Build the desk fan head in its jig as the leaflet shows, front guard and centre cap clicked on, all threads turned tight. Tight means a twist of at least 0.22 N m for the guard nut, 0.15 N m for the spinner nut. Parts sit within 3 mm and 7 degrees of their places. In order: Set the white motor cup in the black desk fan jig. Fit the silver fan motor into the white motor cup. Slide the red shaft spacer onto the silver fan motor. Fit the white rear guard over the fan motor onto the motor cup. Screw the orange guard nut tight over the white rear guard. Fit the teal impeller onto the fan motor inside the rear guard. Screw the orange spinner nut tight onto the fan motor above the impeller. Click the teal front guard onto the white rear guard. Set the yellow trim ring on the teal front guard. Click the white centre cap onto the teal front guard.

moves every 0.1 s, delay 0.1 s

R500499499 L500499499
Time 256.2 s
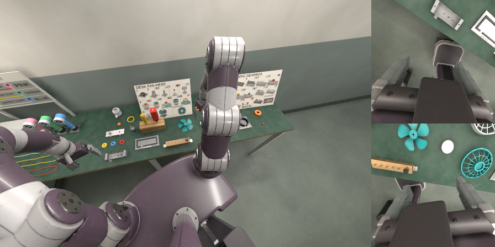C558 R524663368500600500584500554094e523548330 L377659294501600499584500554094e409548263

R496499492
R490499481
R484499470
R479499463
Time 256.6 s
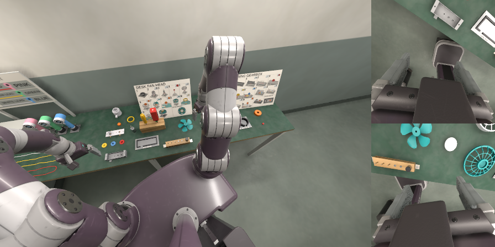C558 R520663361500600500585500553094e521546326 L377659294501600499584500554094e409548263

R479499463
R481499466
R485499472
R489499479
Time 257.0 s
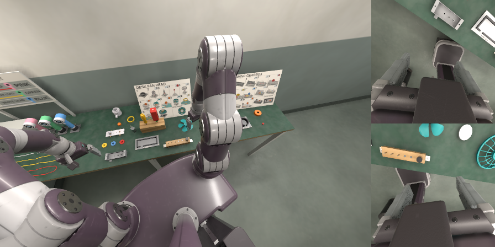C558 R512663347500600501585499553094e517542319 L377659294501600499584500554094e409548263

R493499487
hold
hold
hold
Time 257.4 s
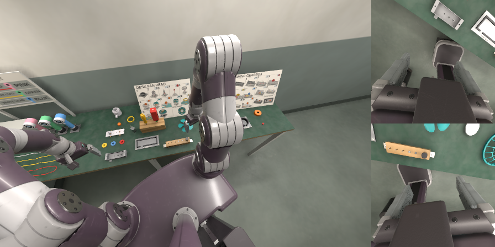C558 R510663344500600500584500554094e515542317 L377659294501600499584500554094e409548263

hold
hold
R501499498
hold
hold
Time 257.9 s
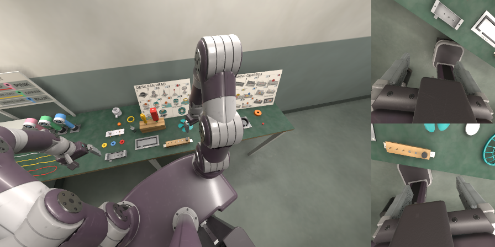C558 R511663344500600500585500553094e516542317 L377659294501600499584500554094e409548263

hold
B500502499
B501508497
B503516494
B505523491
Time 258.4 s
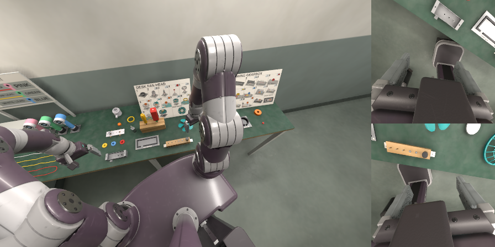C558 R510663343499600500585501553094e514542317 L376658294500600499584500554094e408548263

B506531488
B508538485
B509545482
R499499499 B510551480
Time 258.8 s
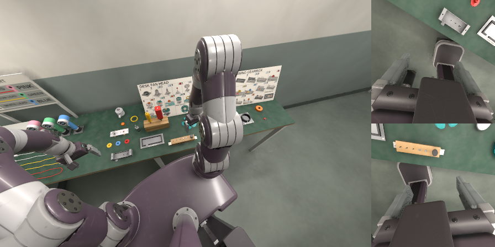C558 R510663343500600500584500554094e515542317 L376659294501600499584500554094e409548263

B512556478
B513560476
B513564474
B514567473
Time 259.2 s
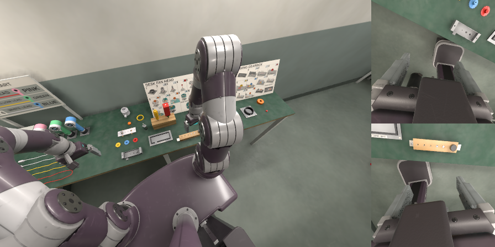C558 R510663344500600500585500553094e515542317 L377659294501600499584500554094e409548263

B515569472
B515570472
B514570472
B514570472
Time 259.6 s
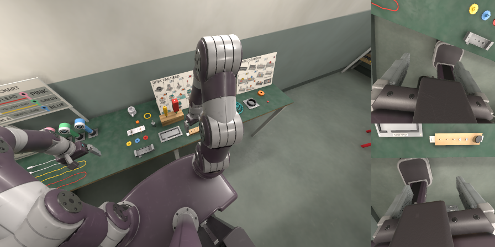C558 R511663344500600500585500553094e516542317 L377659294501600499584500554094e410548263

B514568473
B514565474
B513562475
B512558477
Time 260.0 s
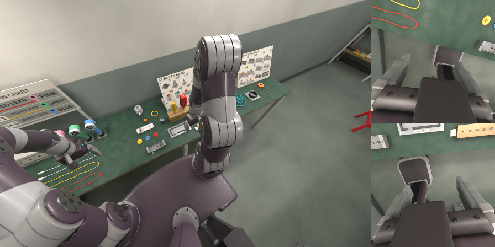C558 R511663344500600500585500553094e516542318 L377659294501600499584500554094e410548264

B511553479
B510547481
R502500500500500500500 B508541484
B507534487
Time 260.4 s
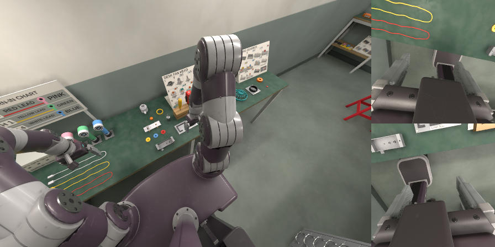C558 R511663344500600500584500553094e516542318 L377659294501600499584499554094e410548264

B505527489
B504519492
B502512496
B502504499
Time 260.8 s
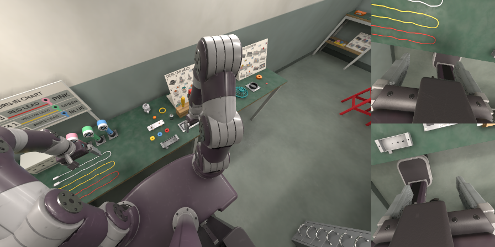C558 R511663344500600500585500553094e516542318 L377659294501600499584500554094e411548264

B507500500
B518499500
B529500500
B539500500
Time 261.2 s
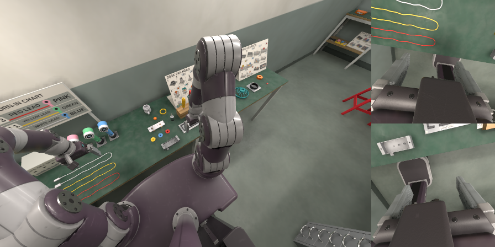C558 R510663344500600501584500554094e514542319 L376658295500600500584500554094e408548265

B548500500
B555500500
B560500499
B563500499
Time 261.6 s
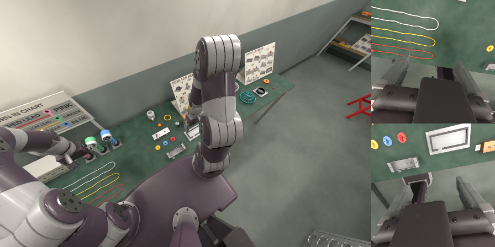C558 R510663344500600500584500553094e515542318 L377659294501600499584500554094e409548264

B563500500
B561500500
R501499498 B558500500
B553500500
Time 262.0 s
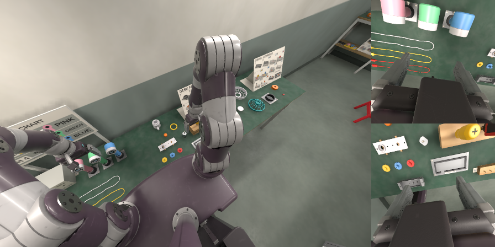C558 R511663343500600500584500553094e516542316 L377659294501600499584500554094e410548262

B546500500
B536500500
B525500500
B514500500
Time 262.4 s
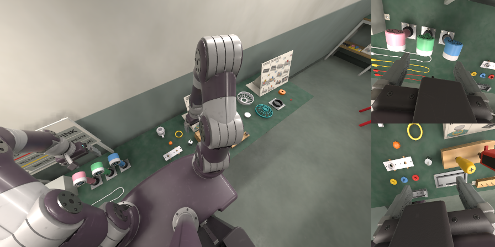C558 R511663342500600500585500553094e517542315 L378659293501600499584500554094e411548261

hold
hold
hold
hold
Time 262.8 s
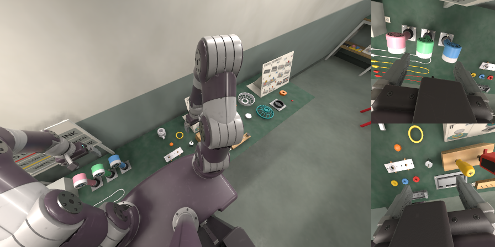C558 R511663344500600500585500553094e515542318 L377658294501600500584500554094e409548264

hold
R498515497500500500483 L509495509
R497532493500500500460 L520491517501500501500
R497543491500500500467 L530499526
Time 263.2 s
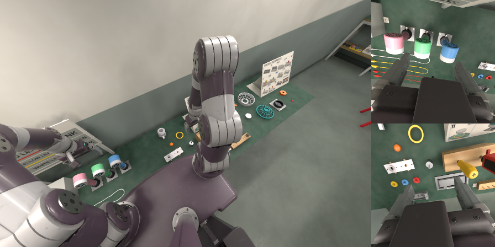C558 R510670342500600500585500553056e514546323 L381657298500600500584500554094e413547264

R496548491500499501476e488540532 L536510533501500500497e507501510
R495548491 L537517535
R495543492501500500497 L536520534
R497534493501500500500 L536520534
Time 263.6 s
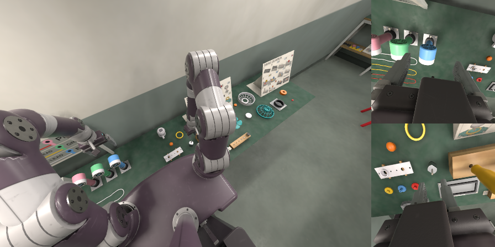C558 R508689339500600499584500554029e508562337 L396662312499600499584501554091e418550274

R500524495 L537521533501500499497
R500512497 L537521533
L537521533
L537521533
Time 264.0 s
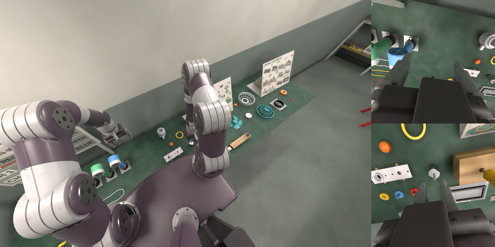C558 R507696338500600500584500554029e507569340 L411672326499600499584501554088e424559286

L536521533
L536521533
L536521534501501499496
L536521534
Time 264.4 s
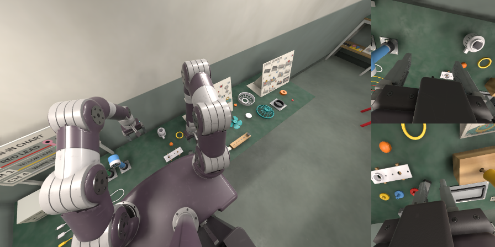C558 R507696338500600500584500554029e507569340 L427681340500600499584501554084e433569297

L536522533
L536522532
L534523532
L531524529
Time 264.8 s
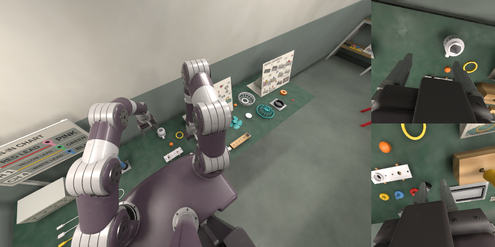C558 R507696338500600500584500554029e507569340 L442691355500600499584501554084e442584306

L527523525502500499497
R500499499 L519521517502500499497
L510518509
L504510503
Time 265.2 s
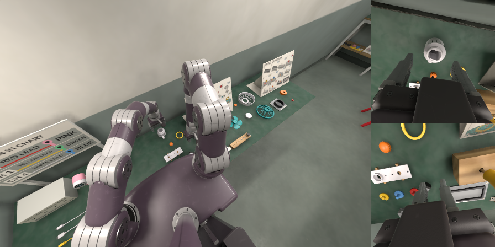C558 R507696338500600500584500554029e507569340 L450700362500600499584500554081e446598310

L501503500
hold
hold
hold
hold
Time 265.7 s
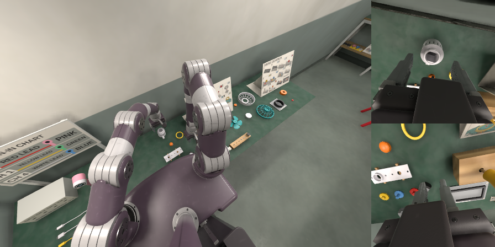C558 R507696338500600500584500554029e507569340 L451701363500600500584500554081e447598310

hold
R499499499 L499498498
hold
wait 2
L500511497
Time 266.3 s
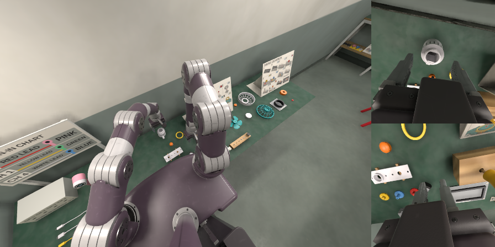C558 R507696338500600500584500554029e507569340 L450701363500600500584500554081e447598310

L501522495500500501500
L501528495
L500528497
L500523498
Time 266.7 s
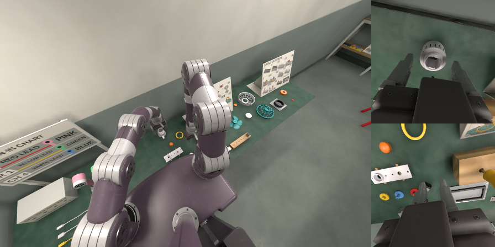C558 R507696338500600500584500554029e506569340 L451712361500600499584501554081e447607311

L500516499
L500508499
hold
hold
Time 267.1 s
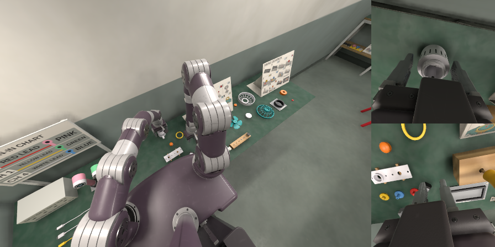C558 R507696338500600500584500554029e507569340 L451717361500600500584501554081e447612311

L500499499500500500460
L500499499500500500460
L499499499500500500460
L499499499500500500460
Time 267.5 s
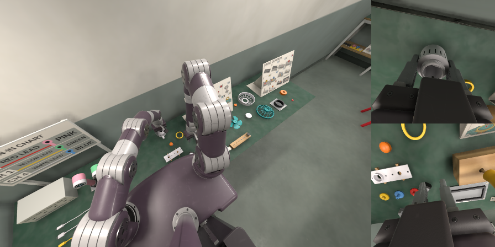C558 R507696338500600500584500554029e507569340 L451717361500600500584501554059e447612311

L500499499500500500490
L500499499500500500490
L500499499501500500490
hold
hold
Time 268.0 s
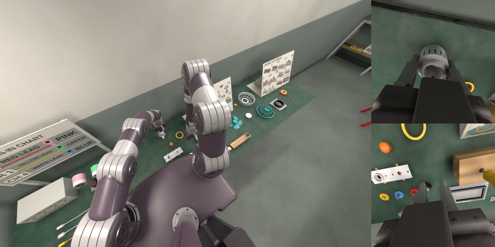C558 R507696338500600500584500554029e507569340 L451717361499600500584500554059e447612311

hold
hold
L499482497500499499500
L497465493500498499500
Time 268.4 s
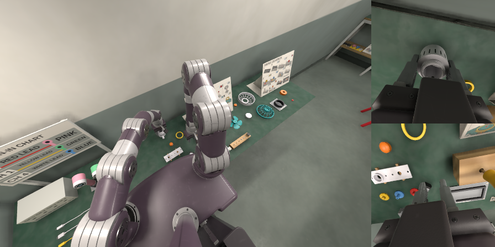C558 R507696338500600500584500554029e507569340 L451715361500600500584500554059e447609311

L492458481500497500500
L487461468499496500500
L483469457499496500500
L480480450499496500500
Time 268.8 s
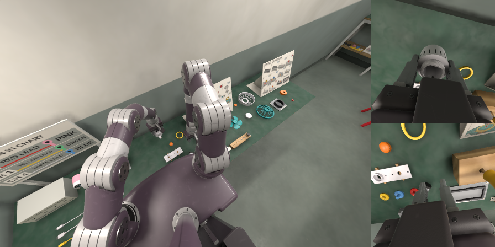C558 R507696338500600500584500554029e506569340 L446699350500600501581499558059e444587306

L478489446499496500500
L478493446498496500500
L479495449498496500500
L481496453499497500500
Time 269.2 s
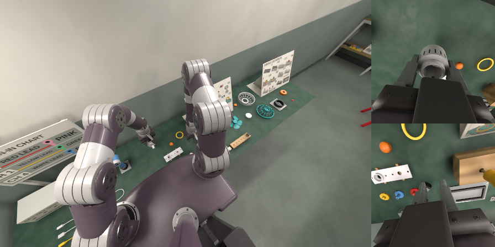C558 R507696338500600500584500554029e507569340 L437696328501600501578499563059e438575299

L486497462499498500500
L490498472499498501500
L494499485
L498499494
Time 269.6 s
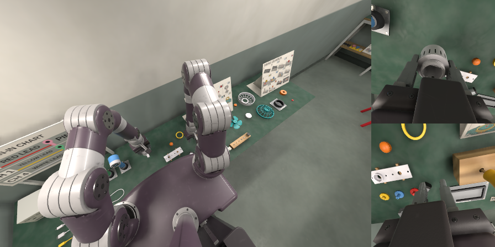C558 R507696338500600500584500554029e507569341 L432695317500600500576500565059e435571295

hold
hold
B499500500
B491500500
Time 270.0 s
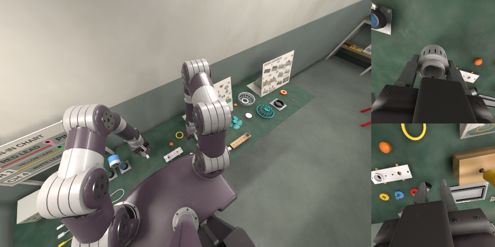C558 R507696338500600500584500554029e507569340 L432695317500600499576500565059e435571295

B477500500
B462500500
L503497494501500500500 B451500500
B447500500
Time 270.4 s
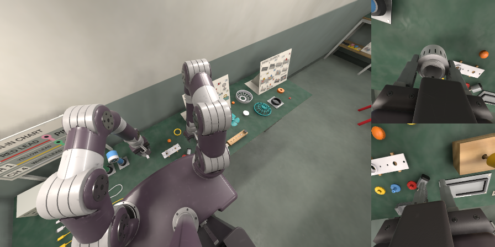C558 R508696337500600500584500554029e508569339 L433695315500600500576500565059e436571293

B450500500
B459500500
B473500500
B489500500
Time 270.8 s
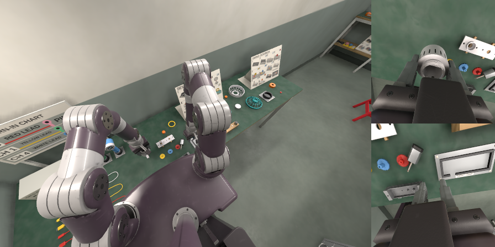C558 R506695339500600500584500554029e505569343 L431695318500600500576500565059e433571297

hold
hold
hold
hold
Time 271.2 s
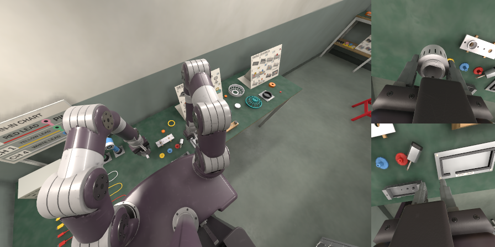C558 R507696338500600499584500554029e507569339 L432695316500600499576500565059e435571294

R501499497501501500517
R495504500505505501500
R489509502509510502500
R487511503511513503500
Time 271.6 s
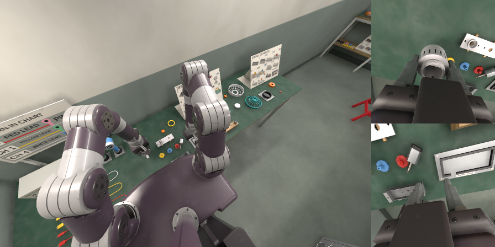C558 R505698339499600506588497547046e504572341 L432695317500600500576500565059e434571295

R487511503512513503500
R488510502512513503500
R489510502512513503500
R489510502512513504500
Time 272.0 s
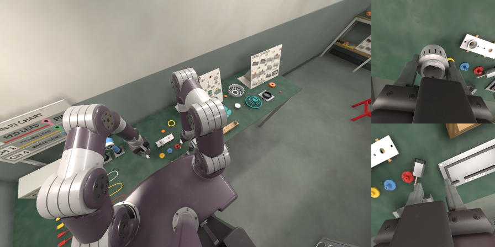C558 R500703341499597524596494529046e495579339 L432695317500600500576500565059e434571295

R488510503512513503500
R488510503512513503500
R489510502512513503500
R490509501512513503500
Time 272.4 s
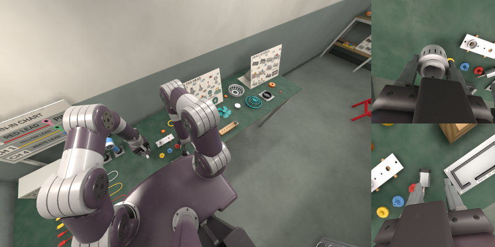C558 R495708342501591540600495508046e483589334 L432695317500600500576500565059e434571295

R490509502512513503500
R490510502512513503500
R491509501511512503500
R494505500507507502500
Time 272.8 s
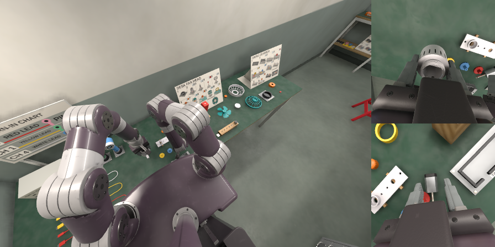C558 R491712344507583555599500488046e472599324 L432695317500600500576500565059e435571295

hold
R500499500500500500500
hold
hold
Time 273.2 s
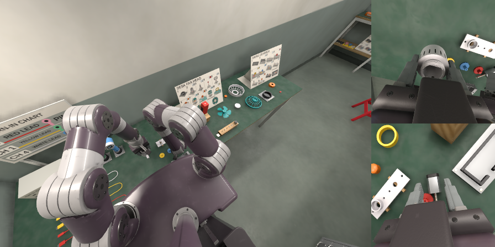C558 R490713344507582556599501486046e470599323 L432695317500600500576500565059e434571295

R500504501
R500509504
R501510505499499499500
R501510505
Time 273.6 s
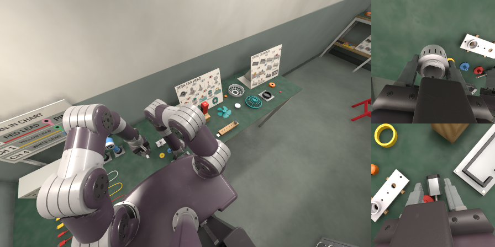C558 R491716346508583556599500487046e471602325 L432695317500600500576500565059e435571295

R501512503
R501513501
R501508500
R500502499
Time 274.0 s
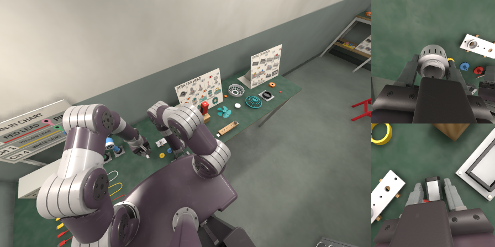C558 R491721347508583556599499487046e472607327 L432695317500600500576500565059e435571295

R500500499
R500499499500500500460
R500499499500500500460
R500500499500500500469
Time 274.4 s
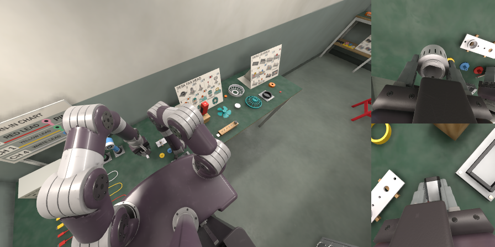C558 R491721347508583556599499487031e472607327 L432695317500600500576500565059e435571295

hold
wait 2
R500494499501500501500
R500487499
R500477500
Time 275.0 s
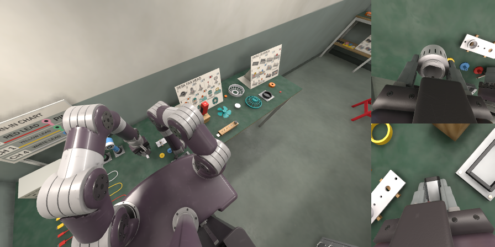C558 R491719347507583556599500487031e472605326 L432695317500600500576500565059e435571295

R501470500500502501500
R500471499499512509500
R500475499497524518500
R500478500496529522500
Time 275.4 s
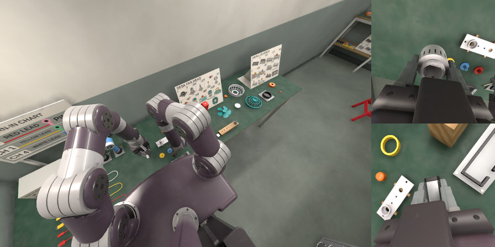C558 R491707347505585553594513470031e476591326 L432695317500600500576500565059e435571295

R500480501495530522500
R501482502494531521500
R501483503494531520500
R501485503494531519500
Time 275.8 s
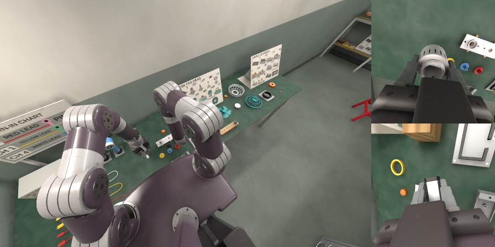C558 R491699347500589545563535431031e486579328 L432695317500600500576500565059e434571295

R501487503493532518500
R502489505493532518500
R502490506493532517500
R502492507492533516500
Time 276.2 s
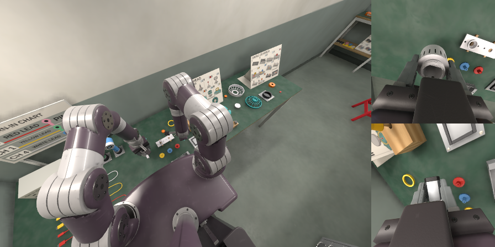C558 R491695350494593537513537408031e495572328 L432695317500600500576500565059e434571295

R502493507491533516500
R503495508491533515500
R504497508492531513500
R502498505495520508500
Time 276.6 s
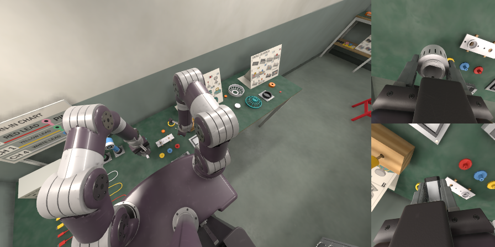C558 R492693353489595528461522411031e502570329 L432695317500600500576500565059e434571295

hold
hold
hold
B496500500
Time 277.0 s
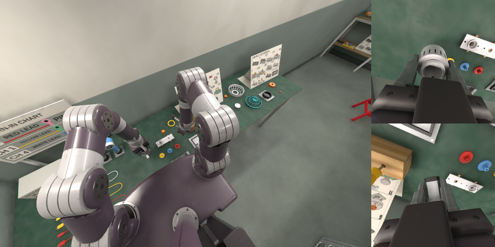C558 R492693354489595527455520413031e503570329 L432695317500600500576500565059e434571295

B484500500
B469500500
B456500501
B448500501
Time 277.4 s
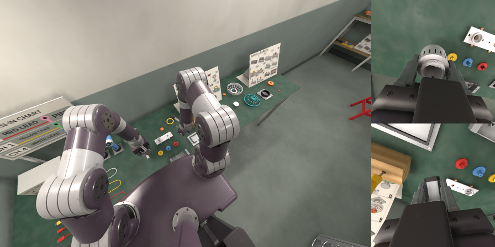C558 R493693352489596527455520413031e504569327 L433695315500600499576500565059e436571292

B446500501
B451500500
B462500500
B478500500
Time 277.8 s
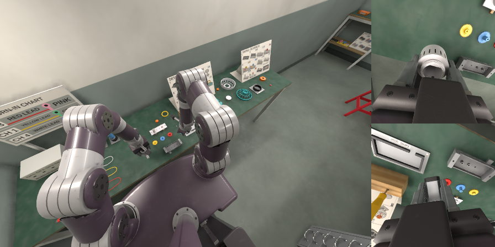C558 R492693355488595528455520413031e501570331 L431695318500600500576500565059e433571297

B492499501
B500495500
B501490500
B501484500
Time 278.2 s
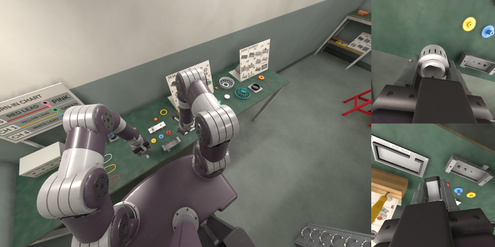C558 R493693354489596527455520413031e504570329 L433695317501600500576500565059e436571295

B500478500
B500473500
B500468500
B500462500
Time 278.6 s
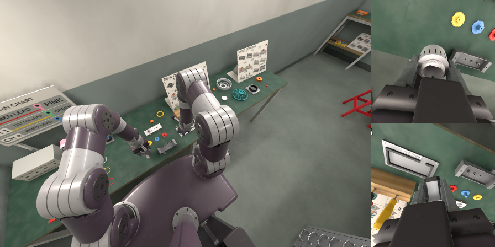C558 R492693354489595528455520413031e503570330 L432695317500600500576500565059e435571296

B500457500
B500453500
B500449500
B500445500
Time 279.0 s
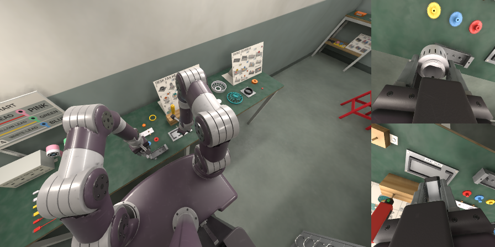C558 R493693354489595528455520413031e503570330 L432695317500600500576500565059e435571295

B500441500
B500437500
B500434500
B500432500
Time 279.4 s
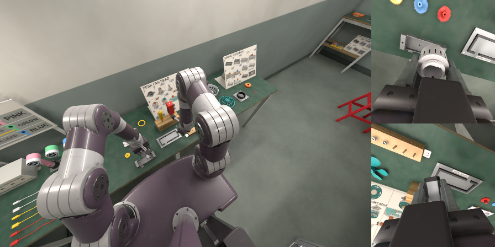C558 R492693354489595528455520413031e503570330 L432695317500600500576500565059e435571295

B500430500
B500428500
B500427500
B500426500
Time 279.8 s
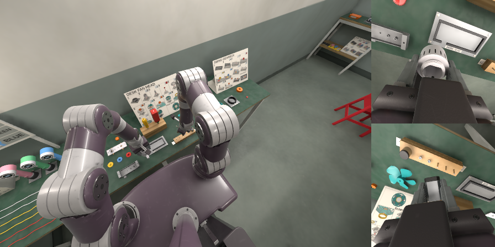C558 R492693354489595528455520413031e503570329 L432695317500600500576500565059e434571295

B500425500
B500426500
B500426500
B500427500
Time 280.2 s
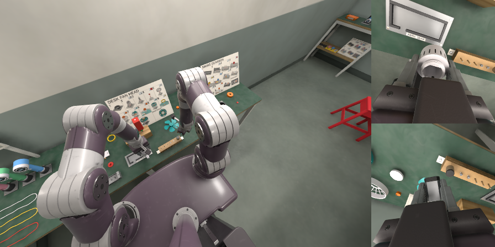C558 R492693354489595527455520413031e502570329 L432695317500600500576500565059e434571295

B500428500
B500430500
B500432500
B500436500
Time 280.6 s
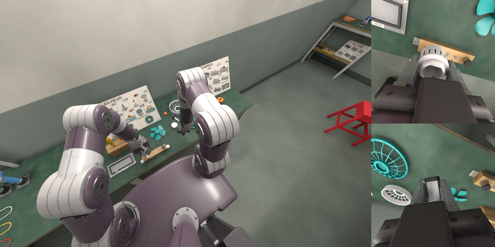C558 R492693354488595527455520413031e502570329 L432695316500600500576500565059e434571295

B500438500
B500441500
B500445500
B500449500
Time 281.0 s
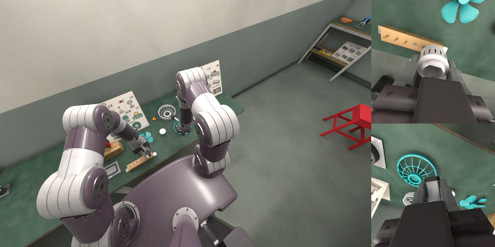C558 R492693354488595527455520413031e502569329 L432695316500600500576500565059e434571295

B500454500
B500459500
R499498498 B500463500
B500468500
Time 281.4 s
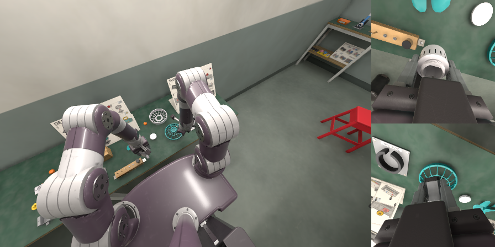C558 R492693354488595527455520413031e502569329 L432695316500600500576500565059e434571294

B500474500
B500480500
B500485500
B500491500
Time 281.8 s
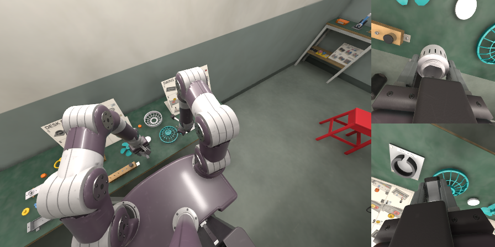C558 R492693353488595527455520413031e502569329 L432695316500600500576500565059e434571294

B500496500
B501494500
B503486500
B504475500
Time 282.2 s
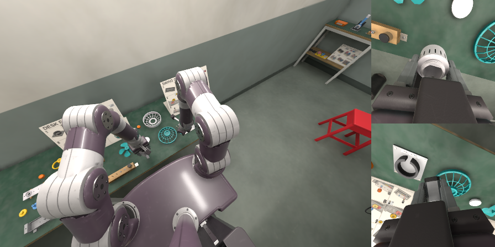C558 R493693355489595528455520413031e504570331 L433695317501600500576499565059e436571296

B506465500
B507455500
B509448500
B510442500
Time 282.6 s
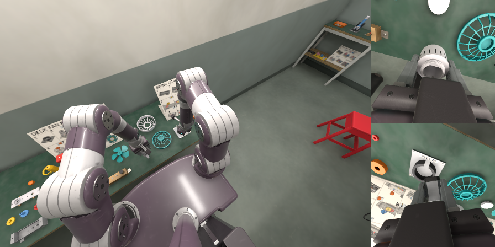C558 R493693354489595528455520413031e503570330 L432695317500600500576500565059e435571295

B510437500
B510434499
B511433499
B511434500
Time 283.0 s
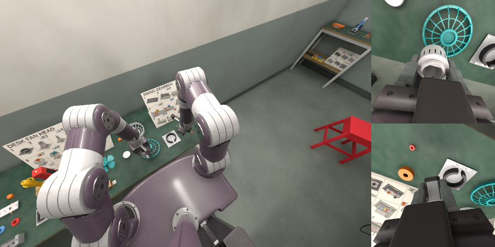C558 R492693354489595528455520413031e502569329 L432695317500600500576500565059e434571295

B511436500
B511439500
B509445500
B508452500
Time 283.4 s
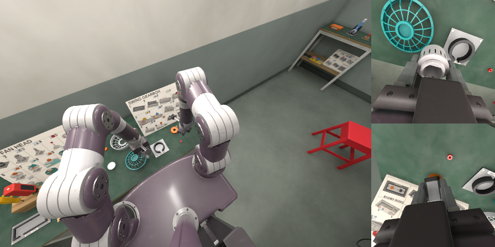C558 R492693353488595527455520413031e502569328 L432695316500600499576500565059e434571294

B507461500
B505470500
B503480500
B502491500
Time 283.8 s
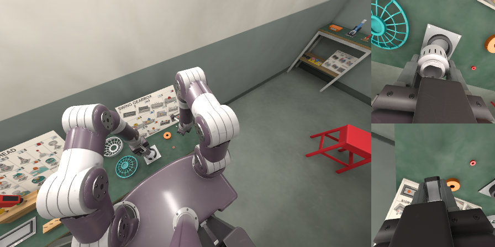C558 R492693353488595527455519413031e501569328 L431695316500600499576500565059e433571294

hold
hold
hold
hold
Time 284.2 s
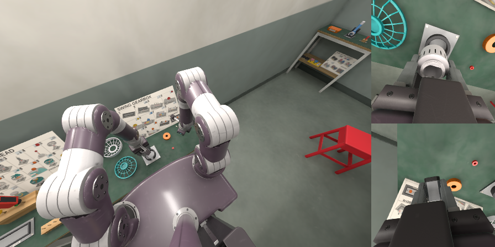C558 R493693354489595528455520413031e503569330 L432695317500600500576500565059e435571295

hold
hold
hold
hold
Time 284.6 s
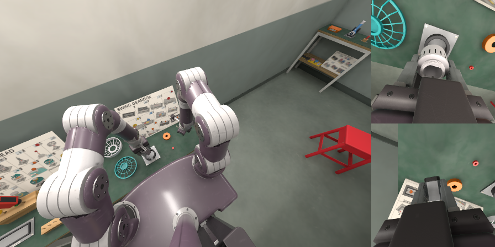C558 R492693354489595527455520413031e502569329 L432695317500600500576500565059e434571295

R499505501502499507500 L503509500
R498512502503498514500 L506519501
R497514502503498517500 L508522502501499500500
R496513501503498517500 L507519502501499500500
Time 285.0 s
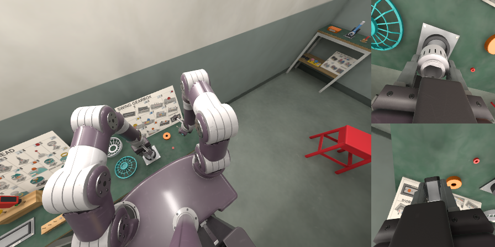C558 R491697355473591530454516413031e508576334 L434702317500600500576500565059e436577298

R496513501504498517500 L503511500
R496513500504498518500
R496512500504498518500
R497512501504499517500
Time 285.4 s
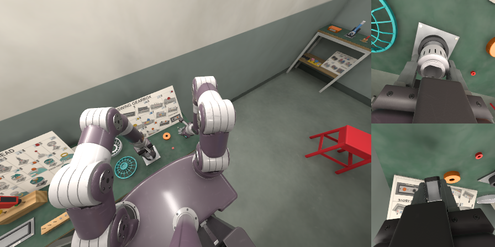C558 R490703356451580534454509412031e519589342 L435705318500600500575500566059e436580299

R497512501504499517500
R497512501504498517500 L500499499
R498511501504498517500
R498512500503498516500
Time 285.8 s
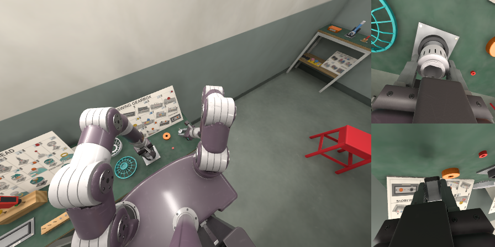C558 R488709358432564536455503411031e530604345 L435705318500600500575500566059e436580299

R499515499502499510500
R500518499501500504500
R500512498
hold
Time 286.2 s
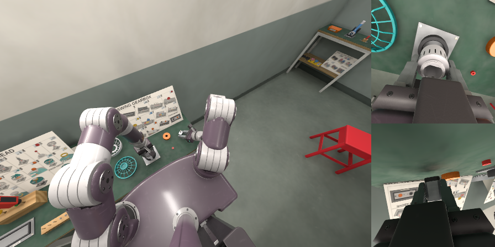C558 R488716358426556537456500410031e534616345 L435705318500600500575500566059e436580299

hold
hold
hold
L500501499
L500504499
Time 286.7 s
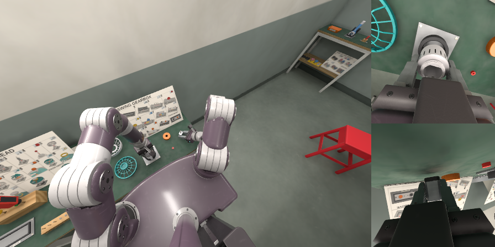C558 R488716358426556537455500410031e534615346 L435705318500600500575500566059e436580299

L500505499
L499504499
L499504499
L500505498
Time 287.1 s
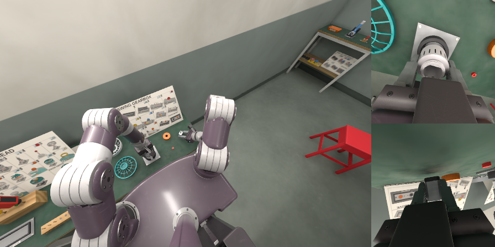C558 R488716358426556537455500410031e534615346 L435707318500600500575500566059e436582300

L500505499
L500504499
L500504499
L500505499
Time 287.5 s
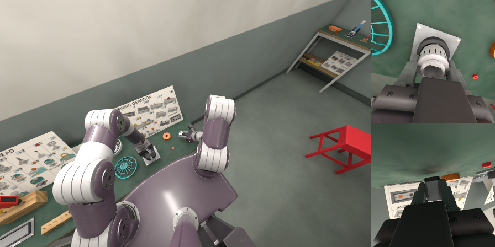C558 R488716358426556537455500410031e534615346 L435710318500600500575500566059e436585301

L500505499
L500505499
L500505498
L500504498
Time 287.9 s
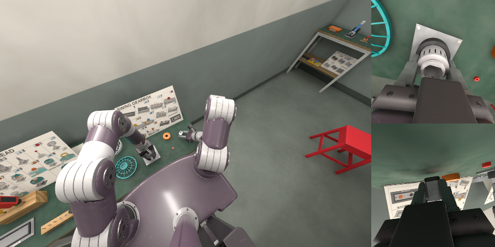C558 R488716358426556537455500410031e534615346 L435712318500600500575500566059e436587302

L500504499
L500505499
L500505499
L500504498
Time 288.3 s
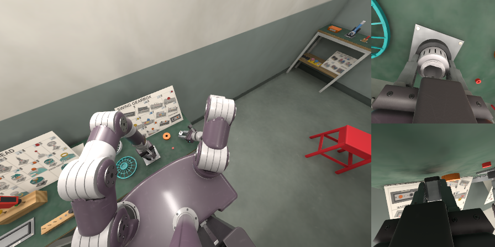C558 R488716358426556537455500410031e534615346 L435715318500600500575500566059e436589302

L500505498
hold
L499499499
hold
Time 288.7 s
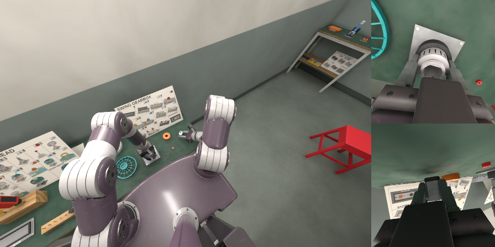C558 R488716358426556537455500410031e533616346 L434715318500600500575500566059e435589303

L500499499
hold
hold
hold
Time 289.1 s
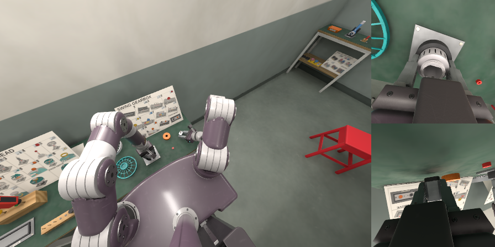C558 R488716358426556537455500410031e534615346 L435715318500600500575500566059e436589302

L500500499500500500518
hold
hold
hold
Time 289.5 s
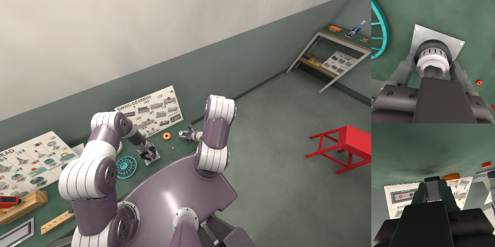C558 R488716358426556537455500410031e534615346 L435715318500600500575500566077e436589303

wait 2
R500500499
R500502499
R500504499
R500504499
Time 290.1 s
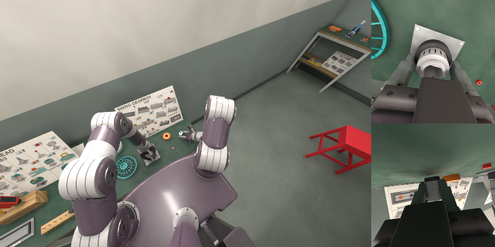C558 R488717358426556537455500410031e534617346 L435715318500600500575500566077e436589303

R500504499
R500504499
R500505498
R500499499
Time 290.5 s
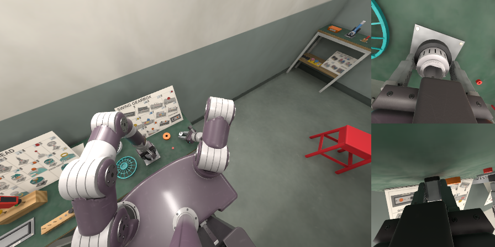C558 R488719358426555537456500410031e534619346 L435715318500600500575500566077e436589303

hold
hold
hold
hold
hold
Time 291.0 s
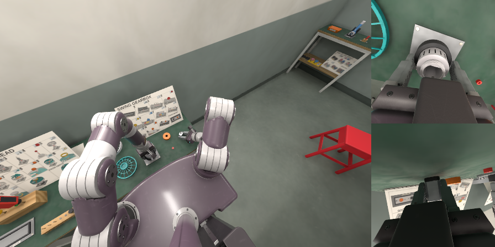C558 R488719358426556537455500410031e534618346 L435715318500600500575500566077e436589303

R500499499500500500515
hold
hold
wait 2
R499495499499500496500 L500488499
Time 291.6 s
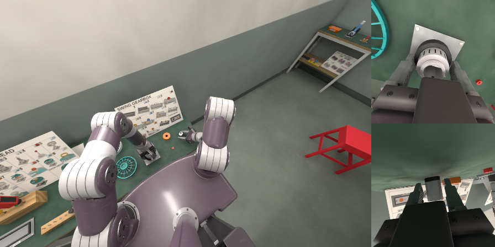C558 R488719358426556537455500410046e534618346 L435715318500600500575500566077e436589303

R499488499496500491500 L499472499500500500494
R498484499495500489500 L485468497500498500500
R498484499494500488500 L466473497500495500492
R498484500494499488500 L452483497500493500500
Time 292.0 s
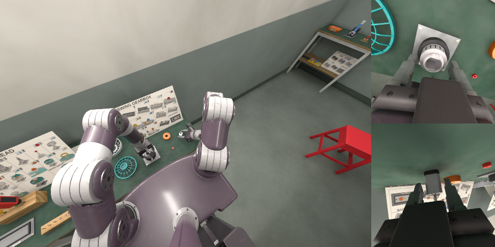C558 R488714358434567533455500411046e526605347 L430705318500600500574500567063e430579298

R498484501494499488500 L446492497500493500493
R499488500496501487500 L444498497499493500500
R500493499499502486500 L444500497499493501493
R501496499501502485500 L444501496500493501500
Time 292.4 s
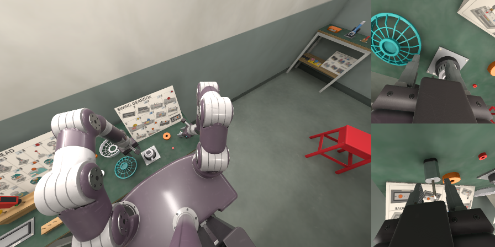C558 R488709358448580529455502411046e517593345 L408702317501600500567499575049e415579294

R501497500501502485500 L444501496500492501493
R501497500501503485500 L443501496500492501500
R501497500501503484500 L444501496500493501492
R501496500501502484500 L445502496500493501500
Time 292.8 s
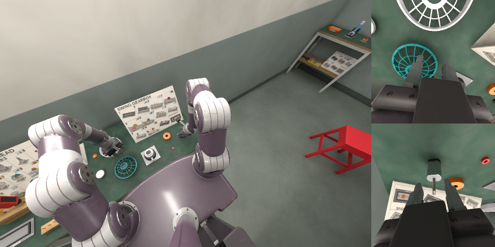C558 R488708359468589531453514413046e506586339 L385702317501600500558499581034e400583290

R501496500500502485500 L445503497500492501494
R502497500496502487500 L448505497500493501500
R501499499490501490490 L452507497500494502500
R501500499487500492500 L464510498500495502500
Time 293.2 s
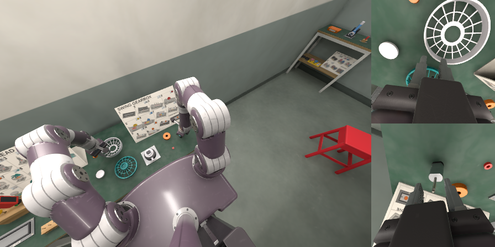C558 R489707358488595528454519413046e499583336 L363704316501600500550499587028e390592286

R502501499486500493492 L478513498500497501500
R502500498485500494500e498502505 L490511498e495511499
R502500498485500494500 L496504499e497506501
R503499499490500495500
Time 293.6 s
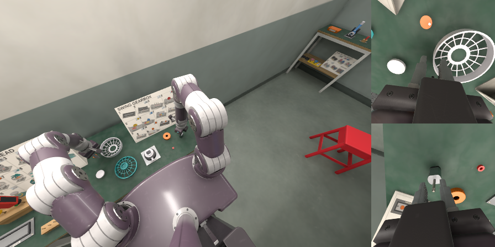C558 R489707358497600507456505411028e498582338 L354709315501600500546500589028e386597285

hold
hold
R500499498500500500500
hold
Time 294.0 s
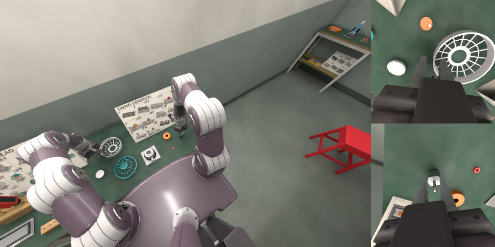C558 R489706358500600500456500410028e497582339 L354708316500600500546500589028e386597285

hold
R501500500
R502500500 L502500500
hold
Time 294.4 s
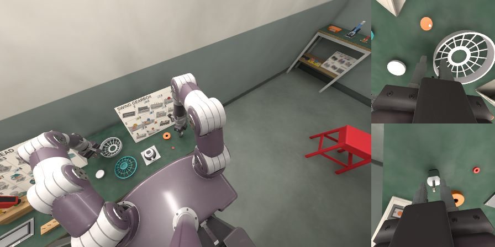C558 R489707358500600500456500410028e498583339 L354709316500600500546500589028e386597285

hold
hold
R500501499 L503510500
R500503498 L505521501500499500500
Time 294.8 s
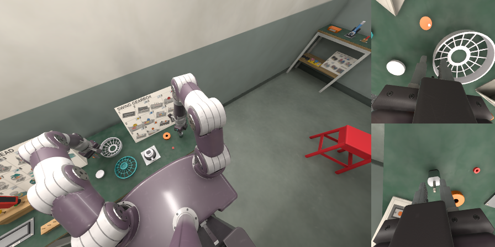C558 R489707358500600500456500410028e497583340 L354710316500600500546500589028e386598286

R500502498 L503522501
L501516500
R500499499 L501509499
hold
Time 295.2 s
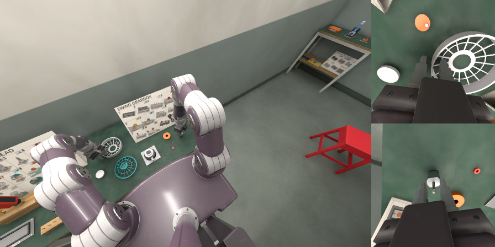C558 R489707357500600500456500410028e497583339 L355718316500600500546500589028e386605286

hold
R501499499499500501472 L501498500500500500472
hold
R501500500500500500500
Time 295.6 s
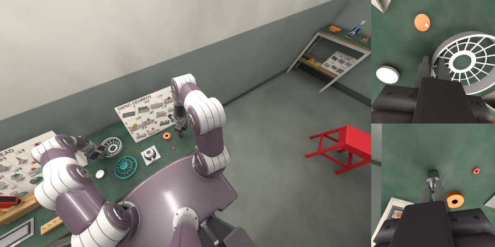C558 R489707357500600499456499410005e498583340 L355718316500600500546500589004e386605287

L500499499
hold
hold
hold
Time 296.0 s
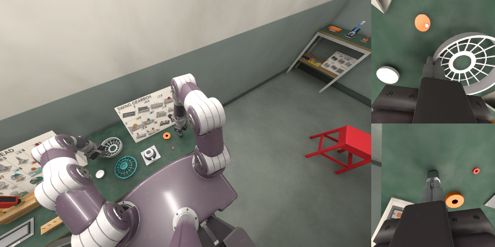C558 R489707357500600500456500410005e497583340 L355718316500600500546500589004e386605287

R500487499501494500500 L501484500500500501500
R498474498501487500500 L501467500
R494467494500476500500 L501457499
R488468490500467500500 L502458498
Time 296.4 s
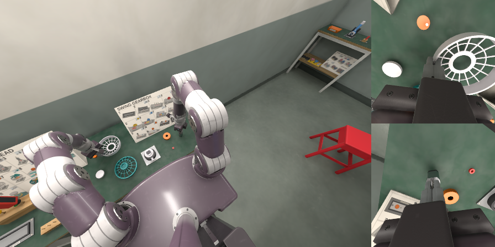C558 R488699356500600501474501403005e498575335 L355707316499600500546500589004e387595285

R481473486500464500500 L501465498
R476478483499463500500 L501474499
R474483481499463500500 L500486500
R472486480500462500500
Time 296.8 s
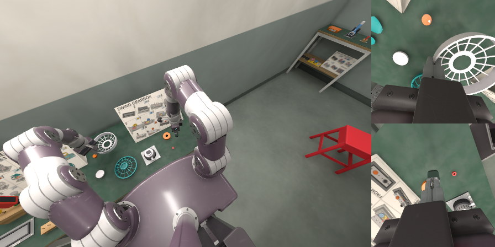C558 R478689349500600501528501404005e493567328 L355696316499600500546500589004e389586284

R472490479499462500500 L501499499
R471492478499462500500
R471493478499463501500
R471494478499463501500 L501499499501500500500
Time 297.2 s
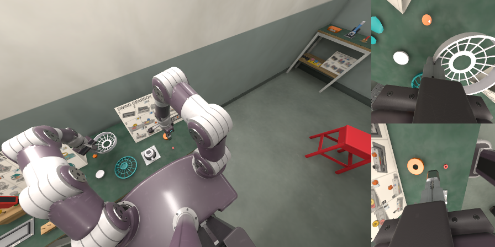C558 R466686340500600500575500434005e486565320 L355696316500600500546501589004e389586284

R470495478500462500500
R470495478500462500500
R471495478499463500500
R471496478499463501500
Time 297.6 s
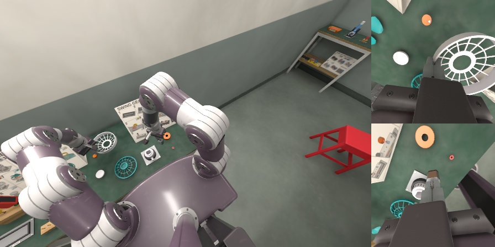C558 R453684331501600501599499484005e479564313 L355696316500600500546500589004e389586284

R470497478499462501500
R471498478499463500500
R473499480500465500500
R476502482500470501500
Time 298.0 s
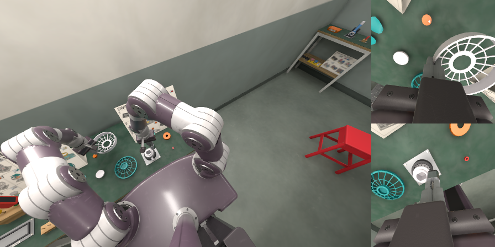C558 R441683322501600501593499537005e472566307 L355696316500600500546500589004e389586284

R482506487499480501500
R489509492499489501500
R495507496
hold
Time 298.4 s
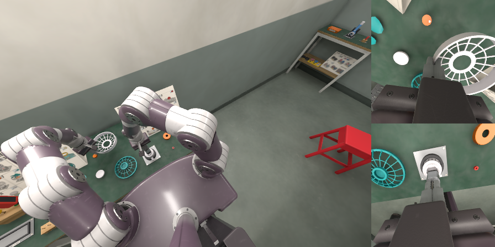C558 R435686318500600500583500555005e469569305 L356696316500600500546500589004e389586284

hold
hold
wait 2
R502501500
R502504500
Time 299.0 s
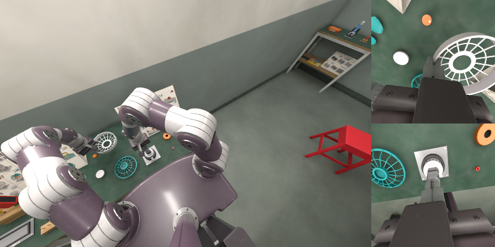C558 R435687318500600500583500555005e468570305 L356696316500600500546500589004e389586284

R502505499500501500500
R502504499
R501504500
R501504500
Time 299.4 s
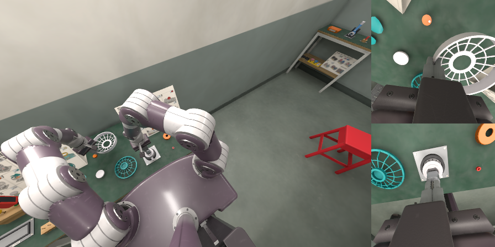C558 R435689318500600500584500554005e467572306 L356696316500600500546500589004e389586284

R501505500
R502505500
R502505499
R502504499
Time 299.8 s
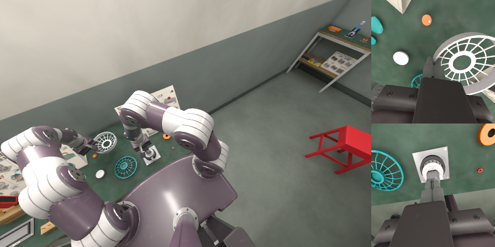C558 R435692318500600500584500554005e466573306 L356696316500600500546500589004e389586284

R502504499
R502505499
R501505499
R501505499
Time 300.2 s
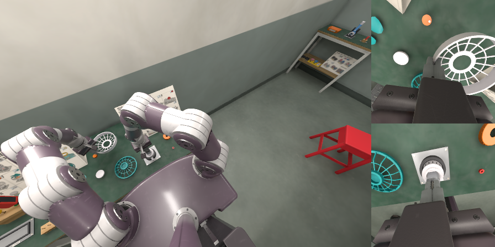C558 R435695318500600500584500554005e465575306 L356696316500600500546500589004e389586284

R502504500
R502504500
R502505499
R502505499
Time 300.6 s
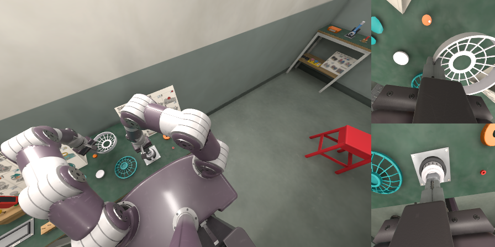C558 R435697318500600500584500554005e464577307 L356696316500600500546500589004e389586284

R502504499
R502504499
R502505499
R502505499
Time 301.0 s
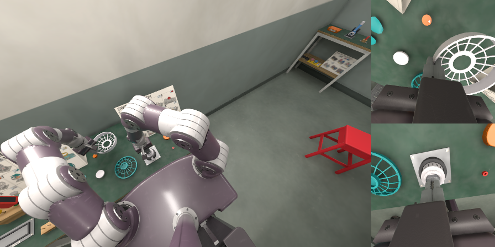C558 R435699318500600500584500554005e464579307 L356696316500600500546500589004e389586284

R502505499
R502504499
R501499499
hold
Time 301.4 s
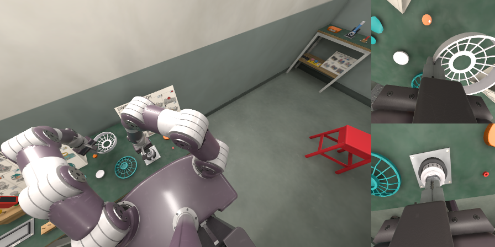C558 R435700319500600500584500554005e463580308 L355696316500600500546500589004e389586284

hold
hold
R502499499
hold
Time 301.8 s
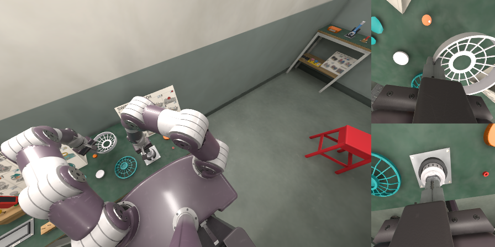C558 R435700318500600500584500554005e463580307 L356696316500600500546500589004e389586284

R502499499500500500518
hold
hold
hold
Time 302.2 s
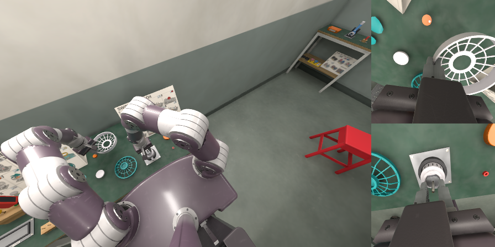C558 R435700318500600500584500554023e463580307 L356696316500600500546500589004e389586284

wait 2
R502485501
R507473502500500500503
R522475508
R539485514499500499503
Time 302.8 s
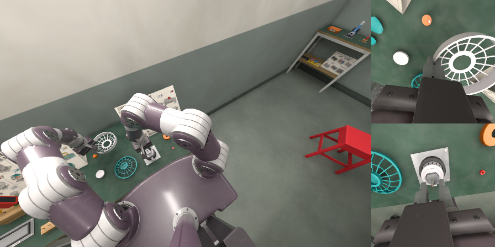C558 R437693319500600500584500555026e468572307 L356696316500600500546500589004e389586284

R547494517
R549501517
R549508517
R547515516500501500505
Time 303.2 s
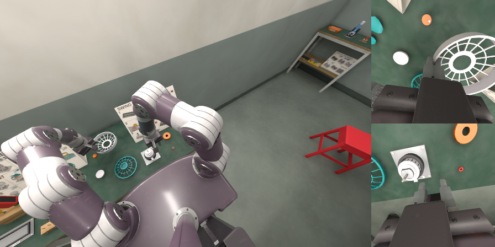C558 R456691326500600499584500555029e477569315 L355696316500600500546500589004e389586284

R540525513
R533534511
R523539507
R514538504
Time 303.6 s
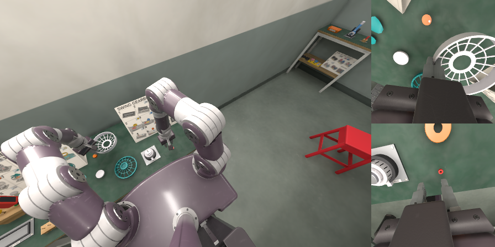C558 R472704332500600499584500554034e480580325 L355696316500600500546500589004e389586284

R508530501501500500500
R504522499501500500503
R502511499
hold
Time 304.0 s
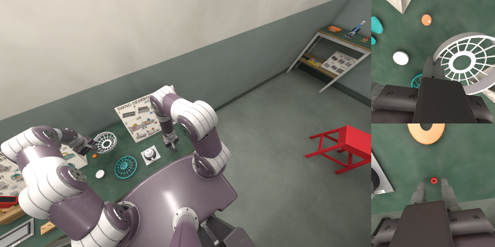C558 R474716333501600499584500554037e479589328 L355696316500600500546500589004e389586284

R502500499
hold
hold
hold
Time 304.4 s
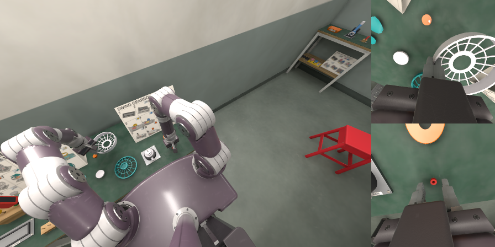C558 R474716333501600500584499554037e478589329 L355696316500600500546500589004e389586284

R501507499500500501500
R502514498e495515507
R502514498e494514508
R501511499e498512503 Le500500500
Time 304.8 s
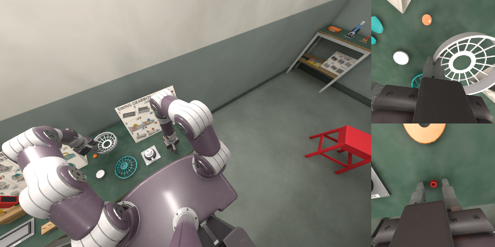C558 R475722332500600500584500554037e477595331 L355697316500600500546500589004e389587284

R501506499
hold
hold
R501499500500500500463
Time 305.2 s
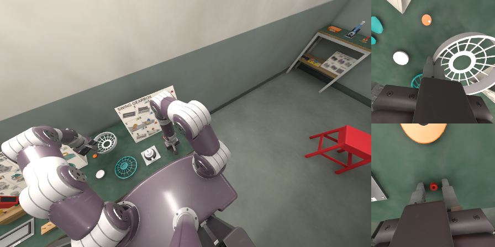C558 R475723332500600500584500554037e477596330 L355696316500600500546500589004e389586284

hold
hold
hold
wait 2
R500483499
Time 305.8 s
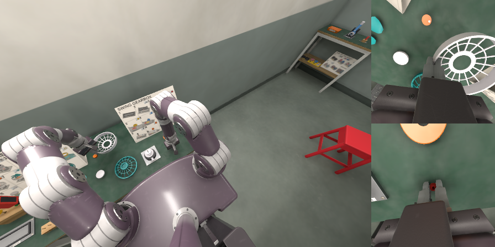C558 R475723332500600500584500554014e477596330 L355697316500600500546500589004e389586284

R496466498
R486457495e494459489 Le500502500
R476456491500500500500
R466460487
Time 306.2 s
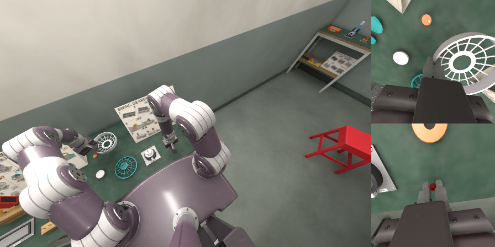C558 R470710331500600500584500554014e475581325 L355698316500600500546500589004e389588284

R459467485e489474470
R454471483e489482470
R452475483
R454480483
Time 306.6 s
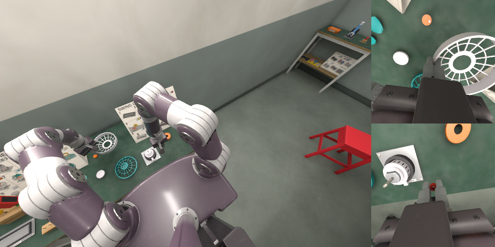C558 R453696324500600501584500554014e471571312 L355697316500600500546500589004e389587284

R458486484
R469496488
R481504492
R492505496
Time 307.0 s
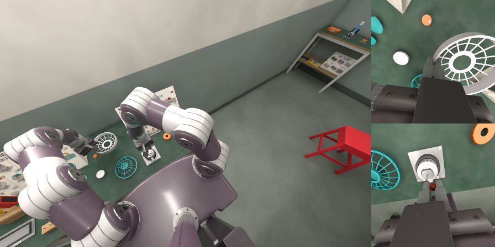C558 R437692319500600500584500554014e465573307 L356697316500600500546500589004e389587284

hold
hold
R501499500
hold
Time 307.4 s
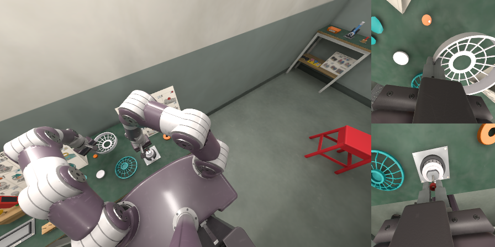C558 R435693318499600500584501554014e465573307 L356697316500600500546500589004e389587284

R501502500
R501504500501500500500
R501505500
R501505500
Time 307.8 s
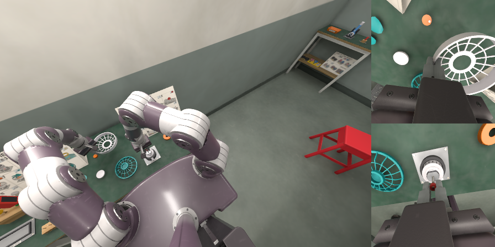C558 R435695319500600501584500554014e464575307 L356697316500600500546500589004e389587284

R501505500
R501504500
R501504500
R502505500
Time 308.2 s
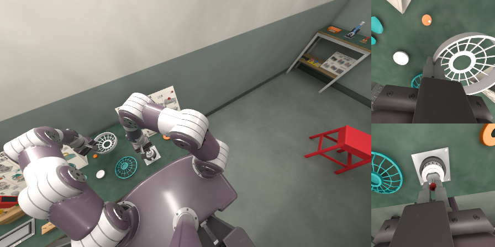C558 R435697319500600501584500554014e463577307 L356697316500600500546500589004e389587284

R502505499
R501505499
R501505500
R501505500
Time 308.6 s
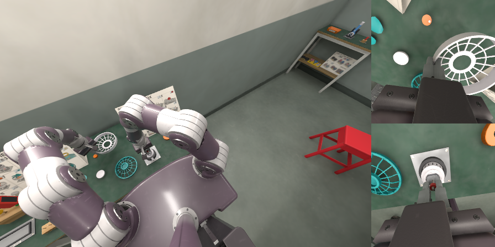C558 R435700319500600501584500554014e462579308 L356697316500600500546500589004e389587284

R501505500
R501505500
R501504500
R502504500
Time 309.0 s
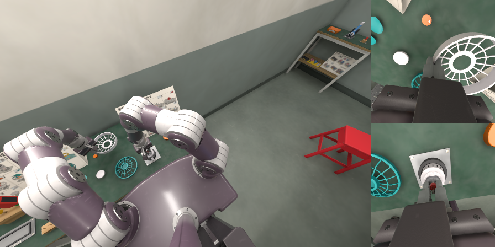C558 R435702319500600501584500554014e461581308 L356697316500600500546500589004e389587284

R502505499
R501505499
R501505500
R501505500
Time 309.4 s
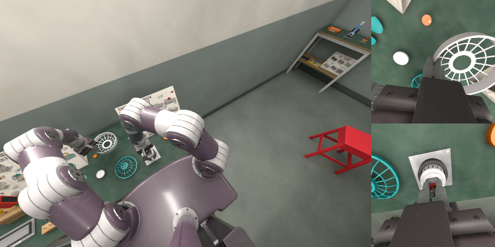C558 R435704319500600501584500554014e461583309 L356697316500600500546500589004e389587284

R502505500
R501499500
hold
hold
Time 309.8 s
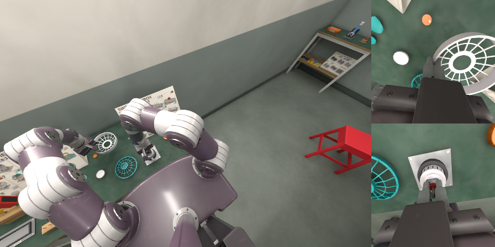C558 R435705319500600501584500554014e460583309 L355697316500600500546500589004e389588284

hold
hold
hold
R502499499500500500518
hold
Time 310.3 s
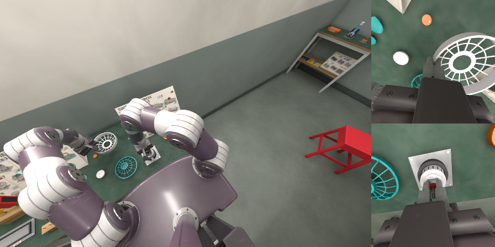C558 R435705319500600501584500554019e460583309 L356697316500600500546500589004e389587284

hold
hold
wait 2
R501483500 L508485499500502500500
R503468502 L517472497500504500500
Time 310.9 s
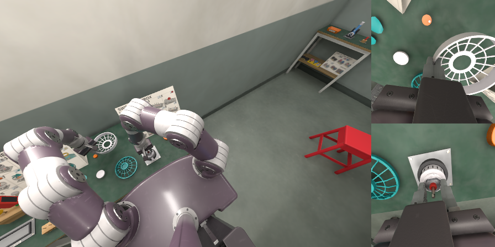C558 R436702318500600501584500554032e462581308 L357695316500600500547500589004e391585283

R515466513 L534473495500506500500
R527473526 L548483493499507500500
R534483535 L555491493499508499500
R538492539 L556496493500508499500
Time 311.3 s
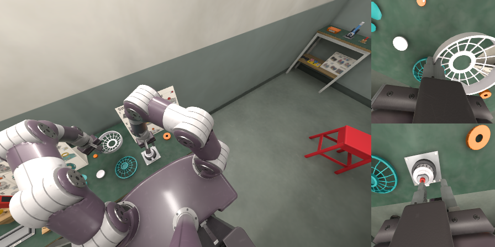C558 R444691328499600500584501554032e470571314 L374687314499600500555500583004e400572283

R539497540500500499500 L555497492500507499500
R539498539 L556497491500507499500
R540498539 L556497492500507499500
R540499539 L557497492500507499500
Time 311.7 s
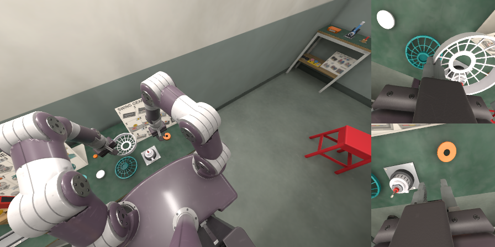C558 R460690345499600500584501554032e481569325 L397686310499600501564500577004e413566284

R537499537 L556498492499508499500
R533499533 L554501492499508499500
R526499526 L544512493500506498500
R519499518 L530523495
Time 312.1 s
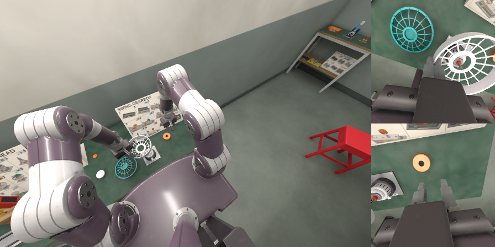C558 R473690359499600500584501554032e490570334 L418688307499600500572501570004e425564286

R510499510 L516527496500501499500
L505522498
L501513498
hold
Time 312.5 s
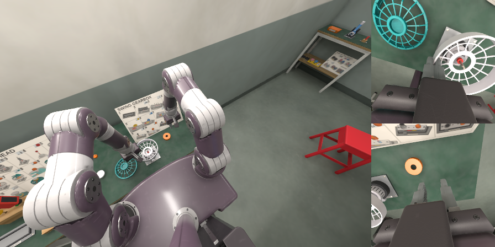C558 R476690362500600500584500554032e492570335 L422697306500600499572501569004e426572291

hold
hold
hold
L500502499
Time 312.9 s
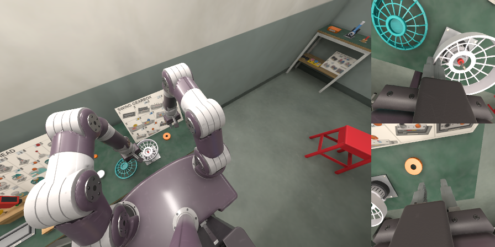C558 R476690362500600500584500554032e492570335 L422697306500600500572500569004e426572291

L501504499
L501505498
L501505498
L501505498501500500500
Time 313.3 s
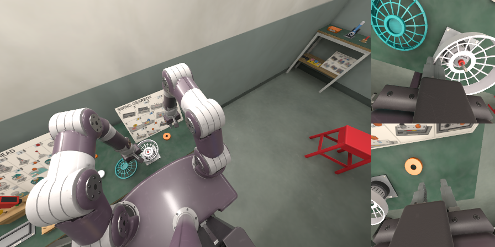C558 R476690362500600501584500554032e492570335 L422700306500600500572500569004e426574292

L500504499
L500504499
L500505499
L501506499
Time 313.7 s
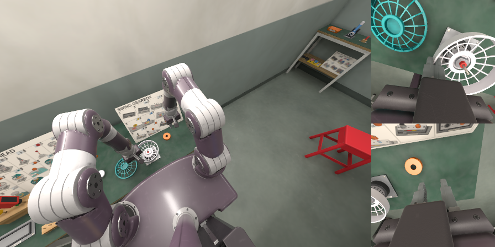C558 R476690362500600501584500554032e492570335 L422702306500600500572500569004e426576293

L501505499
L500504499
L500505499
L500505499
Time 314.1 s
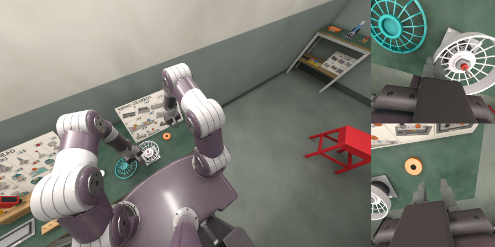C558 R476690362500600501584500554032e492570335 L422705306500600500572500569004e425578294

L500499499
hold
L500499500
hold
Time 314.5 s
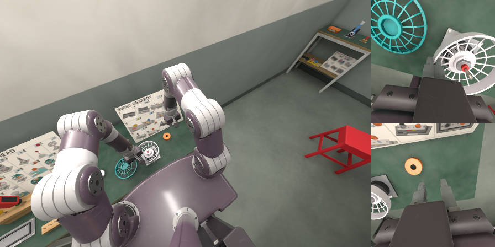C558 R476690362500600500584500554032e492570335 L422705306500600500572500569004e425578294

hold
hold
L500499499500500500518
hold
hold
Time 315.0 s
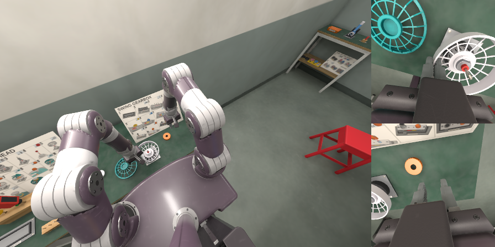C558 R476690362500600501584500554032e492570335 L422705306500600500572500569022e425578294

L501500499
hold
hold
R499501498500500500513 L499497499
R492510496 L495486497
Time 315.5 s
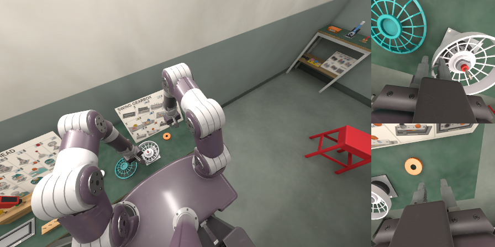C558 R476690361500600500584500554045e491570335 L422704306500600500572500569022e425578294

R483520493500500500519 L489475495500500500505
R476529490 L473479489
R474534489500500500514 L457491483500500500503
R475534491 L448499481500499500500
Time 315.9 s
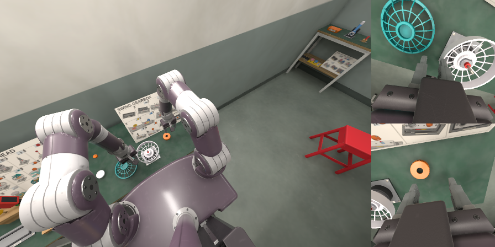C558 R467702358501600500584499554078e482581337 L411697302500600501572499569030e417571288

R480530492 L447502481499499500504
R487524494 L449504480499499500500
R494518496 L449505480500499501503
R498510498 L449505479
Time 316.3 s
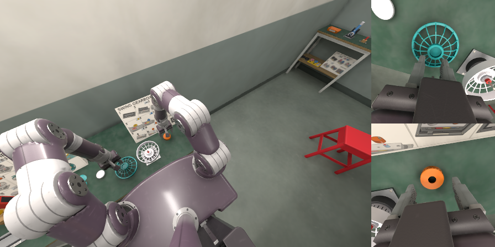C558 R461713356501600500584499554078e477591337 L390699295501600501571499570037e401574280

R500503499500500501503 L449505479499499501504
L449505480499499501500
L448505480499499502503
L449505480
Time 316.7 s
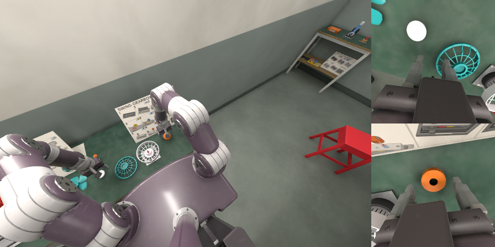C558 R461714356500600500584500554081e477592337 L368701287501600500570499571044e388579272

L449505480500499501504
L449505481500499501500
L449505481499499501503
L450507481499499501500
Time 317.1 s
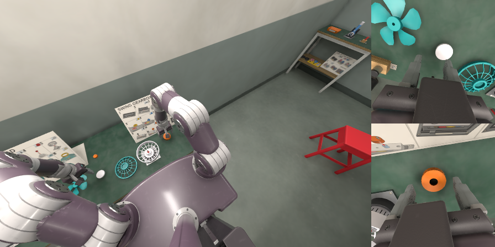C558 R461714356500600500584500554081e477592337 L346704279501600500569499572051e378586264

L451509481500499501503
L456513482500499502500
L462516485500499502500
L475518490
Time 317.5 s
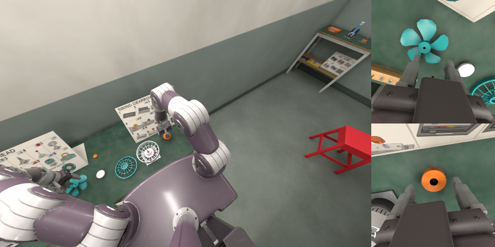C558 R461714356500600500584500554081e478592337 L327710273501600501568499573054e370599257

L488517495
L496511497
hold
hold
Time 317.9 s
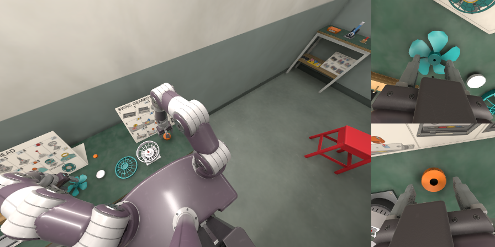C558 R461714356500600500584500554081e478592337 L323715271500600501568499573054e369606256

hold
R502509499 L505507500499499500500
R503518498 L507514500
R503518499 L506515500
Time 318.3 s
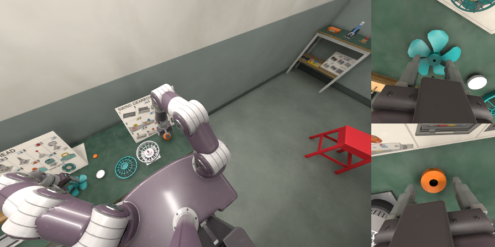C558 R462718356500600500584500554081e477596338 L325718271501600500567500574054e369608257

R502513500 L503511500
R501507499 L502505500
hold
hold
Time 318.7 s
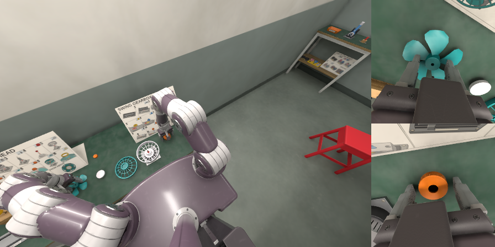C558 R462722356500600500584500554081e477599338 L325721271500600500567500574054e369611257

R501499500501500500460 L501499499500500500460
R501499500501500500460 L501499500500500500460
R501499500500500500460 L501499500500500501460
R501499500500500500490 L501499500500500501490
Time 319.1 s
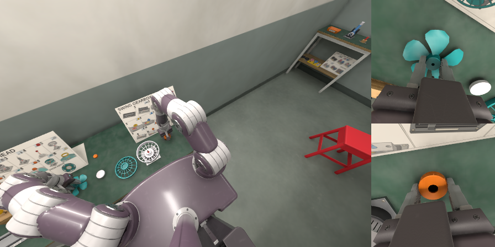C558 R462722356500600500584499554057e477599338 L325721271500600500567500574031e369611257

R501499500500500501490 L501498499500500500490
R501499500500500501490 L501499499500500500490
hold
hold
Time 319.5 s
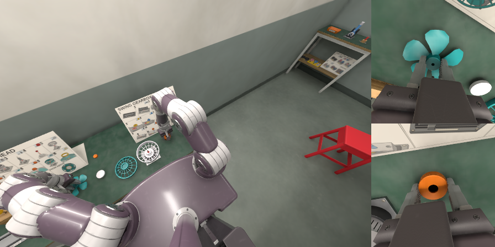C558 R462722356500600500584500554057e477599338 L325721271500600500567500574031e369611257

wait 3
R501483499500495500500 L502483500
R500466498499489500500 L502467500
R498454494499480499500 L501457500
R494450488499473499500 L502457499
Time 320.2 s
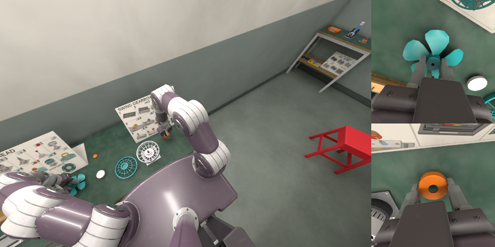C558 R461713355500600500578500563057e478588336 L326713271499600500567501574031e370601257

R488452480500470500500 L501463499
R482459472499469500500 L500474500
R476470464499469499500 L501486500
R472480459499469499500 L501494500
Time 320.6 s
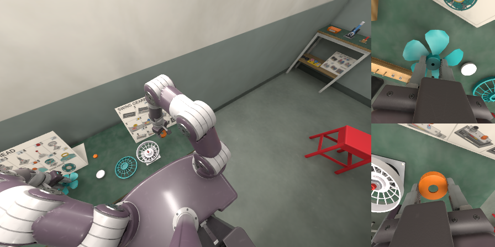C558 R454694346500600501543500590057e476573324 L325700271500600500567500574031e371592256

R470489456499469500500
R470495455499469500500
R473501457499471500500
R477506462499475501500
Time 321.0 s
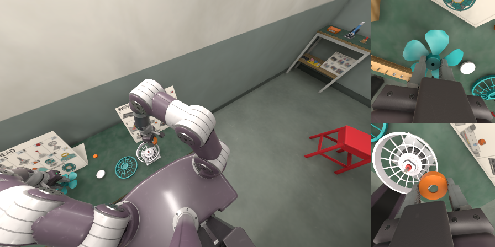C558 R442690328501600501498499600057e468571311 L325699271500600500567500574031e371591257

R485513475499485501500
R494517488
R499511496
R501503499
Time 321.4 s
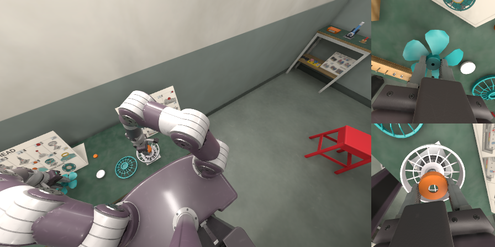C558 R436696319501600500480500598057e464576308 L325699272500600500567500574031e372591257

hold
hold
hold
hold
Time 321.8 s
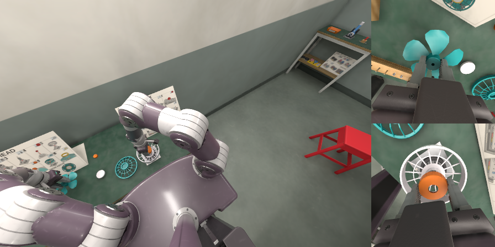C558 R436696319500600500480500598057e463576308 L325699272500600500567500574031e371591257

R501501500
R501503500
R502504500
R502505500
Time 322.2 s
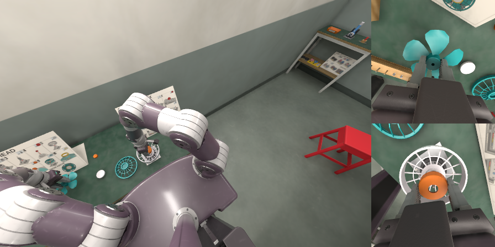C558 R436697319500600500480500598057e463577308 L325699272500600500567500574031e371591257

R501505500
R501505500
R501505500
R502505500
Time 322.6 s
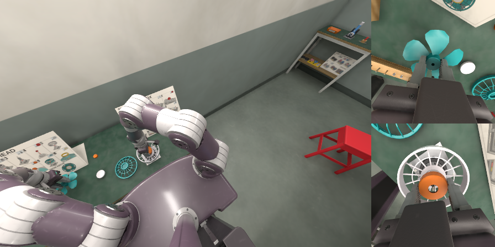C558 R436700319500600500480500598057e462579309 L325699272500600500567500574031e371591257

R502504500
R501504500
R501505500
R501505499
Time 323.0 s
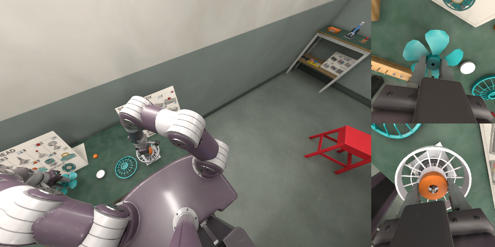C558 R436703319500600500481500598057e461581309 L325699272500600500567500574031e371591257

R501505499
R501505500
R501505500
R502505500
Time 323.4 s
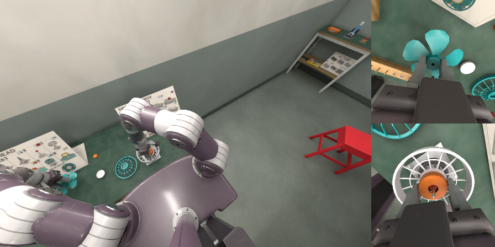C558 R436705319500600500480500598057e460584309 L325699272500600500567500574031e371591257

R502504499
R501499500
hold
hold
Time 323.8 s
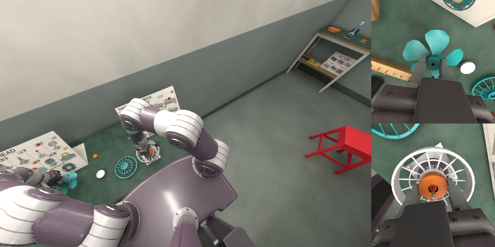C558 R436705319500600500480500598057e460584309 L325699272500600500567500574031e371591257

hold
hold
hold
R502499499499521500500
R502499499499543500500
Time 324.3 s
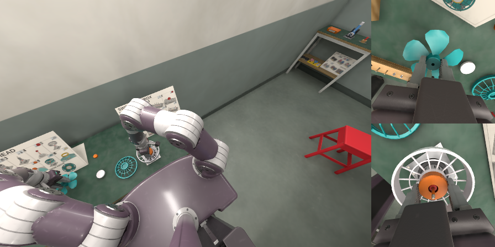C558 R436705319500600500492500600057e461584309 L325699272500600500567500574031e371591257

R502499499500551500500
R501499499500551500500
R501499500500551500500
R501499500500552500500
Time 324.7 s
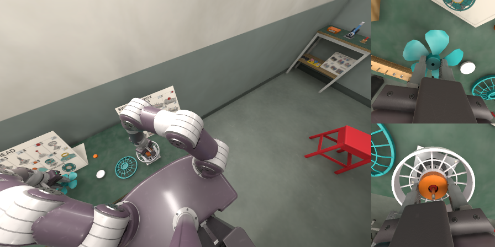C558 R436705319500600500564500577057e460584309 L325699272500600500567500574031e372591257

R502499500500552500500
R502499500500552500500
R502499500500552500500
R502500500500552500500
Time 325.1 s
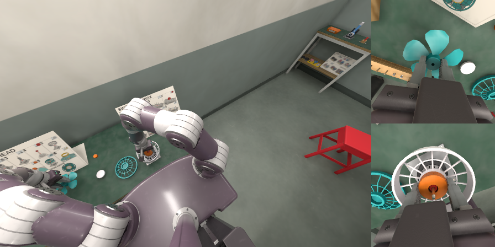C558 R436705319500600499600500509057e461584310 L326699272500600500567500574031e372591257

R503500500501551500500
R503500500501551500500
R503500500500552499500
R503500500500552499500
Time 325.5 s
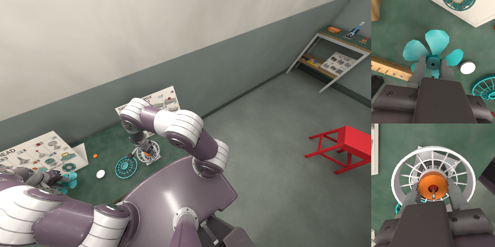C558 R435705319499600499578500437057e461584310 L326699272500600500567500574031e372591257

R504500500500552499500
R504500500500552499500
R504500500500551499500
R504500499500548499500
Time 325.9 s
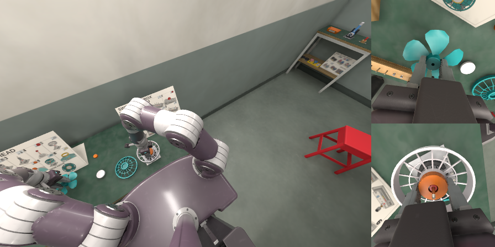C558 R435705319499600499511499401057e461584310 L326699272500600500567500574031e372591257

R504500499501530499500
R504500499501511499500
hold
hold
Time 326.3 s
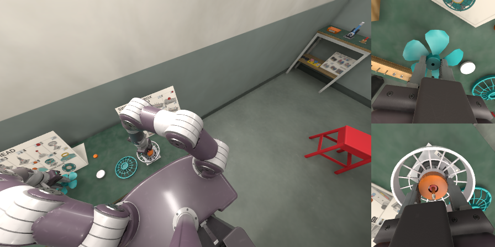C558 R435705319499600500483500401057e460584310 L326699272500600500567500574031e372591257

R501499500500500500500
hold
hold
hold
R502499500500499500511
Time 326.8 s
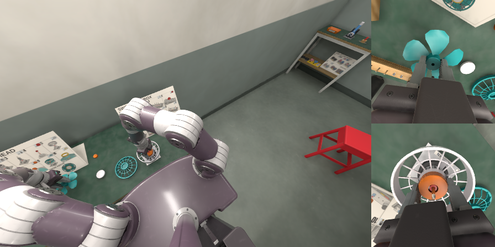C558 R435705319499600500483500401057e460584310 L325699272500600500567500574031e372591257

hold
hold
hold
R501499499500499500500
R502500499500481500500
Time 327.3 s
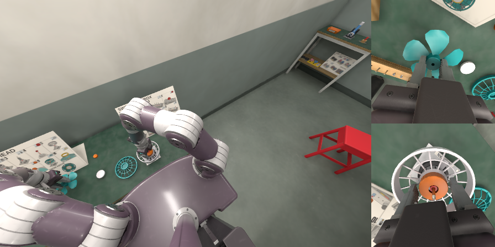C558 R435705319499600500484499401068e460584310 L325699272500600500567500574031e371591257

R503500499500459500500
R503500500500448500500
R502499500500445500500
R502499500500444500500
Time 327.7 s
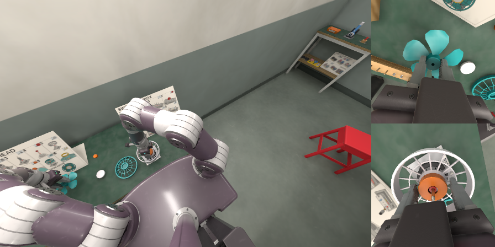C558 R436706319500600499543500410068e460584310 L325699272500600500567500574031e371591257

R501499499500445500500
R501499499500445500500
R501499500500445500500
R502499500500445500500
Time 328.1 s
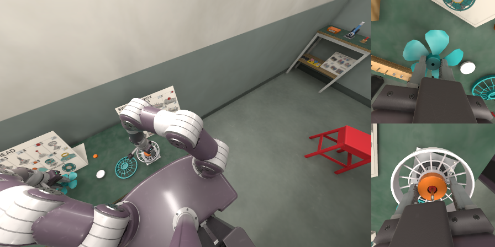C558 R436706319500600500596500471068e460584310 L325699272500600500567500574031e372591257

R502500500500445500500
R501500500500444500500
R501499500499445500500
R501499500499445500500
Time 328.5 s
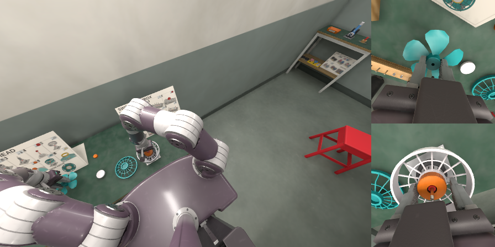C558 R436706319500600500586500551068e460584310 L325699272500600500567500574031e371591257

R502499500500445500500
R502499499500445500500
R501499499500445500500
R501499500500445501500
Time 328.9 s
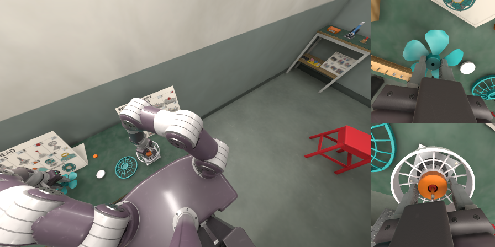C558 R436706319500600500521500598068e460584310 L325699272500600500567500574031e371591257

R501499500500445501500
R502499500500444500500
R502499500500444500500
R501500500500445500500
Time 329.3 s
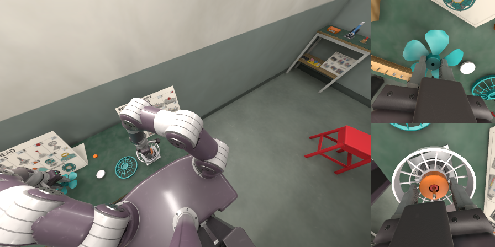C558 R436706319500600500442500581068e460584310 L325699272500600500567500574031e371591257

R501500500500445500500
R501499499500445500500
R502499499500445501500
R502499500500445501500
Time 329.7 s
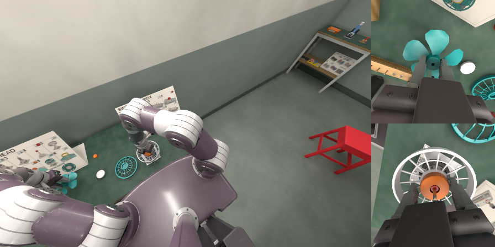C558 R436706319500600500401500512068e460584310 L325699272500600500567500574031e372591257

R501499500500446500500
R501499500500463500500
hold
R501499500500498501500
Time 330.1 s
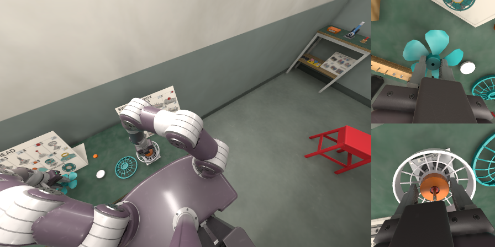C558 R436706319500600500413500450068e460584310 L325699272500600500567500574031e371591257

R501499500500500500460
R502499500500500500460
R501499500500500500460
R503500499500501500490
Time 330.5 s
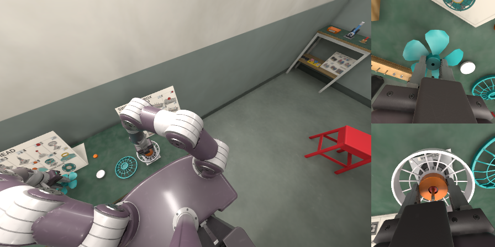C558 R436705319500600500413500450057e461584310 L325699272500600500567500574031e372591257

R503500499500502500490
R503500499500519500490
R503500499500541500500
R503500500500553499500
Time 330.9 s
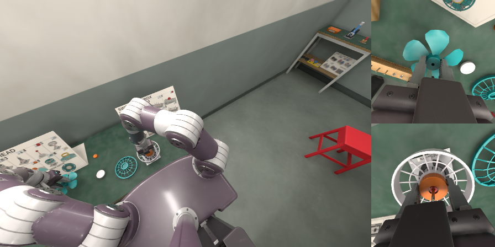C558 R436705319499600500405499468057e461583310 L325699272500600500567500574031e372591257

R503501500500555499500
R503501500500556499500
R503500500500556499500
R503501500500556499500
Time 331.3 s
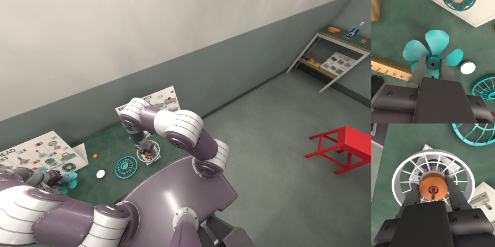C558 R436706319499600500412499547057e461584310 L326699272500600500567500574031e372591257

R504501500500556499500
R504501500500556499500
R504501500500556499500
R504501500500556499500
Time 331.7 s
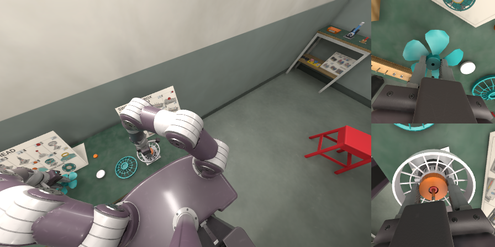C558 R436706319499600499475500597057e461584310 L326699272500600500567500574031e372591257

R504501500500556499500
R504501499501556499500
R504501499501556499500
R504501500500557499500
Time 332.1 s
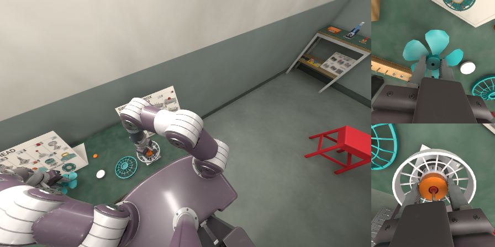C558 R436706319499600500555501584057e461584310 L326699272500600500567500574031e372591257

R504501500500557499500
R504501500500556499500
R504501500500555498500
R505501499500556498500
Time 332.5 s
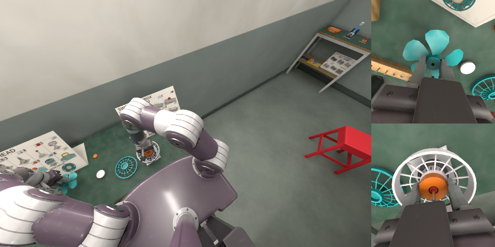C558 R436706319498600499599502516057e461584310 L326699272500600500567500574031e372591257

R505501499500556498500
R505501499500556498500
R505501499500557498500
R504500498499556498500
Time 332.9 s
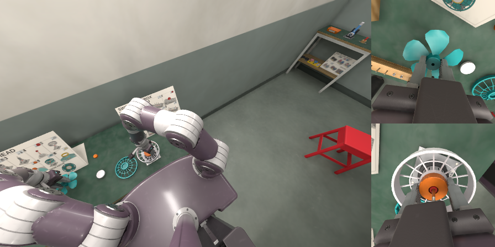C558 R436706319498600500578501438057e461584310 L326699271500600500567500574031e372591256

R504500498499556499500
R504500498499556499500
R503500498499555499500
R503500499499537499500
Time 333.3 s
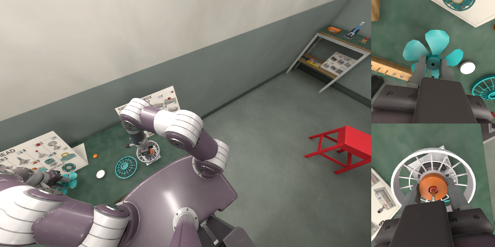C558 R436706319499600501507501400057e460584310 L326699271500600500567500574031e372591256

R503500499499515499500
hold
hold
R503500499499501500511
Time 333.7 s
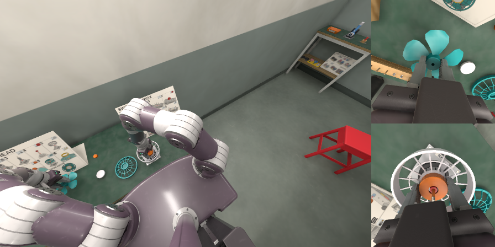C558 R436706319499600500484500401057e460584310 L325699272500600500567500574031e372591257

hold
hold
hold
R501499500500498500500
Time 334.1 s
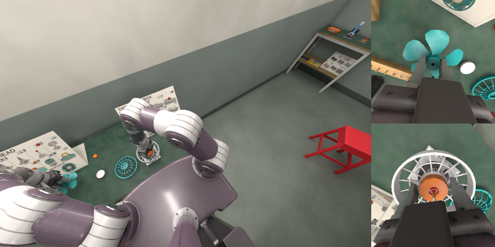C558 R436706319499600500483500401068e460584310 L325699272500600500567500574031e371591257

R501499499500481500500
R501499499500460500500
R501500500500448500500
R501500500500445500500
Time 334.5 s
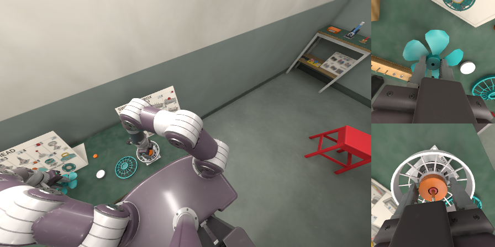C558 R436706319500600500523500403068e460584310 L325699272500600500567500574031e372591257

R502499500500445500500
R502499500500445500500
R501499500500445500500
R501499499500445500500
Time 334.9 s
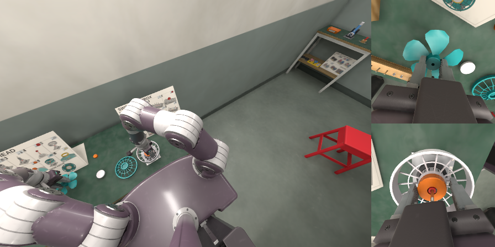C558 R436706319500600500587500451068e460584310 L325699272500600500567500574031e371591257

R501499499500445500500
R501499500499445500500
R501500500499444500500
R502500500500445500500
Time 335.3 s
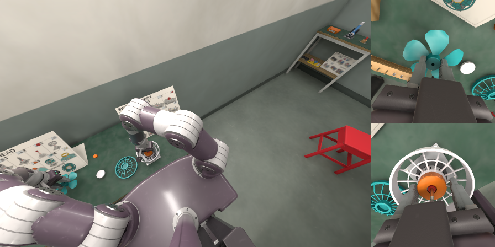C558 R436706319500600499595500531068e460584310 L325699272500600500567500574031e371591257

R502499500500445500500
R501499499500445500500
R501499500500445500500
R501499500500445500500
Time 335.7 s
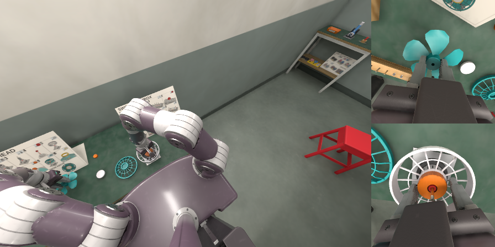C558 R436706319500600500541500591068e460584310 L325699272500600500567500574031e371591257

R501499500500444500500
R501500499500444501500
R502499500500445501500
R502499500500445500500
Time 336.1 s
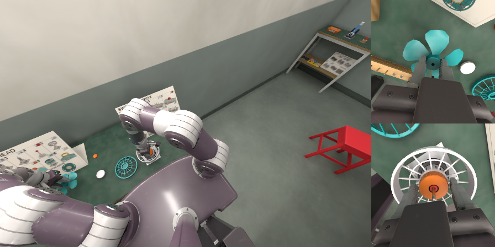C558 R436706319500600500460500592068e460584310 L325699272500600500567500574031e372591257

R501499500500445500500
R501499500500445500500
R501499500500445500500
R501499500500445500500
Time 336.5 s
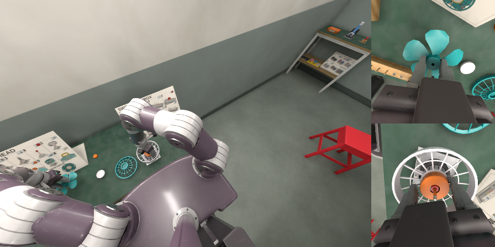C558 R436706319500600500405500532068e460584310 L325699272500600500567500574031e371591257

R501499499500445500500
R501499499500446501500
R501500500500464501500
R502500500500486500500
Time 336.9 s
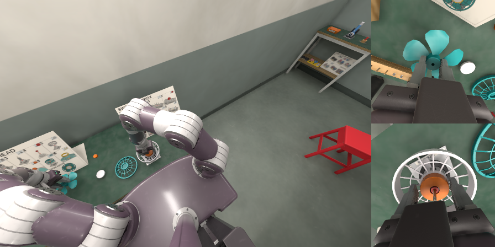C558 R436706319500600500410500456068e460584310 L325699272500600500567500574031e372591257

hold
R501499500500500500460
R501499500500501500460
R504500499500501500490
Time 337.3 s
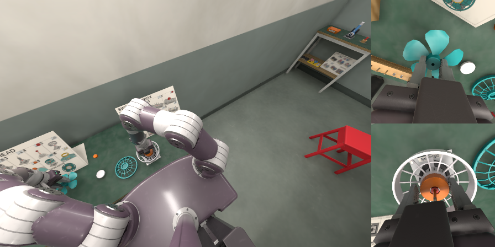C558 R436706319500600500413500450057e460584310 L325699272500600500567500574031e372591257

R503500500500500500490
R503500500500501500490
R503500500500519500500
R503500499500541500500
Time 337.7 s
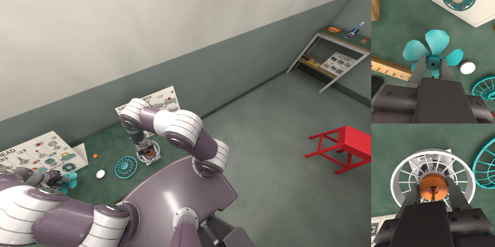C558 R436706319499600500411499454057e460584310 L325699272500600500567500574031e372591257

R503500500500553499500
R503500500500556499500
R503500500500556499500
R504500500500556499500
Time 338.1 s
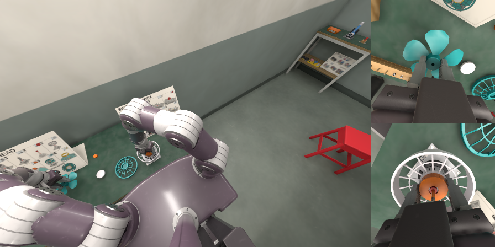C558 R436706319499600500404499529057e460584310 L326699272500600500567500574031e372591257

R504500500500556499500
R504500500500556499500
R504500500500556499500
R504501499500556499500
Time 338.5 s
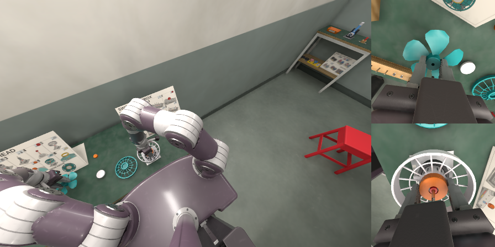C558 R436706319499600500457500590057e460584310 L326699272500600500567500574031e372591257

R503501499500556499500
R504501500500556499500
R504501500500556499500
R504501500500556499500
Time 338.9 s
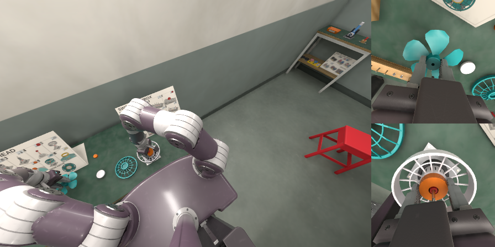C558 R436706319499600499537501593057e460584310 L326699272500600500567500574031e372591257

R504501500500556499500
R504501500500556499500
R504501499501556499500
R504501499501557498500
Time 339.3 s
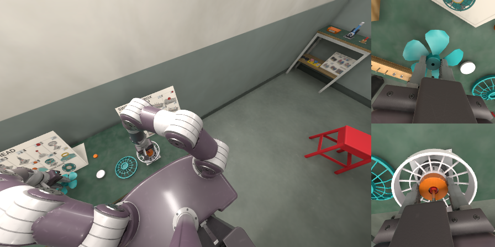C558 R436706319499600499593502536057e460584310 L326699272500600500567500574031e372591257

R505501499500557498500
R505501499500556499500
R505501499500556499500
R504500499499556498500
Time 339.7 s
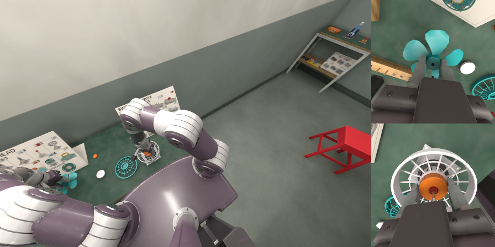C558 R436707319498600500589502454057e460584310 L326699272500600500567500574031e372591257

R504500499499556498500
R504500499499556499500
R504500498500556499500
R503500498499555499500
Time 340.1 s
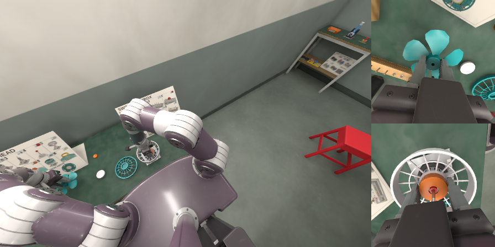C558 R436707319499600500526500404057e460585310 L325699271500600500567500574031e372591256

R503500499499537499500
R503500499499516499500
hold
hold
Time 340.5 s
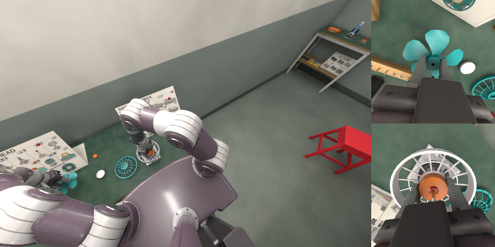C558 R436707319499600500483500401057e460585310 L325699272500600500567500574031e372591257

R503500499500500500511
hold
hold
hold
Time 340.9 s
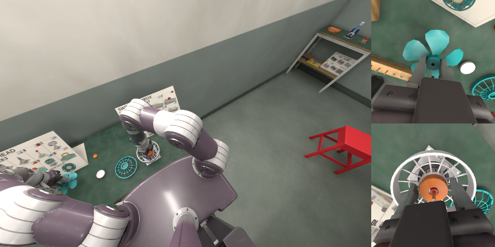C558 R436707319500600500483500401068e460585310 L325699272500600500567500574031e371591257

R501499500500499500500
R501499500500482500500
R501499500500459500500
R501499499500447500500
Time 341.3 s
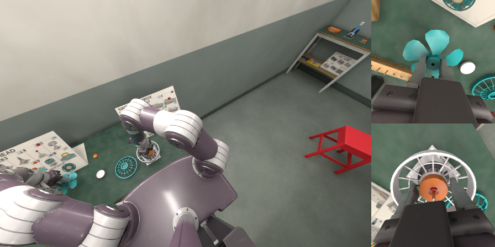C558 R436707319500600500512500401068e460585310 L325699272500600500567500574031e372591257

R501499499500445500500
R501499500500445500500
R501499500500444500500
R501499500500445500500
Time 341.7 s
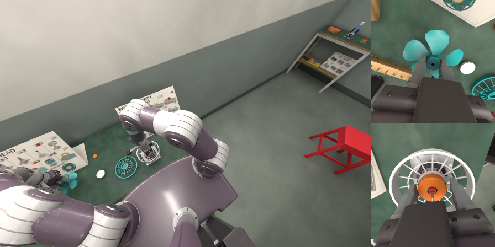C558 R436707319500600500582500442068e460585310 L325699272500600500567500574031e372591257

R502499500499445500500
R502499500499445500500
R501499499500445500500
R501499499500444500500
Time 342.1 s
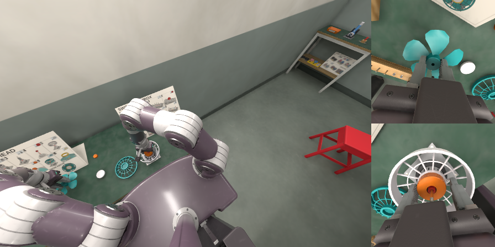C558 R436707319500600500598500521068e460585310 L325699271500600500567500574031e371591257

R501499500500445500500
R501500500500445500500
R501500500500444500500
R502499500500445500500
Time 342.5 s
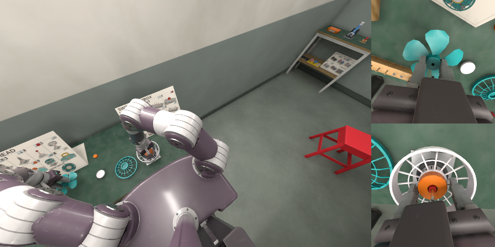C558 R436707319500600500550500587068e460585310 L325699272500600500567500574031e371591257

R502499500500445500500
R501499499500445500500
R501499499500445500500
R501499500500445500500
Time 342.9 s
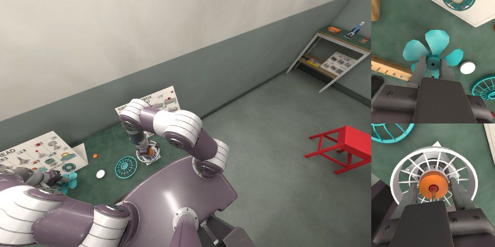C558 R436707319500600500470500596068e460585310 L325699272500600500567500574031e371591257

R501499500500444500500
R501499500500445501500
R501499500500445501500
R501499500500445500500
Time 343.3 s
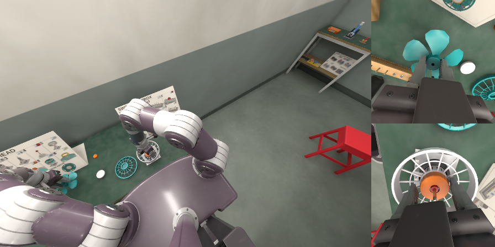C558 R436707319500600500409500542068e460585310 L325699272500600500567500574031e371591257

R501499500500445500500
R501499500500445500500
R502499500500446500500
R502499499500463500500
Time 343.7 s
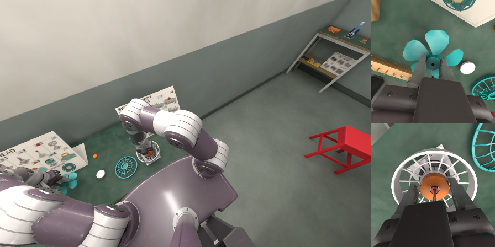C558 R436707319500600500407500463068e460585310 L325699272500600500567500574031e372591257

R501499499500485501500
R501499500
R501499500500500500460
R501499500500501500460
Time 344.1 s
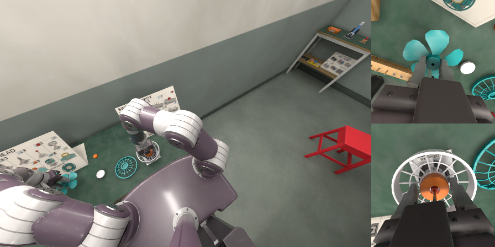C558 R436707319500600500413500450060e460584310 L325699272500600500567500574031e371591257

R501499500500501500460
R502500500500500500490
R502500500500501500490
R502500500500517500490
R502500500500538500500
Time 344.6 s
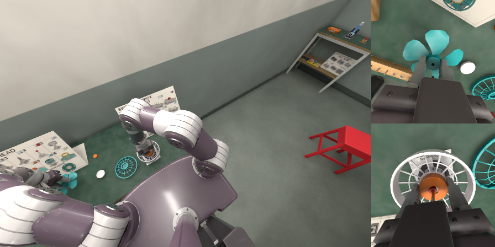C558 R436706319500600500411500454056e460584310 L325699272500600500567500574031e372591257

R502500500500549500500
R503500500500551500500
R503500500500552500500
R503500500500552499500
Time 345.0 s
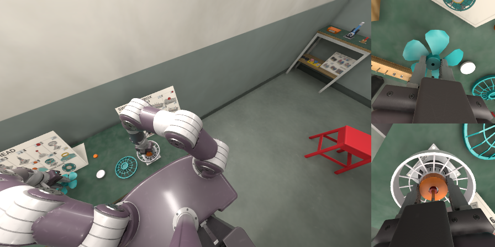C558 R436706319499600499403499523056e460584310 L326699272500600500567500574031e372591257

R503501500500552499500
R504501500500552499500
R504500500500552499500
R504501500500551499500
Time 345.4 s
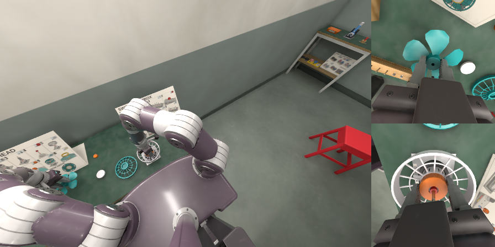C558 R436707319499600499446500584056e460584310 L326699272500600500567500574031e372591257

R504501500500552498500
R505501500500552498500
R505501499500551499500
R505501499500552499500
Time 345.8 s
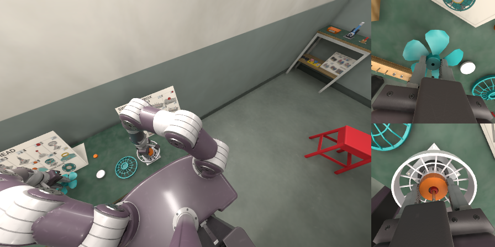C558 R436707319499600499520501598056e460584310 L326699272500600500567500574031e372591257

R505501499500552498500
R505501499500552498500
R505501499500552499500
R505501499500551499500
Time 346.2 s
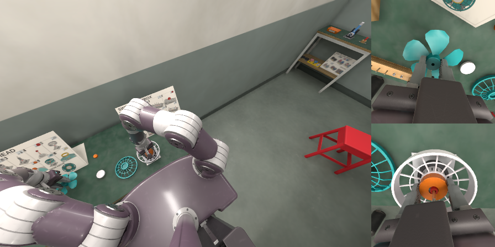C558 R436707319499600500583501556056e460584310 L326699272500600500567500574031e372591257

R504501499499551498500
R504501498499552498500
R504501498500552499500
R504501498500551499500
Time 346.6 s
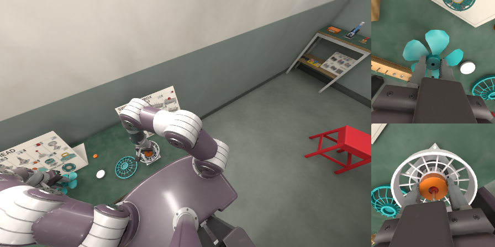C558 R436707319499600500599501483056e460585310 L326699271500600500567500574031e372591256

R504501498499539498500
R504501499499525498500
R504500498500517498500
R504500498500515498500
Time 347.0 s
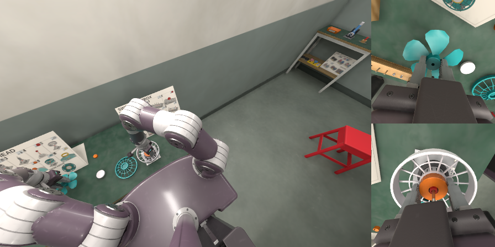C558 R436707319499600500578501437056e460585310 L325699271500600500567500574031e372591256

R504500498499514499500
R504500498499514499500
R504500498499514499500
R503500498499514498500
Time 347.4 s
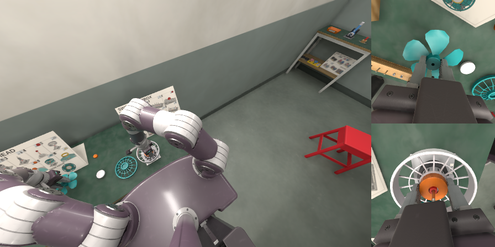C558 R436707319498600500563501423056e460585310 L325699271500600500567500574031e372591256

R503500498499515498500
R503500498499516499500
R501499499500496500500
hold
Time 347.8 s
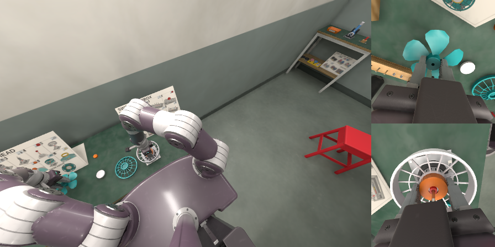C558 R436707319499600501550501413056e459585310 L325699271500600500567500574031e371591256

R501499500
hold
hold
R502499500500499500519
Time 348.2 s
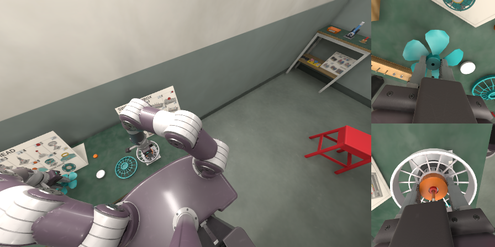C558 R436707319499600500555501417056e460585310 L325699271500600500567500574031e372591257

hold
hold
hold
hold
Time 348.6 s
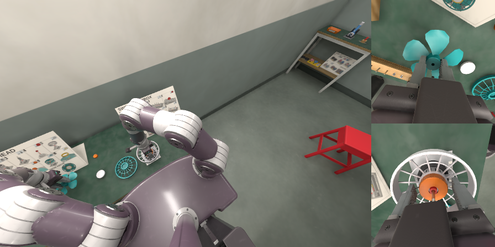C558 R436707319499600500556501417075e460585310 L325699272500600500567500574031e371591257

hold
R501482499500500499500 L517497507500502500500
R503466501 L534494514501503500500
R512462511500500499500 L546492519500504500500
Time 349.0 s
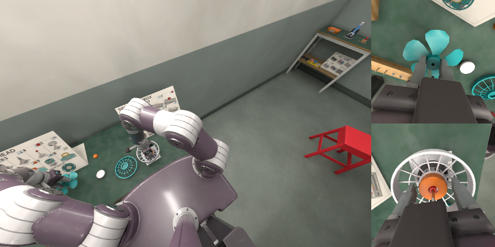C558 R436702319499600500556501417075e462579309 L330699274500600500569500573031e375587259

R523467522 L552492521500505499500
R532477532 L554492523500505499500
R537488538 L553492523500505499500
R539495540 L553492522500506499500
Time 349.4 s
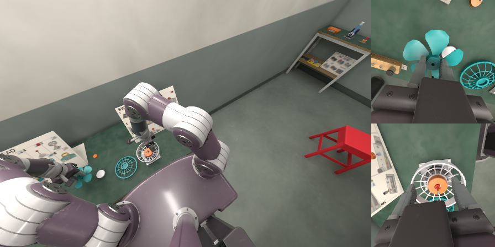C558 R445690330499600500556500417075e472569317 L351696282499600500573501568031e384577267

R540498540 L554493522501505499500
R541499540 L554493522501505499500
R540499540 L554492523500505499500
R538499538 L554492523500505499500
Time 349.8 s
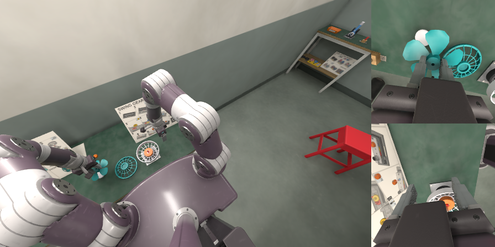C558 R462690347499600500556500417075e483569328 L373693291499600500578501562031e397571274

R535499535 L554492523501506499500
R528499527 L554493522501506499500
R520499519 L554493522500505499500
R510499510 L554493522500505498500
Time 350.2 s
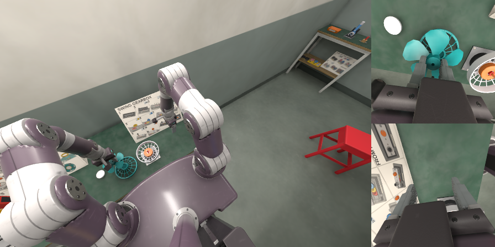C558 R474690360499600500556500417075e491569335 L395690301499600500583501555031e411566282

L554492522500505498500
L554493522501505499500
R501499499 L553495522501506499500
L550497521500505499500
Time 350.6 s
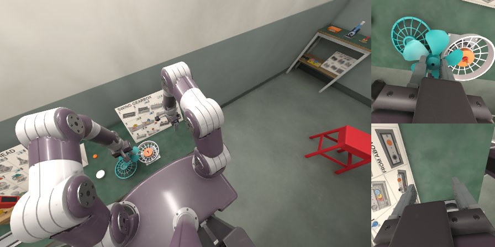C558 R476690362500600500556500417075e491569336 L418687310499600500587501549031e428564287

L545500519500504498500
L534506514501503498500
L521511508501502499500
L509507503
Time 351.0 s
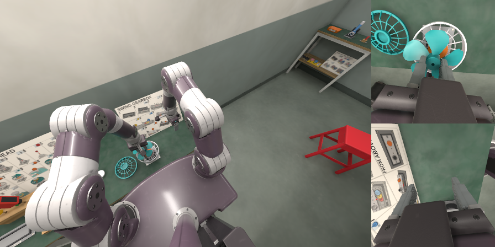C558 R476690362500600500556500417075e491569336 L434689317499600500590501544031e437567291

L503502500
hold
hold
hold
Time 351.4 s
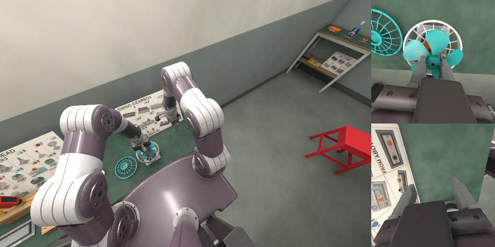C558 R476690362500600500556500417075e491569336 L436690318500600500590500544031e438568292

hold
L499501499
L499503499
L499504499
L499505499
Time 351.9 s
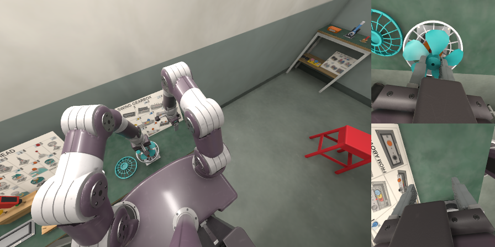C558 R476690362500600500556500417075e491569336 L435691318500600500590500544031e437569292

L499505499
L499505499
L500504499
L500504499
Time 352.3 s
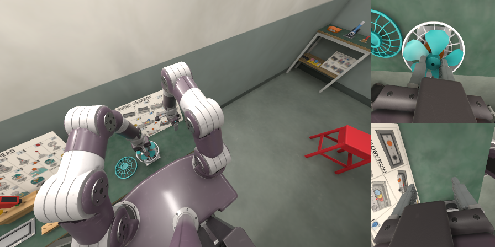C558 R476690362500600500556500417075e491569336 L435694318500600500590500544031e437571294

L500505499
L500505499
L500505499
L500505499
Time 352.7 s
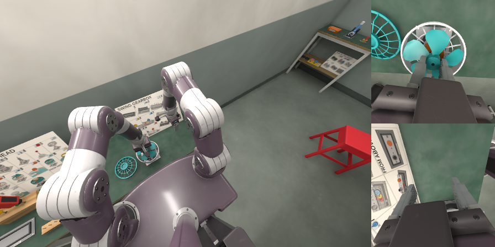C558 R476690362500600500556500417075e491569336 L435696318500600500590500544031e437573295

L500505499
L500505499
L500505499
L500504499
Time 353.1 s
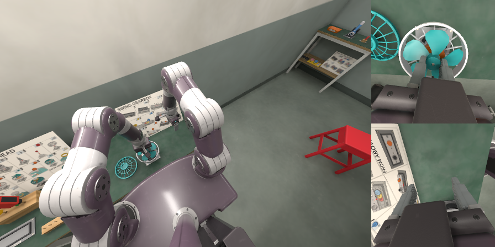C558 R476690362500600500556500417075e491569336 L435699318500600500590500544031e437575296

L501504498
L501505498
L500505499
L500499499
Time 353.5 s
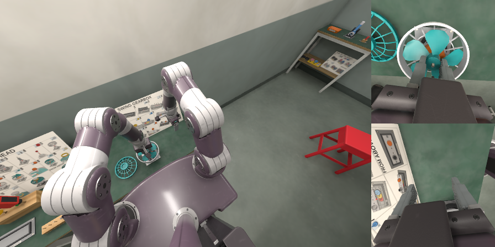C558 R476690362500600500556500417075e491570336 L435700318500600500590500544031e437577297

hold
hold
hold
hold
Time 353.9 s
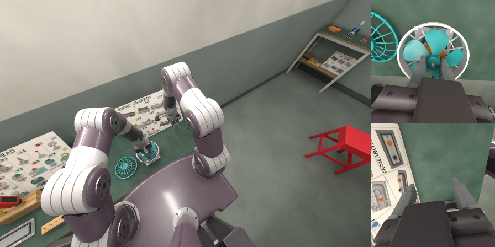C558 R476690362500600500556500417075e491569336 L435700318500600500590500544031e437576296

hold
L500499499500499500519
hold
hold
hold
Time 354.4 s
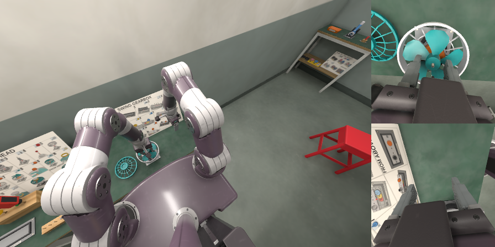C558 R476690362500600500556500417075e491569336 L435700318500600500589500545050e437576296

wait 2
L500500499
hold
R507499494 L500491499
R519499485 L500476499500500499500
R530499477 L500466498
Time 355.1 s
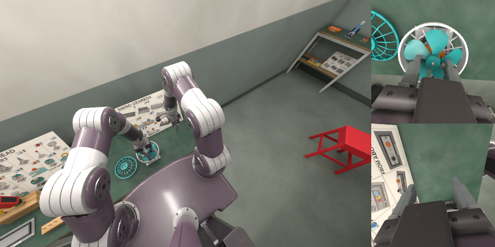C558 R480690359500600500556500417075e493568335 L435696318500600500589500545050e437572294

R537499472 L500462498
R540499470 L500466499
R541499470 L500474499
R541499471e525495494 L500484500
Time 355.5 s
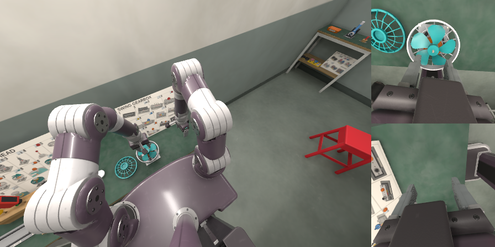C558 R496689347500600501556501417075e502564333 L435682318501600500589499545050e437562288

R541499471e529497489 Le500497498
R538499472499500500500
R534499474
R528499479
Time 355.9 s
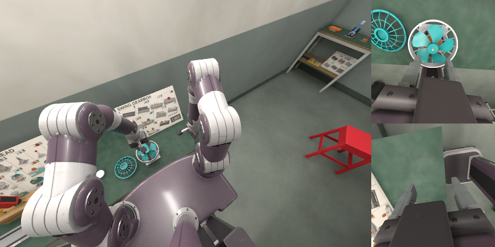C558 R512689335499600500556501417075e514562328 L435680318501600500589499545050e437560287

R522498484
R513498491
R505499496
hold
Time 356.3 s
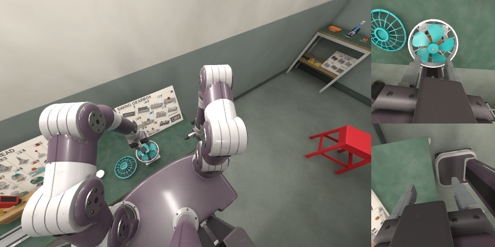C558 R518689331499600500556501417075e519562323 L435680318501600500589499545050e437560287

hold
hold
hold
hold
L499499498
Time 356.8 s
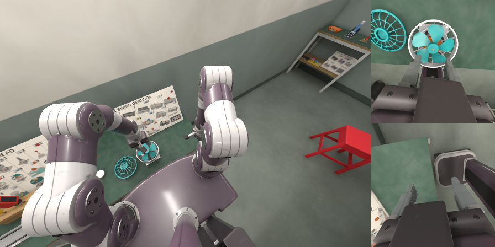C558 R519689331500600500556500417075e519562323 L435680318501600500589500545050e437560287

hold
hold
R500499499
B499503500
B498510500
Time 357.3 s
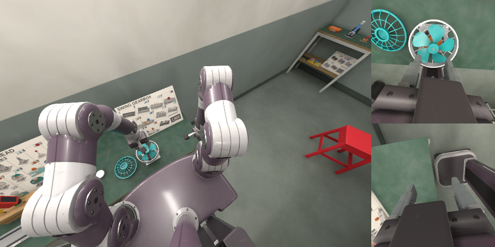C558 R519689331500600500556500417075e519562322 L435680318501600500589500545050e436560286

B497521500
B495531500
B492541500
B491549500
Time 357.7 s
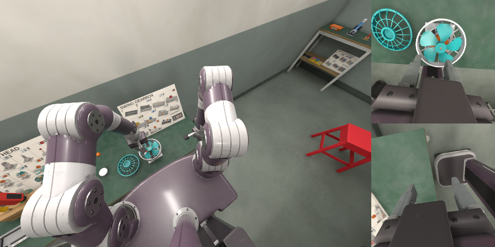C558 R518689330500600500556500417075e516562319 L434680317500600500589500545050e434560284

B490556501
B489561501
B488564500
B488566500
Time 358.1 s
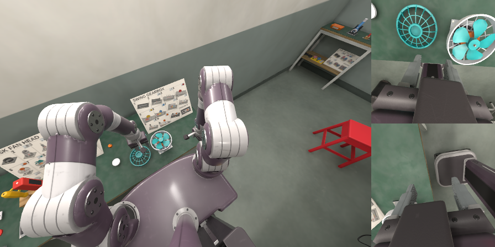C558 R518689331500600500556500417075e516562320 L434680318501600500589500545050e434560284

B488567500
B488566500
B489562501
B490557501
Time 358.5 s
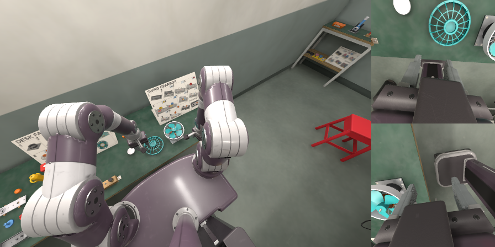C558 R519689331500600500556500417075e517562321 L435680318501600500589499545050e435560285

B491550500
B492542500
B494534500
B496524500
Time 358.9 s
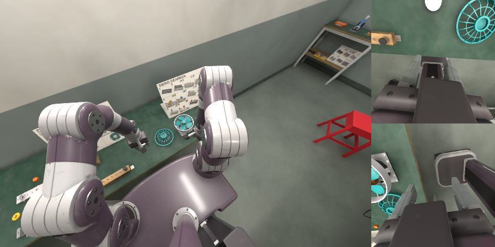C558 R519689332500600500556500417075e519562322 L435680318501600500589499545050e436560287

B497514500
hold
B500504500
B501509500
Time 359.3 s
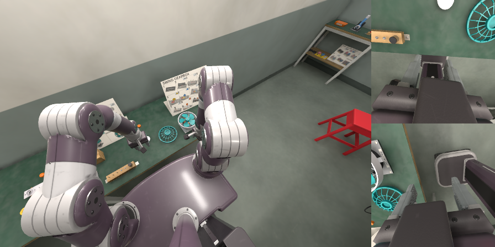C558 R519689332500600500556500417075e519562323 L435680318501600500589499545050e437560287

B500516500
B500522500
B500527500
B500532500
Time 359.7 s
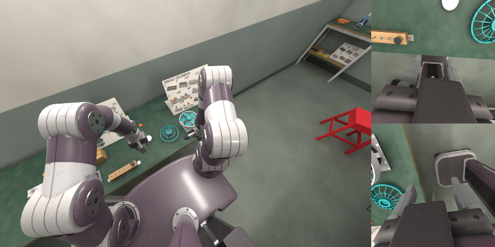C558 R518689331500600500556500417075e517562321 L434680318501600500589500545050e435560285

B500538500
B500543500
B500547500
B500551500
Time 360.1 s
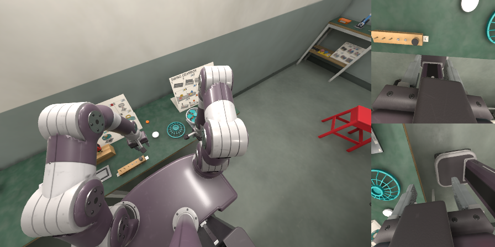C558 R518689331500600500556500417075e516562320 L434680318500600500589500545050e434560285

B500555500
B500559500
B500563499
B500565499
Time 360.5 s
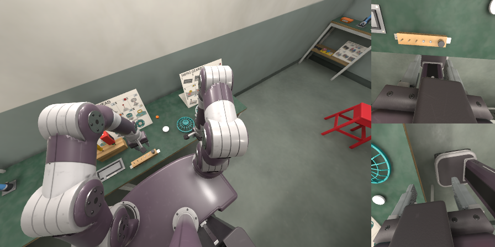C558 R518689331500600500556500417075e516562320 L434680318501600500589500545050e433560285

B500568500
B500570500
B500572500
B500574500
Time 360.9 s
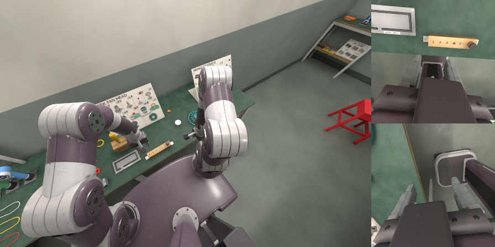C558 R518689331500600500556500417075e516562320 L434680318501600500589500545050e433560285

B500575500
B500574500
B500574500
B500574500
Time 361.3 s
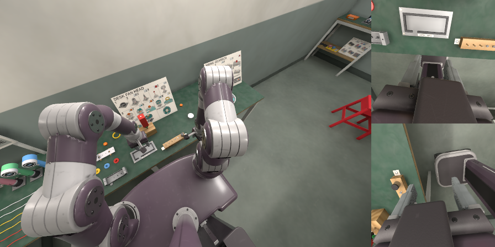C558 R519689331500600500556500417075e516562321 L435680318501600500589499545050e434560285

B500574500
B500572500
B500570499
B500568499
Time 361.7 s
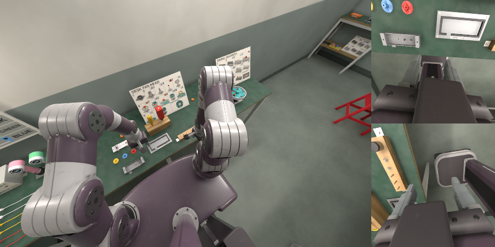C558 R519689331500600500556500417075e516562321 L435680318501600500589499545050e434560285

B500565500
B500562500
B500559500
B500555500
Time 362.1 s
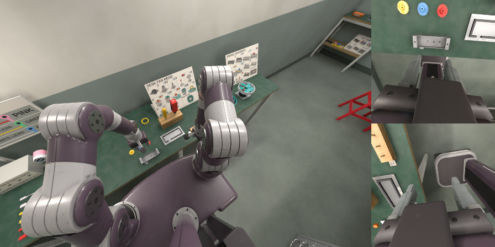C558 R519689331500600500556500417075e517562321 L435680318501600500589499545050e434560285

B500551500
B500547500
B500542500
B500537500
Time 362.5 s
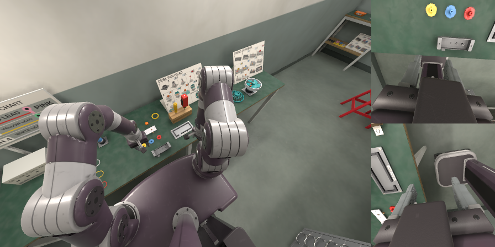C558 R519689331500600500556500417075e518562322 L435680318501600500589499545050e435560286

B500532500
B500527500
B500521500
B500515500
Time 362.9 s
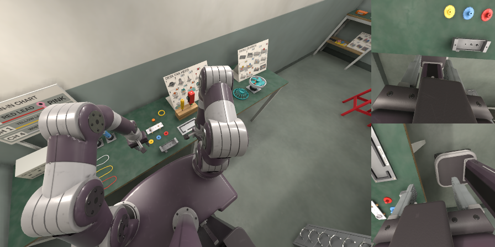C558 R519689331500600500556500417075e519562322 L435680318501600500589499545050e437560287

B500510500
hold
B507501500
B519500500
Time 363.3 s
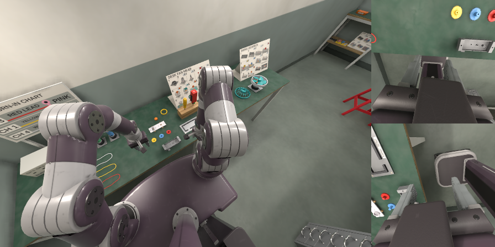C558 R519689331500600500556500417075e519562324 L435680318501600500589499545050e437560288

B532500500
B544500500
B553500500
B558500500
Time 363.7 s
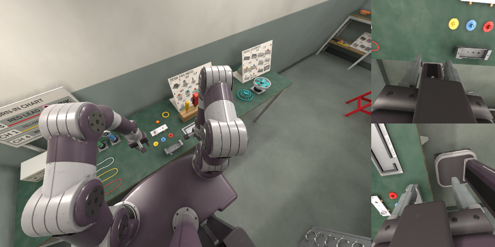C558 R518689332500600500556500417075e517562327 L434679319500600500589500545050e434560291

B559500500
B556500501
B550500501
B541500500
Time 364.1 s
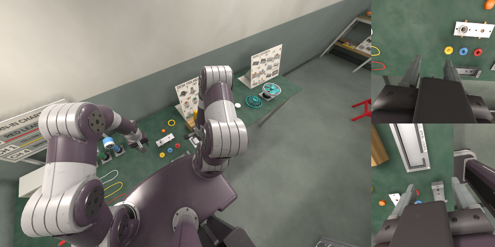C558 R519689331500600500556500417075e518562324 L435680318501600500589499545050e436560288

B528500500
B514500500
hold
hold
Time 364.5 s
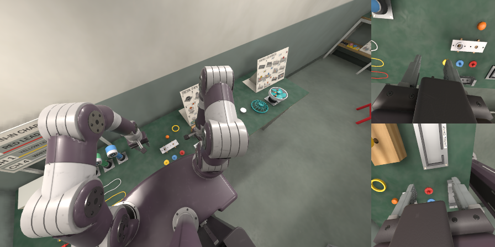C558 R519689330500600500556500417075e521562320 L436680317501600500589499545050e438559285

hold
hold
hold
hold
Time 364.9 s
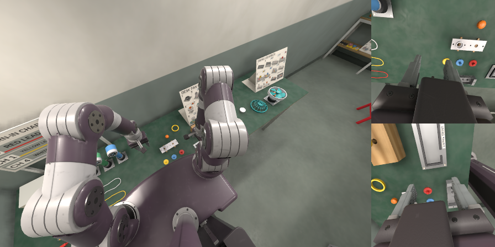C558 R518689331500600500556500417075e519562323 L435680318501600500589499545050e437560287

hold
hold
L509507510500501500500
L518516524500503501500
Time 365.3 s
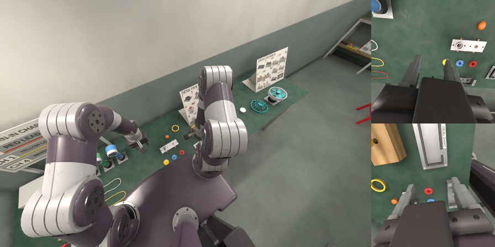C558 R519689331500600500556500417075e519562323 L435680319501600500590499545050e438561289

L524522533500504501500
L528524538501504500500
L529526539501504499500
L529527539501505499500
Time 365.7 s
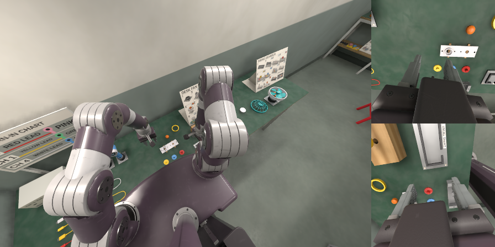C558 R519689331500600500556500417075e519562322 L446690333499600499592501539050e445575299

L529528538502505500500
L528530536502504500500
L524531532501504499500
L520532526501504499500
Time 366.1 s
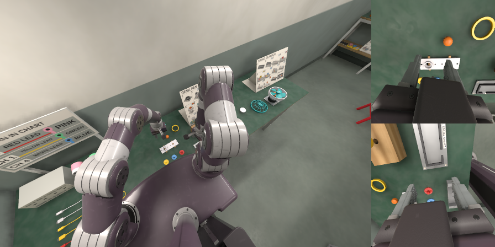C558 R518689331500600500556500417075e519562322 L457703349499600499594501533050e452594307

L513528516
L506522508
L502512503
L501504500
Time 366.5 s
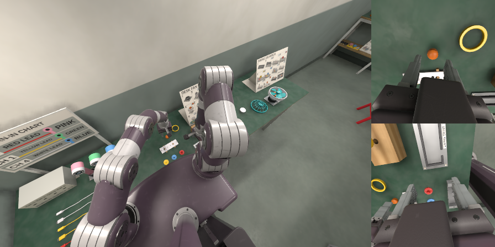C558 R518689331500600500556500417075e519562322 L462714355500600499595501531050e454606309

hold
L500499499501501500500
hold
L499501498
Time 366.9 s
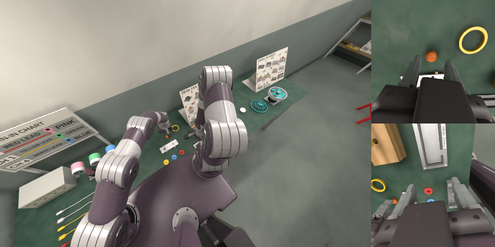C558 R518689331500600500556500417075e519562322 L462715356500600500595500530050e454606309

L499510497
L498519496
L498519497
L499514498
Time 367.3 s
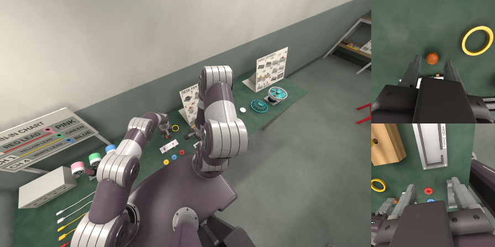C558 R518689331500600500556500417075e519562322 L462720355500600500595500530050e454611309

L500508498
hold
hold
L499499499500500500460
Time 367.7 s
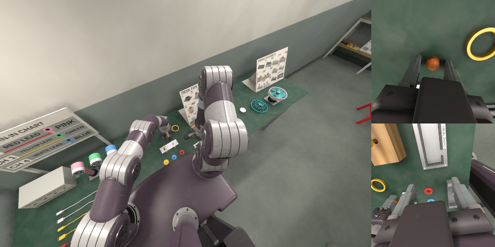C558 R518689331500600500556500417075e519562322 L462723354500600500595500530050e454613309

L499499499500500500460
L500499499501500500466
hold
L500499499500500500500
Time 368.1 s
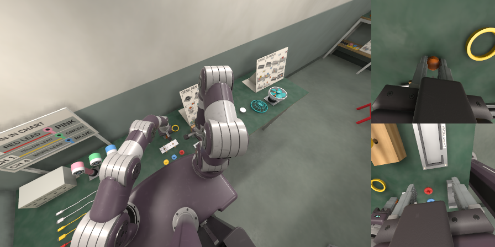C558 R518689331500600500556500417075e519562322 L462723354500600501595500530026e454613309

hold
hold
hold
R489503510500489500500 L498482497
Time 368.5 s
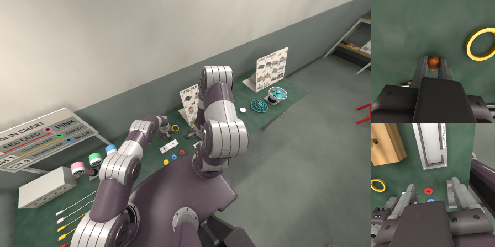C558 R518689331500600500556500417075e519562322 L462723355500600500595500530026e454613309

R477508522500478500500 L496466494
R469511530500471500500 L487460486
R465513534501466500503 L477463474
R463514536501464500500 L470471465
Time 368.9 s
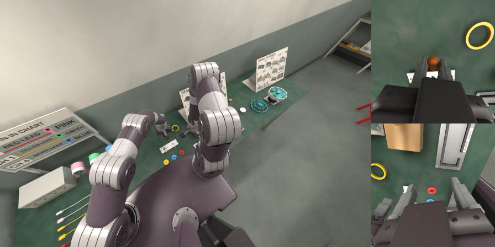C558 R507693343501600500584499446075e508567334 L456709349500600502595499530026e451595306

R464512534500465501504 L468481462
R473510526500473501500 L474490469
R482508517501482501500 L482496479
R486504514501486501500 L487498483
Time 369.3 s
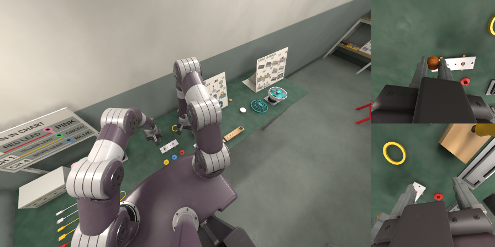C558 R496698355501600499599499484079e499572347 L446704336500600501595500530026e445585302

R487503512501487500500 L488497484
R488504512501488500500 L487498484
R484506515500485501500 L483498481
R476512523499476501500e487517506 L474498471
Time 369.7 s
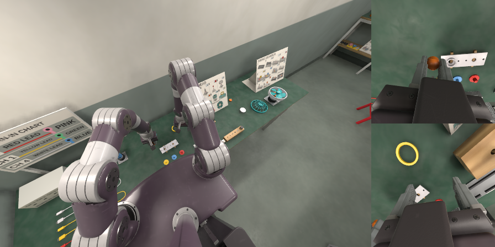C558 R490702361501600501600499504079e493576350 L440704330500600500595500530026e440583301

R470519531499469501500 L466498462
R467524530499465501500 L463498457499500500500
R474524522500470501500 L463495459
R487524512501482500500 L466497460
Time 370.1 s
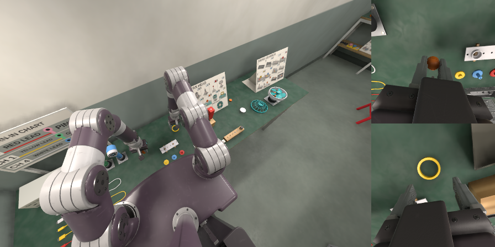C558 R478711373500600499588500547079e488588353 L425702313501600500595499530026e429577295

R495519505501491500500 L471497465
R499509501 L478498472
R501502500501499501500 L484499480
R501499499 L492499490
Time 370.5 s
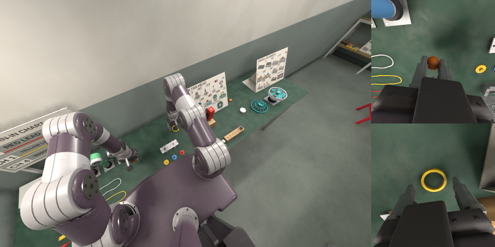C558 R477716374500600500584500554079e487593354 L415702302501600500595499530026e419575290

L498499497
hold
hold
hold
R501508499
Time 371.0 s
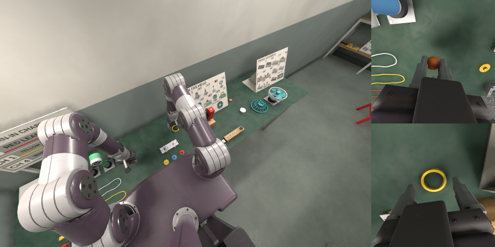C558 R477716374500600500584500554079e487593354 L414702301500600500595500530026e419575289

R501516499
R501516499
R501511500
R501505499
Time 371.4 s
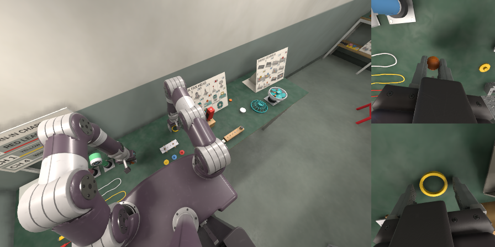C558 R477722374500600500584500554079e487599355 L414702301500600500595500530026e419575289

hold
hold
R500499499500501500460
R500499499500501500460
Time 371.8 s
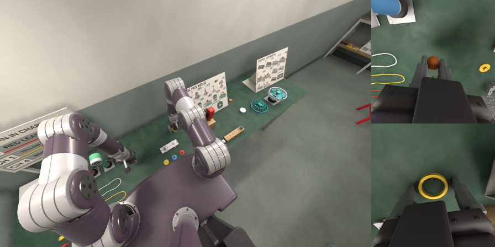C558 R477723374500600500584500554078e487600355 L415702301500600500595500530026e419575289

R500499499500500500460
R500499499500500500490
R500499499500500500490
R500499499500500500490
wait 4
R502483499 L500499499500491500500
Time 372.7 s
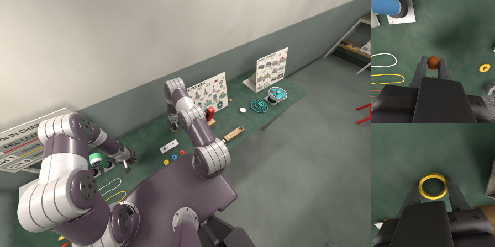C558 R477723374500600500585500553057e487600355 L415702301500600500595500530026e419575289

R505467499 L501499499500483500500e501501500
R510455497 L501500498500482500500
R515450495 L501499499500485500500
R518448496
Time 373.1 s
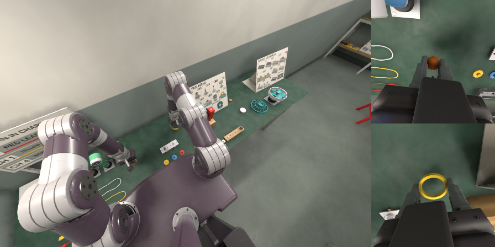C558 R480709374500600500585500553057e491583352 L415702301500600500587500550026e419575290

R520449496 L501500499500498501500
R520452495 L500500499501499501500e501501498
R518457496 L500499499e501501496
R514466496 L500499499500500500500
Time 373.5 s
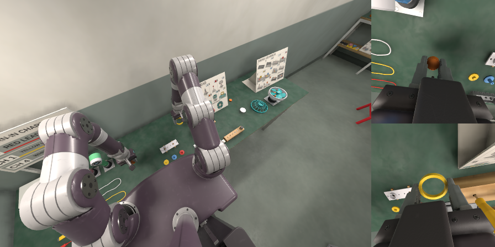C558 R488687372499600500585500553057e499564345 L415701301500600501584500554026e419575289

R509475497 L500499499
R505486499
hold
hold
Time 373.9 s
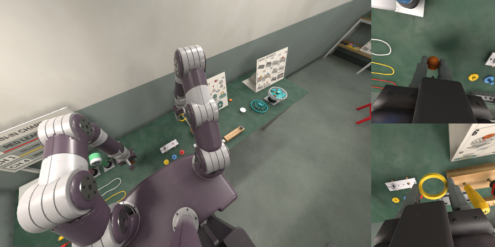C558 R491679372500600500585500553057e502559342 L415701301500600500584500554026e419575289

hold
hold
hold
R500499498
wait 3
B497500500
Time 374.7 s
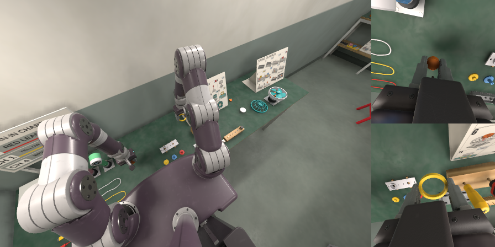C558 R491679371500600500585500553057e502559342 L415701301500600500584500554026e419575289

B486500500
B472500500
B459500499
B449500499
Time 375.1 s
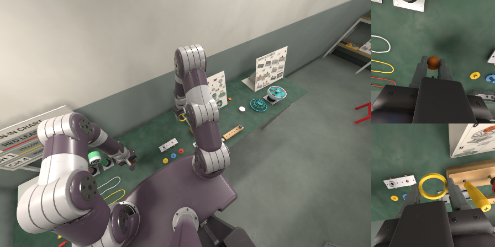C558 R493679370500600499585500553057e505559337 L416702300500600500584500554026e422575284

B442500499
R499499500501500500500 B439500499
R498500501 B442501499
B448501499
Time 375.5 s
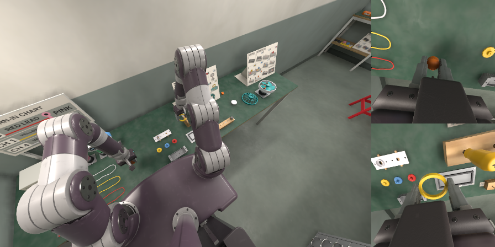C558 R491679371500600500585500553057e503559340 L415701301500600500584500554026e420575287

B458500499
B470500500
B485500500
B496498500
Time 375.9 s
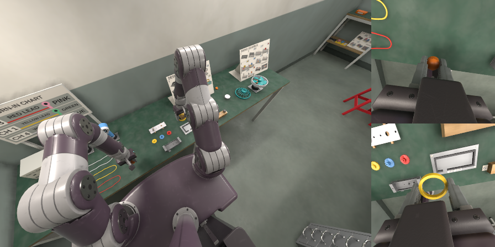C558 R491678372500600501585500553057e500559344 L414701302500600501584500554026e418575291

B501493500
B501488500
B500482500
B500476500
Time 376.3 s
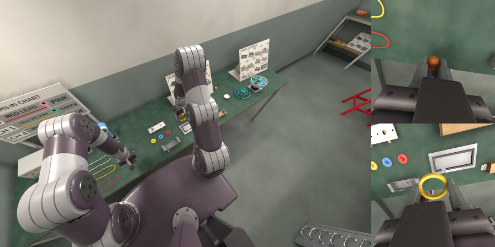C558 R492679371500600500585499553057e504559342 L415702301500600500584500554026e422575289

B500470499
B500465499
B500460500
B500455500
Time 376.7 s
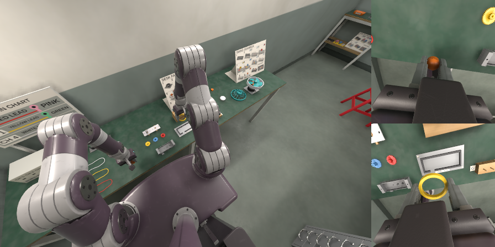C558 R491679372500600501585500553057e504559344 L415701301500600500584500554026e422575291

B500450500
B500446499
B500442499
B500439500
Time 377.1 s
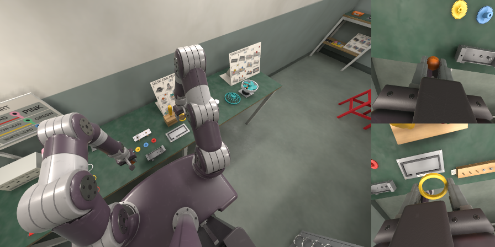C558 R492679371500600501585500553057e505559344 L415701301500600500584500554026e422575291

B500435500
B500433499
B500430499
B500428499
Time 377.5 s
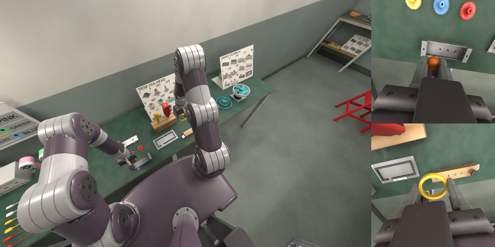C558 R491679371500600500585500553057e505559344 L415701301500600500584500554026e423575291

B500427500
B500427500
B500425499
B500425499
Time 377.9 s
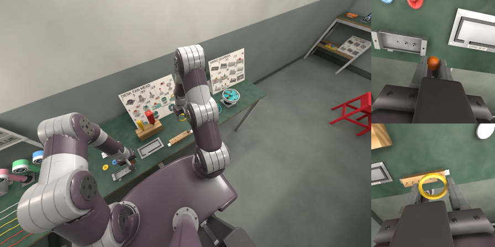C558 R491679371500600500585500553057e505559344 L415701301500600500584500554026e423575291

B500426500
B500427500
B500428499
B500430499
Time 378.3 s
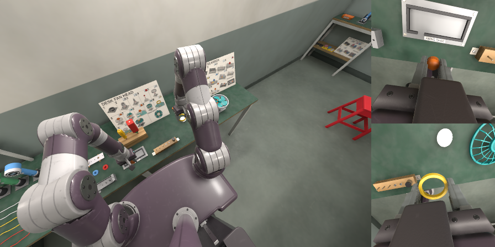C558 R491679371500600500585500553057e505559344 L415701301500600500584500554026e422575291

B500433499
B500436499
B500439500
B500442500
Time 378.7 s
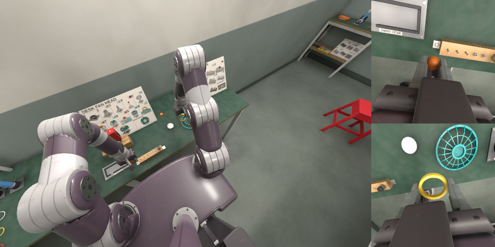C558 R491679371500600500585500553057e504559343 L414701301500600500584500554026e422575291

B500446500
B500450499
B500455499
B500460500
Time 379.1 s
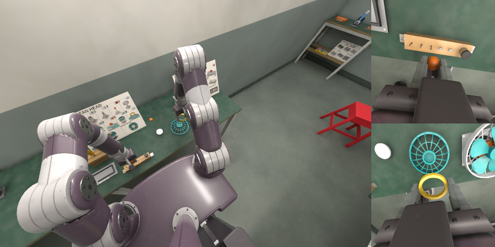C558 R491679371500600500585500553057e503559343 L414701301500600500584500554026e421575290

B500465500
B500470500
B500476500
B500482500
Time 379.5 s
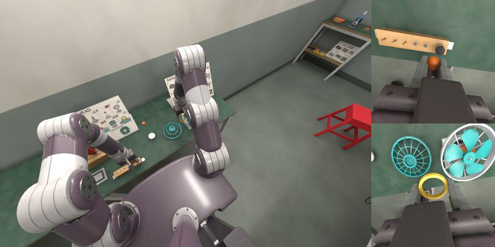C558 R491679371500600500585500553057e502559342 L414701301500600500584500554026e420575289

B500487500
B500493500
B500496500
B501491500
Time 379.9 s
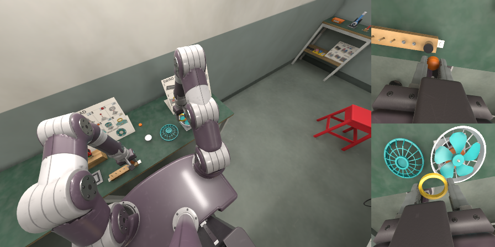C558 R491679371500600500585500553057e501559342 L414701301500600500584500554026e419575289

B503480500
R503500501 B506469500
B507459500
B508451500
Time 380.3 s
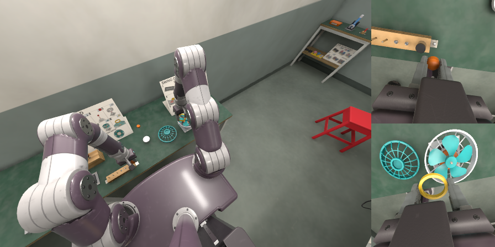C558 R492679372500600501585499553057e505559345 L415701302500600500584500554026e423575292

B510444500
B511439500
B511435500
B511434500
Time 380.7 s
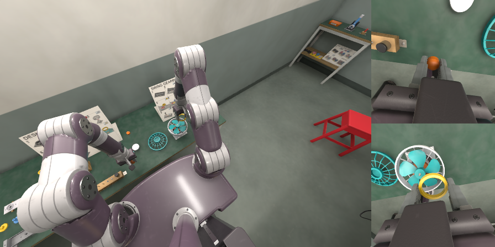C558 R492679371500600501585500553057e505559345 L415701301500600500584500554026e422575292

B512434500
B511435500
B510439500
B510444500
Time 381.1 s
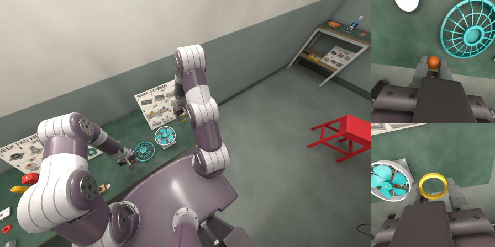C558 R491679371500600500585500553057e504559344 L415701301500600500584500554026e421575291

B509452500
B507460500
B505470500
B503480500
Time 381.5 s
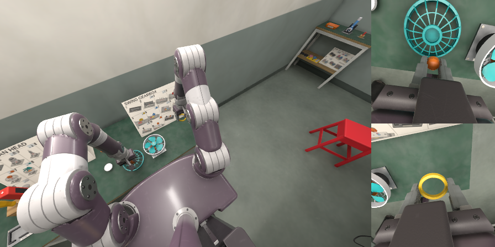C558 R491679371500600500585500553057e501559342 L414701300500600500584500554026e419575289

B502490500
hold
hold
hold
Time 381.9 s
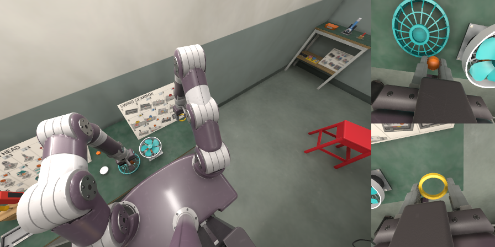C558 R491679371500600500585500553057e501559342 L414701301500600500584500554026e419575289

hold
hold
hold
hold
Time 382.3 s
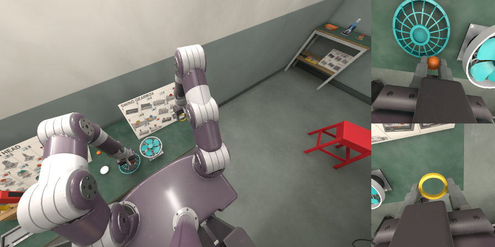C558 R491679371500600500585500553057e501559342 L415701301500600500584500554026e419575289

hold
L503489502500490500500
L507479506500479500500
L515476512500471499500
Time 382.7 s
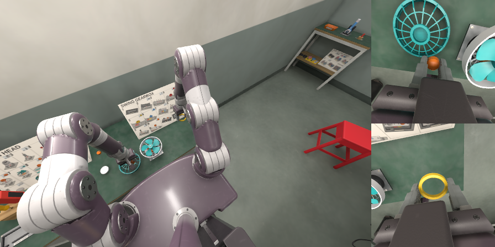C558 R492679371500600500585500553057e502559342 L416698302500600500578500562026e422571288

L522479519500467499500
L526483524500465499500
L527488526500465499500
L528492527500465499500
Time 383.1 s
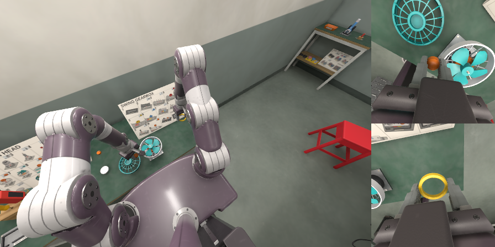C558 R491679371500600500585500553057e501559342 L424690311499600500539500592026e431566289

L528494527501466499500
L526497525501468499500
L523501521501472499500
L517507515501482499500
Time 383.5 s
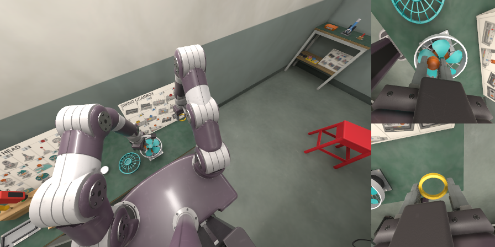C558 R491679371500600500585500553057e501559342 L436688322499600500491500600026e438568293

L510511508501491499500
L504508503
hold
hold
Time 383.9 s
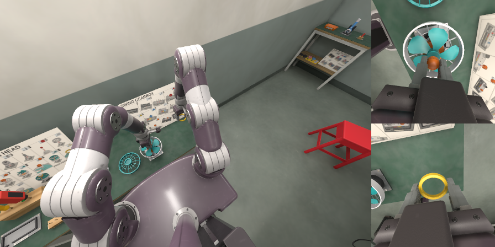C558 R491679371500600500585500553057e501559342 L439692326500600500479500598026e440571295

hold
L500501498
L500503499
L500504499
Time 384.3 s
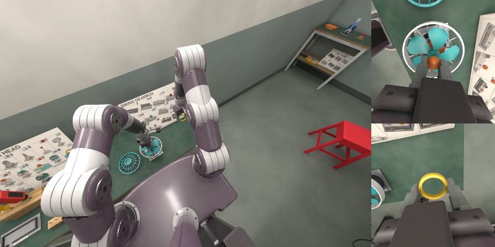C558 R491679371500600500585500553057e501559342 L439693326500600500479500598026e440572295

L500505499
L500505498500500500500
L500505498
L500505499
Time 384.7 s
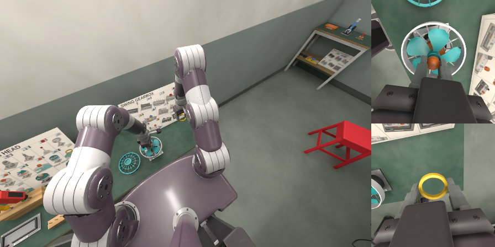C558 R491679371500600500585500553057e501559342 L440695325500600500479500598026e440574296

L499505499
L500504499500500500500
L500499499
hold
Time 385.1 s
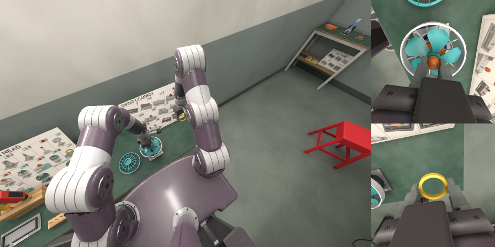C558 R491679371500600500585500553057e501559342 L439695326500600500479500598026e440574297

hold
hold
hold
hold
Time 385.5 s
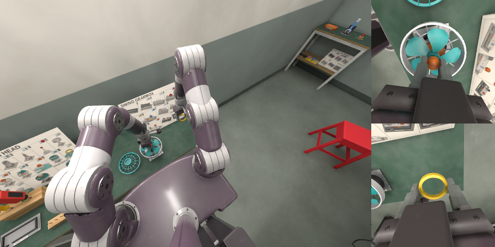C558 R491679371500600500585500553057e501559342 L440695326500600500479500598026e440574297

L500499498500522500500
L499499498500543500500
L499499499500551500500
L500499499500552501500
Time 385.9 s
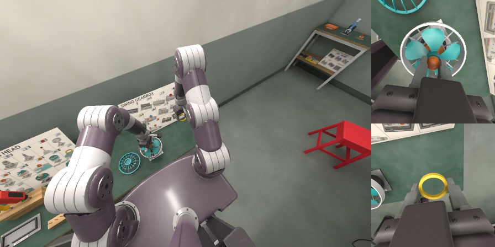C558 R491679371500600500585500553057e501559342 L439695325501600500529500596026e440574296

L500499499500552501500
L500499499500551501500
L499500499500551500500
L499500499500552500500
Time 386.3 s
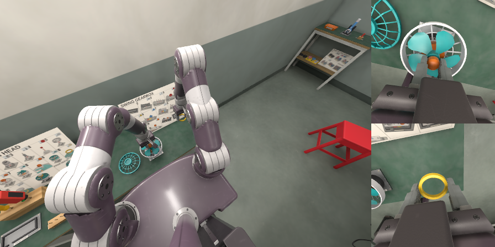C558 R491679371500600500585500553057e501559342 L439695326500600500588500548026e440574297

L500499498500552501500
L500500498500552501500
L500500499500553500500
L500500499500552500500
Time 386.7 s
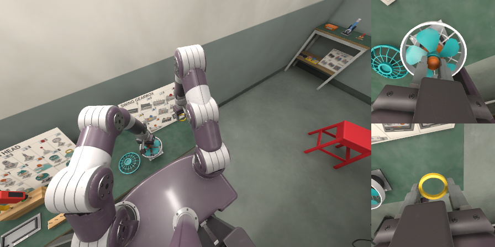C558 R491679371500600500585500553057e501559342 L440695326500600499596500472026e440575297

L500500499500552500500
L500500499501552500500
L500500498501552500500
L500500498500552501500
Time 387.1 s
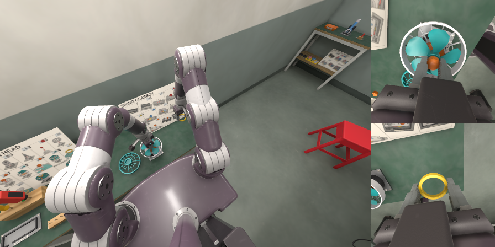C558 R491679371500600500585500553057e501559342 L439695326500600500549500413026e440574297

L500500499500552501500
L500500499500552500500
L500500498500552500500
L500500498500552500500
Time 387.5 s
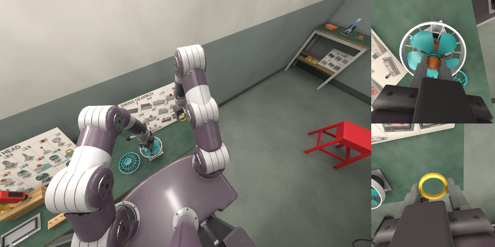C558 R491679371500600500585500553057e501559342 L439696326500600499473499404026e440575297

L500500498500552500500
L500500498500552500500
L500500498500552500500
L500500498500548500500
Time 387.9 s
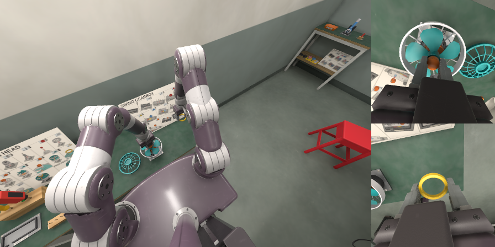C558 R491679371500600500585500553057e501559342 L439696326500600500413499450026e440575297

L500500498500530500500
L500500498500511500500
hold
hold
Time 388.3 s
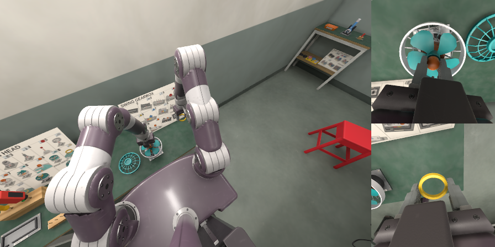C558 R491679371500600500585500553057e501559342 L439696326499600500403499476026e440574296

L500500499500500499512
hold
hold
hold
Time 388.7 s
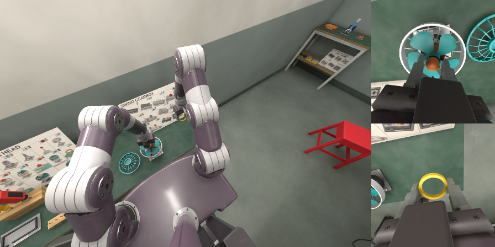C558 R491679371500600500585500553057e501559342 L440696326500600500403500476038e440575297

L500499499500496500500
L500499499500478500500
L500499499500458500500
L499499499500448500500
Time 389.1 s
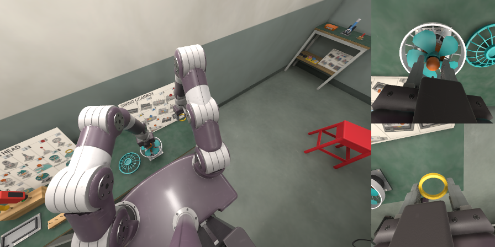C558 R491679371500600500585500553057e501559342 L440696326500600500415500447038e440575297

L499499498500447500500
L500499498500447500500
L500499499500447500500
L500499499500447500500
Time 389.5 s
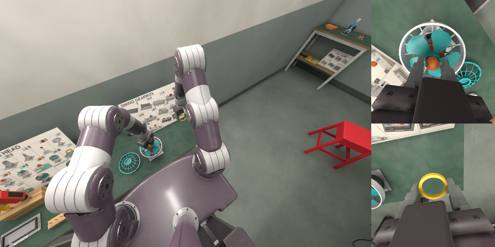C558 R491679371500600500585500553057e501559342 L439696326500600499479499402038e440575297

L500500499501447499500
L500500499501447499500
L499499499500447500500
L499499499500447500500
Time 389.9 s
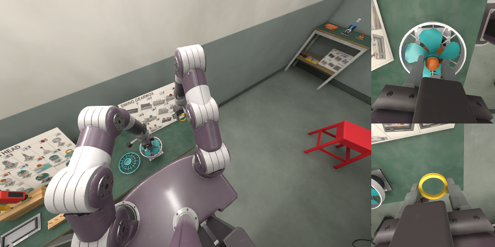C558 R491679371500600500585500553057e501559342 L439696326500600500555500417038e440575297

L500499499500447500500
L500499499500447499500
L500499499500447499500
L500499498500447499500
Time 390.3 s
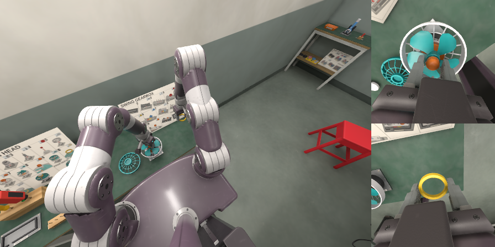C558 R491679371500600500585500553057e501559342 L439696326500600500598500481038e440575297

L500499499500447500500
L500499499500447500500
L500499499500447500500
L500500498500447499500
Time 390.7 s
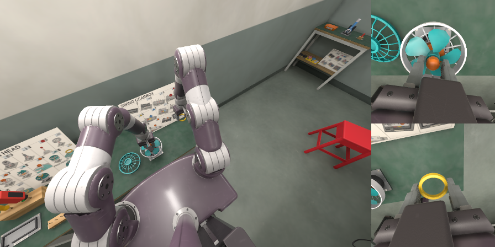C558 R491679371500600500585500553057e501559342 L439696326500600499582501557038e440575297

L500500498501447499500
L499499499500447500500
L500499499500447500500
L500499499500447500500
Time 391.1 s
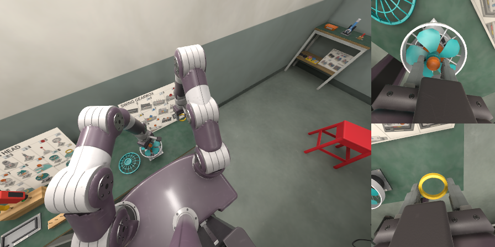C558 R491679371500600500585500553057e501559342 L439696326500600499517501599038e440575297

L500499499500447500500
L500499499501447500500
L500499499501447500500
L500499498500447499500
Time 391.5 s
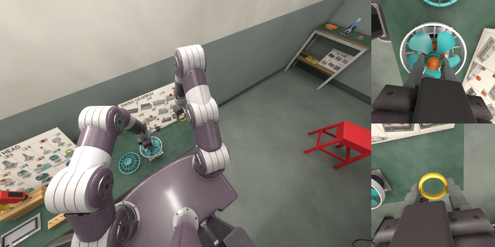C558 R491679371500600500585500553057e501559342 L440696326500600500441500581038e440575296

L500499499500451499500
L499499499500470500500
L499499499501489500500
hold
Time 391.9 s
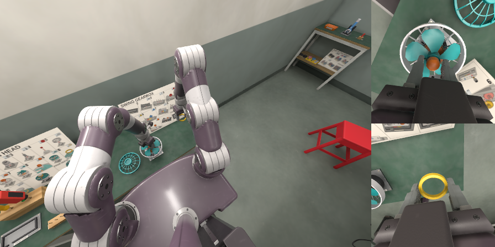C558 R491679371500600500585500553057e501559342 L439696326500600500411500545038e440575296

L500500498500500500463
hold
L500499499
hold
L500499499500504500500
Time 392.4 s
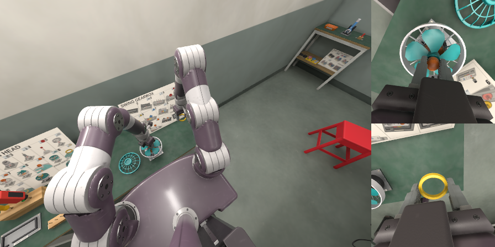C558 R491679371500600500585500553057e501559342 L439696326500600500411500545026e440575296

L500500499500522500500
L500500499500542501500
L500500498501552501500
L500500498500553500500
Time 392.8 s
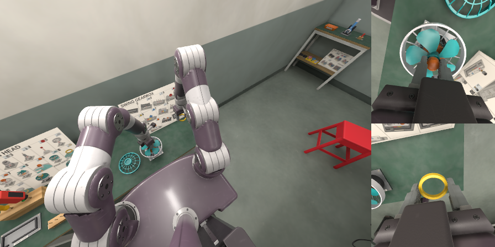C558 R491679371500600500585500553057e501559342 L440696326500600500437500578026e440575296

L500500499500553500500
L500500499500553500500
L500500499500553500500
L500500499500553500500
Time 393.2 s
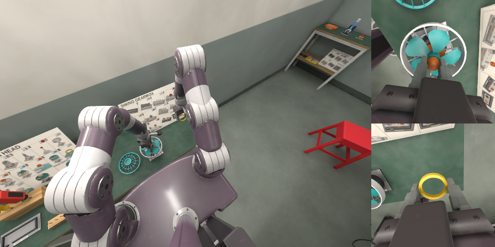C558 R491679371500600500585500553057e501559342 L440696326500600500511500599026e440575297

L500500498500553500500
L500500498500553500500
L500500498500553500500
L500500498500553500500
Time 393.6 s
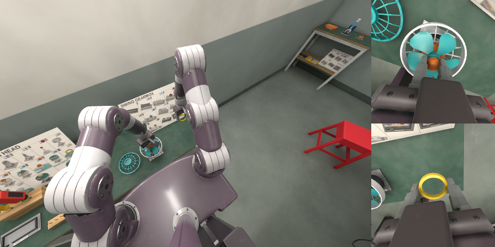C558 R491679371500600500585500553057e501559342 L439696326500600500579500561026e440575296

L500500498500553500500
L500500498500553500500
L500500498500554500500
L500500498500553500500
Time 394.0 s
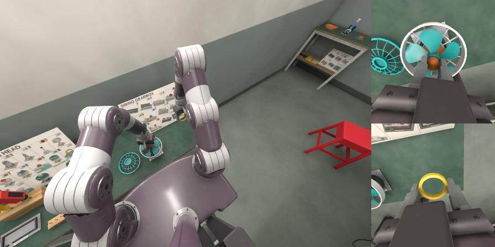C558 R491679371500600500585500553057e501559342 L439696326500600500599500486026e440575296

L500500498500553500500
L500500499500553500500
L500500499500553500500
L500500498500553501500
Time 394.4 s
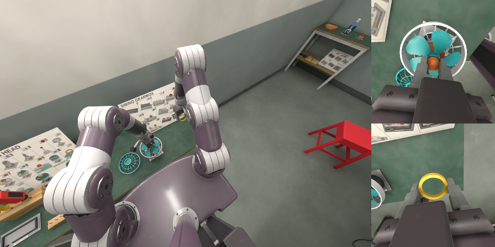C558 R491679371500600500585500553057e501559342 L439696326500600500560500420026e440575296

L500500498500553501500
L500500498500553500500
L500500498500553500500
L499500498500553500500
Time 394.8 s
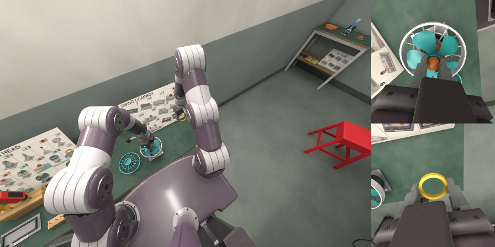C558 R491679371500600500585500553057e501559342 L439696326500600500484500401026e440575296

L500500499500553500500
L500500499500553501500
L500500499500553501500
L499500499500549500500
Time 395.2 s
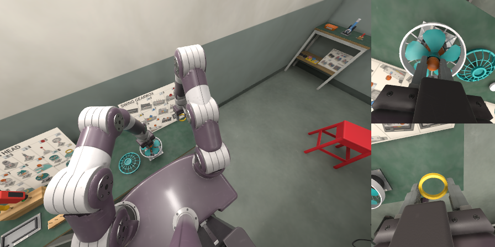C558 R491679371500600500585500553057e501559342 L440696326500600500418500442026e440575296

L499500499500531500500
L500500499500512500500
hold
hold
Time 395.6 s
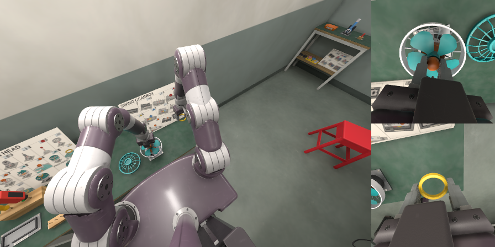C558 R491679371500600500585500553057e501559342 L440696326500600500403500477026e440575297

L499500499500499500511
hold
hold
hold
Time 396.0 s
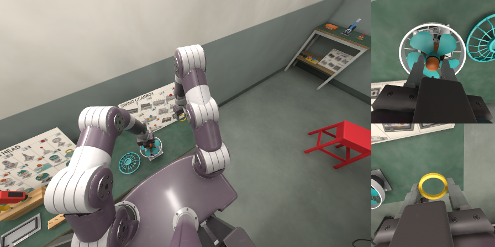C558 R491679371500600500585500553057e501559342 L439696326500600499403500477037e440575297

L500499498501496500500
L500499498501478500500
L500499499500458500500
L500499499500448499500
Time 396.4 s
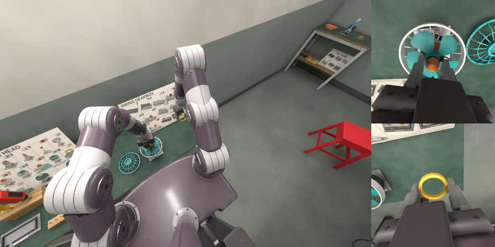C558 R491679371500600500585500553057e501559342 L439696325500600500410500455037e440575296

L500499499500447499500
L500499499500447500500
L500499499500447500500
L500499499500447500500
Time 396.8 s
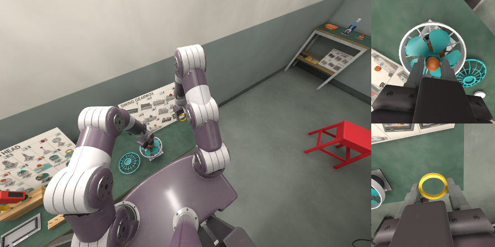C558 R491679371500600500585500553057e501559342 L440696326500600500469500405037e440575296

L500499499500447500500
L500500499500447499500
L500500498500447499500
L499499498500447500500
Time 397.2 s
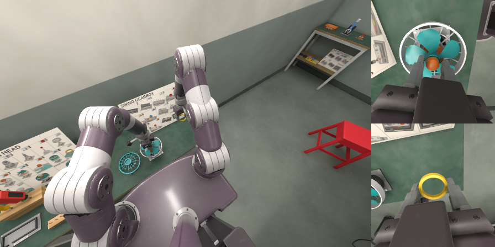C558 R491679371500600500585500553057e501559342 L440696326500600500547500412037e440575296

L499499499500447500500
L500499499500447499500
L500499499500447499500
L500499499500447500500
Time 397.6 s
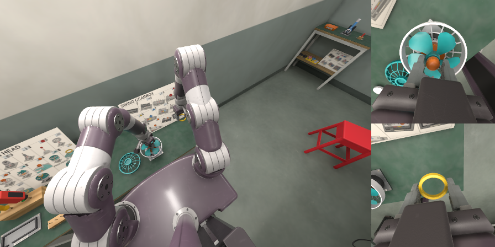C558 R491679371500600500585500553057e501559342 L439696326500600500596500471037e440575296

L500499498500447500500
L500499498500447499500
L500500499500447499500
L500500499500447500500
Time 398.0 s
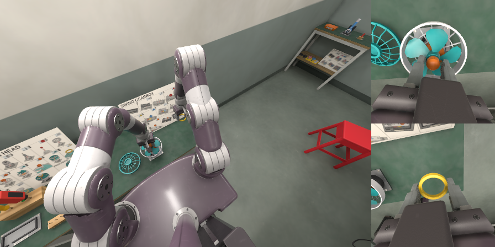C558 R491679371500600500585500553057e501559342 L439696326500600500587500549037e440575296

L500499499500447500500
L500499499500447500500
L499499499501447500500
L500499498501447500500
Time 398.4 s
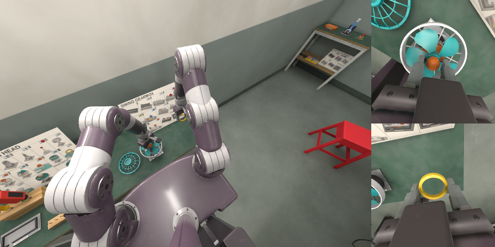C558 R491679371500600500585500553057e501559342 L440696326500600499526501596037e440575296

L500499498500447499500
L500499499500447499500
L499499499500447500500
L500499499500447500500
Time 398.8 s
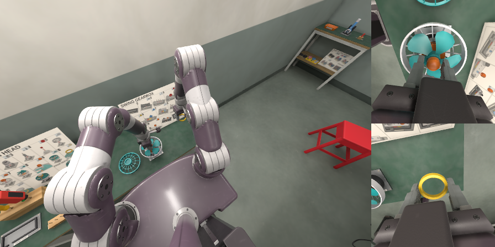C558 R491679371500600500585500553057e501559342 L439696326500600499449501586037e440575296

L500500499501450500500
L500500499501469500500
L500499498500489500500
hold
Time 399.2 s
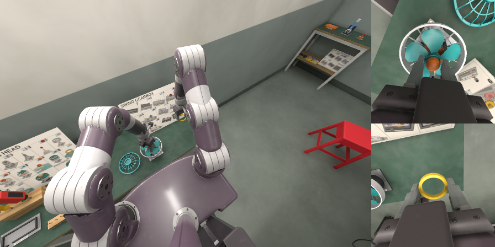C558 R491679371500600500585500553057e501559342 L440696326500600500411500545037e440575296

L500499499500500500463
hold
hold
hold
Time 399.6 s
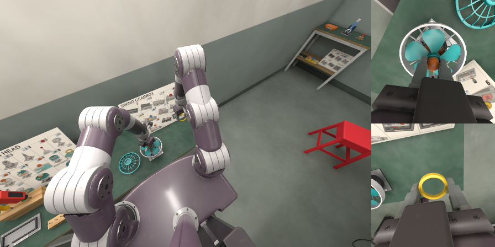C558 R491679371500600500585500553057e501559342 L440696326500600500410500544026e440575296

L500499498500504500500
L500499498500523500500
L500500499500542500500
L500500499500551500500
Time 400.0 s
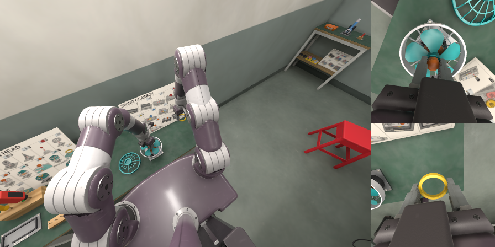C558 R491679371500600500585500553057e501559342 L440696326500600500423500564026e440575296

L500500498500553500500
L500500498500553500500
L500500498500553500500
L500500499500553500500
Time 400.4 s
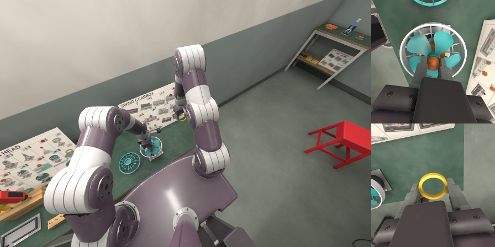C558 R491679371500600500585500553057e501559342 L440696326500600500491500600026e440575296

L500500499500553500500
L500500498500553500500
L500500498500553500500
L500500498500553500500
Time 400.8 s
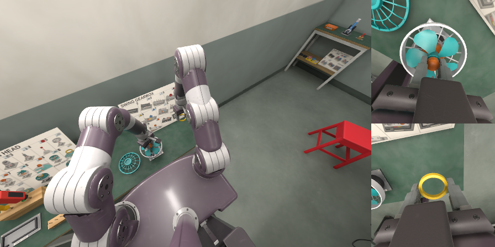C558 R491679371500600500585500553057e501559342 L439696326500600500565500576026e440575296

L500500499500553500500
L500500499500553500500
L500500498500553500500
L500500498500553500500
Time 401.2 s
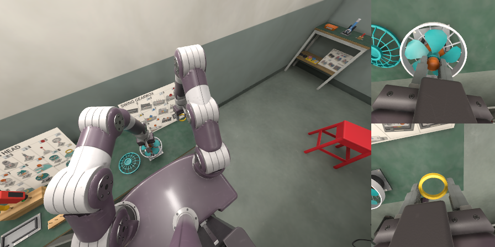C558 R491679371500600500585500553057e501559342 L439696326500600500600500507026e440575296

L500500498500553500500
L500500498500553500500
L500500498500553500500
L500500498500553500500
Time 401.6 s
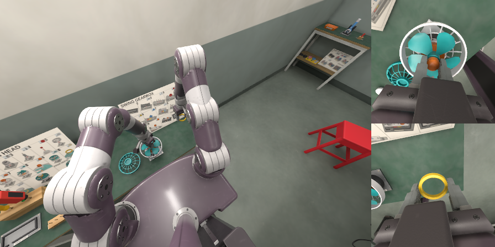C558 R491679371500600500585500553057e501559342 L439696326500600500575500434026e440575296

L500500498500553500500
L500500498500553501500
L500500499500553501500
L500500499500553500500
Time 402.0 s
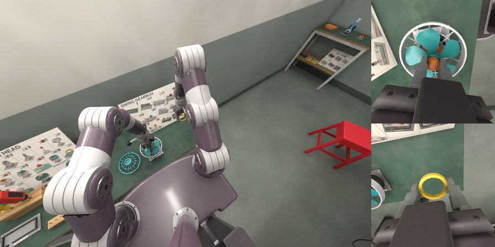C558 R491679371500600500585500553057e501559342 L440696326500600500505500400026e440575296

L499500498500553500500
L499500498500553500500
L500500499500553500500
L500500499500553501500
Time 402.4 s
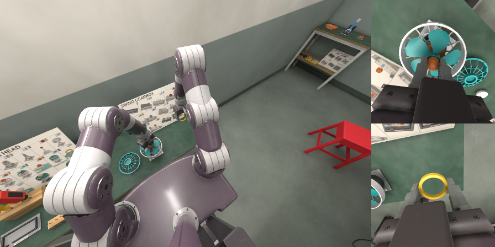C558 R491679371500600500585500553057e501559342 L439696326500600500432500426026e440575296

L500500499500550501500
L500500499500531500500
L499500499500511500500
hold
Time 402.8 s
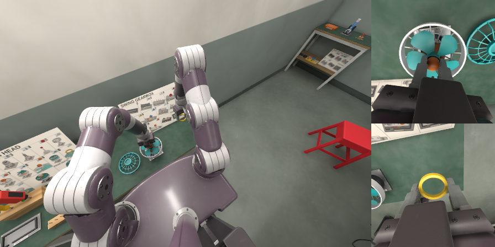C558 R491679371500600500585500553057e501559342 L440696326500600500403500475026e440575296

hold
L500500499500500500511
hold
hold
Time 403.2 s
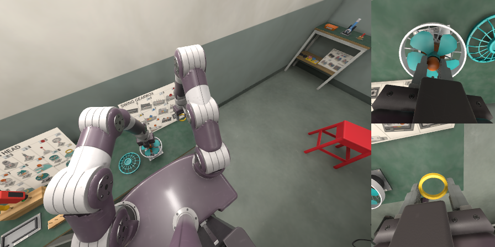C558 R491679371500600500585500553057e501559342 L440696326500600499403500476037e440576296

hold
L500498499501496500500
L500499499501478500500
L499499498500458500500
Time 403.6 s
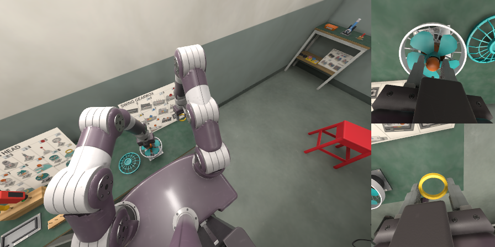C558 R491679371500600500585500553057e501559342 L440696326500600500405500469037e440575296

L499499499500449500500
L500499499500447500500
L500499499500447499500
L500499499500447499500
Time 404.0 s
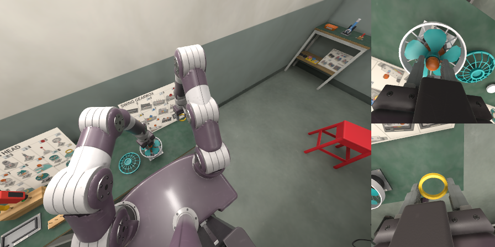C558 R491679371500600500585500553057e501559342 L440696326500600500452500413037e440575296

L500499499500447500500
L500499498500447500500
L500499498500447500500
L499500499500447500500
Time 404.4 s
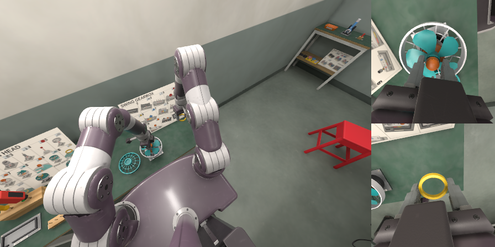C558 R491679371500600500585500553057e501559342 L440696326500600500529500404037e440575296

L500500499500447499500
L500499499500447499500
L500499499500447500500
L500499498500447500500
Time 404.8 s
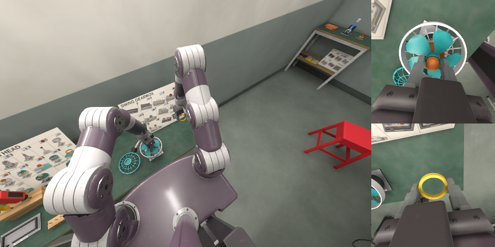C558 R491679371500600500585500553057e501559342 L440696326500600500588500453037e440575296

L500499498500447499500
L499499499500447499500
L499499499500447500500
L500499499500448500500
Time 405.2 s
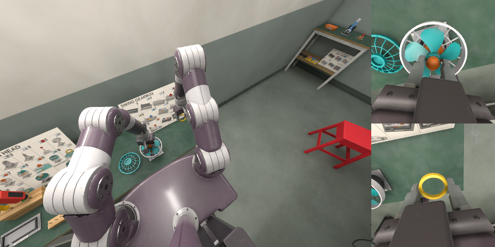C558 R491679371500600500585500553057e501559342 L439696326500600499595500531037e440575296

L500499499500448500500
L500499499501447500500
L500499499501447500500
L500499498500447499500
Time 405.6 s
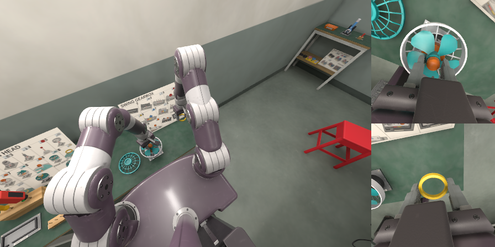C558 R491679371500600500585500553057e501559342 L439696326500600500545500589037e440575296

L500499498500447499500
L500499499500447500500
L500499499500447500500
L500499499501447500500
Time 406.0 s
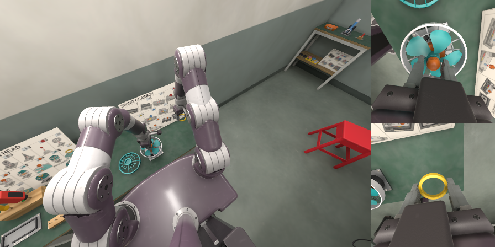C558 R491679371500600500585500553057e501559342 L440696326500600499468501595037e440575296

L499499499501447500500
L500499499500451500500
L500499499500469500500
hold
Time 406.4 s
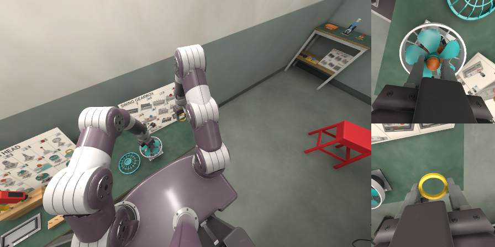C558 R491679371500600500585500553057e501559342 L440696326500600499413500548037e440575296

hold
L500500498500500500463
hold
hold
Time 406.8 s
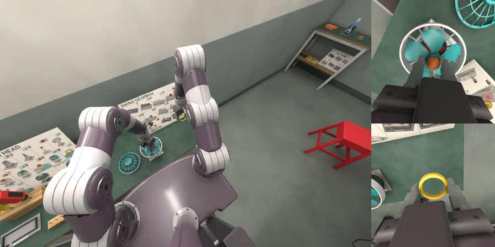C558 R491679371500600500585500553057e501559342 L440696326500600500411500545026e440575296

hold
L500499499500504500500
L500499499500523500500
L500500498500542500500
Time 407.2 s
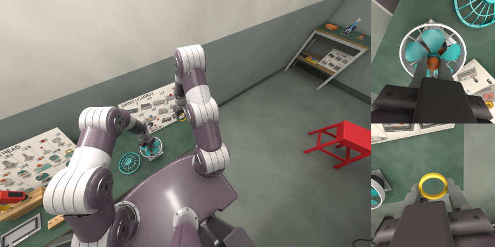C558 R491679371500600500585500553057e501559342 L440696326500600499418500557026e440575296

L500500498500551500500
L500500498500553500500
L500500499500553500500
L500500499500553500500
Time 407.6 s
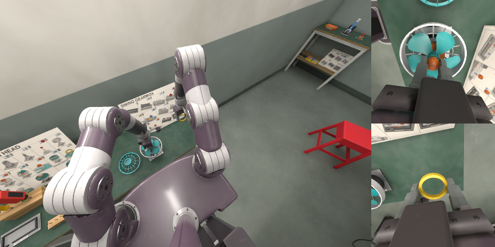C558 R491679371500600500585500553057e501559342 L440696326500600500481500598026e440575296

L500500499500553500500
L500500498500553500500
L500500498500553500500
L500500498500553500500
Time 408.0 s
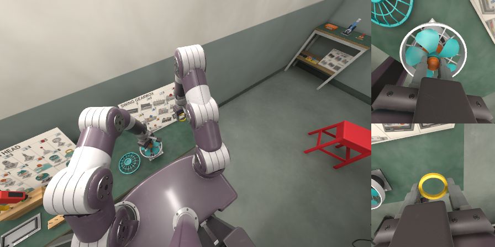C558 R491679371500600500585500553057e501559342 L440696326500600500558500582026e440575296

L500500498500553500500
L500500498500553500500
L500500499500553500500
L500500499500553500500
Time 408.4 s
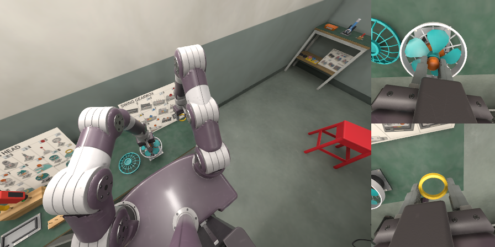C558 R491679371500600500585500553057e501559342 L439696326500600500599500516026e440575296

L500500498500553500500
L500500498500553500500
L500500498500553501500
L500500498500553501500
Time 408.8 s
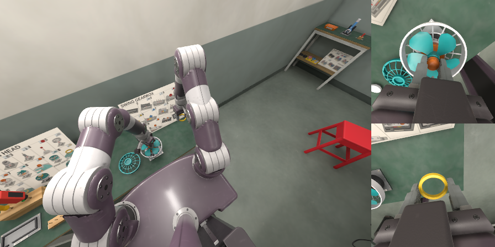C558 R491679371500600500585500553057e501559342 L440696326500600500581500441026e440575296

L500500498500553500500
L500500498500553500500
L500500498500553500500
L500500499500553501500
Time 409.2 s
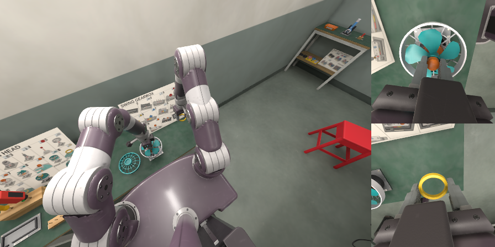C558 R491679371500600500585500553057e501559342 L440696326500600500514500401026e440575296

L500500499500553501500
L499500499500553500500
L499500498500553500500
L499500498500553500500
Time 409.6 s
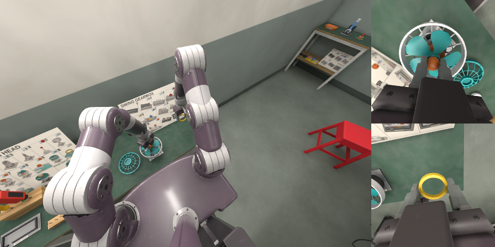C558 R491679371500600500585500553057e501559342 L439696326500600500439500420026e440575296

L500500499500553501500
L500500499500549501500
L500500499501531500500
hold
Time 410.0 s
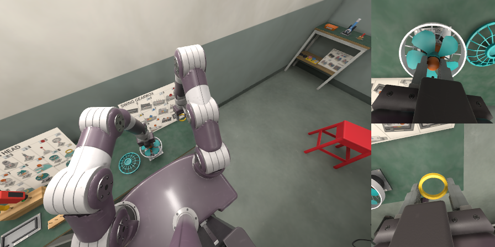C558 R491679371500600500585500553057e501559342 L440696326500600500403500474026e440575296

L500500499500502500500
hold
hold
L499500498500500500512
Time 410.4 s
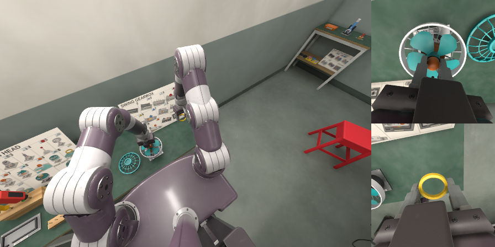C558 R491679371500600500585500553057e501559342 L440696326500600500403500476026e440575296

hold
hold
L500499500
L500499500501496500500
L500499499501477500500
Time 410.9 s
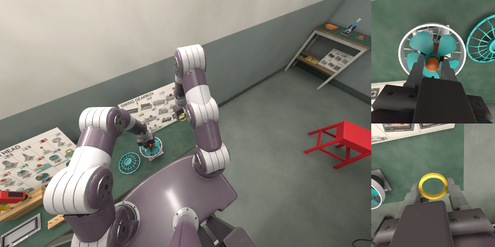C558 R491679371500600500585500553057e501559342 L439697326500600499403500476038e440576296

L500499499500458499500
L500499499500449499500
L500499499500447500500
L500499498500447500500
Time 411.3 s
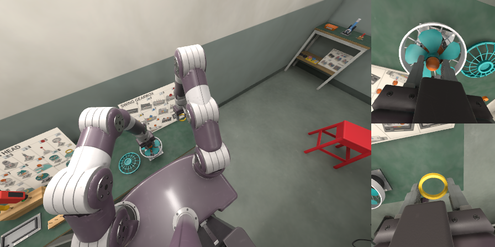C558 R491679371500600500585500553057e501559342 L439696326500600500435500424038e440576296

L500499498500447500500
L500499499500447500500
L500499499500447499500
L500500499500447499500
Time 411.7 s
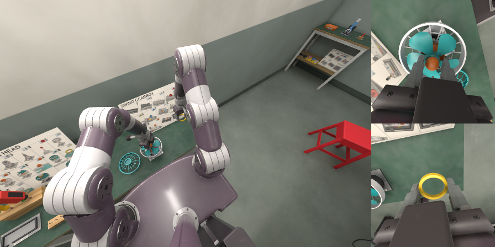C558 R491679371500600500585500553057e501559342 L440696326500600500509500400038e440576296

L499500499500447500500
L499499499500447500500
L500499499500447500500
L500499498500447500500
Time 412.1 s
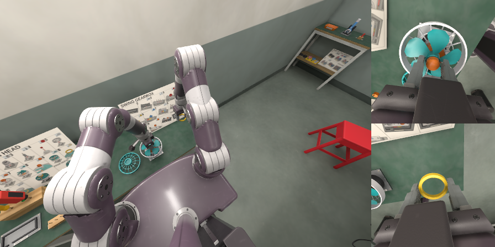C558 R491679371500600500585500553057e501559342 L439696326500600500577500437038e440576296

L500499498500447499500
L500499499500447499500
L500499499500447500500
L500499499500447500500
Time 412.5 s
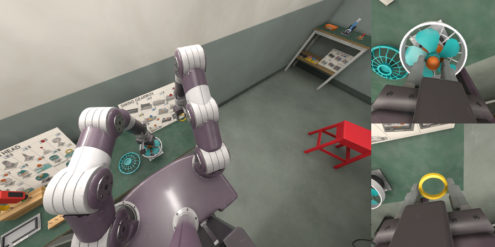C558 R491679371500600500585500553057e501559342 L439696326500600499599500511038e440576296

L500499499501447500500
L500499499501447500500
L500500498500447499500
L500500498500447499500
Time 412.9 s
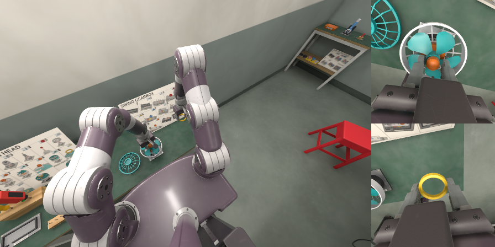C558 R491679371500600500585500553057e501559342 L440696326500600500562500579038e440576296

L499499499500447500500
L499499499500447500500
L500499499501447499500
L500499499501447500500
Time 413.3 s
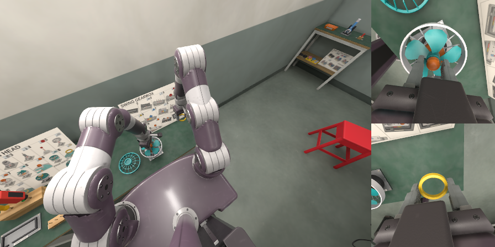C558 R491679371500600500585500553057e501559342 L439696326500600499487501599038e440576296

L500499499500447500500
L500500499500447499500
L500499499500451500500
L500499498500470500500
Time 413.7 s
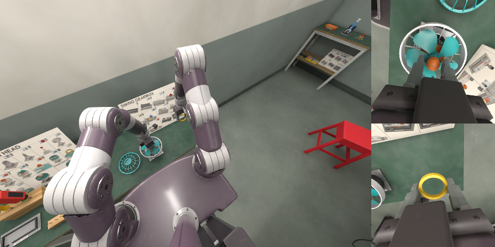C558 R491679371500600500585500553057e501559342 L439697326500600500420501560038e440576296

L500499498501489500500
hold
L500499499500501500462
hold
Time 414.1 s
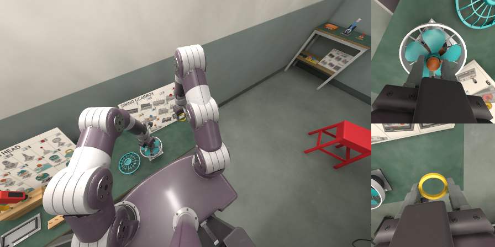C558 R491679371500600500585500553057e501559342 L440696326500600500411500545038e440575296

hold
hold
L499500499500503500500
L499500499500522500500
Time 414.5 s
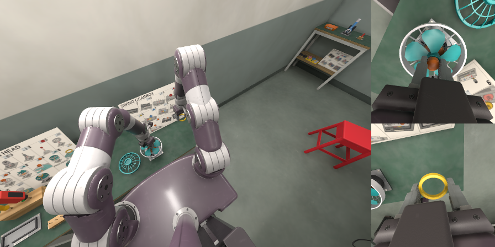C558 R491679371500600500585500553057e501559342 L440696326500600500411500546026e440576296

L500500499500542501500
L500500499501551501500
L500500499501553500500
L499500499500553500500
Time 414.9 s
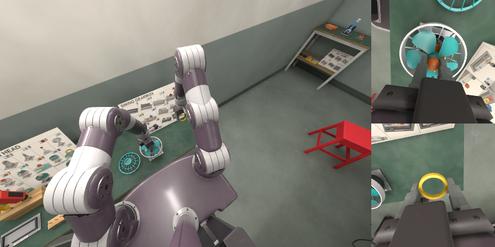C558 R491679371500600500585500553057e501559342 L440696326500600500453500588026e440576296

L500500499500553500500
L500500499501553500500
L500500498501553500500
L500500499500553500500
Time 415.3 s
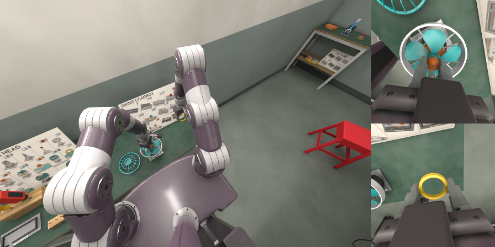C558 R491679371500600500585500553057e501559342 L439696326500600500530500595026e440576296

Re499500500 L500500499500553501500e500499504
L500500498501553500500
L500500498500553500500
L500500499500553500500
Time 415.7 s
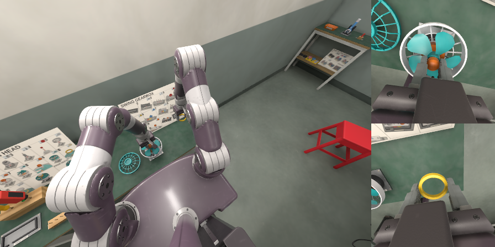C558 R491679371500600500585500553057e501559342 L439696326500600500589500545026e440575297

L500500498500553500500
L500500498500553500500
L500500498500554500500
L500500498500553500500
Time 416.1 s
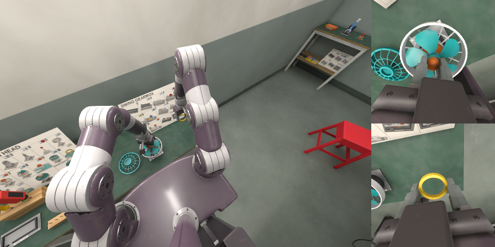C558 R491679371500600500585500553057e501559342 L439696326500600500595500467026e440575297

L500500498500553500500
L500500498500553500500
L500500498500553501500
L500500498500553501500
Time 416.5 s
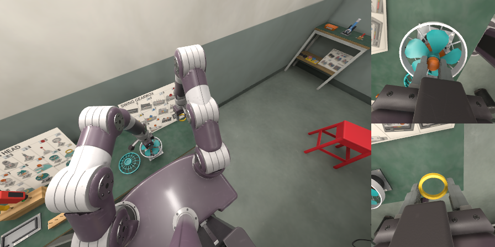C558 R491679371500600500585500553057e501559342 L439697326500600500543500410026e440575297

L500500498499553500500
L500500498499553500500
L500500498500553500500
L500500498500553500500
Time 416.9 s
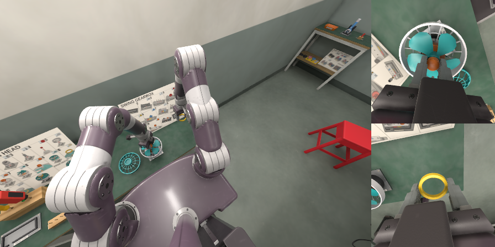C558 R491679371500600500585500553057e501559342 L440697326500600500465500406026e440575297

L500500498500553500500
L500500499500553501500
L499500499500549501500
L499500499500531500500
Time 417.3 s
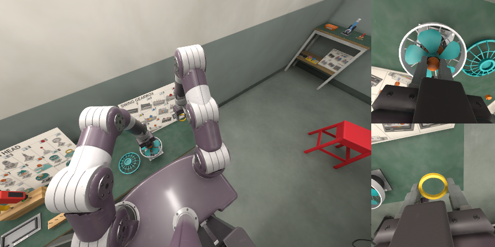C558 R491679371500600500585500553057e501559342 L440697326500600500409500459026e440575297

L499500499500511500500
hold
hold
L500500499500500500511
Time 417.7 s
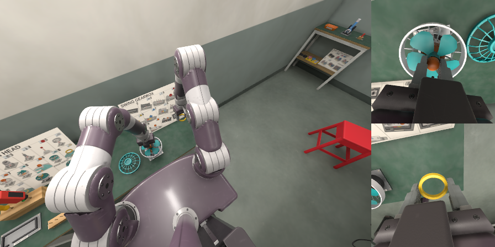C558 R491679371500600500585500553057e501559342 L439697326500600500403500476026e440576297

hold
hold
hold
L500499499500487500500
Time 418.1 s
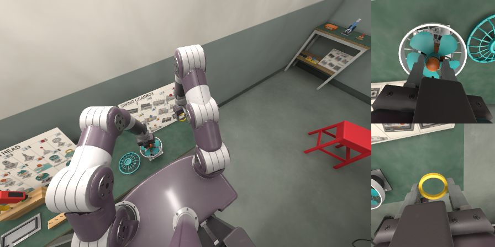C558 R491679371500600500585500553057e501559342 L440697326500600500403500476037e440576297

L499499499500466500500
L499499499500452500500
L500499499500448500500
L500499498500447500500
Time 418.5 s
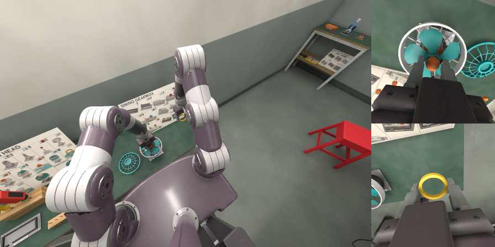C558 R491679371500600500585500553057e501559342 L439697326500600499435500424037e440576297

L500499498500447500500
L500499499500447500500
L500499499500447500500
L500499499500447500500
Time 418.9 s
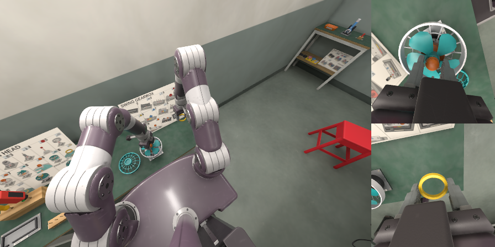C558 R491679371500600500585500553057e501559342 L440697326500600499509499400037e440576297

L500499499500447500500
L500499499501447500500
L500499498501447499500
L499499498500447499500
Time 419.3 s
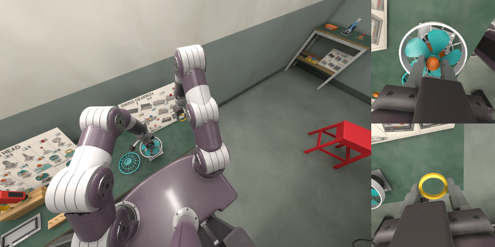C558 R491679371500600500585500553057e501559342 L440697326500600500578500437037e440575297

L499499499500447499500
L500499499500447500500
L500499499500447500500
L500499499500448499500
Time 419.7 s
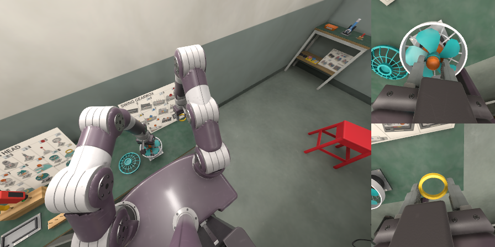C558 R491679371500600500585500553057e501559342 L439697326500600500599500511037e440575297

L500500499500447499500
L500500499500447500500
L500499498500447500500
L500499498500447499500
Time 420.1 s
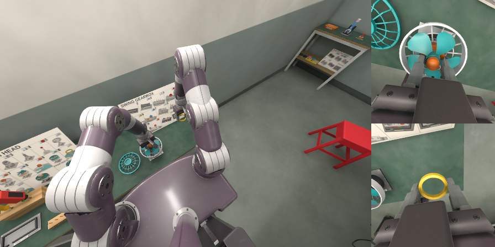C558 R491679371500600500585500553057e501559342 L440697326500600499562501579037e440576297

L500499499500447499500
L499499499500447500500
L499499499500447500500
L500499498501447500500
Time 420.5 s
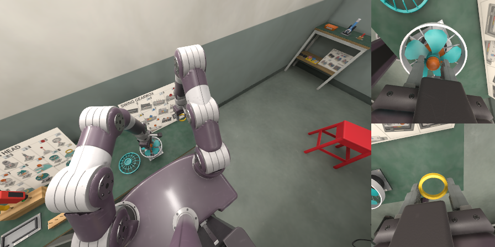C558 R491679371500600500585500553057e501559342 L439697326500600499487501599037e440576297

L500499498501447500500
L500499499500447500500
L500499499500447500500
L500499499500459500500
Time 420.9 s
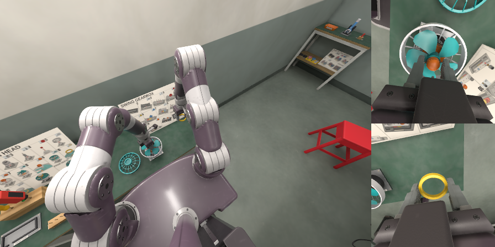C558 R491679371500600500585500553057e501559342 L439696326500600499420500560037e440575297

L500499499500480500500
hold
L500499499501500500500
L500499498501500500463
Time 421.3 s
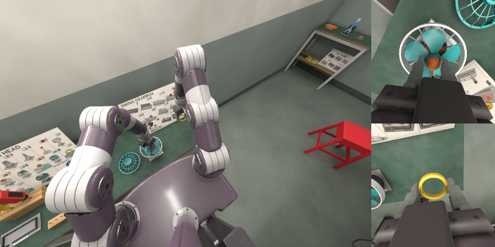C558 R491679371500600500585500553057e501559342 L440696326500600500411500545037e440575297

hold
hold
hold
L499500499500513500500
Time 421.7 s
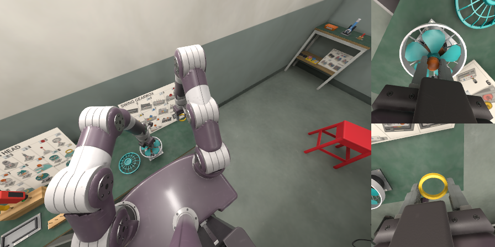C558 R491679371500600500585500553057e501559342 L440696325500600500411500545026e440575297

L499500499500535500500
L500500499500549500500
L500500499500554501500
L500500499500555500500
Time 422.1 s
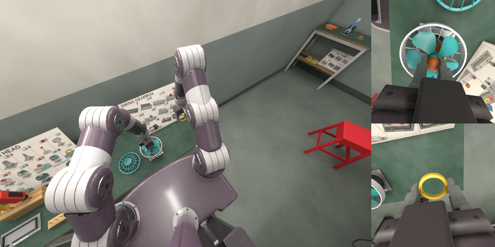C558 R491679371500600500585500553057e501559342 L440696326500600499455501589026e440575297

L500500499500555500500
L500500499501555500500
L500500499501555500500
L500500499500555500500
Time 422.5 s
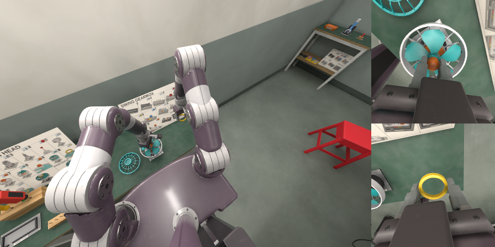C558 R491679371500600500585500553057e501559342 L439696326500600500535500594026e440575297

L500500499500555500500
L500500498501555500500
L500500498501555500500
L500500498500555500500
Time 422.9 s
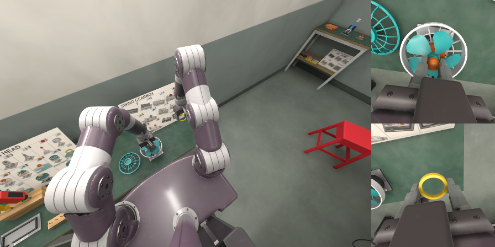C558 R491679371500600500585500553057e501559342 L439696326500600500593500537026e440575297

L500500499500555500500
L500500498500555500500
L500500498500555500500
L500500498500555500500
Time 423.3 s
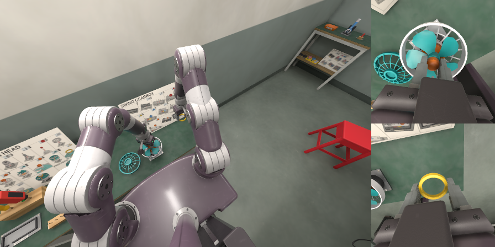C558 R491679371500600500585500553057e501559342 L439697326500600500590500457026e440575296

L500500498500555501500
L500500498500555501500
L500500498500555500500
L500500498500550500500
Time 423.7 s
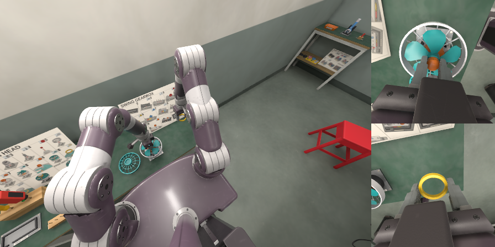C558 R491679371500600500585500553057e501559342 L439697326500600500530500405026e440575296

L500500498500541500500
L500500498499535500500
L500500498499534500500
L500500498500533500500
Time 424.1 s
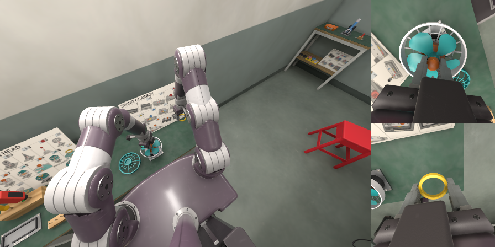C558 R491679371500600500585500553057e501559342 L440697326500600500474500404026e440576296

L499500498500533500500
L499500499500526500500
L499500499500513501500
hold
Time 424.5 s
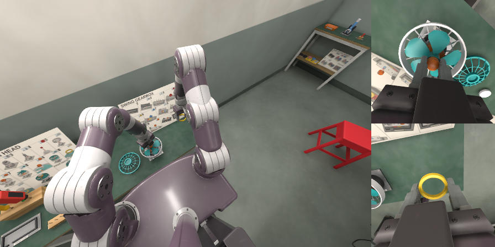C558 R491679371500600500585500553057e501559342 L439697326500600500442500418026e440576297

L500500499500501500500
hold
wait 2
L500500499500489500500
L500500499500480500519
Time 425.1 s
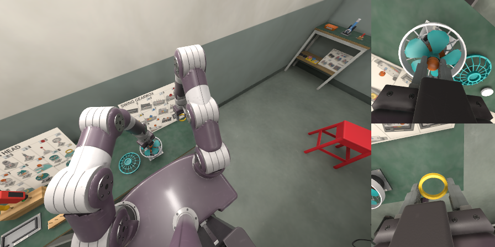C558 R491679371500600500585500553057e501559342 L439697326500600500443500418026e440576297

L500500499500485500500
L500499499500494500500
hold
hold
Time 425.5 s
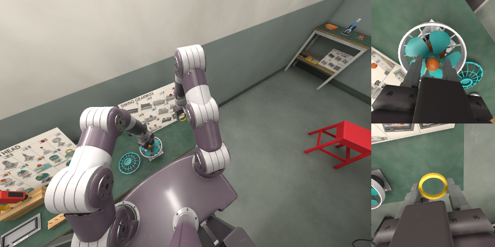C558 R491679371500600500585500553057e501559342 L440697325500600499459499409045e440576297

hold
L497488498501495499500
L492477495501488499504
L484480490500477500500
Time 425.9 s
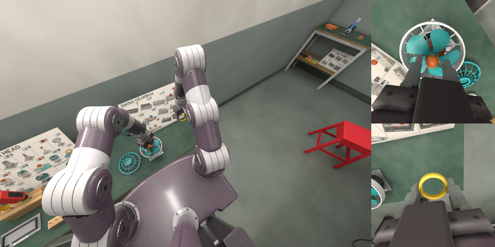C558 R491679371500600500585500553057e501559342 L438692325501600500466501406049e439572294

L476490486500468500503
L472497485500463500500
L471500485500462500504
L471502484500463500500
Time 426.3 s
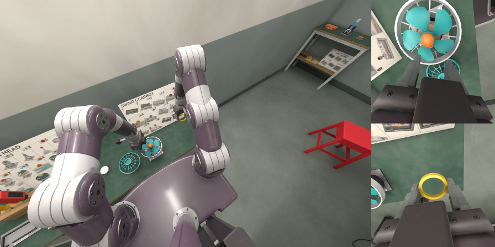C558 R491679371500600500585500553057e501559342 L427690319500600501518501402056e432568291

L471503484499463500503
L472504483499462500500
L472505484500463500503
L472507485500463500500
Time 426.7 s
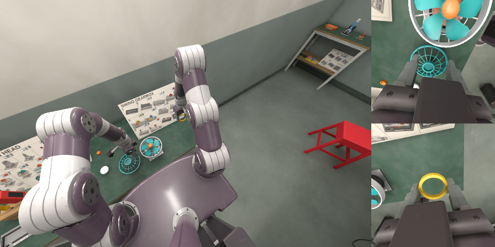C558 R491679371500600500585500553057e501559342 L415691313501600501567500426062e423569288

L473510485500463500503
L475514486500462500500
L477517487500463500503
L482520489500466500500
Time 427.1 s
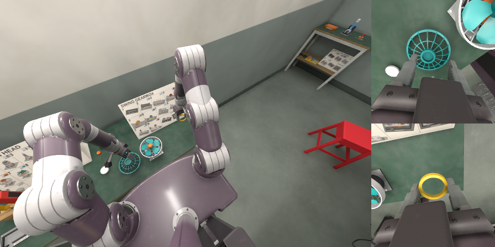C558 R491679371500600500585500553057e502559342 L404697308501600500597499474068e414574287

L488521493500470500500
L493520496500480501500
L497517498500490501500
L500510498500496500500
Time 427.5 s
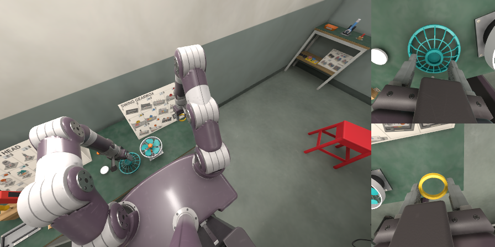C558 R491679371500600500585500553057e502559342 L401706306501600500600499505068e410581289

hold
hold
hold
L502508496500501501500
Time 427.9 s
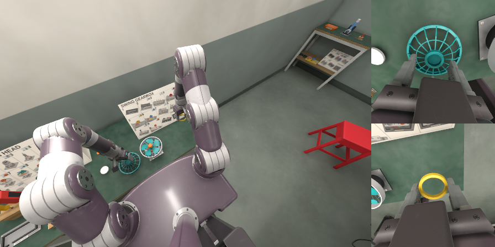C558 R491679371500600500585500553057e502559342 L401707306501600500600499507068e409582290

L504516494
L504517495
L502512498
L500506499
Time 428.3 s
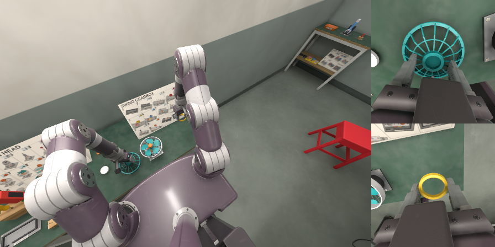C558 R491679371500600500585500553057e502559342 L402714304500600500600500506068e409588291

L500501499
hold
L500499499500500500460
L500499499500500500460
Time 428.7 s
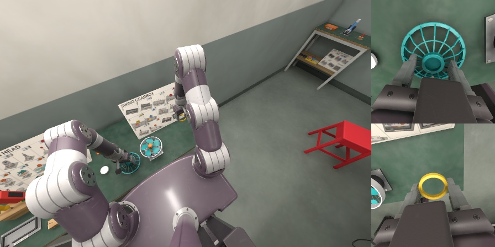C558 R491679371500600500585500553057e502559342 L402714304500600500600500506050e409588292

L500499499500500500460
L500499499500500500490
L500499499500500500490
L501499500500500500490
hold
L500499499
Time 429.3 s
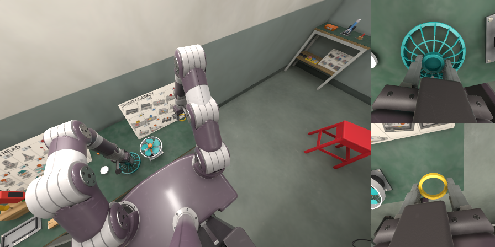C558 R491679371500600500585500553057e502559342 L402714304500600500600500506045e409588292

hold
hold
hold
L500482499501499501500
L501464499501496501500
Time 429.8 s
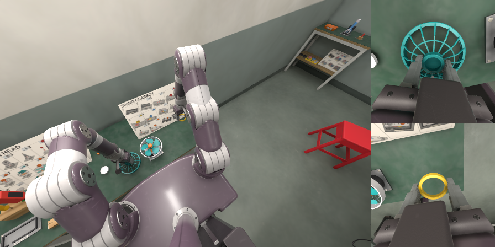C558 R492679371500600500585500553057e502559342 L402714304500600500600500506045e409586291

L503451500500493500500
L507446501499492499500
L514446505499491499500
L523450508499490499500
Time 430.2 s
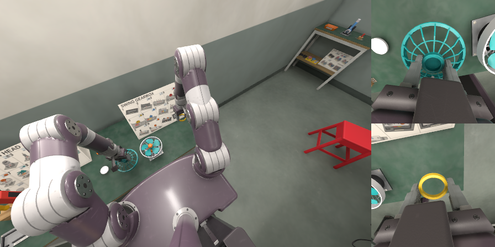C558 R491679371500600500585500553057e502559342 L404693305499600501599501516045e416567284

L534460514500490499500
L544472519500490499500
L550486521500491499500
L552496522500491499500
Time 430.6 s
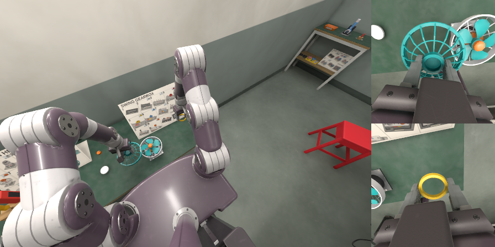C558 R491679371500600500585500553057e501559342 L419678312498600500595501530045e430558282

L550502521500491498500
L545506518500492498500
L533511513501495499500
L519513507501497499500
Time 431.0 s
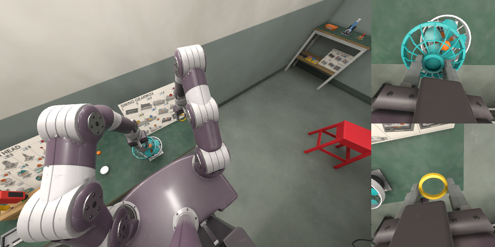C558 R491679371500600500585500553057e501559342 L438679320498600500591502542045e441561287

L508509502
hold
hold
L500499499
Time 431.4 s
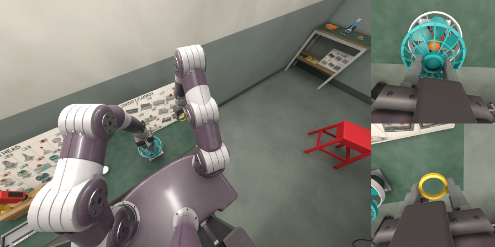C558 R491679371500600500585500553057e501559342 L442683321499600500590501543045e442563289

hold
L500501500
L499503501
L498504502
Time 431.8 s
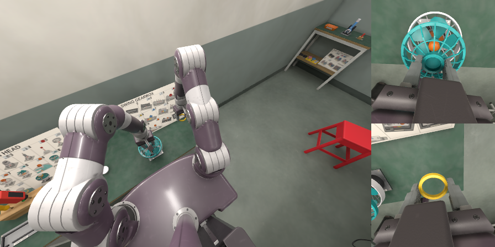C558 R491679371500600500585500553057e501559342 L441684322499600500590501543045e442564289

L498504502500499499500
L498503502
L498503502
L499504502
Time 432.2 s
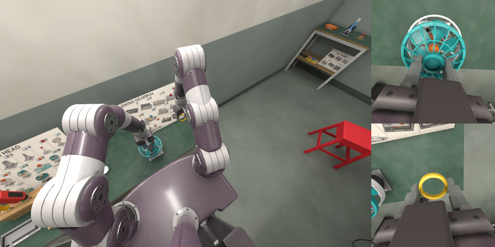C558 R491679371500600500585500553057e501559342 L441685323500600500590500544045e441566291

L499504502
L499503502
L499504501
L499504501
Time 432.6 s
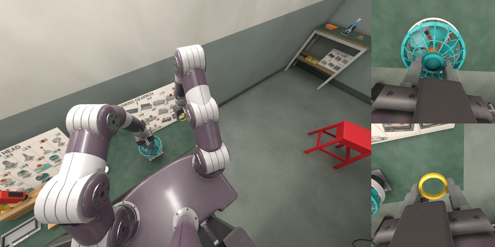C558 R491679371500600500585500553057e501559342 L440688325500600500590500544045e441568292

L498504501
L498504501
L499505500
L500505499
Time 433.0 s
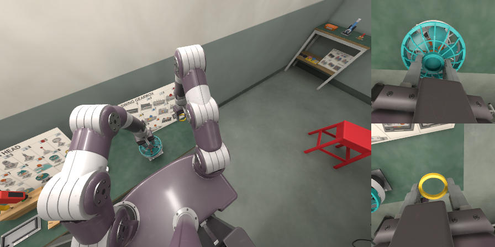C558 R491679371500600500585500553057e501559342 L440690326500600500590500544045e440570294

L500505499
L500504498
L500499499
hold
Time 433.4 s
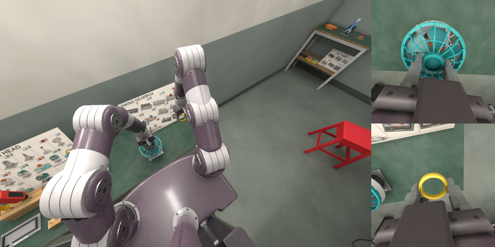C558 R491679371500600500585500553057e501559342 L440691326500600500590500544045e440571295

hold
hold
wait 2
L501502498
L501504498
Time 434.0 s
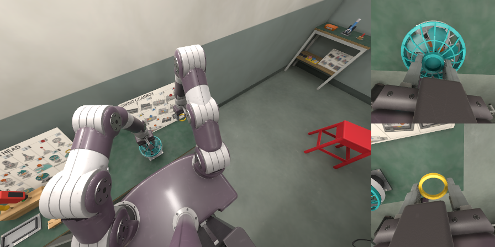C558 R491679371500600500585500553057e501559342 L440691326500600500590500544045e441571295

L500506498
L500508498
L500509498
L500510498
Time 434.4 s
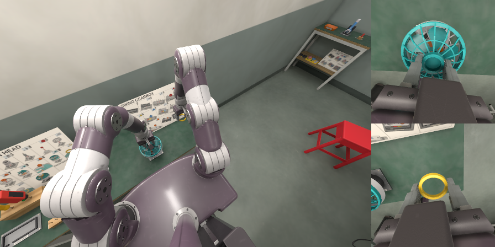C558 R491679372500600501585500553057e501560343 L439692326499600500590501544045e440572295

hold
hold
L501506498
L501503498
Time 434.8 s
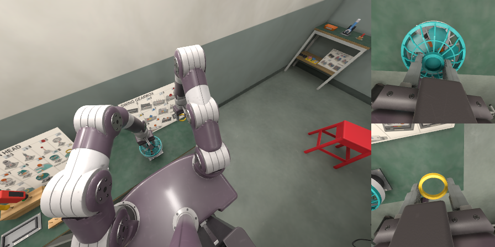C558 R491679372500600501585500553057e501560343 L440691326499600500590501544045e440572295

L500500498
L501498498
L501497498
hold
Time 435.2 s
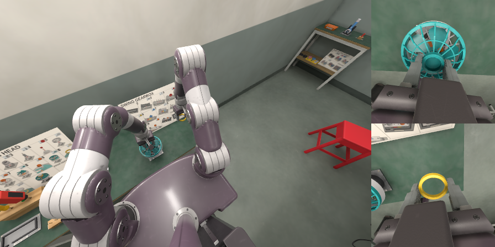C558 R491679371500600500585500553057e502559342 L440691325499600500590501544045e441571294

hold
hold
L501499499
L501500499500500499518
hold
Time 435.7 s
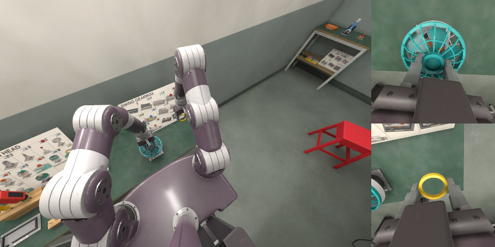C558 R491679371500600500585500553057e502559342 L440691326500600500590500544060e441571294

hold
L499500499
hold
hold
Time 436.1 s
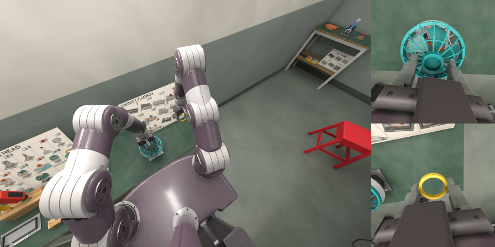C558 R491679371500600500585500553057e501559342 L440691326500600500590500544063e440571294

hold
R488499488 L494488493500499500500
R474499476 L487478487
R464499467500499500500 L474480477501499501500
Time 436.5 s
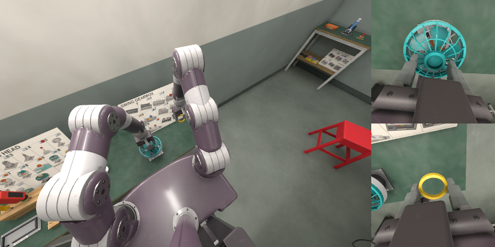C558 R486679366500600501585499553057e497558339 L437687323500600500589500545063e438567291

R460499463 L464489469500498501503
R458500462 L459495466500498500500
R457500462 L458498466500498500500
R458500462499499501500 L457502467499498501500
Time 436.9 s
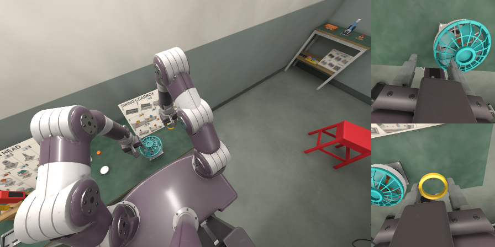C558 R469679352501600501584499554057e484557331 L421684311501600501588499547066e428562284

R459500462 L455505469499497501500
R458501462 L453508472
R458502462 L453511476499498501504
R461504465 L452515481499498501500
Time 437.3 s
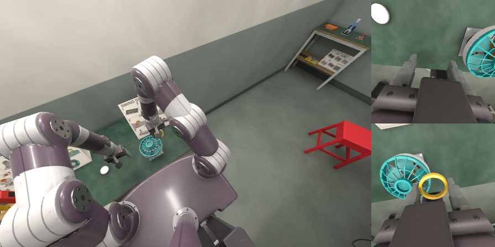C558 R451680336501600501584499554057e472559320 L402687299501600501587499550068e413564279

R467507469499499501500 L451517485500498502503
R477511478 L451519488500498502500
R487513486 L452521491499498501500
R494509494 L454524493499497501500
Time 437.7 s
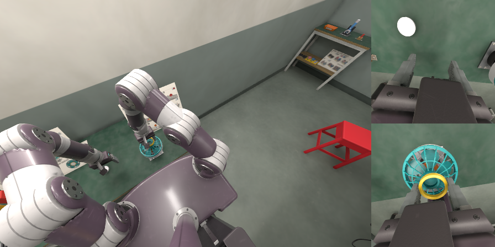C558 R440684327500600500583500555057e465563314 L381696295501600500585499552071e399573277

L455526493
R501499499500500500500 L461528494500498502503
R502499499 L469528495
L481525497
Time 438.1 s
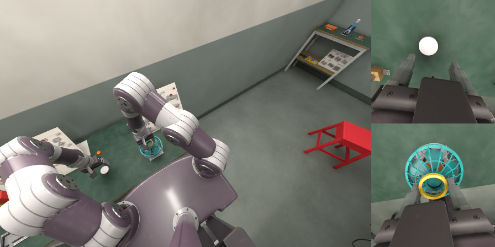C558 R440685326500600500583500555057e464564314 L365708292501600500584499555074e387587275

L491520499500499501500
L497511500
hold
L501499499
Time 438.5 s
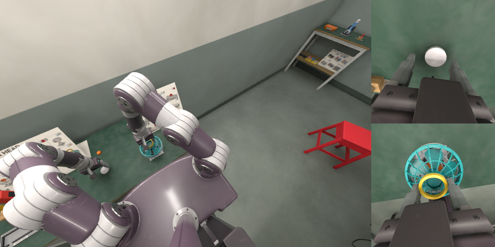C558 R440685326500600500583500555057e464564314 L362714292501600500583500556074e385593275

hold
hold
hold
R502499500 L502499501
R502499501
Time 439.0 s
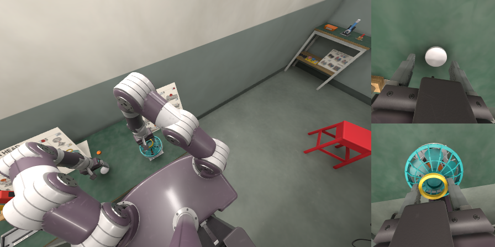C558 R440685326500600500583500555057e464564314 L362714292500600500583500556074e385592275

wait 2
L501499500
hold
R502501500
R502503500
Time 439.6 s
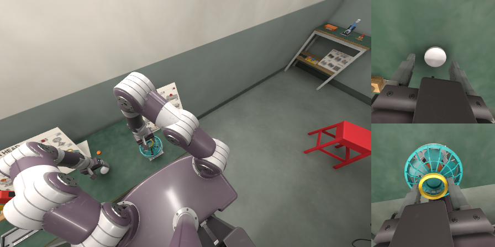C558 R440685326500600500583500555057e464564314 L362714293500600500583500556074e385593275

R502504500
R502505500
R502505500
R502505500
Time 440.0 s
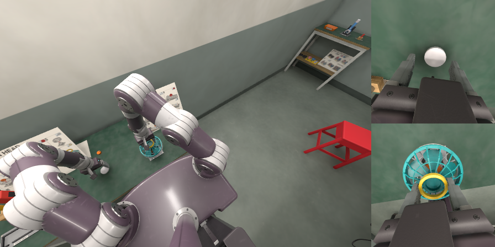C558 R440688327500600500583500555057e463566315 L362714292500600500583500556074e385593275

R501505500
R501505500
R501505500
R502505500
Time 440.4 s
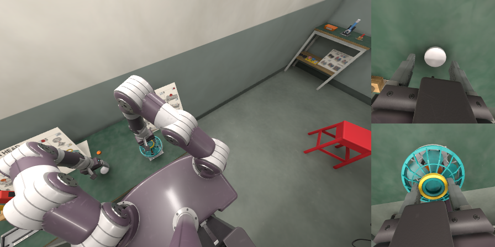C558 R440690327500600500583500555057e462568316 L362714292500600500583500556074e385593275

R502504499
R501499500
R501499500
hold
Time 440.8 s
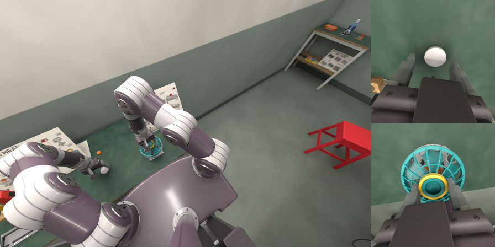C558 R440690327500600500583500555057e462568316 L362714293500600500583500556074e385593275

hold
hold
hold
R502499499500500500519
hold
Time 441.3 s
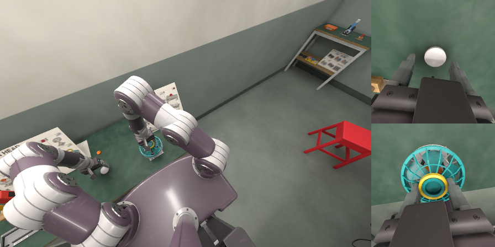C558 R440690327500600500583500555059e462568316 L362714292500600500583500556074e385593275

hold
hold
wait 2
L503508501
L505516502
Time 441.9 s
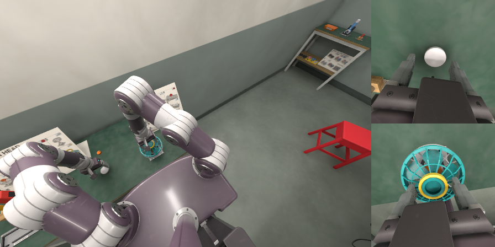C558 R440690327500600500583500555076e462568316 L362715293500600500583500556074e385594276

R501500500 L504517502500501501500
L503512501
L502506500
hold
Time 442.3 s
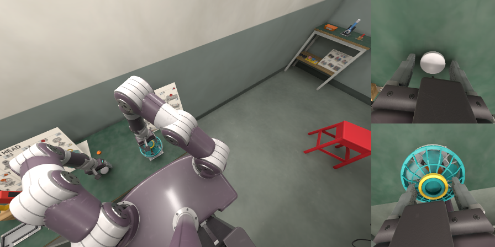C558 R440691327500600500583500555076e462568315 L363721293500600500584500555074e385599277

hold
L501499499500500500460
R501499500 L501499500500500500460
L501499500500500500460
L501499500500500500490
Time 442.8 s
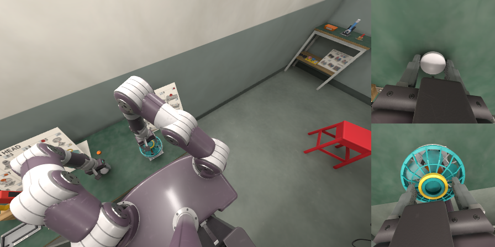C558 R440690327500600500583500555076e462568316 L363721293500600500583500555050e385599277

L501498499500500500490
L501498499500500500490
hold
hold
hold
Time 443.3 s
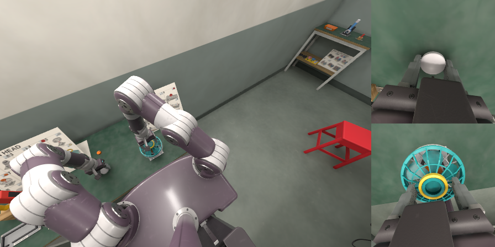C558 R440690327500600500583500555076e462568316 L363721293500600500583500555049e384599277

hold
R508489502500500501500 L502482501
R516479506 L505465503
R530481512 L513454509
R542488517 L521452515500500500500
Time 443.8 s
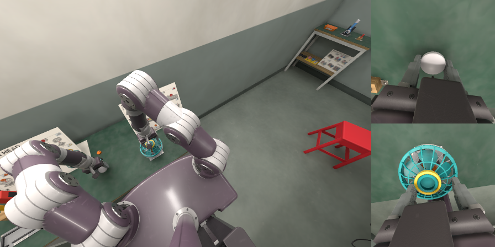C558 R447684330499600500583501555076e468562317 L365709295499600500583500555049e388588277

R547494519 L527455522
R547498520 L532460526
R548500520 L536465529
R547500519 L539469530
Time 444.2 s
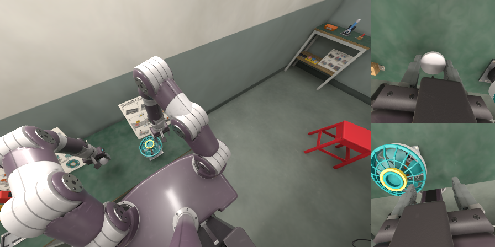C558 R466683338499600500583501555076e479558326 L378692305499600500583501555049e400573280

R544500517 L543473529
R539499515 L546476527
R531499512 L548479525
R522500508 L551483522
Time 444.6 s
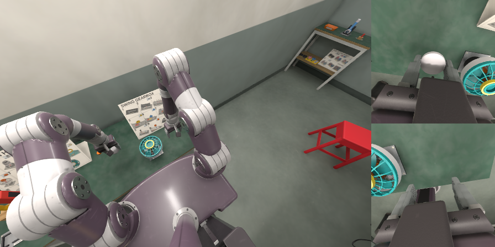C558 R482683344499600500583501555076e490557334 L396682317498600500583502555049e414565284

R511500504 L553487518
R504500501500500500500 L555491514
L556495510501500498500
L556499507
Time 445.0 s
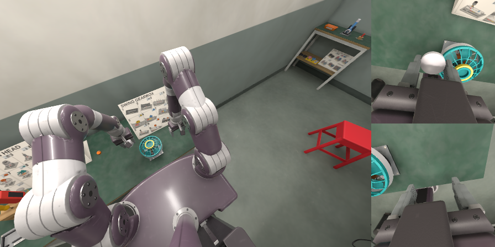C558 R485683346499600500583500555076e492558335 L419678323499600500584501555049e429562287

R500499499 L554503505
L548506504
L534511503
L520513502
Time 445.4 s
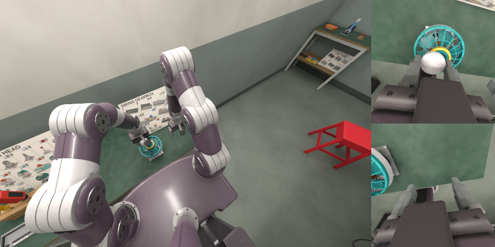C558 R485683346499600500583500555076e491558335 L438681326499600500584501555049e439564290

L509509500
L503502499
hold
hold
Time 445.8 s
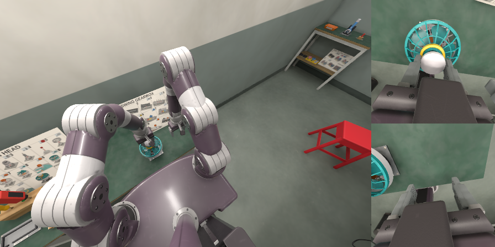C558 R485683346499600500583500555076e492558335 L440684326500600500583500555049e441566291

hold
hold
R499499498 L499500499
hold
hold
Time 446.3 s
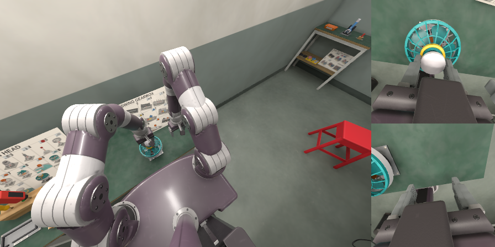C558 R485683346499600500583500555076e491558335 L440684326500600500583500555049e441566291

hold
L500500498
L499502499
L498504499
L499505499
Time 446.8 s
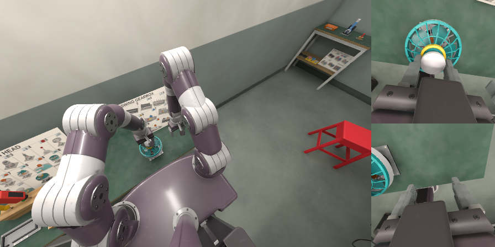C558 R485683346499600500583500555076e491558335 L440685326500600500584500555049e440567291

L500505499
L500505499
L500505498
L500505498
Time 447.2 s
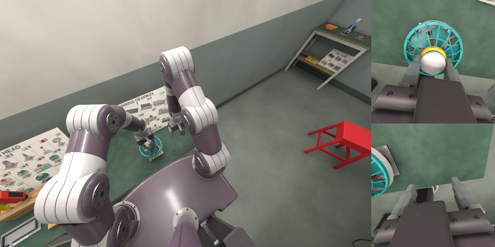C558 R485683346499600500583500555076e491558335 L440688326500600500583500555049e440569293

L500505499
L500504499
L500499499
hold
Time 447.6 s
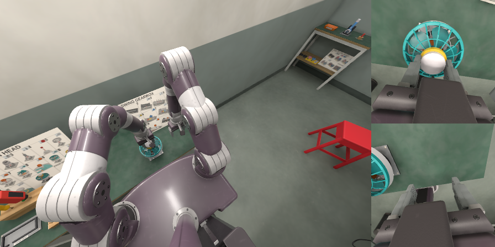C558 R485683346499600500583500555076e491558335 L440689326500600500583500555049e440569293

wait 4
L500501498
L500502498
L500504498
L499505498
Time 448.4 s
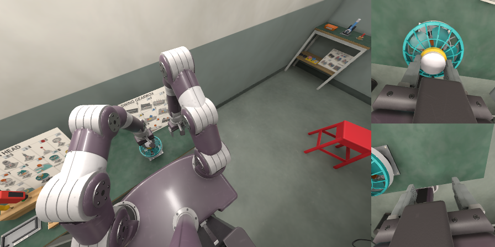C558 R485683346499600500583500555076e491558335 L440689326500600500583500555049e440569293

L499506498
L500506498
hold
hold
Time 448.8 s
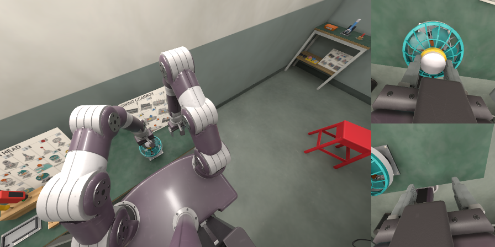C558 R485683346499600500583500555076e491558335 L439689326499600500583500555049e440570294

L499504498
L500501498
L500499498
L500497498
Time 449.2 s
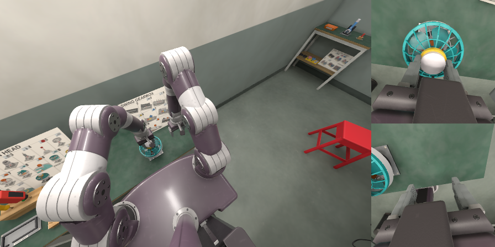C558 R485683346499600500583501555076e491558335 L440689326500600500583500555049e440570293

hold
hold
hold
L500498498
L500499498500500500519
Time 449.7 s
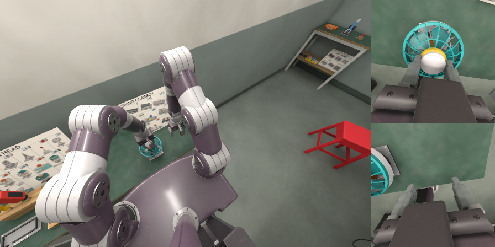C558 R485683345499600500583500555076e492557335 L440689326500600500583500555049e441569293

L500500499
hold
hold
hold
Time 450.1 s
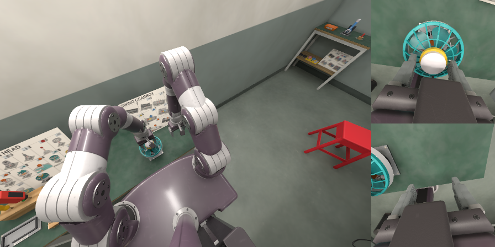C558 R485683346499600500583500555076e491557335 L440689326500600500583500555068e440569293

hold
L496486495499500500503
L491474490499500500510
L482473480
L473477470500500500507
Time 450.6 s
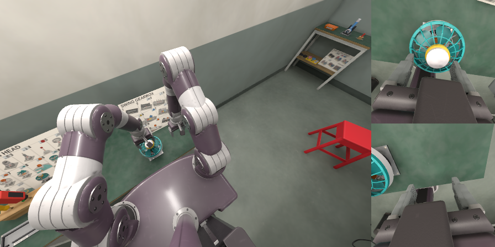C558 R485683346499600500583501555076e491557335 L436681322500600500584500555078e438562287

L468481465
L467484464499500500506
L469486467
L473488471499500500503
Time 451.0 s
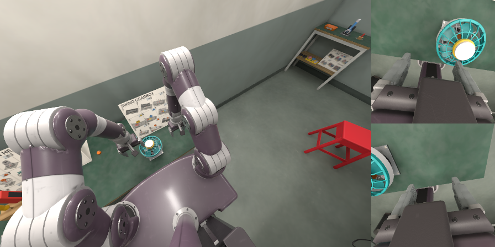C558 R485683346499600500583500555076e492558335 L422674308501600500584499555091e430554277

L479491476
L485494482
L492497490
L497499496
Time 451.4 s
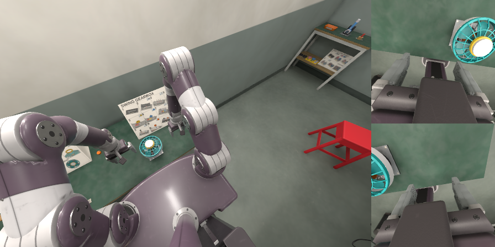C558 R485683346499600500583500555076e492558335 L416671301501600500584499555094e426551272

hold
hold
hold
hold
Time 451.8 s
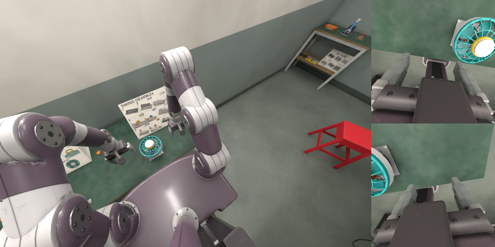C558 R485683346499600500583500555076e492558335 L415671301501600499584500555094e426551272

hold
hold
hold
hold
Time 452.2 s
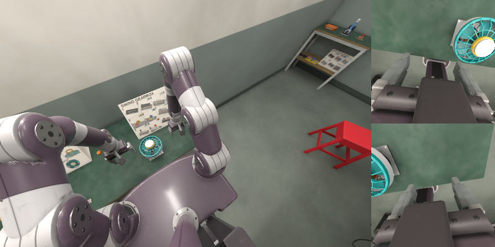C558 R485683346499600500583500555076e492558335 L415671301501600499584500555094e426551272

hold
hold
hold
hold
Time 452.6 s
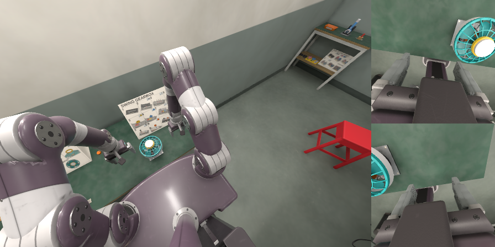C558 R485683346499600500583500555076e492558335 L415671301501600499584500555094e426551272

done
